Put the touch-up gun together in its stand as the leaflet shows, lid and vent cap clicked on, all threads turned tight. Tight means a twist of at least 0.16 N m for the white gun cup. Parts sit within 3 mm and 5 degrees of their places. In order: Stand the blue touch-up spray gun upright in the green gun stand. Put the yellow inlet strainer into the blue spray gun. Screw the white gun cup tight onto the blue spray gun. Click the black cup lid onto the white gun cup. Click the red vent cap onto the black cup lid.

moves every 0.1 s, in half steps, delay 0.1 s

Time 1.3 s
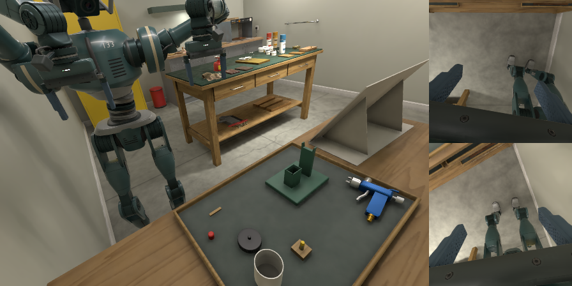C531 R408544375500600500407500462110e342460394 L488544425501600500407501463110e503492499

hold
E490506
E465520
E436537
E416548
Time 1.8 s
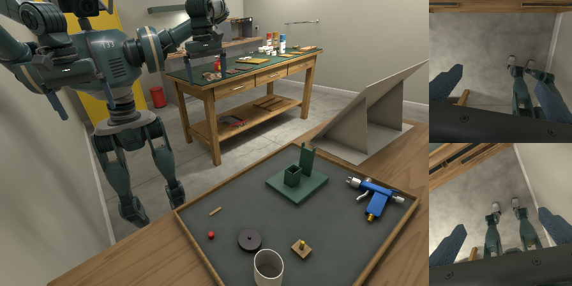C531 R408544375500600500407500462110e342460394 L488544425501600500407500463110e503492499

E417548
E439535
hold
hold
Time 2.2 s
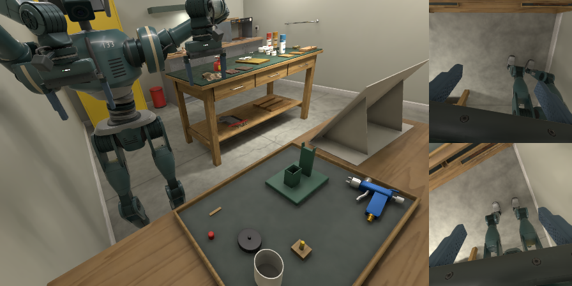C531 R408544375500600500407500462110e342460394 L488544425501600500407500463110e503492499

hold
hold
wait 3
B501501500
B503504500
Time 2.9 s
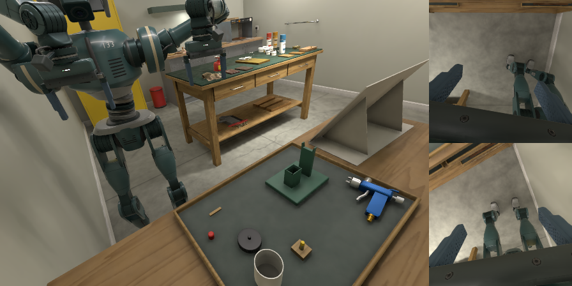C531 R408544375500600500407500462110e342460394 L488544425501600500407501463110e503492498

B506509500
B509513500
B511517499
B514520499
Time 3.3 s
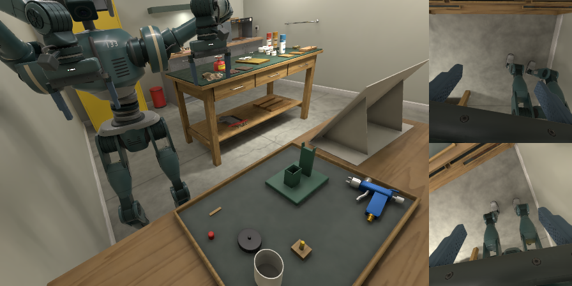C531 R413544374500600500407500462110e346460394 L493544424501600500407501463110e507492498

B516524499
B519527500
B520529500
B522531499
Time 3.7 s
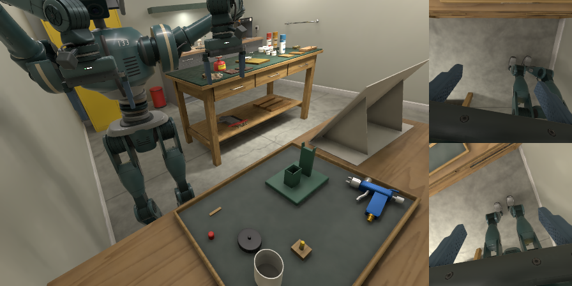C531 R428544371500600500407500463110e362460390 L508544420501600500407501463110e523492494

B523534499
B524536499
B525537499
B526537499
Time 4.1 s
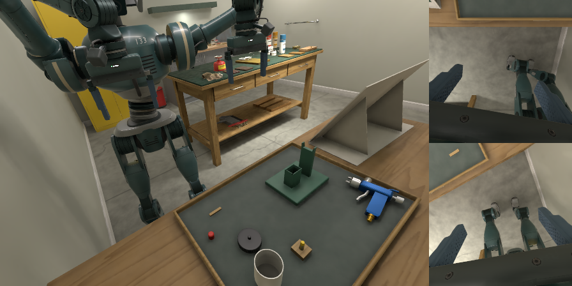C531 R446544366500600500407500463110e380460386 L526544416501600500407500464110e542492489

B526537499
B526537499
B525537499
B525536499
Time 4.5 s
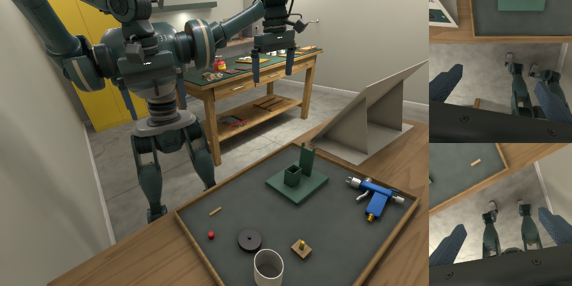C531 R465544362500600500407500463110e399460382 L546544411501600500407500464110e561492484

B524534500
B522532500
B520530499
B519528499
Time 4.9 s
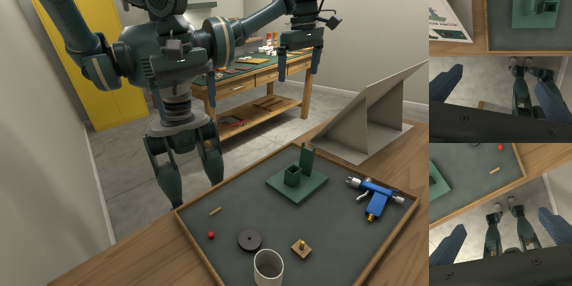C531 R482544358500600500407500463110e416460378 L563544407501600500407500464110e578492480

B517525499
B515521500
B512517500
B509514500
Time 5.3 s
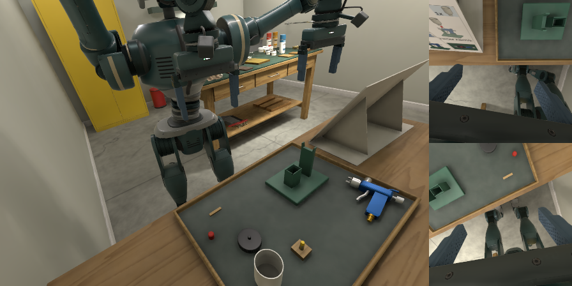C531 R494544355500600500407500463110e428460375 L574545404501600500407500464110e590492477

B507510499
B504506499
hold
hold
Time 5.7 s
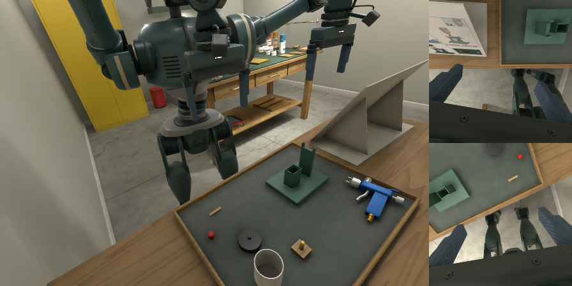C531 R497544354500600500407500464110e431460374 L578545403501600500407500464110e593492476

hold
hold
hold
hold
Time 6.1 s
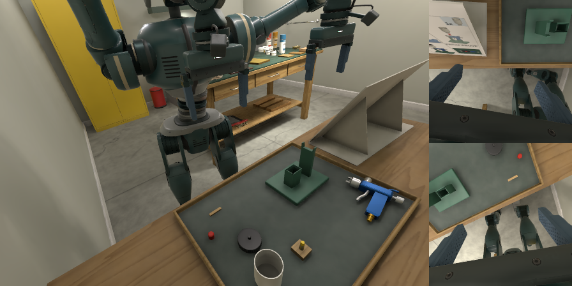C531 R497544354500600500407500464110e431460374 L577544403501600500407500464110e593492476

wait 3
L502500501500498500500
L504502504499494502500
L506502505498492504500e499506511
L508502506498490504500e498502513
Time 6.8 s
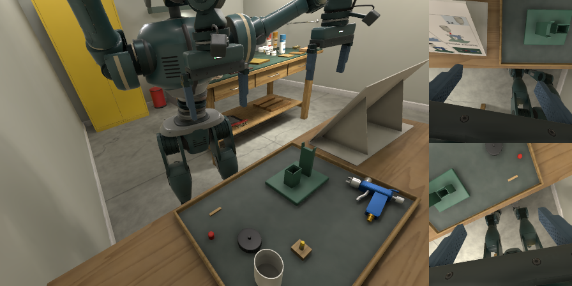C531 R497544354500600500407500464110e431460374 L578545404499600499408499461110e593493477

L508502506498488504500e499506515
L510504507495486504500e500512518
L510506507496484507500e501514521
L511506510496482507500e500516518
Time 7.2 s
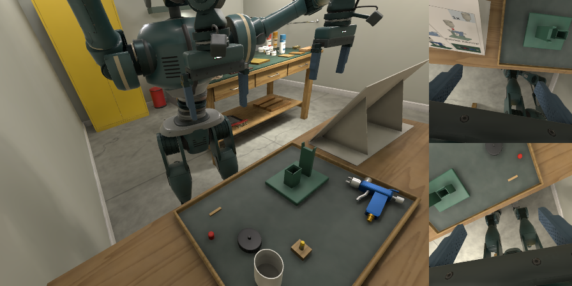C531 R497544354500600500407500464110e431460374 L580545405496600496413494452110e593495481

L509508509496480507500e501520521
L508510506495480509500e501522521
L506512505496480512500e502526519
L504514504495478513500e500526518
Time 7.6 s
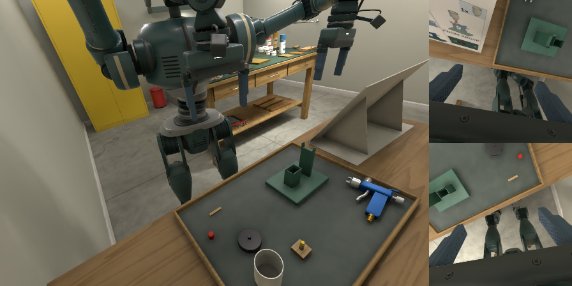C531 R497544354500600500407500464110e431460374 L582548407489599492422486439110e594501485

L501516503495478513500e501528516
L498516499495480513500e503532513
L496518496496480516500e504532506
L491520491498480517500e505536503
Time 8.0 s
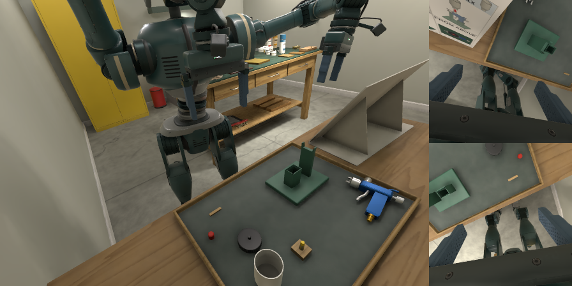C531 R497544354500600500407500464110e431460374 L582551406481597486433477429110e594506488

L487520487498482517500e507542499
L484518483498484517500e508540493
L479516480498484517500e510534489
L474516476500486518500e507532486
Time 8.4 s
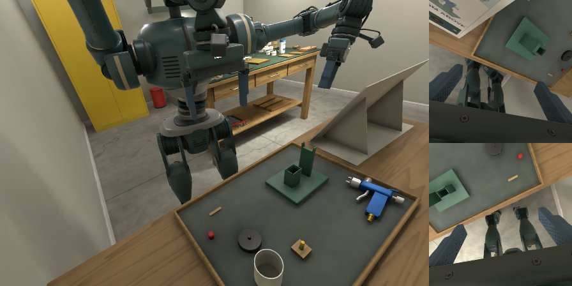C531 R497544354500600500407500464110e431460374 L578555403469593481449467421110e595516487

L472514472500488518500
Re502500501 L470514471503490517500e509528473
L466512469504492513500e511526470
Re500500500 L464506466504492511500e510516462
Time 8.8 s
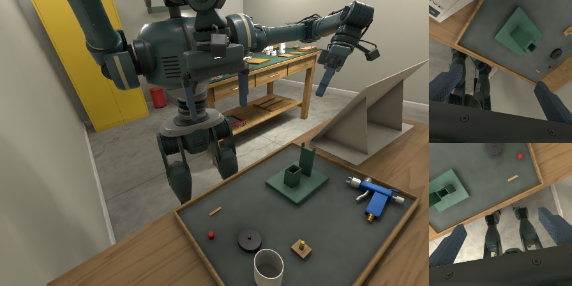C531 R497544354500600500407500464110e431459374 L571558396459589480459462417110e597522481

L463506468506494510500e511510461
L464504468507496508500e510504458
L465504471508496506500e509496460
L467500472507496504500e507490459
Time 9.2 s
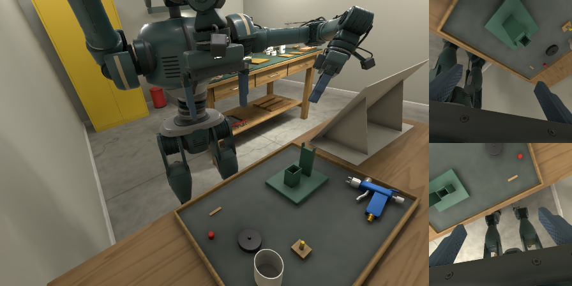C531 R497544354500600500407500464110e431460374 L563559389454587483465465413110e599523472

L470498476509496500500e507488461
Re500500500 L473498477510496498500e504482462
Re502500501 L479498480509494496500e502476465
L482496482508494493500e499474466
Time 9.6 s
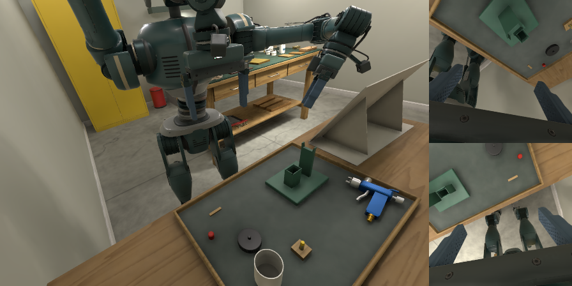C531 R497544354500600500407500464110e431460374 L557559384456589487468471410110e600519463

L488496485508494493500e498466472
L493496487509492491500e497464474
L496496489510492489500e497466476
L500496491508492488500e495464479
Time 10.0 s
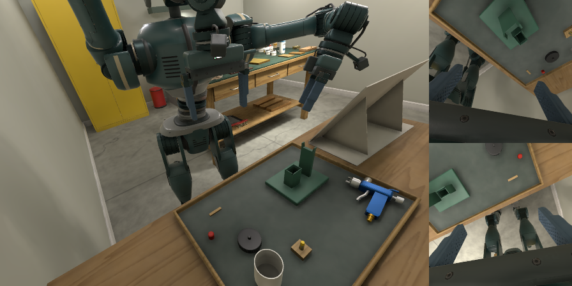C531 R497544354500600500407500464110e431460374 L555558381463593492471480406110e599512457

L506494492505490489500e494464486
L510492494505490489500e494464490
L511494496505490489500e492464489
L513494497505490489500e492466494
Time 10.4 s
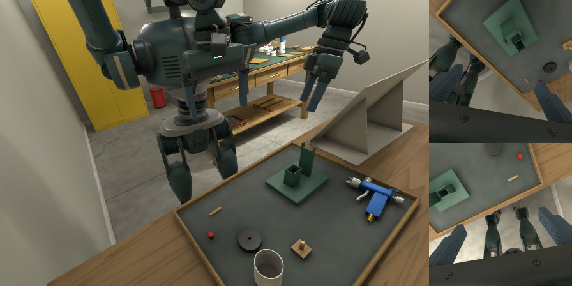C531 R497544354500600500407500464110e431459374 L557557380470595493477486404110e598506455

L513492497505490489500e492470494
L513492497503492490500e493474496
L513494500502492492500e492474498
L513496502502492492500e494480499
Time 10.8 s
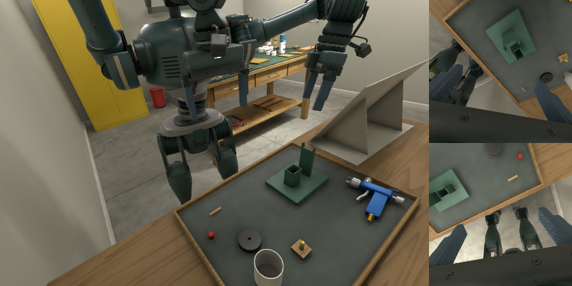C531 R497544354500600500407500464110e431460374 L560555380479598494484491402110e596498454

L509496500501494494500e496486500
L507496499502496496500e495486497
L504496500502496496500
L502498501
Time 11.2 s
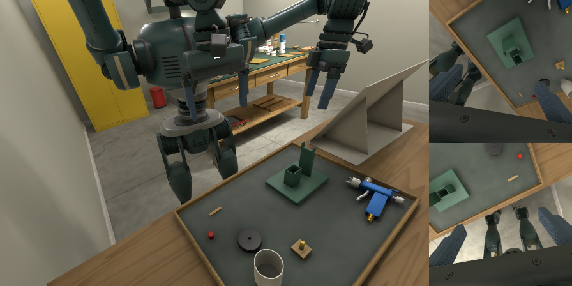C531 R497544354500600500407500464110e431460374 L562554380482598494487492401110e595495454

L502500501
hold
hold
L501500498500500500491
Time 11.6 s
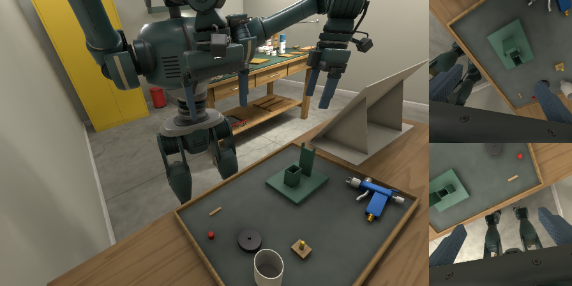C531 R497544354500600500407500464110e431460374 L562554380483598495487492401110e595495454

L503504495500498500500
L507512490499494502483e503512495
L521530477499484502500e507528486
L533548461501474503481e507532477
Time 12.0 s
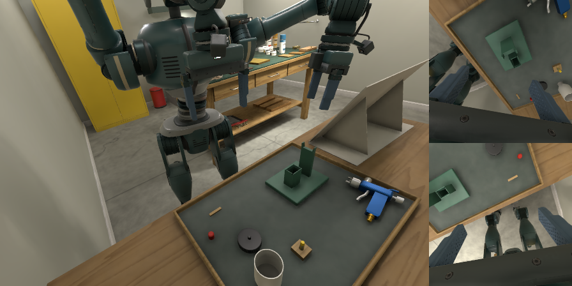C531 R497544354500600500407500464110e431460374 L564557377483598493493492401088e596498452

L546566445502464505500e501526462
L557580432499456506481e498526452
L562586426499452506500e494526445
L563588424501452507490
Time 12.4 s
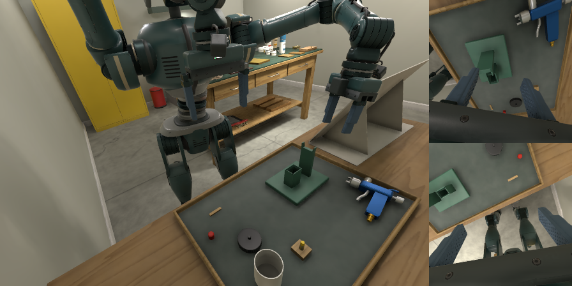C531 R497544354500600500407500464110e431459374 L576573363480597488525493403060e595503442

L564586423501452507500
L564582423501452507500
L560574430500456509500
L551564439498462508500
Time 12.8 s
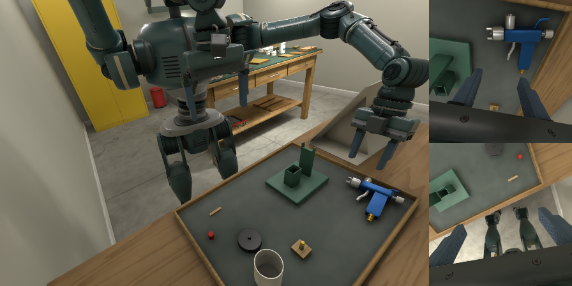C531 R497544354500600500407500464110e431459374 L589591346478596483557498418054e591515426

L537542454498472504500
L522524471499482502500
L510510485
hold
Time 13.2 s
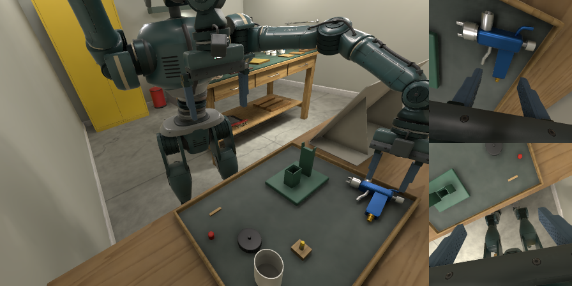C531 R497544354500600500407500464110e431459374 L594598339478596480568500427054e587521419

hold
L500498500500500500500
hold
L500500500500500500493
L499506497
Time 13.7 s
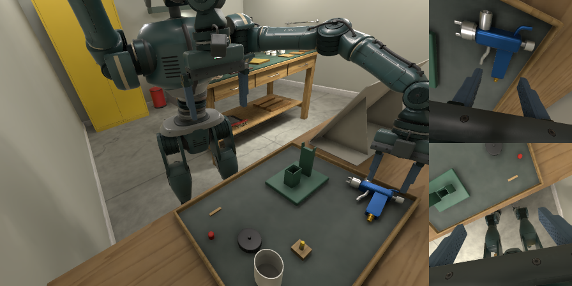C531 R497544354500600500407500464110e431460374 L595598339479596480568500427049e587522419

L496514496500500500492
L489528490
L485538486e484520478
L485542486e481522479
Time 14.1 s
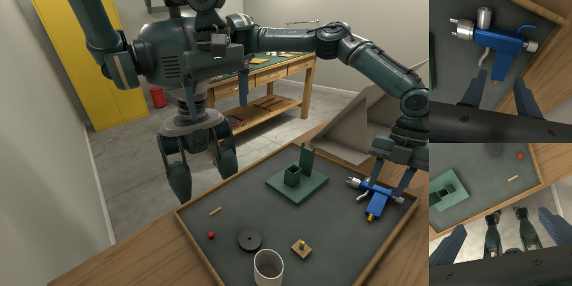C531 R497544354500600500407500464110e431460374 L593602337478595480568500427041e586524417

L489540490500500500496e484526483
L496536496e487524487
L500528500
L505518507
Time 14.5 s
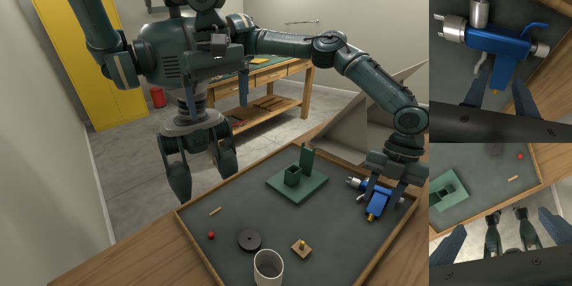C531 R497544354500600500407500464110e431460374 L591611336478596480568500427037e582529413

L509508509
L509502509
L508502506500500500497
hold
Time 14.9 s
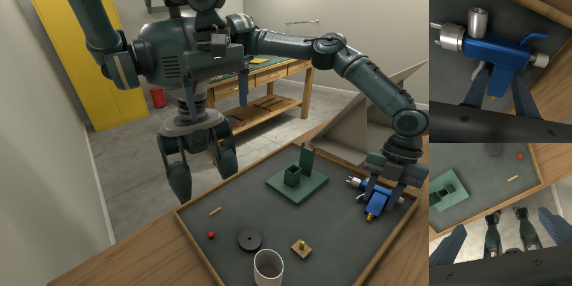C531 R497544354500600500407500464110e431460374 L593612337478595479568500427036e583531414

L502500501
L500498500
L500498500500500500466
hold
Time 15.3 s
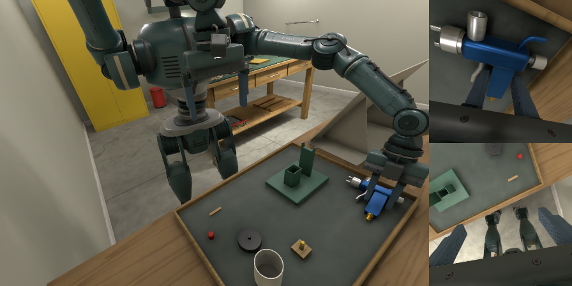C531 R497544354500600500407500464110e431460374 L593612337478595480568500427028e583531414

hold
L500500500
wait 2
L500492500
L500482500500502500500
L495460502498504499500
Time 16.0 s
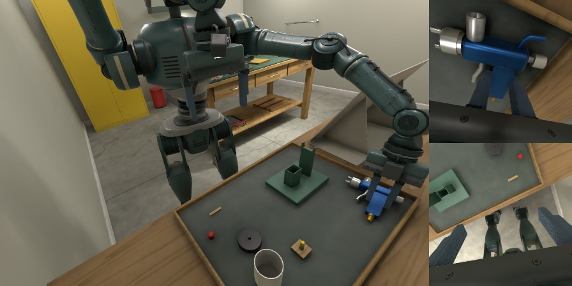C531 R497544354500600500407500464110e431460374 L593611338478595480568500427028e583530414

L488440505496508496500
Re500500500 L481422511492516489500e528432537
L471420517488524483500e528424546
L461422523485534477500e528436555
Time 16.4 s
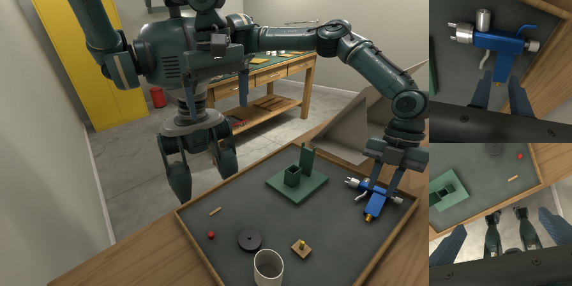C531 R497544354500600500407500464110e431459374 L590597339482596476561492421017e589516423

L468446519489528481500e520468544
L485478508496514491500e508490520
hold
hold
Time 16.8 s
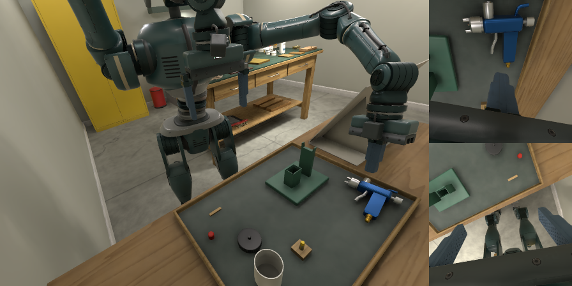C531 R497544354500600500407500464110e431460374 L585588343490595472546480414000e592511428

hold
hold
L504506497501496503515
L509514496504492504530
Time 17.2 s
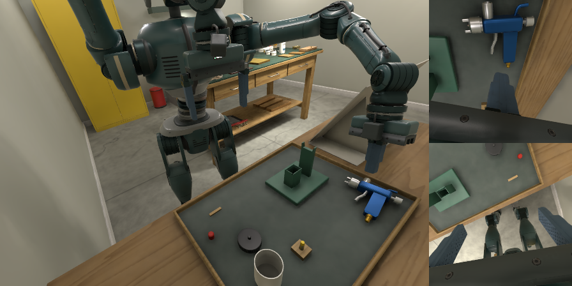C531 R497544354500600500407500464110e431460374 L585588342489595472546480414000e592512428

L515524492507488508500
L521530490509482513531
L522536487510478516500
L522540487511478514500
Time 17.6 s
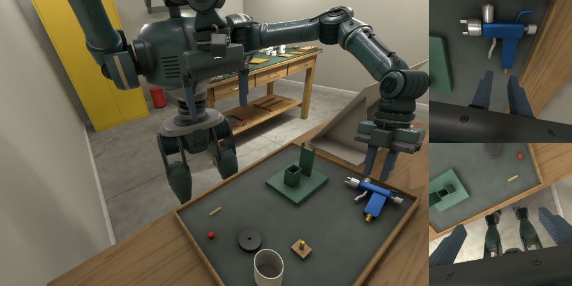C531 R497544354500600500407500464110e431460374 L588593341485596476555488418028e590516424

L514542485508482511500
L505544485505488507500
L496548487503494504500
L490548488502498501497
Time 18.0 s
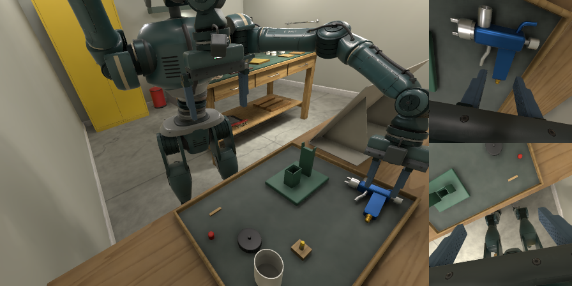C531 R497544354500600500407500464110e431460374 L591603337479596480567499426041e585527416

L493542492500500500500
L498534499500500500497
L506522505
L509512509
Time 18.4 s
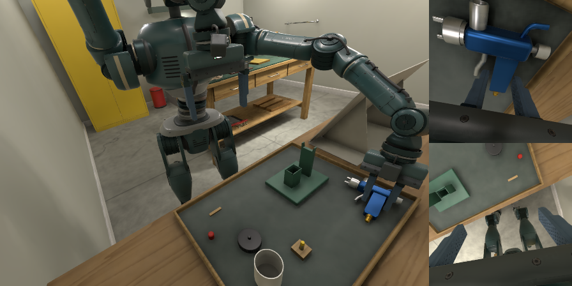C531 R497544354500600500407500464110e431460374 L590612336478596481567500426035e582532413

L510504507
L507502508
hold
L503500504
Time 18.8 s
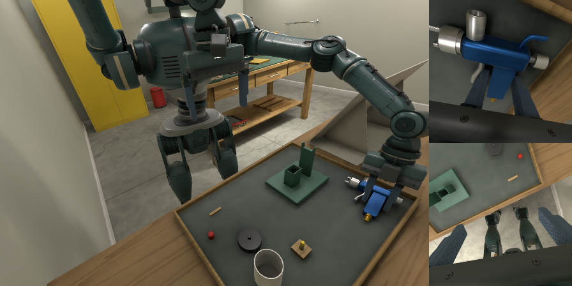C531 R497544354500600500407500464110e431460374 L592613337478596480567500426035e583532414

hold
L500500500500500500465
hold
hold
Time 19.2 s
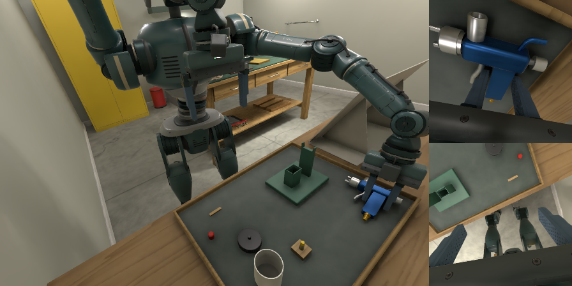C531 R497544354500600500407500464110e431460374 L592613338479596480567500426032e583532415

hold
hold
hold
L500492500e502490501
L500482500e504478502
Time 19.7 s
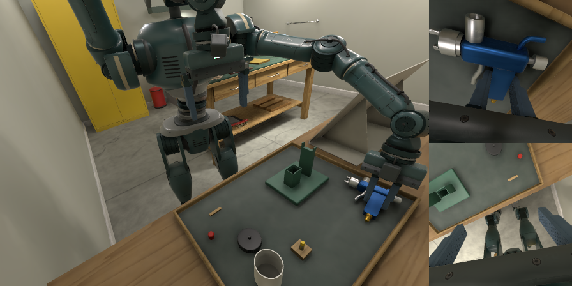C531 R497544354500600500407500464110e431460374 L592613338479596480567500426028e583531415

L496460500496502498500e515466510
L489440504496508496500
L481422511492516489500
L471414517488524483500
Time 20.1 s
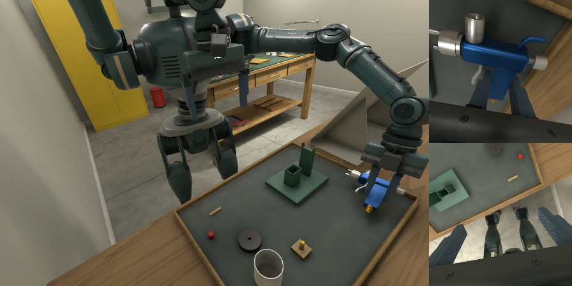C531 R497544354500600500407500464110e431459374 L590601339482596478562494422028e588521420

L465416520485534477500
L459424524482540473500
L452432527482544469500e518456552
L448436527483546467500e514466547
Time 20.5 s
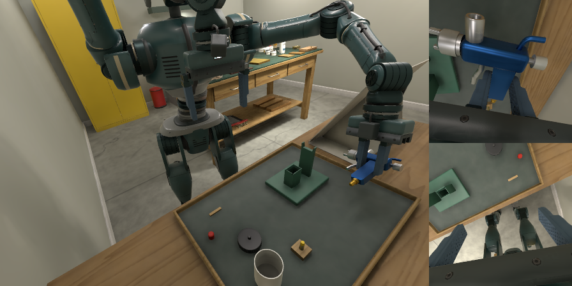C531 R497544354500600500407500464110e431460374 L581584344495595468534472410028e593509432

L444442530487546464500
L443448534488544462500
L440456535490542461500e505486525
L437462535493542461500
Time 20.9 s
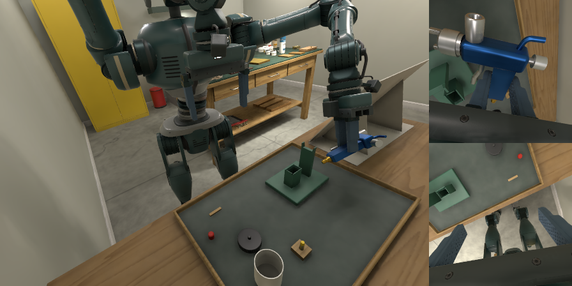C531 R497544354500600500407500464110e431460374 L569573352509590458493459409028e595503440

L436470537494542459500
L433478540495542457500
L432490542498540456500
L433502540498538454500
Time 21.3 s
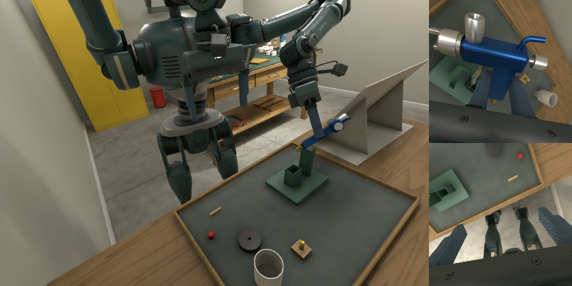C531 R497544354500600500407500464110e431460374 L554569361523583449452464420028e593499437

L437518535501538453500
L445534533504536453500e463510418
L458544526504530457500e461526417
L470546519503526463500e465538428
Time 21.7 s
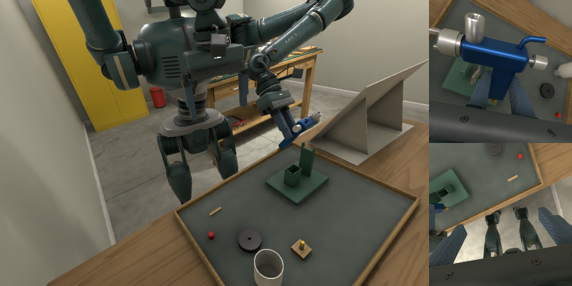C531 R497544354500600500407500464110e431460374 L543575367537573442424487436028e585501421

L483536512503518472500e478536451
L493522505502510483500e489530474
L499510502502504492500
hold
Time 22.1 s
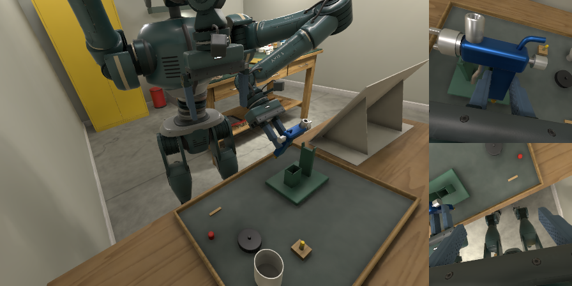C531 R497544354500600500407500464110e431460374 L541581369541568440418500443028e582506414

hold
L501498498496500498500
L504498496492500494500
L510498489487500491500
L513496484481500488500
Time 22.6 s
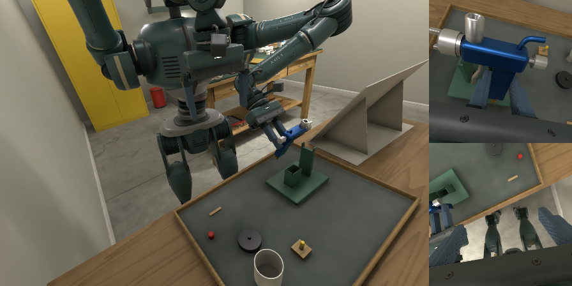C531 R497544354500600500407500464110e431460374 L541581368543565437418500443028e581508413

L514496485479500485500e493528487
L515494483477500484500e499540493
L515494483477500484500
L514496485479500485500e497530492
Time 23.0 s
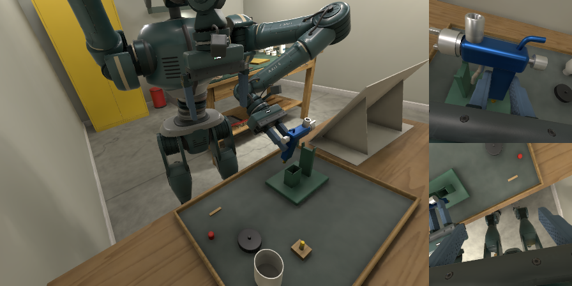C531 R497544354500600500407500464110e431459374 L545580364549549428418499443028e581515410

L511502488483500489500e499532497
L509510491488498492500e499534497
L504518496494500495500e499536502
L500520500496500498500e501530503
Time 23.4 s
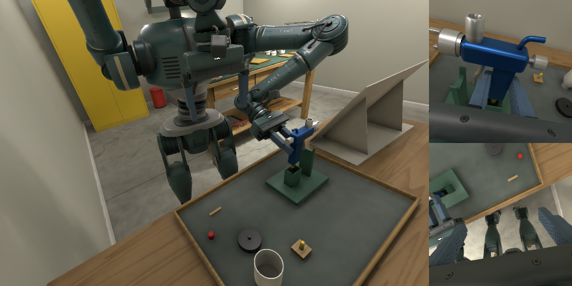C531 R497544354500600500407500464110e431460375 L547581362553537424418499443028e580521410

L499518502e504528506
L500512500e504520506
L500506500e501510503
hold
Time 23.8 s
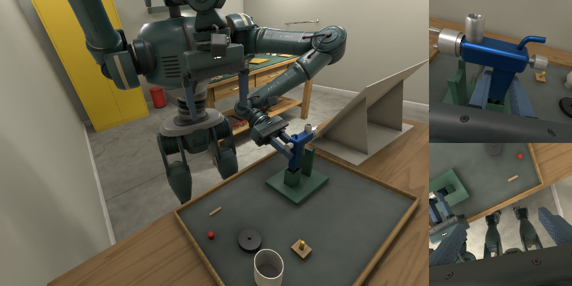C531 R497544354500600500407500464110e431460374 L547585361553536423418499443028e581527411

hold
hold
L498502499
L497508501e502518505
L497516501e503528508
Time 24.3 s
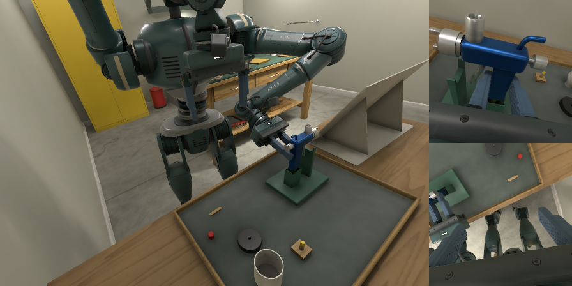C531 R497544354500600500407500464110e431460374 L547585361553536423418499443028e581527411

L500520500e502532510
L500522500e500530509
L499522502e501524507
L500522500e501522507
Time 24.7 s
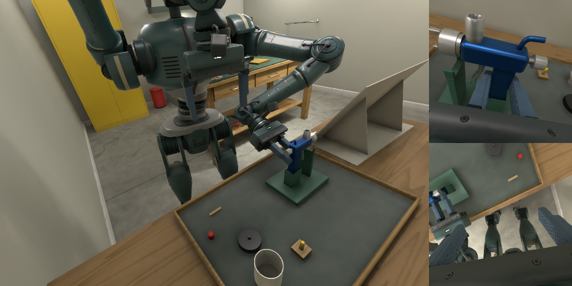C531 R497544354500600500407500464110e431460374 L547590361553536423418499443028e582535413

L500522500e498526508
L499516502e500524509
L499510502e499516506
L500506500e500510504
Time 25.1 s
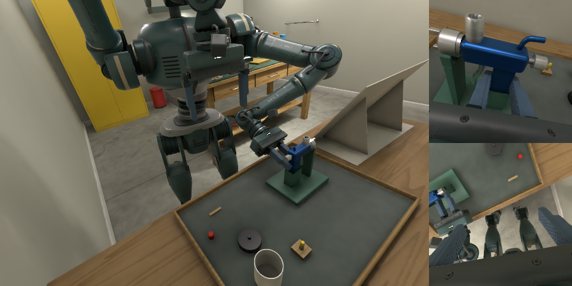C531 R497544354500600500407500464110e431460374 L547595361553536423418499443028e582539415

hold
hold
hold
L500500500500500500500
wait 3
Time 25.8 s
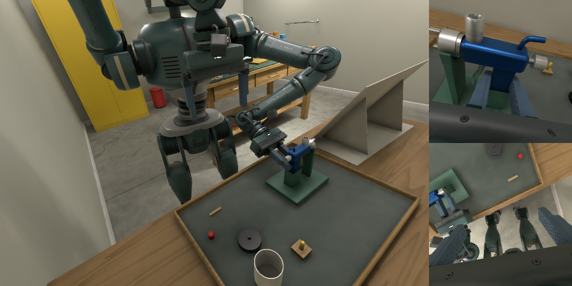C531 R497544354500600500407500464110e431460374 L547595361554535423418499442028e582540415

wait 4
L500500500500500500510
L500500500500500500507
hold
hold
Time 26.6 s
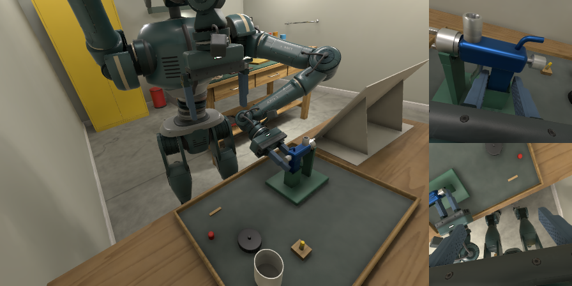C531 R497544354500600500407500464110e431460374 L547595361554535423418499443035e582540415

L499500502
L495502506
L490502515502500501500e504516511
L484498523506502505500e508518520
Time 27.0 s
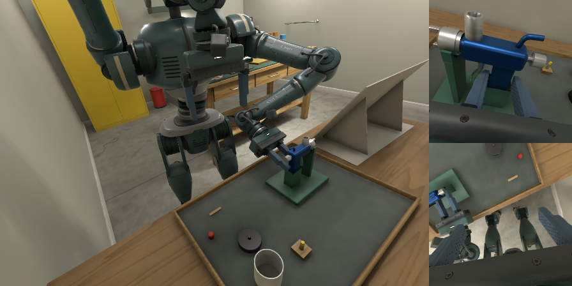C531 R497544354500600500407500464110e431460374 L546595363553536423418499443035e582541416

L482492527512504508500e511506519
L483484525520506513500e521482520
L486474522531510518500e529458526
L494464517539516520500e539432538
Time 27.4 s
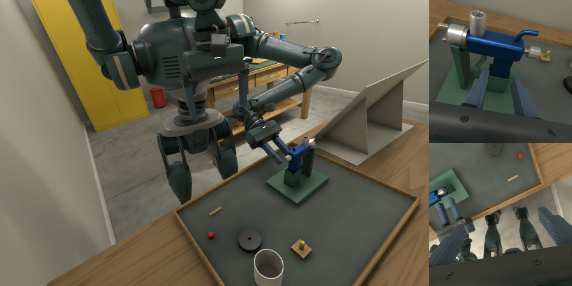C531 R497544354500600500407500464110e431460374 L542592368545552428415500447035e586538421

L500454513541522521500
L509444509539528520500
L514438507538534517500
L520430505536540514500
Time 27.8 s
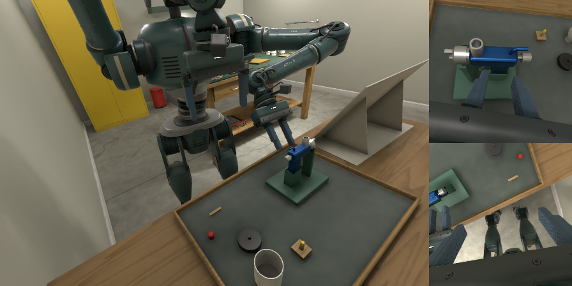C531 R497544354500600500407500464110e431460374 L543582371526575439407501463035e594525432

L525424504531546509500
L533420501524550506500
L536420500519552503500
L536426500515550501500
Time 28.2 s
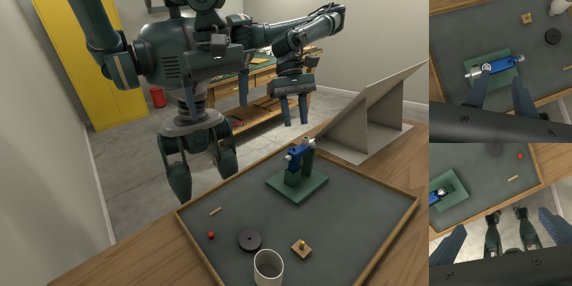C531 R497544354500600500407500464110e431460374 L550562371500588453400501502035e599511454

L531438500511544501500
L521458502507530499500
L513476502504518500500
L504490500
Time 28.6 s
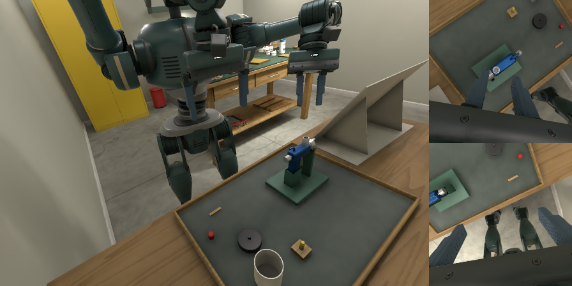C531 R497544354500600500407500464110e431460374 L555552372489591459403500525035e599510458

L500498500500502500500
hold
hold
B500501502
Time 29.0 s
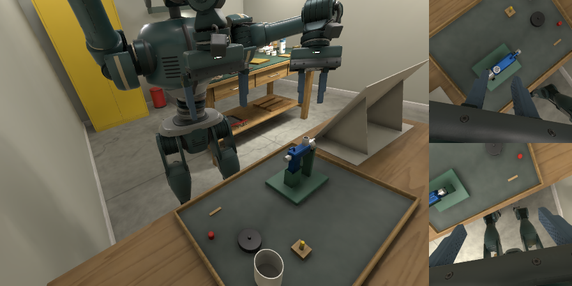C531 R497544354500600500407500464110e431460374 L555552372488591459404500527035e599510459

B499504511
L502500501 B498508528
B498513545
B497518556
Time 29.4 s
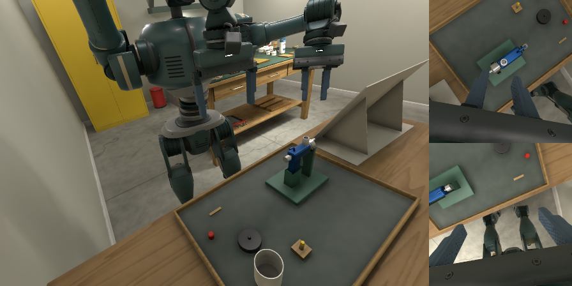C531 R507544358500600500410500456110e440460374 L564552381492591459402500520035e601510471

B496520561
B496518558
B497515549
B498510534
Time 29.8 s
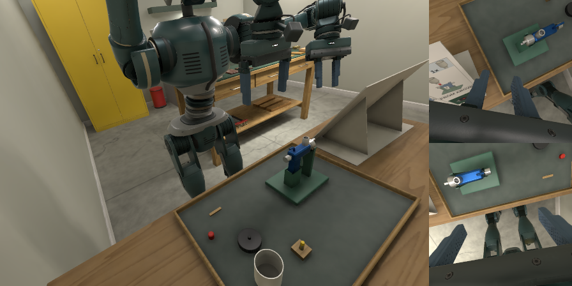C531 R530544372500600500419500442110e461460376 L582552404498591458400499502035e603510499

B499505516
hold
hold
hold
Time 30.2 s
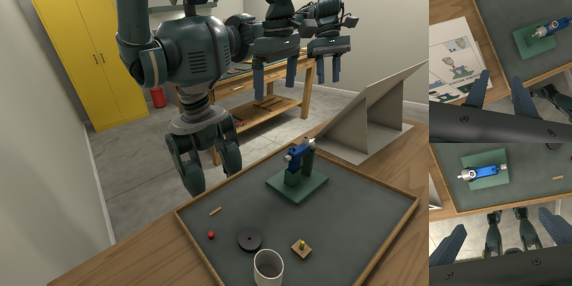C531 R533544375500600500421500439110e464460376 L584552408500591458400500500035e602510503

hold
hold
hold
hold
R500502489500502500489
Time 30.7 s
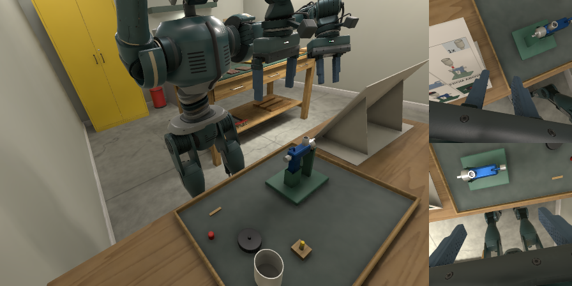C531 R533544375500600500421500439110e464460376 L584552408500591458400500500035e602510503

R501508476497506500476e498512482
R503520453494510500500e499526463
R503534432493514499473e500538450
R503556418491518497500e501556438
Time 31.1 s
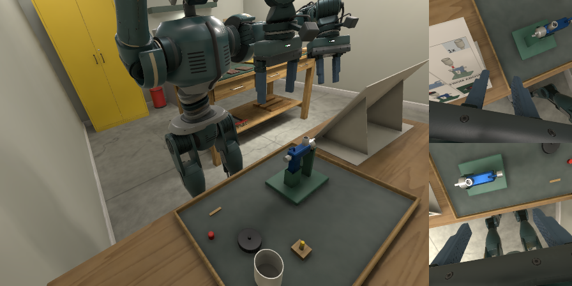C531 R533546369500600498418499443090e464463372 L584552408500591458400500500035e602510503

R504574411489522498477e502574428
R504588411489524498500e502586428
R504596414490526496482e502596433
R504600416488526495500e499602442
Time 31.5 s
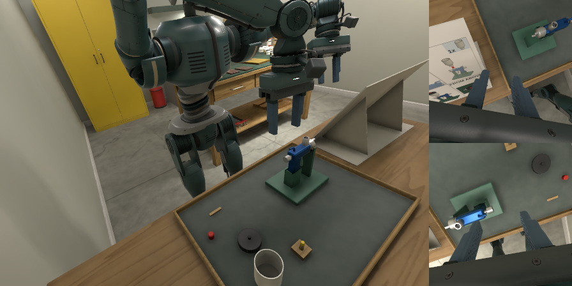C531 R534564348501599490409496459053e464484353 L584552408500591458400500500035e602510503

R504600416486524495491e503598456
R504600416487524493500e509588470
R506598418487524493500e512582481
R504588422488522495500e515576490
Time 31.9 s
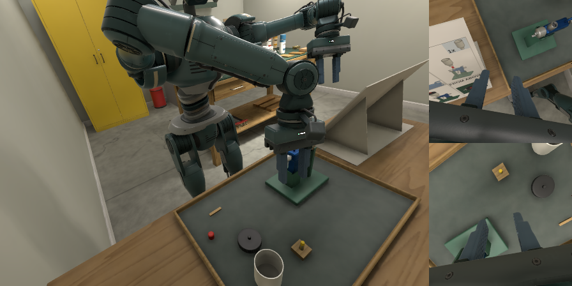C531 R535583331502598482403497475040e465500347 L584552408500591458400500500035e602510503

R505574433491518495500e510574493
R504552452491514495500
R503530470496508496500
R504512487497502497500
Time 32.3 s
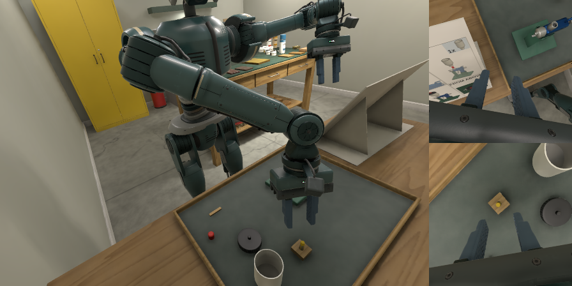C531 R535601316502597475400499491040e468516345 L584552408500591458400500500035e602510503

hold
R501500501500500500500
hold
hold
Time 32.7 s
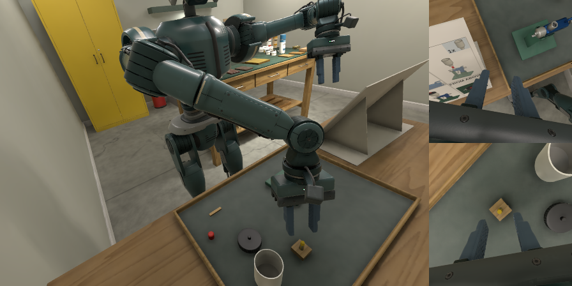C531 R535601315502597474400500491040e468516345 L584552408500591458400500500035e602510503

R499504499
R500510497500500500486
R501520493
R502528489500500500488
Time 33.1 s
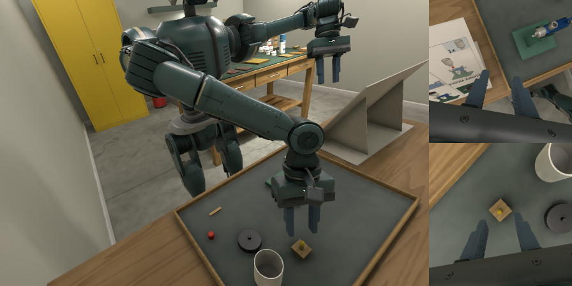C531 R535603315502597474400500492031e469518346 L584552408500591458400500500035e602510503

R500530489
R500526492
R501518496
R503512497
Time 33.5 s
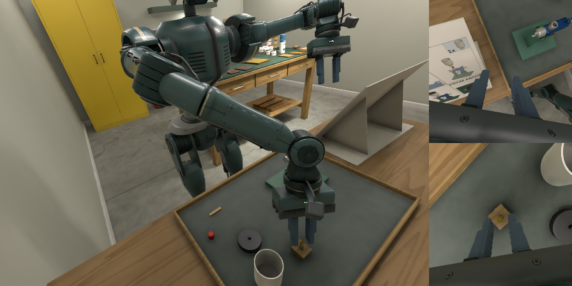C531 R535609312502597475400500492023e471523346 L584552408500591458400500500035e602510503

hold
hold
R500500500500500500485
hold
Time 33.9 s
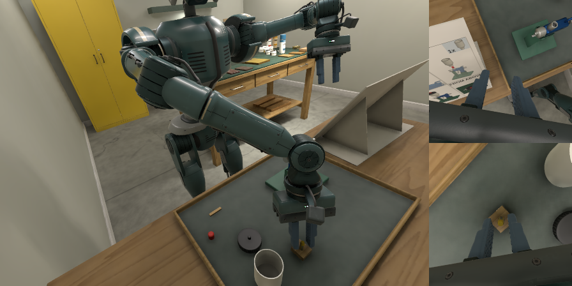C531 R536610312502597474400500492023e471523346 L584552408500591458400500500035e602510503

hold
hold
hold
hold
R500492500
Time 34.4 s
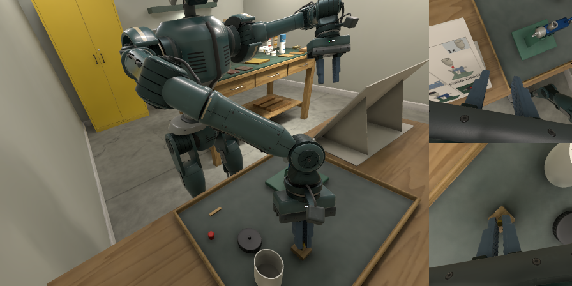C531 R536610312502597474400500492009e471523346 L584552408500591458400500500035e602510503

R499480501
R500458506500498500500
R506436514500494500500
R511418532500490500500
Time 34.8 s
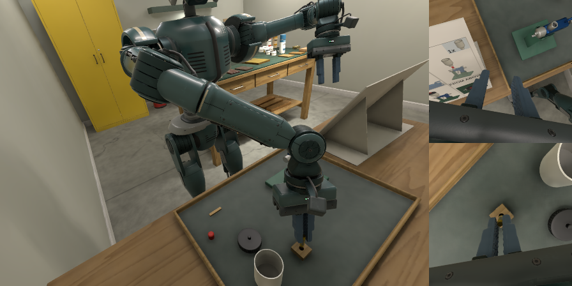C531 R536601314503597474401500489009e469517345 L584552408500591458400500500035e602510503

R517408552501484499500
R525408573503478500500
R530414588501474501500
R533424599500472500500
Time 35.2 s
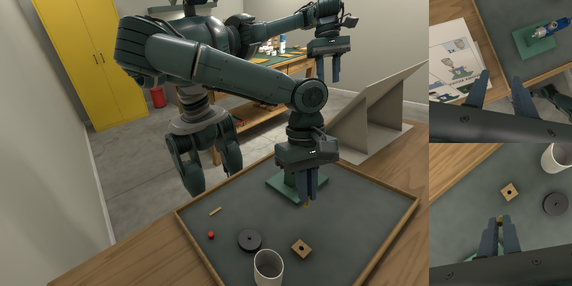C531 R541582329507597476403500474009e467504346 L584552408500591458400500500035e602510503

R535434603500472500500e518450522
R535442609500472500500
R537450610500472500500
R534464605500474500500
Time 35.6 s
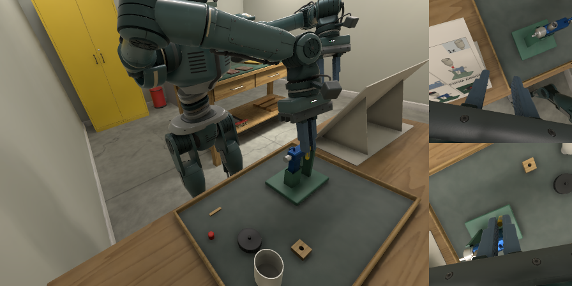C531 R549568353512597477411500454009e472495352 L584552408500591458400500500035e602510503

R532478592500478500500
R522490567500486500500
R514496541500492500500
R506498517
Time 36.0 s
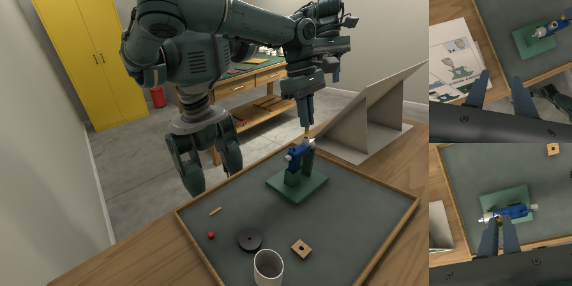C531 R554565368515596478418500443009e478492356 L584552408500591458400500500035e602510503

R502500504503498500500
hold
hold
R501504499497500500500
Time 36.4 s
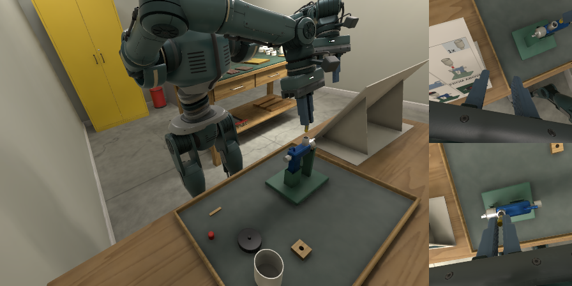C531 R554565369515597479418500443009e478493356 L584552408500591458400500500035e602510503

R501510499
R501518499497500500500
R501524499496500502500
R501524499
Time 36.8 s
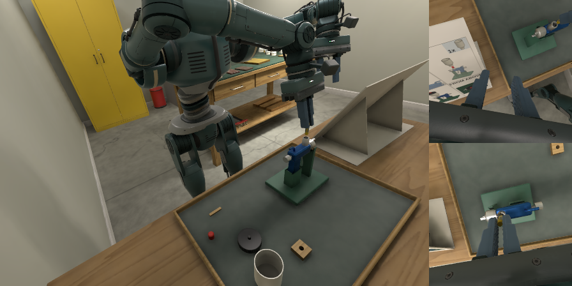C531 R554568368515596477418499443009e478493357 L584552408500591458400500500035e602510503

R501520499
R500520500
R500520500
R500516500e504500504
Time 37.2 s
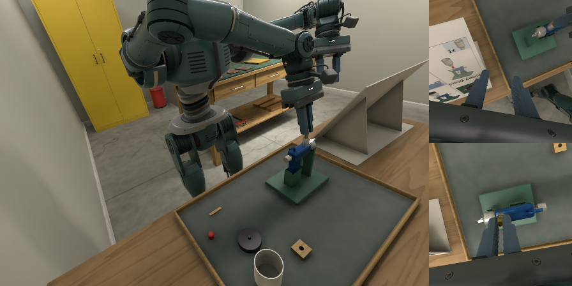C531 R555573368514596476418498443009e480496357 L584552408500591458400500500035e602510503

R500512500e504498504
hold
hold
R499504501500500500500
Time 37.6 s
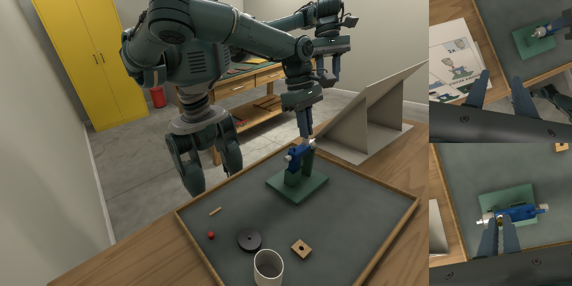C531 R555574368515596476418498443009e481496357 L584552408500591458400500500035e602510503

hold
hold
R500502500500500500513
R501500499
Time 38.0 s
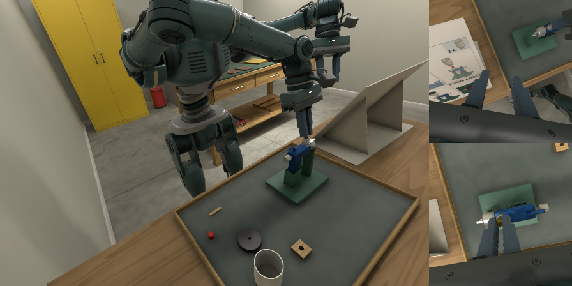C531 R555574368515596476418498443012e481496357 L584552408500591458400500500035e602510503

R501492499
R500484500500500500503
R498474496
R494466489500500500512
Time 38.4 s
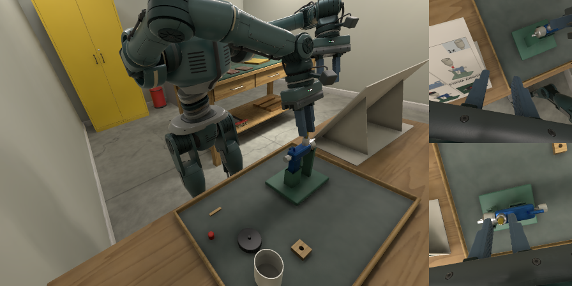C531 R555571368515596475418498443024e480494357 L584552408500591458400500500035e602510503

R485468475503502500500
R473480459504504501515
R460496438506506503500
R448512421509508503515
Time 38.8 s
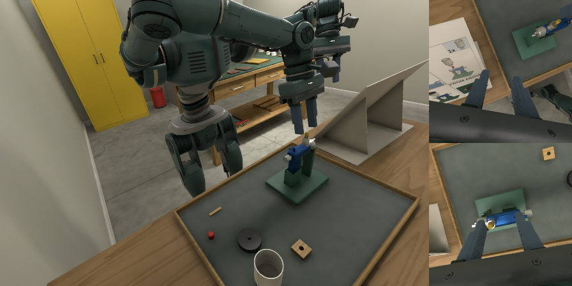C531 R550566361514596477417499444048e475492355 L584552408500591458400500500035e602510503

R442526410510510504500
R439532405510510504516
R437536403512510505500
R436538405512512505515e451528476
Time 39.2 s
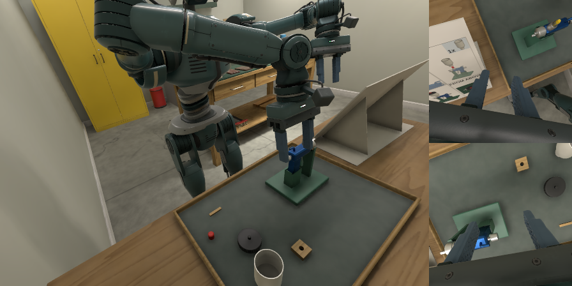C531 R536573338509598485413501451073e458499344 L584552408500591458400500500035e602510503

R437540406512512505500
R439540407510512507505
R437542406510512507500
R440542409509512505500
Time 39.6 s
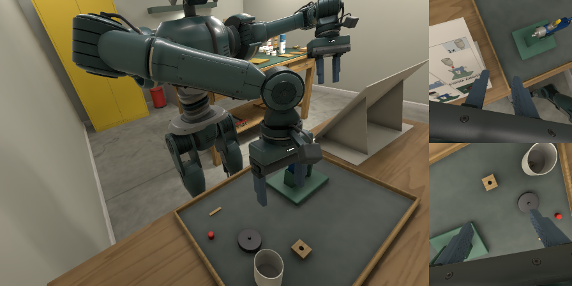C531 R523581320505600492409501458086e452505341 L584552408500591458400500500035e602510503

R448538418509510505500
R457532432507508504500
R469522452504506504500
R481512471
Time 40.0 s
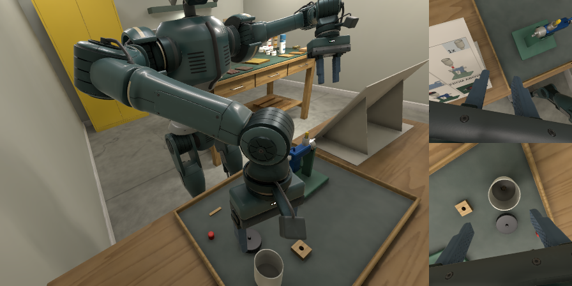C531 R512589303501600499406501465086e449513340 L584552408500591458400500500035e602510503

R492506488
hold
hold
hold
R503504500
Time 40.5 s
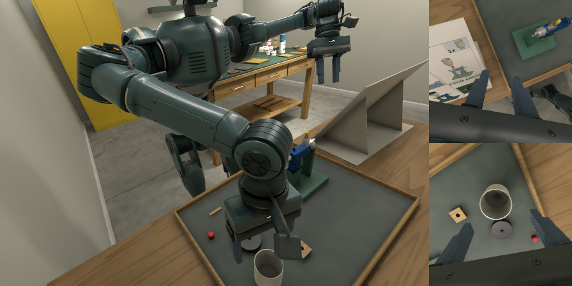C531 R511590301500600499406500466086e449515339 L584552408500591458400500500035e602510503

R504512498501502501491
R505524494
R508534491500500500486
R507536490
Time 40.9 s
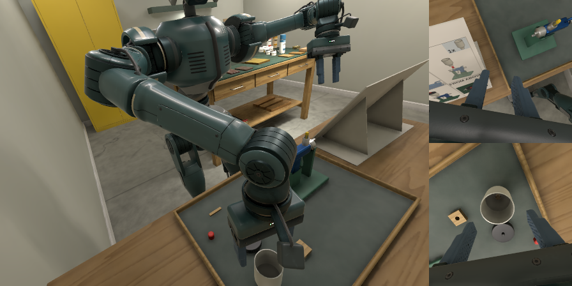C531 R512594300500600500406500467073e451517340 L584552408500591458400500500035e602510503

R505534488500500500497
R504532487
R504528490
R503520494
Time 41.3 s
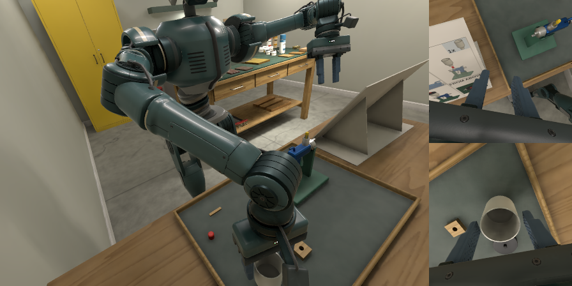C531 R513602297500600500406500466066e457524341 L584552408500591458400500500035e602510503

R501512496
R500506497
R501502499
hold
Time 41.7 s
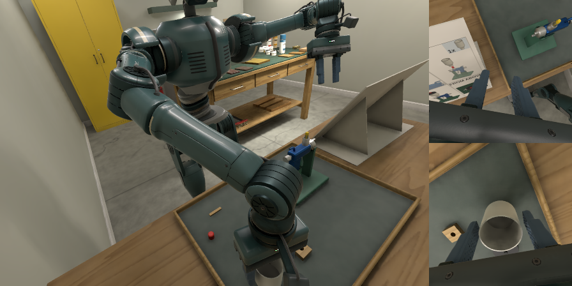C531 R513604297500600500406500466066e458525341 L584552408500591458400500500035e602510503

R500500500500500500482
hold
hold
hold
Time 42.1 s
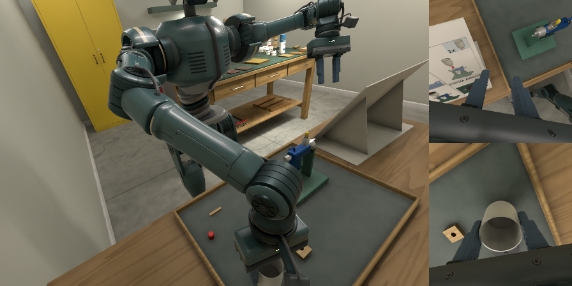C531 R513604297500600500406500466051e458526341 L584552408500591458400500500035e602510503

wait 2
R500492500
R500484500
R500470500
R503456503
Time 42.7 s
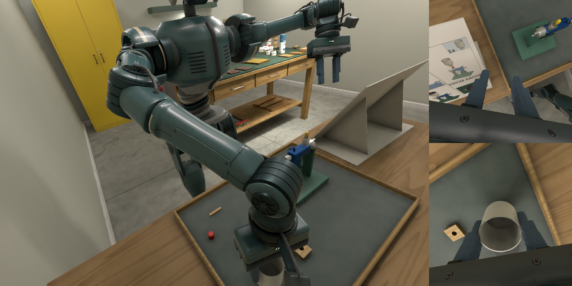C531 R513601297500600500406500466051e457523341 L584552408500591458400500500035e602510503

R509436511500496500500e493454499
R514424524500490500500
R526420540501482501500
R536424555501474501500
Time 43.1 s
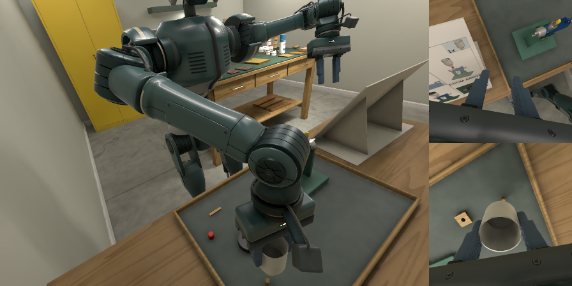C531 R516587300500600500408500461051e455513341 L584552408500591458400500500035e602510503

R546430570500468500500
R552436582500464500500
R557444589500460500500
R557452591503460500500
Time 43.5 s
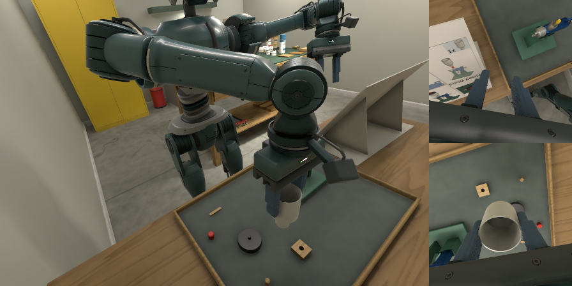C531 R524573314500600500418500442051e456506342 L584552408500591458400500500035e602510503

R558456590503460500500
R559460593500460500500e542472523
R561464595500462500500e548472528
R563468597500462500500
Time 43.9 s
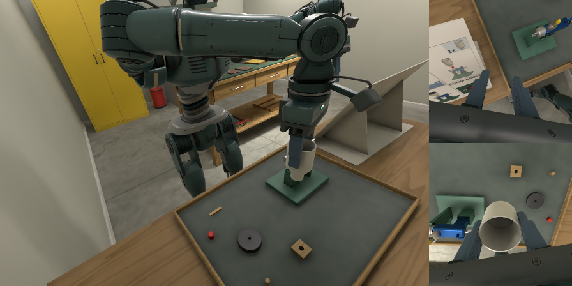C531 R539562337500600499443499418051e467499348 L584552408500591458400500500035e602510503

R563474597501460499500
R560480594501460499500
R553486584500466500500
R545492572500472500500
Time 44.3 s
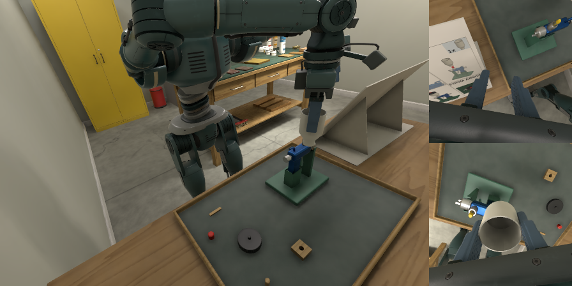C531 R551557355500600500466500406051e476497353 L584552408500591458400500500035e602510503

R533496550501480501500
R519500529501488501500
R508500512
hold
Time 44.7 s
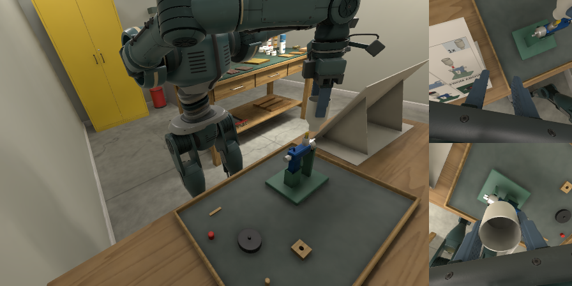C531 R559556368499600500482500402051e485498359 L584552408500591458400500500035e602510503

R500500500500500497500
hold
R500500500500500500500
hold
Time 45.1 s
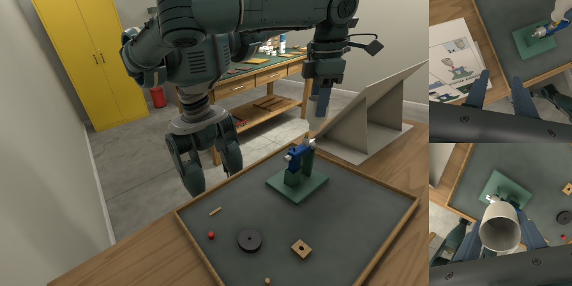C531 R559556368500600500483500402051e484498359 L584552408500591458400500500035e602510503

hold
R494502500
R490504502
R486506501
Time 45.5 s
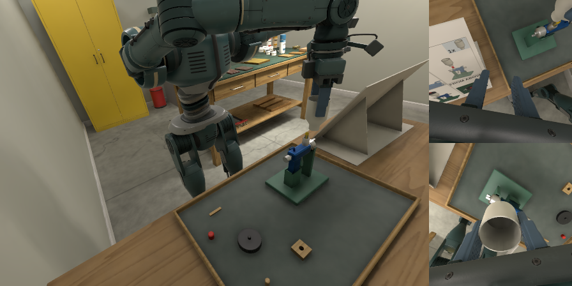C531 R558557368500600500483500402051e483498358 L584552408500591458400500500035e602510503

R482508502
R485512502
R492516500e493498496
R497518500
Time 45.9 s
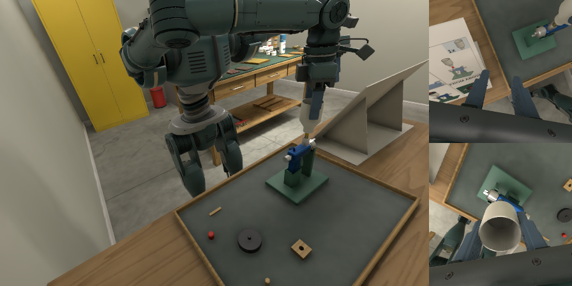C531 R555559368500600500482500402051e481498356 L584552408500591458400500500035e602510503

R500518500
R500520500
R500520500
R500514500
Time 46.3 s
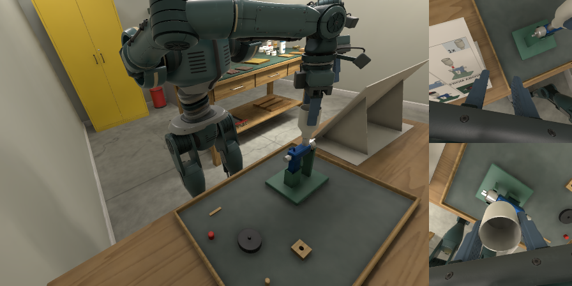C531 R554562368500600500482500402051e481499356 L584552408500591458400500500035e602510503

R500510500
hold
hold
hold
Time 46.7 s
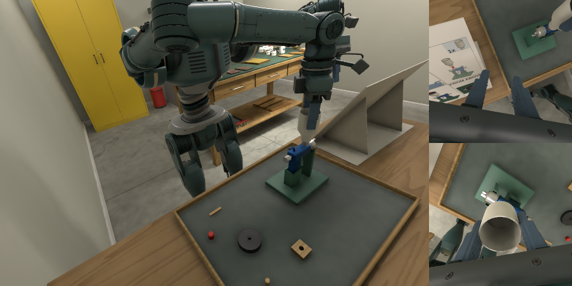C531 R555565368500600500482500402051e481500356 L584552408500591458400500500035e602510503

hold
hold
hold
R500500500500548500500
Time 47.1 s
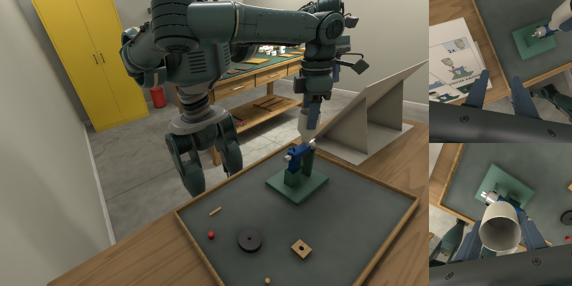C531 R555565368500600500482500402051e481500356 L584552408500591458400500500035e602510503

R500500500500596500500
R499502501500614500500e500480508
R499502501500614500500
R499500501500614500500
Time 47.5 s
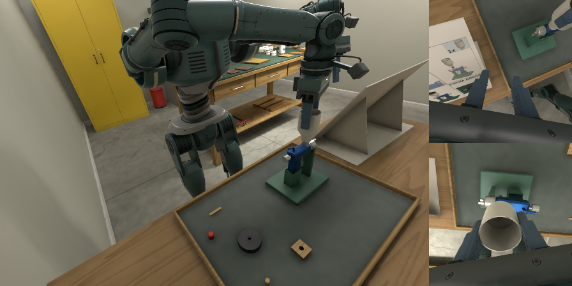C531 R554565368500600500424500435051e482497357 L584552408500591458400500500035e602510503

R500500500500616500500
R499500499500616500500e503480511
R499500499500614500500
R499500501500614500500
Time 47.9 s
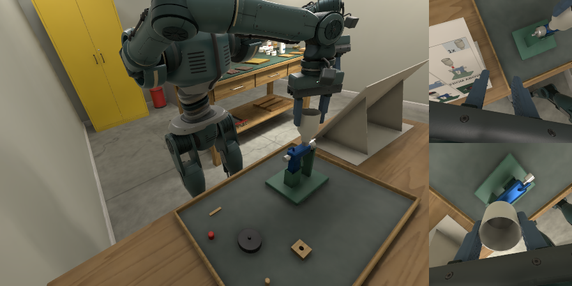C531 R555565368500600500400500505051e482494359 L584552408500591458400500500035e602510503

R499500501500616500500e505474518
R499500501500616500500
R500500500500614500500
R500500500500614500500
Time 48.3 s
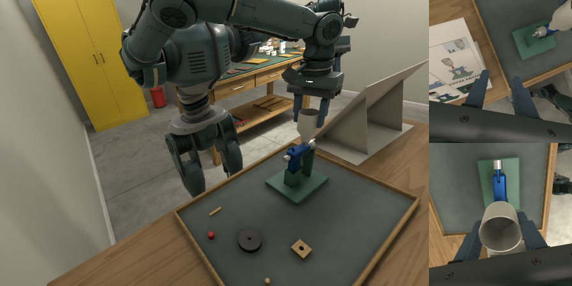C531 R554565368501600499449501586051e483488363 L584552408500591458400500500035e602510503

R499500499500616500500e508476524
R499500499500616500500
R499500501500614500500e505492510
R499500501500614500500e501502499
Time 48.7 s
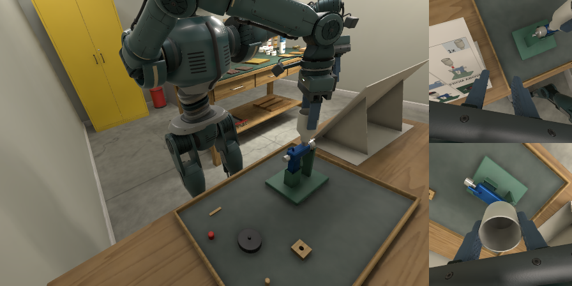C531 R554565368500600499533500594051e484484367 L584552408500591458400500500035e602510503

R500500500500614500500e503502500
R500500500500614500500e501500501
R499500501499616501500e500504497
R497500500500616503500
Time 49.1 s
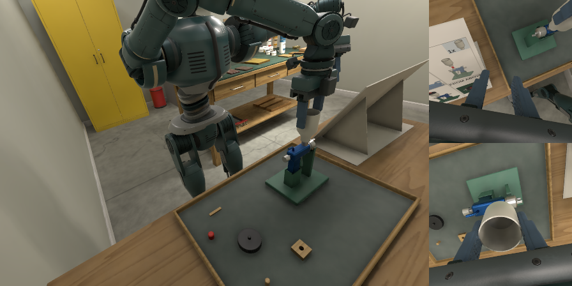C531 R554565368500600499593500536051e484484367 L584552408500591458400500500035e602510503

R499500499501614501500e501500501
R499500501500614500500e500504497
R499500501499616501500
R500500500500616503500
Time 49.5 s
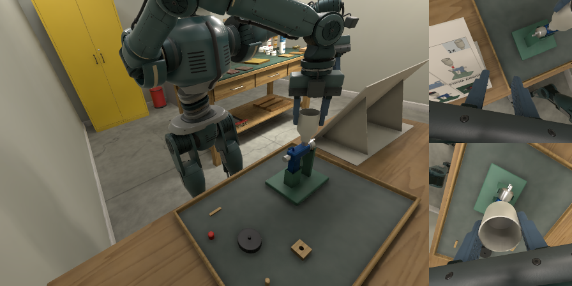C531 R554565368500600500588500452051e485484367 L584552408500591458400500500035e602510503

R500500500500608500510
R500500500500566500500
R500500500500522500500
R500500500500504500500
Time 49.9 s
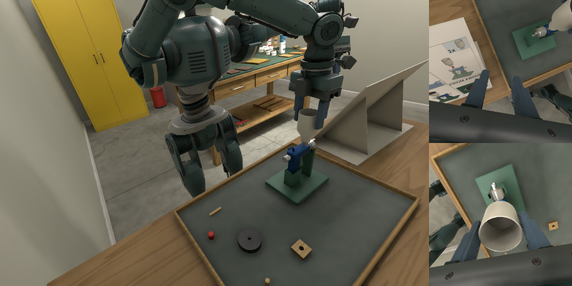C531 R554565368499600500543500410061e486481371 L584552408500591458400500500035e602510503

R500500500500492500500
R500500500500450500500
R500500500500406500500
R500500500501386501500
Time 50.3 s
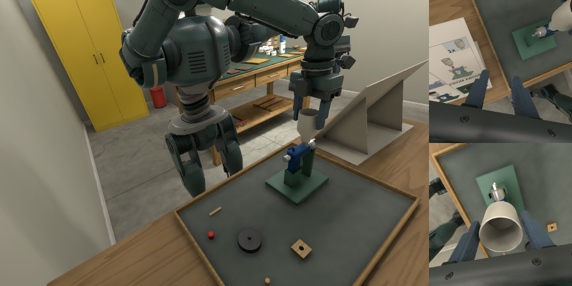C531 R554565368500600500564500423061e485483368 L584552408500591458400500500035e602510503

R500500500501382501500
R500500500500382500500
R500500500500382500500
R500500500500384500500
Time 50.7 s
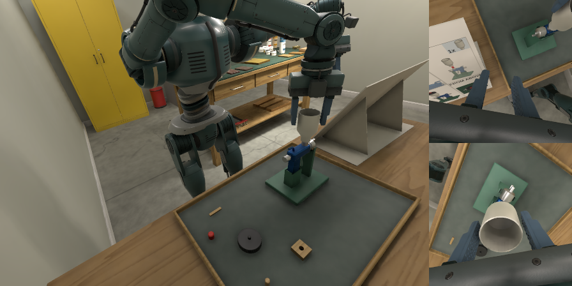C531 R554565368499600500600501491061e484487364 L584552408500591458400500500035e602510503

R500502500500384500500
R500502500500382500500
R500500500500382500500
R500500500500382500500
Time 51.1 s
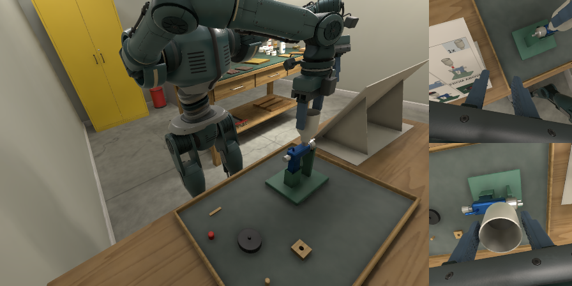C531 R554565368500600499561501579061e482493359 L584552408500591458400500500035e602510503

R500500500501382501500
R500500500501384501500
R500502500500384500500e498512493
R500500500500382500500
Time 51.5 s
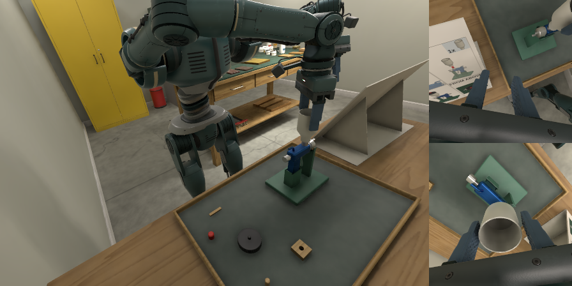C531 R554565368500600500478500597061e481498357 L584552408500591458400500500035e602510503

R500500500500382500500
R500500500500384500500
R501500501500382500500
R500500500501382501500
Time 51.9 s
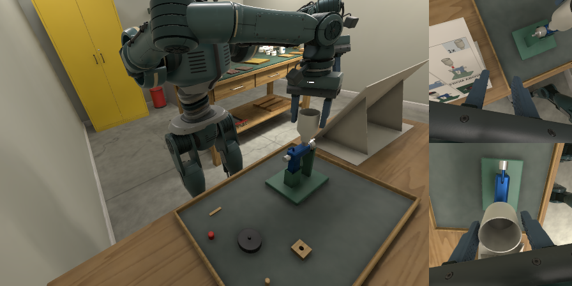C531 R554565368501600500410501544061e481502355 L584552408500591458400500500035e602510503

R500500500501384501500
R500502500500382500500e500510497
R500500500500382500500
R499500501500382500500
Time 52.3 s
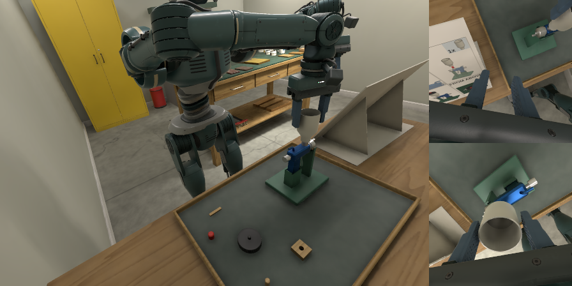C531 R554565368500600500405500468061e481504354 L584552408500591458400500500035e602510503

R500500500500382500500
R500500500500382500500
R500500500500392500488
R499500501500432500500
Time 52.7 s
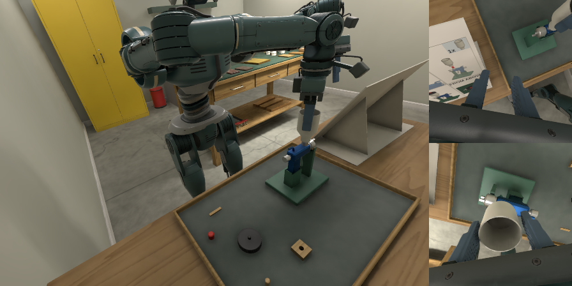C531 R554565368500600500466500406061e481507354 L584552408500591458400500500035e602510503

R500500500
hold
R501502501500500500500
R500500500500500500496
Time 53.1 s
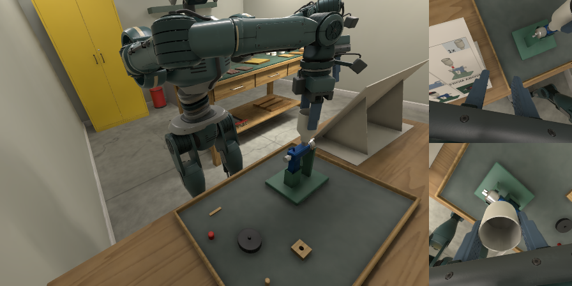C531 R554565368500600500495500400052e481508353 L584552408500591458400500500035e602510503

hold
hold
hold
hold
R500502500500550500500e503492503
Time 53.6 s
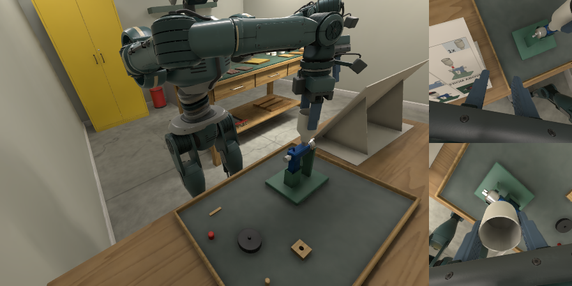C531 R554565368500600500496500400052e481508353 L584552408500591458400500500035e602510503

R500502500500598500500
R500502500500614500500
R500502500500616500500
R500502500500618500500e503484506
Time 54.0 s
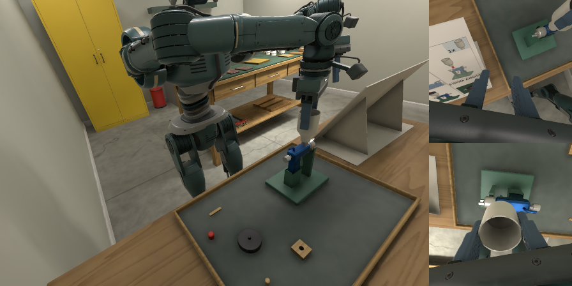C531 R554565368501600500425500434052e481505354 L584552408500591458400500500035e602510503

R500502500501618501500
R500502500501618501500
R499502499500618500500
R499500499500616500500
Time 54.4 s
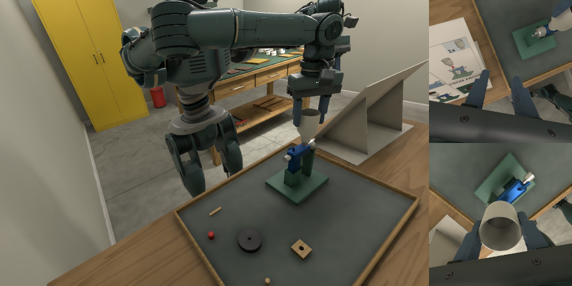C531 R554565368501600500401501517052e481502355 L584552408500591458400500500035e602510503

R499502499500616500500e502482507
R499502499501616501500
R497502500501618501500
R499502501501618501500
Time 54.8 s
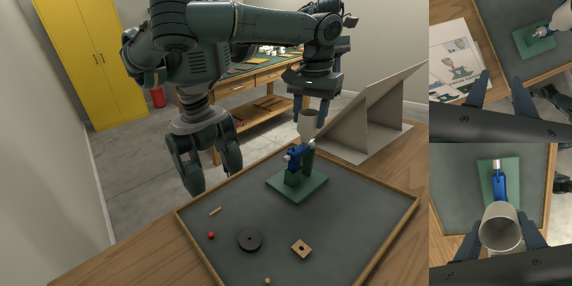C531 R554565368501600500450501587052e481499356 L584552408500591458400500500035e602510503

R499502501500616503500e508480512
R500502500500616503500
R500500500500618500500
R499500499500618500500
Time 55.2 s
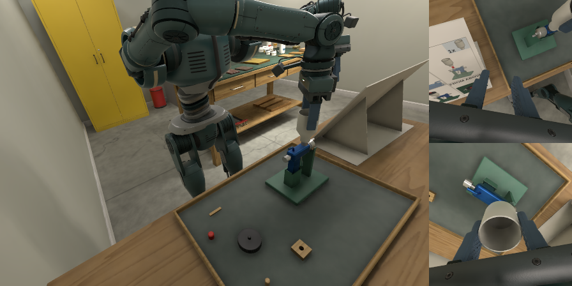C531 R554565368500600499536501593052e482495358 L584552408500591458400500500035e602509503

R499500501500616500500
R499500501500616500500e505474518
R500500500500616500500
R500500500500618500500
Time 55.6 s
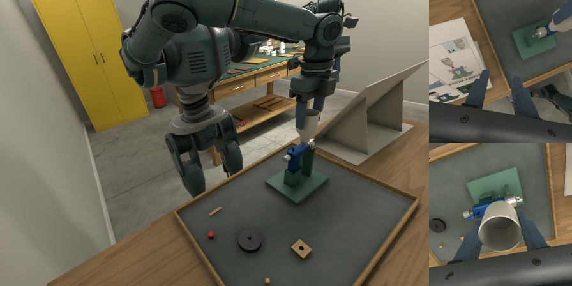C531 R554565368500600500595500531051e483490362 L584552408500591458400500500035e602510503

R500500500500618500500
R500500500500616500500
R500500500499616501500
R500500500499616501500
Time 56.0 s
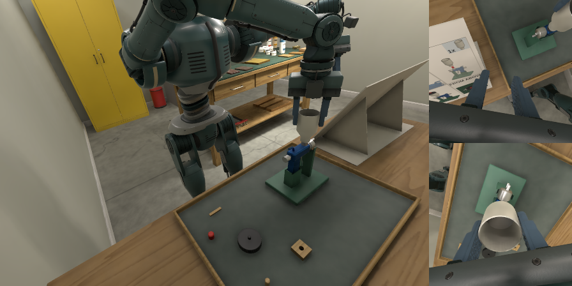C531 R554566368500600500590500456051e483487364 L584552408500591458400500500035e602510503

R500500500500610500510
R500500500500568500500
hold
R500500500500504500500
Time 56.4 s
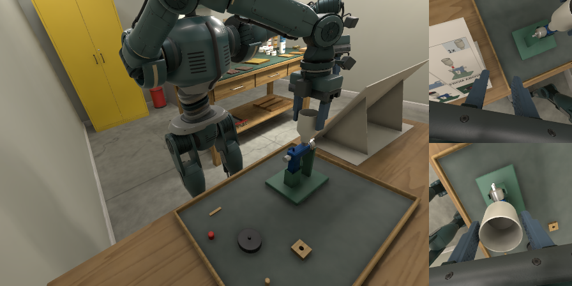C531 R554566368500600500546500411061e485483368 L584552408500591458400500500035e602510503

R500500500500492500500
R500500500500450500500
R500500500500406500500
R499500499499386501500
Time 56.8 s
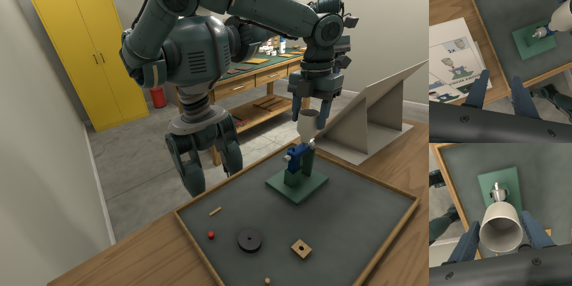C531 R554566368500600500574500433061e484485366 L584552408500591458400500500035e602510503

R500500500499382501500
R500500500501382501500e497520483
R500500500501384501500
R500502500500384500500
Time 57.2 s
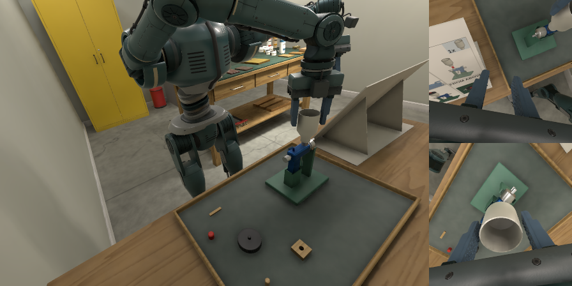C531 R554565368499600500599501516061e483489362 L584552408500591458400500500035e602510503

R500502500500382500500
R500500500500382500500
R500500500500384500500
R500500500500384500500
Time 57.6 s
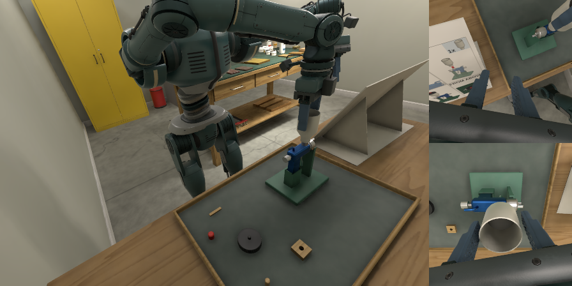C531 R554566368500600499550501587061e482494359 L584552408500591458400500500035e602510503

R500500500500382500500e497514492
R500500500501382501500
R500500500501382501500
R500500500500382500500
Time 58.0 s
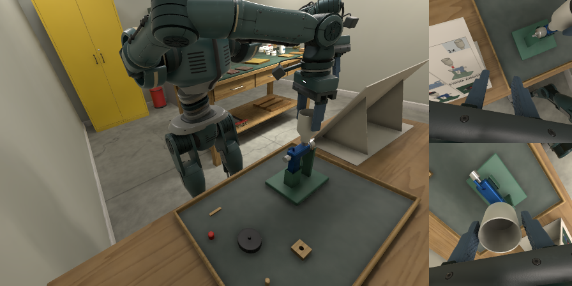C531 R554565368500600500463500593061e481498357 L584552408500591458400500500035e602510503

R500502500500384500500
R501500501500384500500
R500500500500382500500
R500500500500382500500e498510496
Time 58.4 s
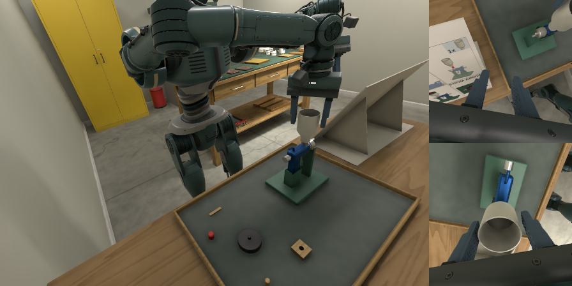C531 R554565368500600500405501530061e481502355 L584552408500591458400500500035e602510503

R500500500501382501500
R500500500501382501500
R500502500500384500500
R500500500500384500500
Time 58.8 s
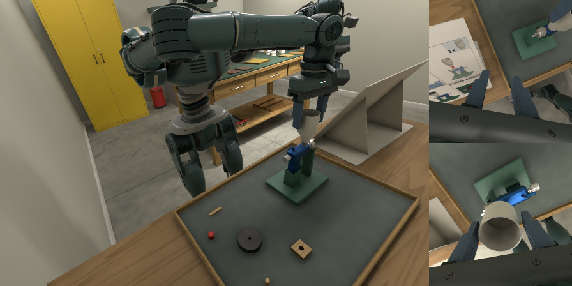C531 R554566368500600500411500454061e481505354 L584552408500591458400500500035e602510503

R499500501500382500500
R500500500500382500500e501508499
R500500500500390500487
R501500501500432500500
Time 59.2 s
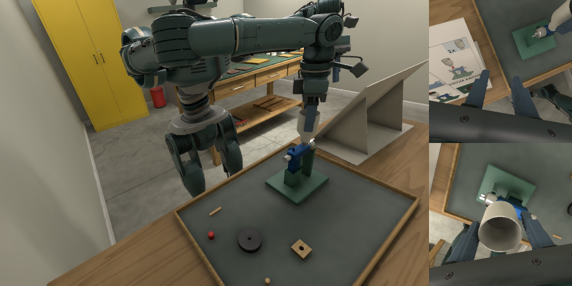C531 R554565368500600500479500402061e481507353 L584552408500591458400500500035e602510503

R500500500500476500500
hold
R500500500
R500500500500500500497
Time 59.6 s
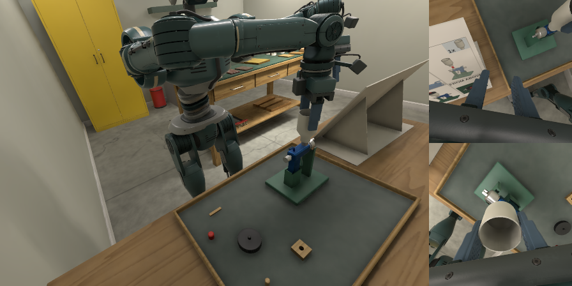C531 R554566368500600500499500400051e481508353 L584552408500591458400500500035e602510503

hold
hold
hold
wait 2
R500500500500550500500
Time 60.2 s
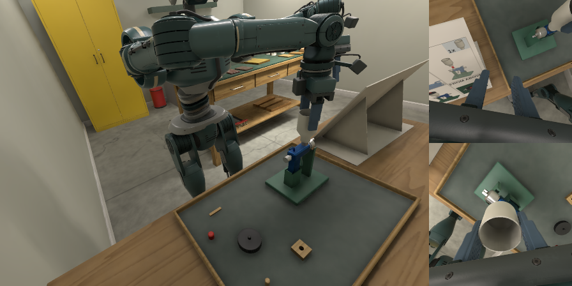C531 R554566368500600500500500400051e481508353 L584552408500591458400500500035e602510503

R500500500500600500500
R500500500500616500500e502484504
R500500500500616500500
R500500500500618500500
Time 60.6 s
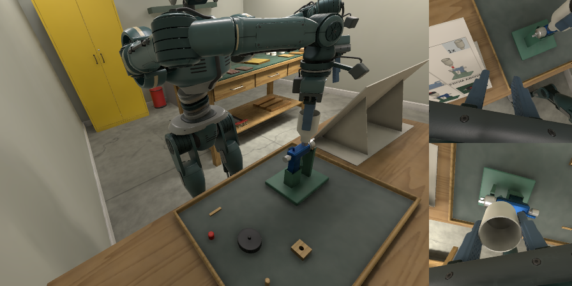C531 R554566368500600500444500417051e481506354 L584552408500591458400500500035e602510503

R500500500500618500500
R500500500500618500500
R499500501500618500500e500482506
R499500501500618500500
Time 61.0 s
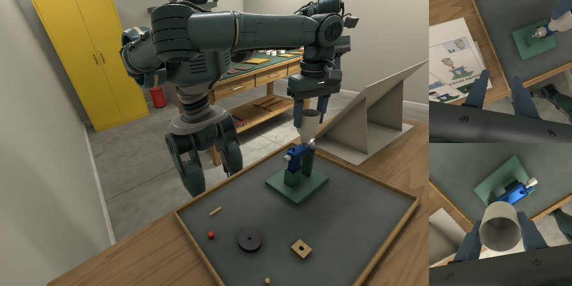C531 R554566368501600500400501503051e481503355 L584552408500591458400500500035e602510503

R499500499500618500500
R499500499500618500500
R499500499500618500500
R500500500500618500500e505480510
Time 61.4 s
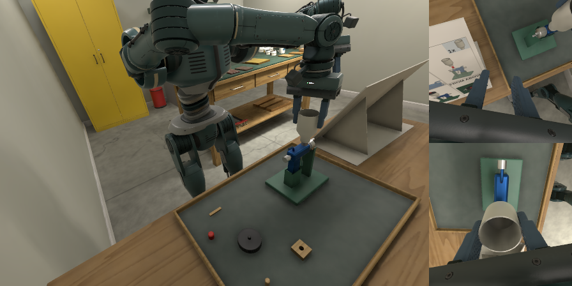C531 R554566368501600499439501580051e481500356 L584552408500591458400500500035e602510503

R500500500500618500500
R500500500500618500500
R500500500500618500500
R500500500500618500500e505478513
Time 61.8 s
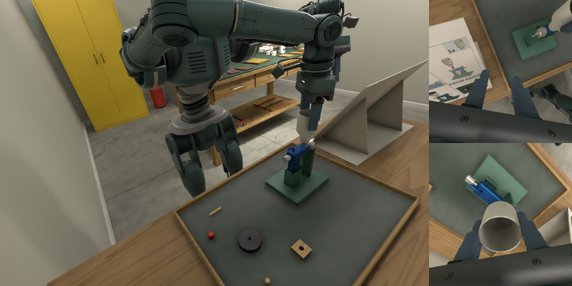C531 R554566368500600499524501597051e482496358 L584552408500591458400500500035e602510503

R500500500500618500500
R499500501500618500500
R499500501500616500500
R500500500500616500500
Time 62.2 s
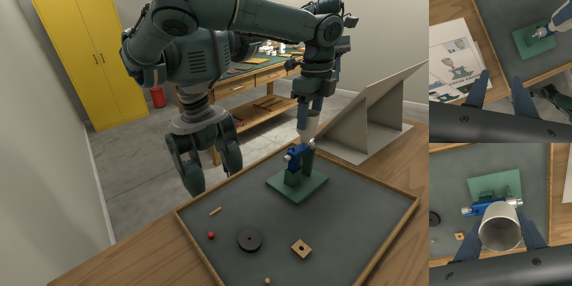C531 R554566368500600500586500552051e482492360 L584552408500591458400500500035e602509503

R500500500500618500500e508476521
R500500500500618500500
R500500500500618500500
R500500500500618500500
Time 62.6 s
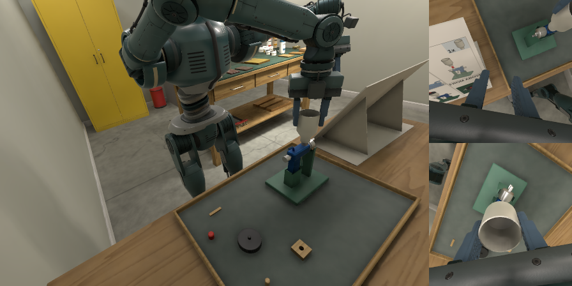C531 R554566368500600500590500456051e484486365 L584552408500591458400500500035e602510503

R500500500499608501510
R500500500499568501500
R500498500500524500500
hold
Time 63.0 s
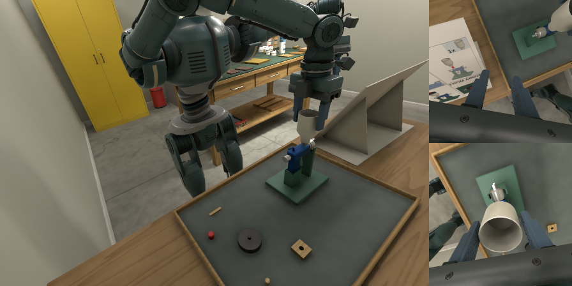C531 R554566368499600500546500411061e485483368 L584552408500591458400500500035e602510503

R500500500500492500500
R500500500500450500500
R500500500500406500500
R500502500501386501500
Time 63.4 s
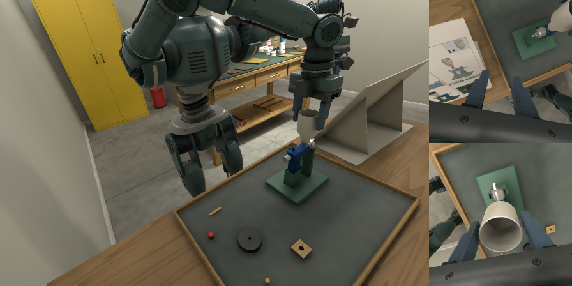C531 R554566368500600500567500425061e484485366 L584552408500591458400500500035e602510503

R500502500500384500500
R500500500500384500500
R500500500500382500500
R500500500500384500500e497516489
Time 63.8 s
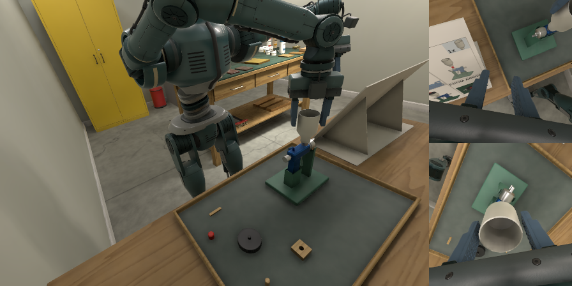C531 R554566368500600500600500504061e483491361 L584552408500591458400500500035e602510503

R500500500500384500500
R500500500500382500500
R500500500500382500500
R500500500500382500500
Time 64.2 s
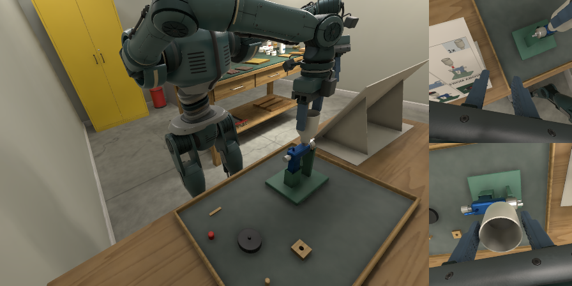C531 R554566368500600500559500580061e482495358 L584552408500591458400500500035e602510503

R500500500500392500487
R500500500500434500500
R500500500500476500500
hold
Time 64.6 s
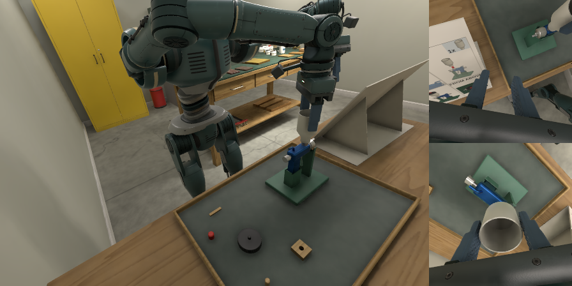C531 R554566368500600499500501600052e481498357 L584552408500591458400500500035e602510503

R500502500500508500500
R500502500500544500500
R500502500500584500500e505482510
R500502500500600500500
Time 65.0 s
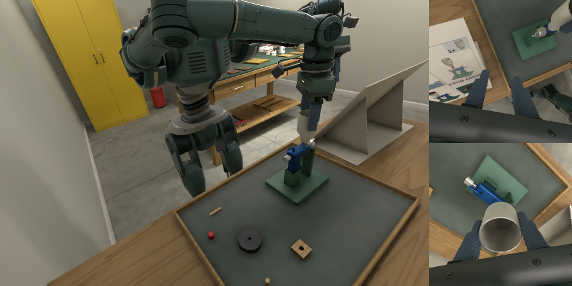C531 R554566368500600499523501597051e482496358 L584552408500591458400500500035e602510503

R500502500500602500500
R499502501500604500500
R499502501500604500500
R499502501500602500500e505480515
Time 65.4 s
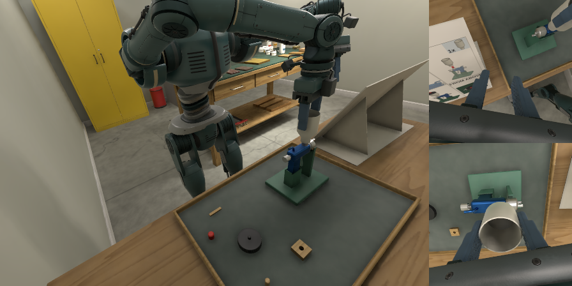C531 R554566368500600499585500553051e482492360 L584552408500591458400500500035e602510503

R500500500500600500500
R500500500501590501500
R499500499500576500500
R499500499500558500500
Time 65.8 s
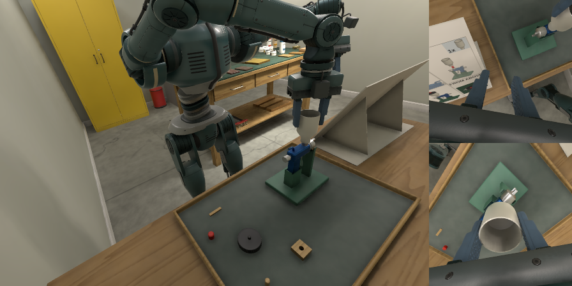C531 R554566368500600500600500492051e483489363 L584552408500591458400500500035e602510503

R499500501501540501500
R499502501501520501500
hold
R499500501501502501500
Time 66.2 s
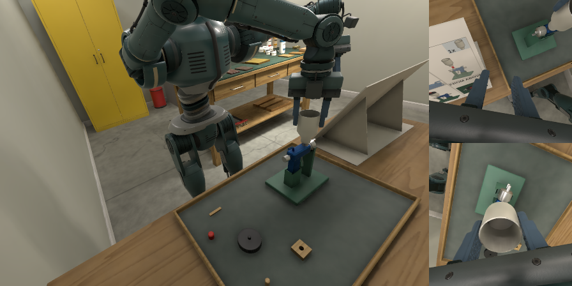C531 R554566368500600499592500462051e483487364 L584552408500591458400500500035e602510503

hold
R499500501501504501500
R499500501501518501500
R499500501501530501500
R499500501501524501500
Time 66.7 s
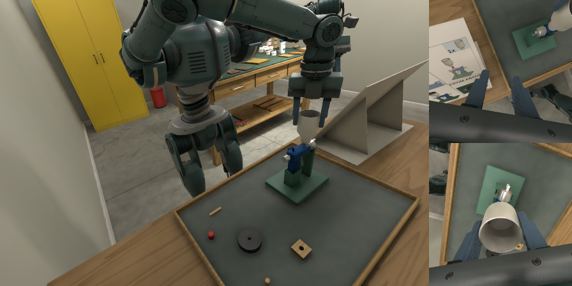C531 R554566368500600500589500454052e484487364 L584552408500591458400500500035e602510503

hold
hold
R499500501500494503500
R499500501500490503514
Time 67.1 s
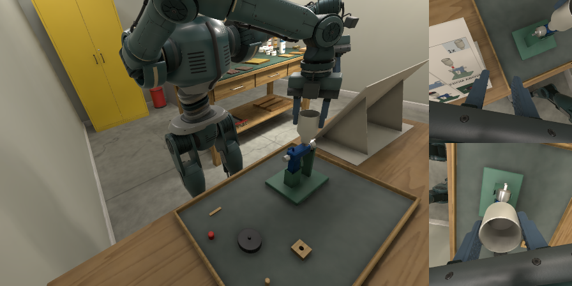C531 R554566368500600500585500448051e484487364 L584552408500591458400500500035e602510503

R497500500501492501500
R499500499
hold
hold
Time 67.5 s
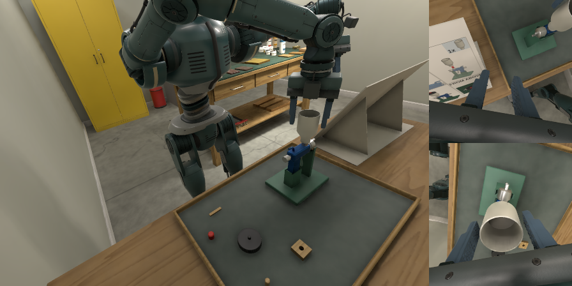C531 R554566368499600500588501453065e484487364 L584552408500591458400500500035e602510503

R500492500
R500482500
R500466497
R497452494499498499503
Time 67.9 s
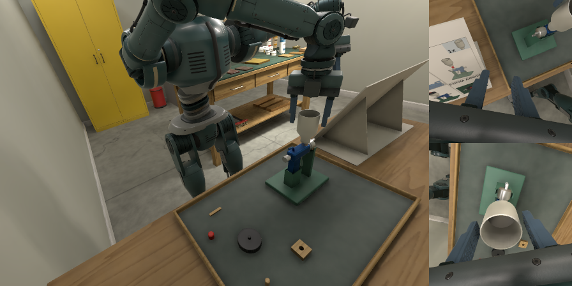C531 R554563368499600500588501453065e483486364 L584552408500591458400500500035e602510503

R488442486497492500500
R474440475499480501500
R460452460499462501500
R450468448497444503505
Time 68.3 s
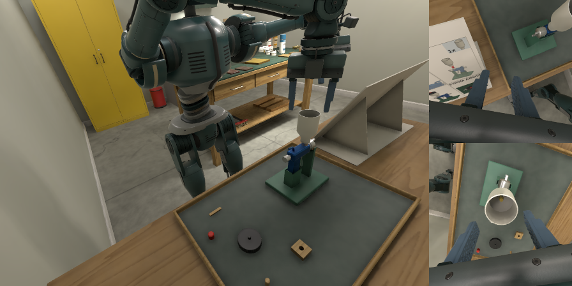C531 R550551364499600499593500463068e476480362 L584552408500591458400499500035e602510503

R444488443496430507500e451496471
R443504444496420507503e452502469
R446518447496416507500
R449530447496416507500
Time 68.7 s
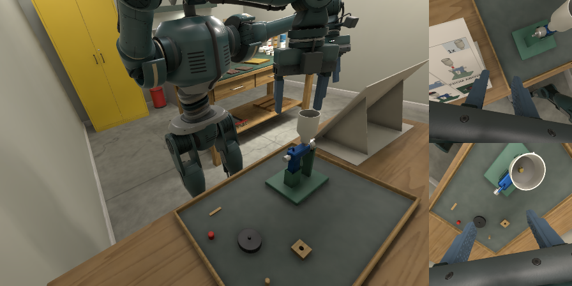C531 R538549352497600495598504517077e465481355 L584552408500591458400499500035e602510503

R451540449497416509500
R453548454496416510505
R457554458498418511500
R460558460498418511500
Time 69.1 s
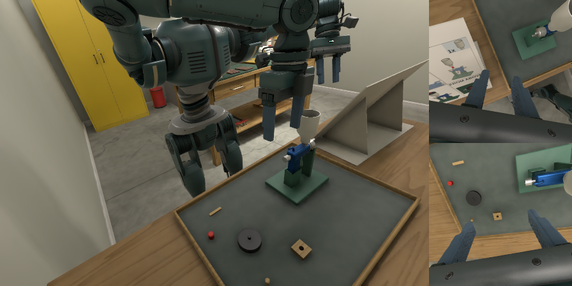C531 R527559341495599490568511572082e456488348 L584552408500591458400500500035e602510503

R463562463499416513500
R466564466501416514505e482530484
R468568467499418516500
R469568471499418516500
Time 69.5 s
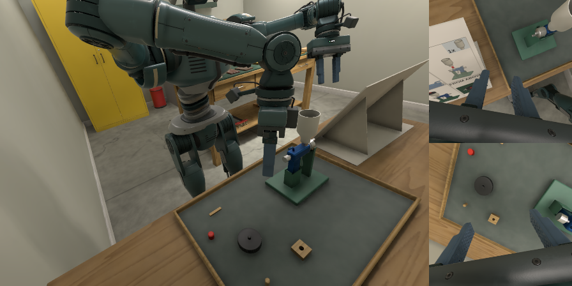C531 R520571334493599486519515597087e453494345 L584552408500591458400500500035e602510503

R471570473501418517500
R475572474501418517500
R476572475502418518500
R477572478502420518500e494548489
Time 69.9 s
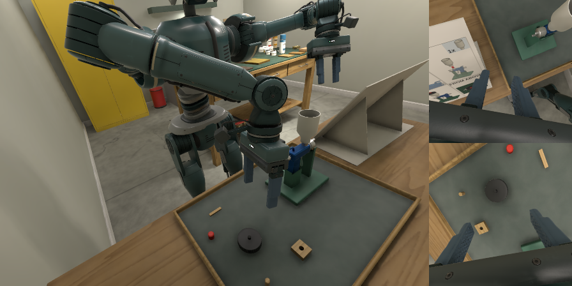C531 R513588327491598481450512586087e451504341 L584552408500591458400500500035e602510503

R481566482502428515500e493548490
R484556485502438515500
R490540488502456513500
R496524493502474507500
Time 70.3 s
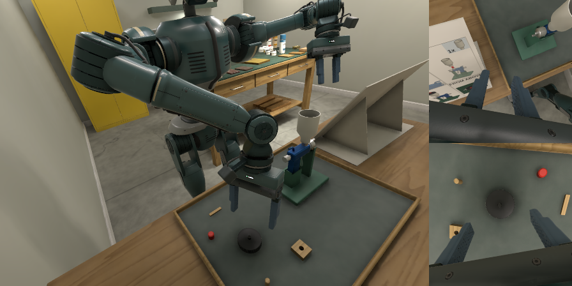C531 R509602323489597477413502550087e450512340 L584552408500591458400500500035e602510503

R497510497500488503500
hold
hold
R500500500500500500500
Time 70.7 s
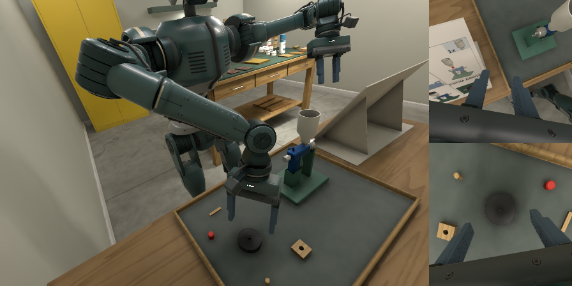C531 R509604323489597477409500543087e450513340 L584552408500591458400500500035e602510503

hold
R499506499
R497514497500500500491e499514499
R497526494e497526497
R495536490500500500486e504528498
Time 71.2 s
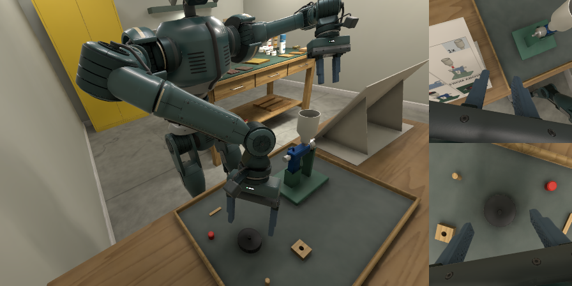C531 R508606322489597477409500542081e450514340 L584552408500591458400500500035e602510503

R497538489e506524500
R497534492e507520501
R497524494
R498514496
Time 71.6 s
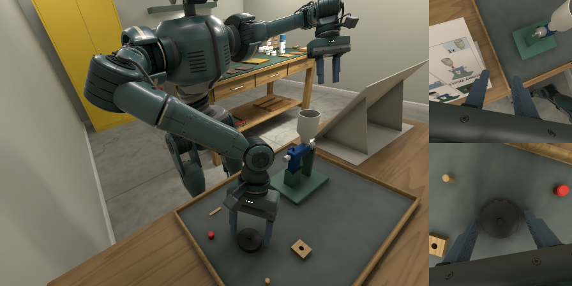C531 R508614320489597477409500542072e451520340 L584552408500591458400499500035e602510503

hold
hold
R500500500500500500475
hold
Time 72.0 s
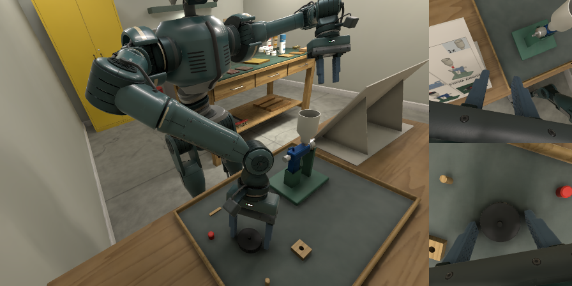C531 R508615320489597477409500542069e451521340 L584552408500591458400500500035e602510503

hold
hold
hold
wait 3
R500492500
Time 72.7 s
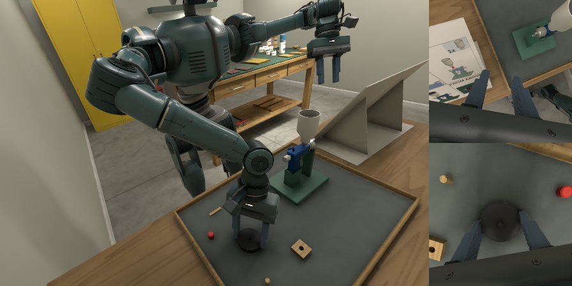C531 R507615320489597477409500542056e451521340 L584552408500591458400500500035e602509503

R501482501
R506462505500496500500
R513442512501492499500
R523420522503486497500
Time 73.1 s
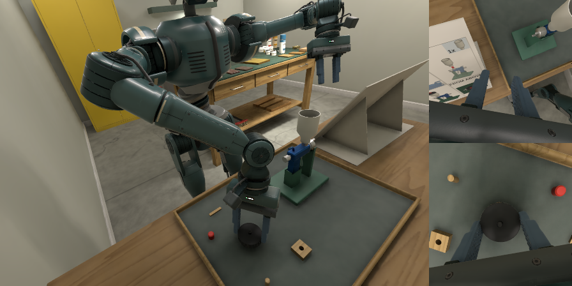C531 R509607321491597477408501540056e450516339 L584552408500591458400500500035e602509503

R531406531506478497500
R540400540505470494500
R545400545507464493500
R551400548505460491500e499452510
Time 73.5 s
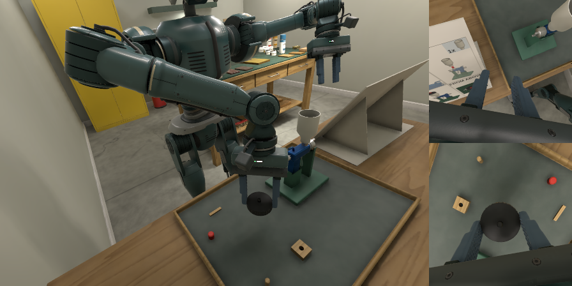C531 R517585329500598479402504519056e447506340 L584552408500591458400500500035e602510503

R554402550505460491500e505452513
R556404555504460490500
R559408557502460489500
R562414560501460490500
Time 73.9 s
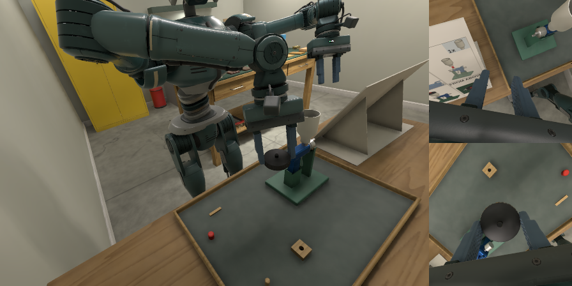C531 R529564341513598483401511488056e449497343 L584552408500591458400500500035e602510503

R566420564500460489500
R570438568500462489500
R572456572498462487500
R566480567497466489500e544492517
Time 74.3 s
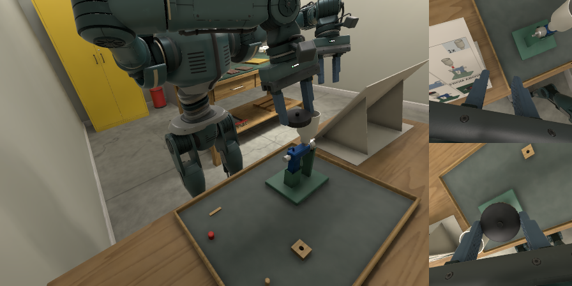C531 R544550356525596488411519459056e457493346 L584552408500591458400500500035e602510503

R556500555495472490500e539498514
R538510538498480493500e529506507
R522514523500488494500
R510510510500494497500
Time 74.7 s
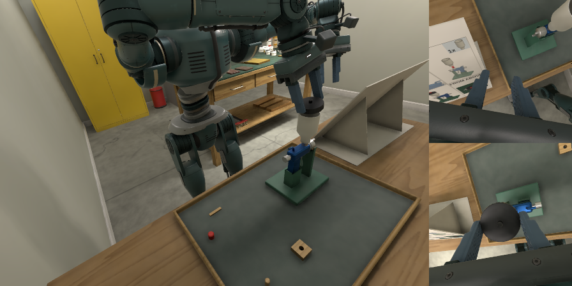C531 R554551365532594491420522445056e464493349 L584552408500591458400500500035e602509503

hold
hold
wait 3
R499500499
hold
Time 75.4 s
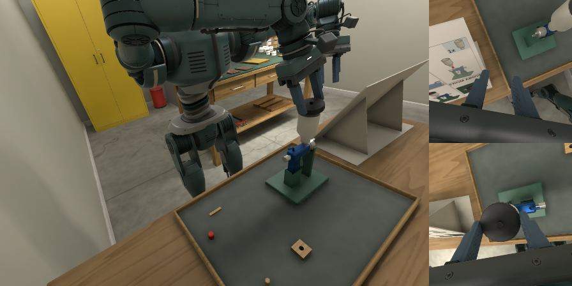C531 R554552366533594491420522444056e464494348 L584552408500591458400500500035e602509503

hold
hold
R499506507499500499500
R498512514496500499500
R499512513
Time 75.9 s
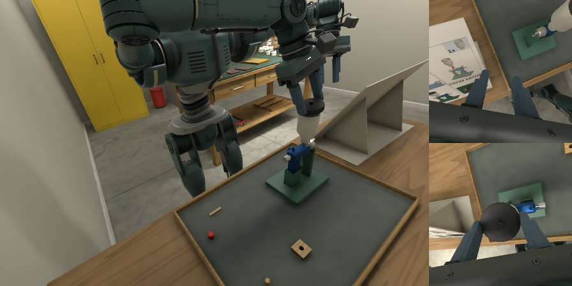C531 R553553366533594490420522444056e465494349 L584552408500591458400500500035e602509503

R500510506
R500512500
R500510500
R504504504
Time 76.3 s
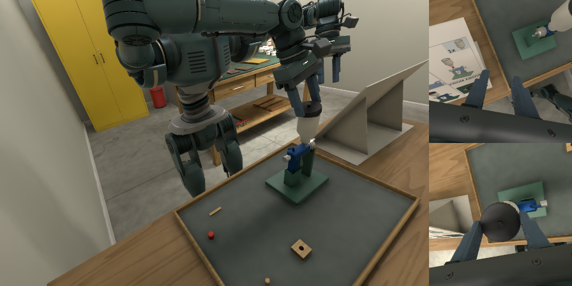C531 R553555368533594489420522444056e465494349 L584552408500591458400500500035e602509503

R510502507
R509502505496500507500
R503506503488500516500
R501508501482500522500
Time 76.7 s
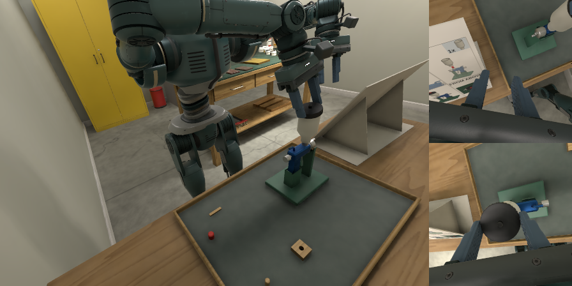C531 R555556368531594488420519444056e468494350 L584552408500591458400500500035e602509503

R500508500484500523500
R499512499491500516500
R497516497496500507500
R497518497
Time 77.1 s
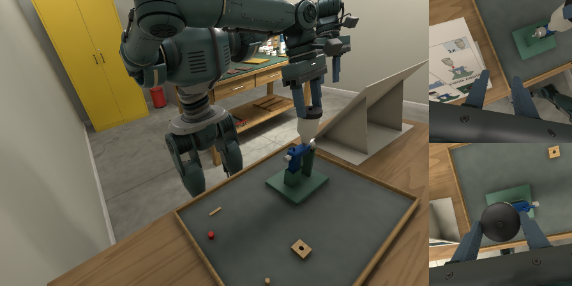C531 R555558368516596478418500443056e477493356 L584552408500591458400500500035e602509503

R499520499
R499526499
R499530499
R499532499
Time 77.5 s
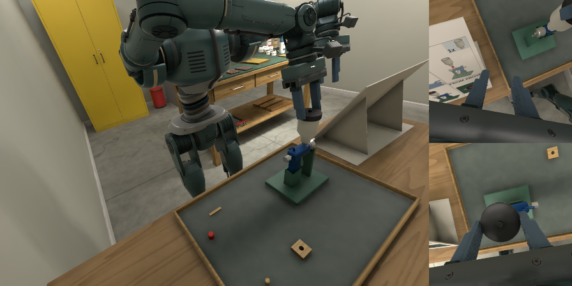C531 R555559368516596476418500443056e477493356 L584551408500591458400500500035e602509503

hold
hold
R499516499501500501500
R500504500500500500516
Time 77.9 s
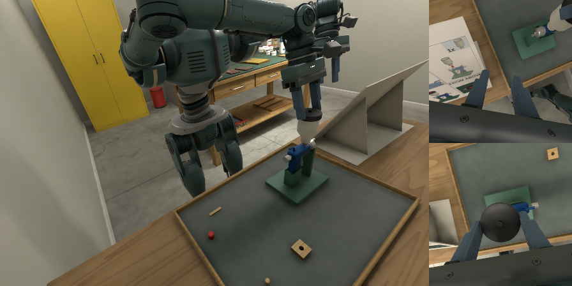C531 R555559368517596476418500443056e477493356 L584552408500591458400500500035e602510503

R500500500
hold
hold
R500498500
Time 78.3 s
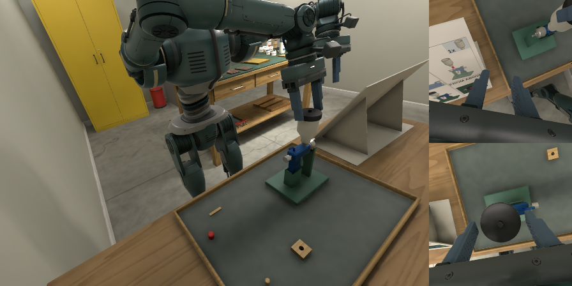C531 R555559368516596476418500443072e477493356 L584552408500591458400500500035e602510503

R501492499
R500482500
R494466497
R488454492500500500494
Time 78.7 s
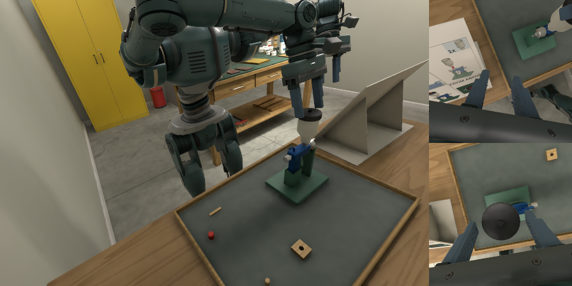C531 R554556368516596476418500443072e476492356 L584552408500591458400500500035e602509503

R471454481500504500500e464472494
R448466468501508501490e447476484
R426492456504512501500e428492469
R413522447504514501495e417506461
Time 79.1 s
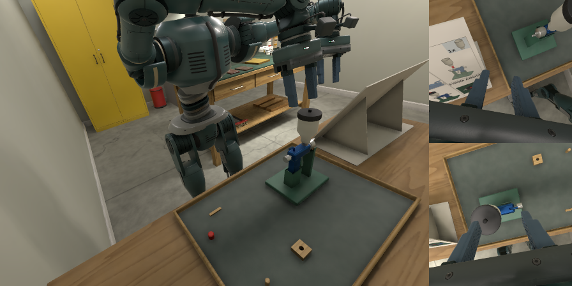C531 R543548362515596476415500447062e464486352 L584552408500591458400499500035e602510503

R407546444504518501500e415518462
R408560447506518503496e418528465
R410570447506518503500e420534469
R413576449504518501495
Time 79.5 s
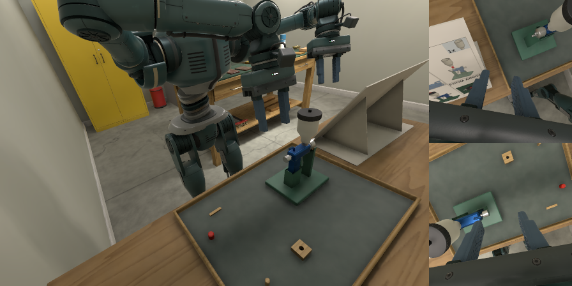C531 R523560350511597478409502459053e446492344 L584552408500591458400499500035e602510503

R415580451503518503500
R418582451503520503496
R420582453504520501500
R422586455504518501500
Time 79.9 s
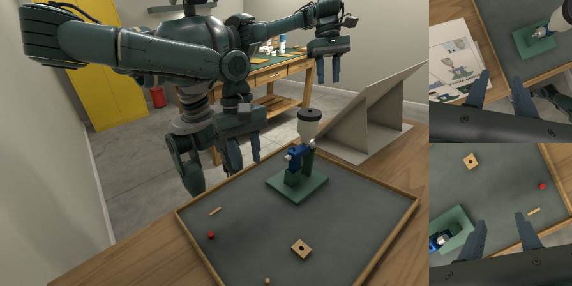C531 R507576340508598480404501471044e434499341 L584552408500591458400499500035e602510503

R423588456503518503500e450538498
R428588457503518503500e456538500
R436580463503516503500e458550502
R445570468501514501500e465550503
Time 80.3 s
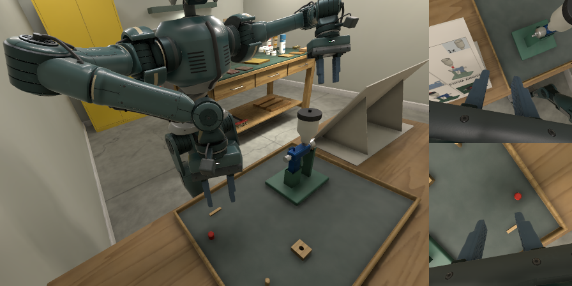C531 R489597330503598482401500486044e420512340 L584552408500591458400499500035e602510503

R462548476501510501500
R478528488501506501500
R490514496
hold
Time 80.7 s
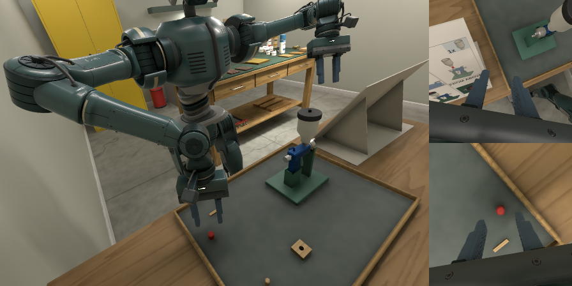C531 R484605326501599483400500491044e416516341 L584552408500591458400500500035e602510503

hold
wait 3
R503498500
hold
hold
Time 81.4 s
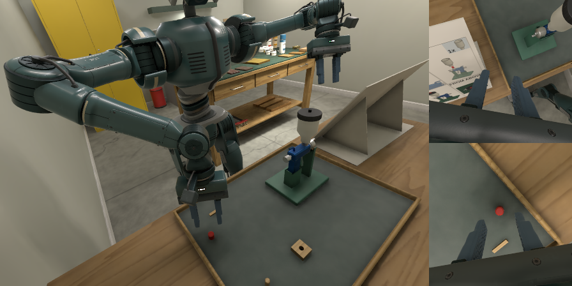C531 R484605326501599483400500491044e417516341 L584552408500591458400500500035e602510503

hold
R499508499
R500514494499500499494
R500524492
R501530490500500500493
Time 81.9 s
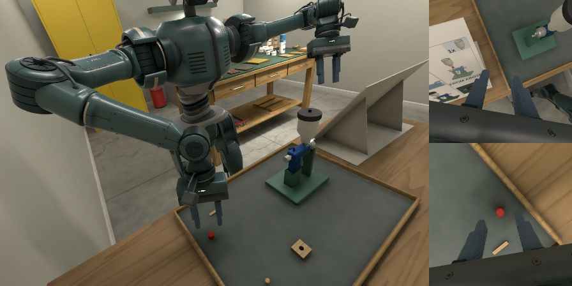C531 R484607325502598482400500491038e417518341 L584552408500591458400500500035e602510503

R500528494
R500524497
R499520499
R501516499
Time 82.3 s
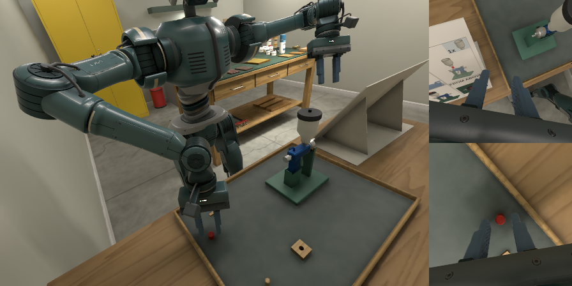C531 R484612324502598483400500491032e419520340 L584552408500591458400500500035e602510503

R500512500
R500508500500500500497
hold
hold
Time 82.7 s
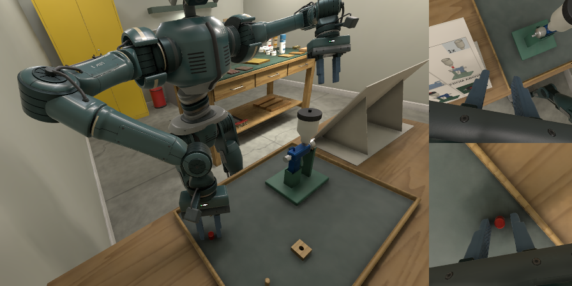C531 R484615324502598483400500491029e420521340 L584552408500591458400500500035e602510503

R500500500500500500471
hold
hold
hold
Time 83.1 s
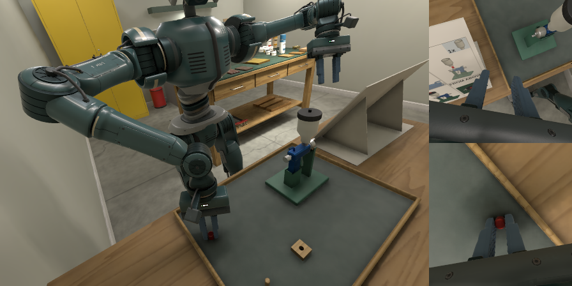C531 R484615324502598482400500491015e420521340 L584552408500591458400500500035e602510503

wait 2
R500494500
R501484501
R509464505
R517446511500498500500
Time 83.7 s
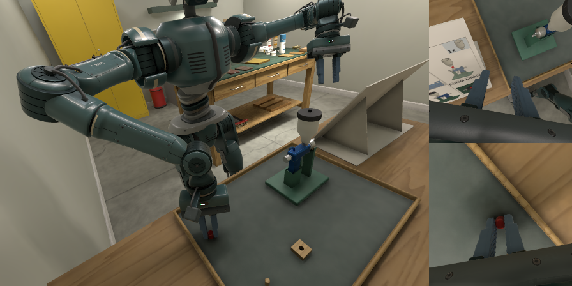C531 R484614324502598482400500491014e419520340 L584552408500591458400500500035e602510503

R529430519500494500500
R543418527500490500500e520458499
R558412535501488501500e535454497
R568412541501484501500
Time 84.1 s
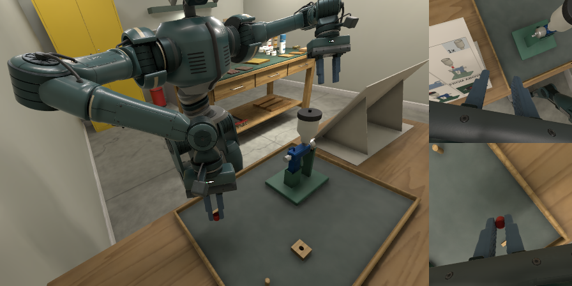C531 R492596329503598482401500486014e423511340 L584552408500591458400500500035e602510503

R571416544500482500500
R572418546500482500500
R577420547500482500500
R578424548500482500500
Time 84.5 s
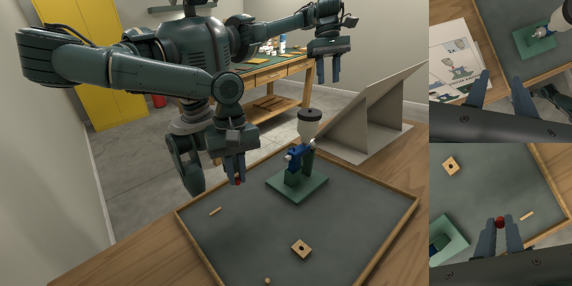C531 R508577339505598483404500473014e435503340 L584552408500591458400500500035e602510503

R580426549500484500500
R580428549501484499500e573460519
R583434552501482499500
R587440553500482500500
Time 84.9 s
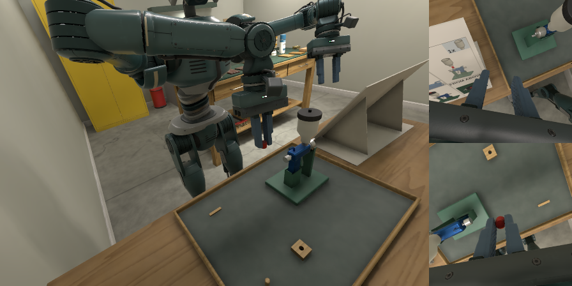C531 R523563349506598484408500462014e447497343 L584552408500591458400500500035e602510503

R590450556500482500500
R590460556499482499500
R581474551499484499500
R569488543500488500500
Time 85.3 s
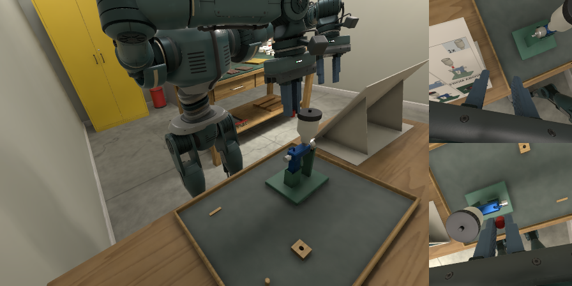C531 R545551363509598485415500448014e470492352 L584552408500591458400500500035e602510503

R551498531501492499500
R529502519500494497500
R512502508
hold
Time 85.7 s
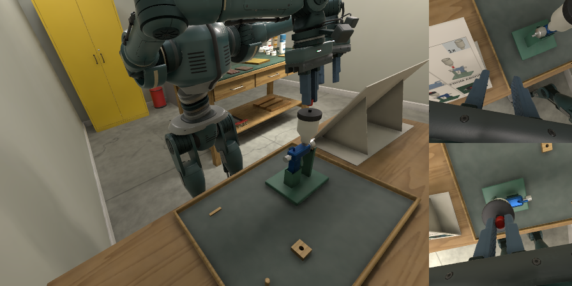C531 R554550369510598485418500443014e477493355 L584552408500591458400500500035e602510503

hold
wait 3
R500500497
hold
hold
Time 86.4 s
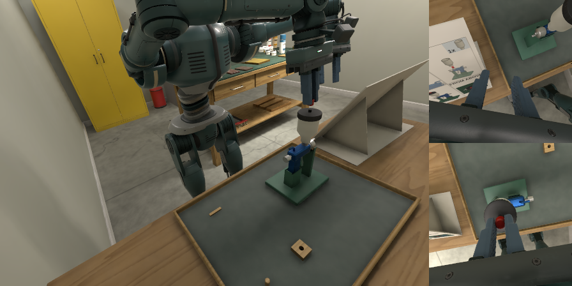C531 R554550368510598485418500443014e477493355 L584552408500591458400500500035e602510503

hold
R500506506499500501500e503494506
R499512510
R500512506499500501500
R503510497
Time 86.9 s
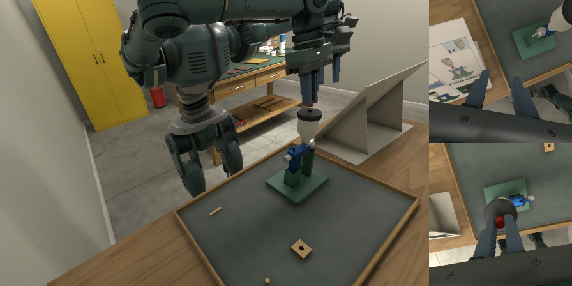C531 R554552369510598485418499443014e477493356 L584552408500591458400500500035e602510503

R503510491
R503510491
R501514496
R500518500
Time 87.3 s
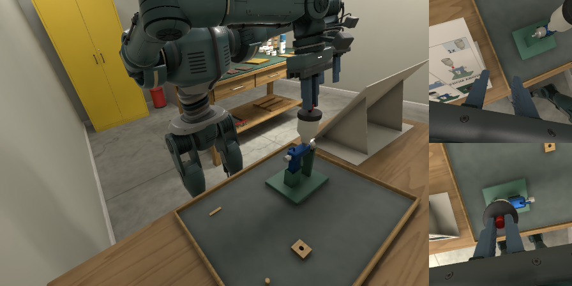C531 R555554368509598485418499443014e478494356 L584552408500591458400500500035e602510503

R499520501
R499526501501500501500
R497534500
R499540499
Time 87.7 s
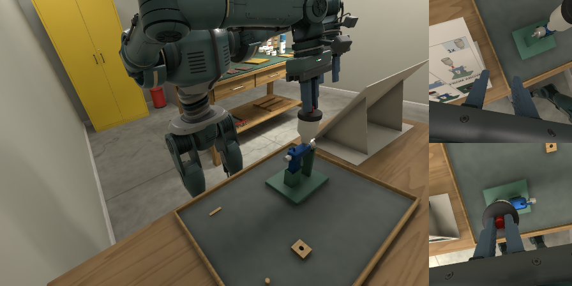C531 R555555368511598484418500443014e478495355 L584551408500591458400500500035e602510503

R499538499
hold
hold
R499518499501500501500
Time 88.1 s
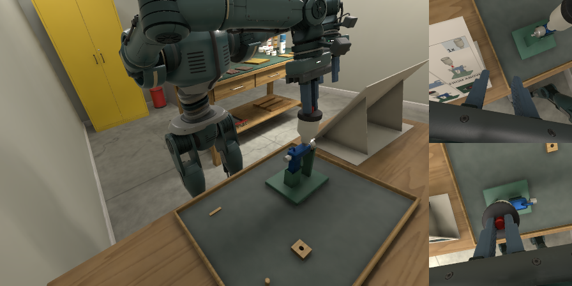C531 R555556368511598484418500443014e478495355 L584552408500591458400500500035e602510503

R500504500500500500516
R500502500
hold
hold
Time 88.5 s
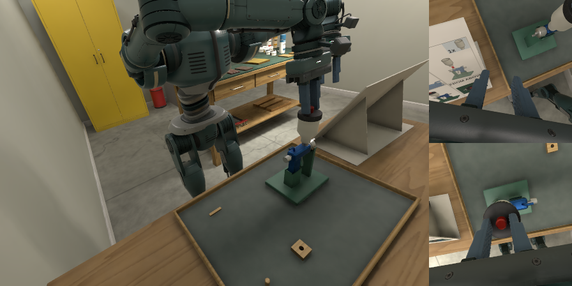C531 R555556368511598484418500443030e477495355 L584552408500591458400500500035e602510503

R499500499
R500496497
R500488500500500500515
R499476504
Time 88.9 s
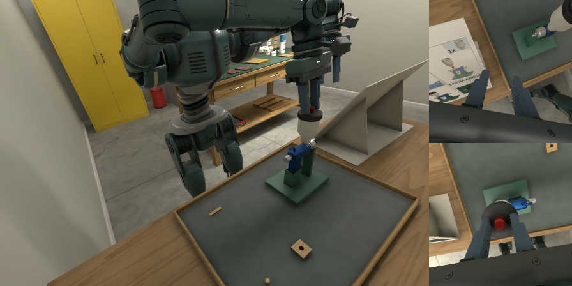C531 R555555368511598484418500443034e477494355 L584552408500591458400500500035e602510503

R495470509500500500526
R488466516
R482464522500500500520
R478468526
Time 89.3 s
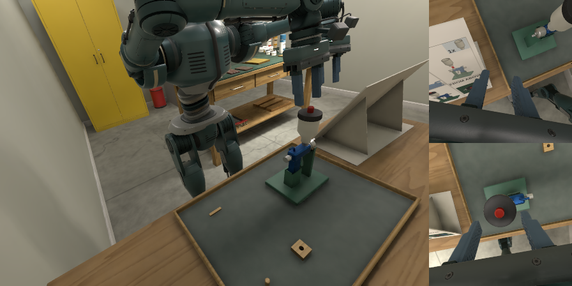C531 R552548371511598484418500443069e475490356 L584552408500591458400500500035e602510503

R476472532
R477478531
R481482526
R488488519
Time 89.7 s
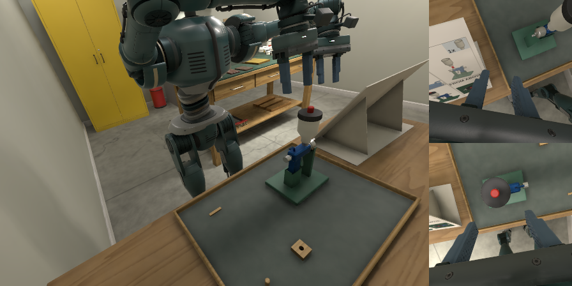C531 R548543377511598484418500443072e473487356 L584552408500591458400500500035e602510503

R493494510
R497498503
hold
R500500500
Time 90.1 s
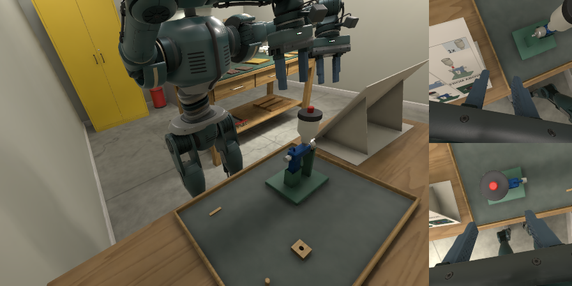C531 R546542379511598484418500443072e472486356 L584552408500591458400500500035e602510503

hold
hold
hold
hold
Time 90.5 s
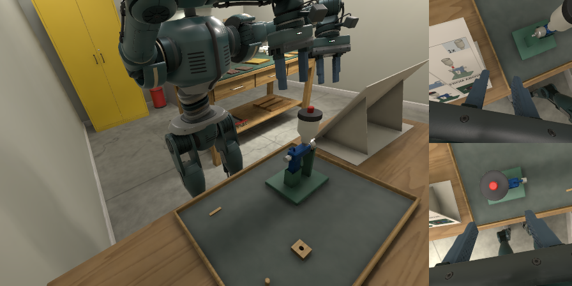C531 R546542379511598484418500443072e472486356 L584552408500591458400500500035e602510503

hold
hold
hold
hold
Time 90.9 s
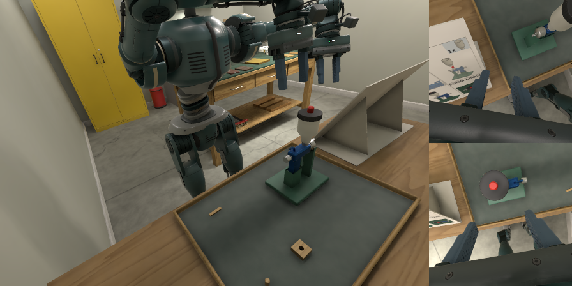C531 R546542379511598484418500443072e472486356 L584552408500591458400500500035e602510503

done
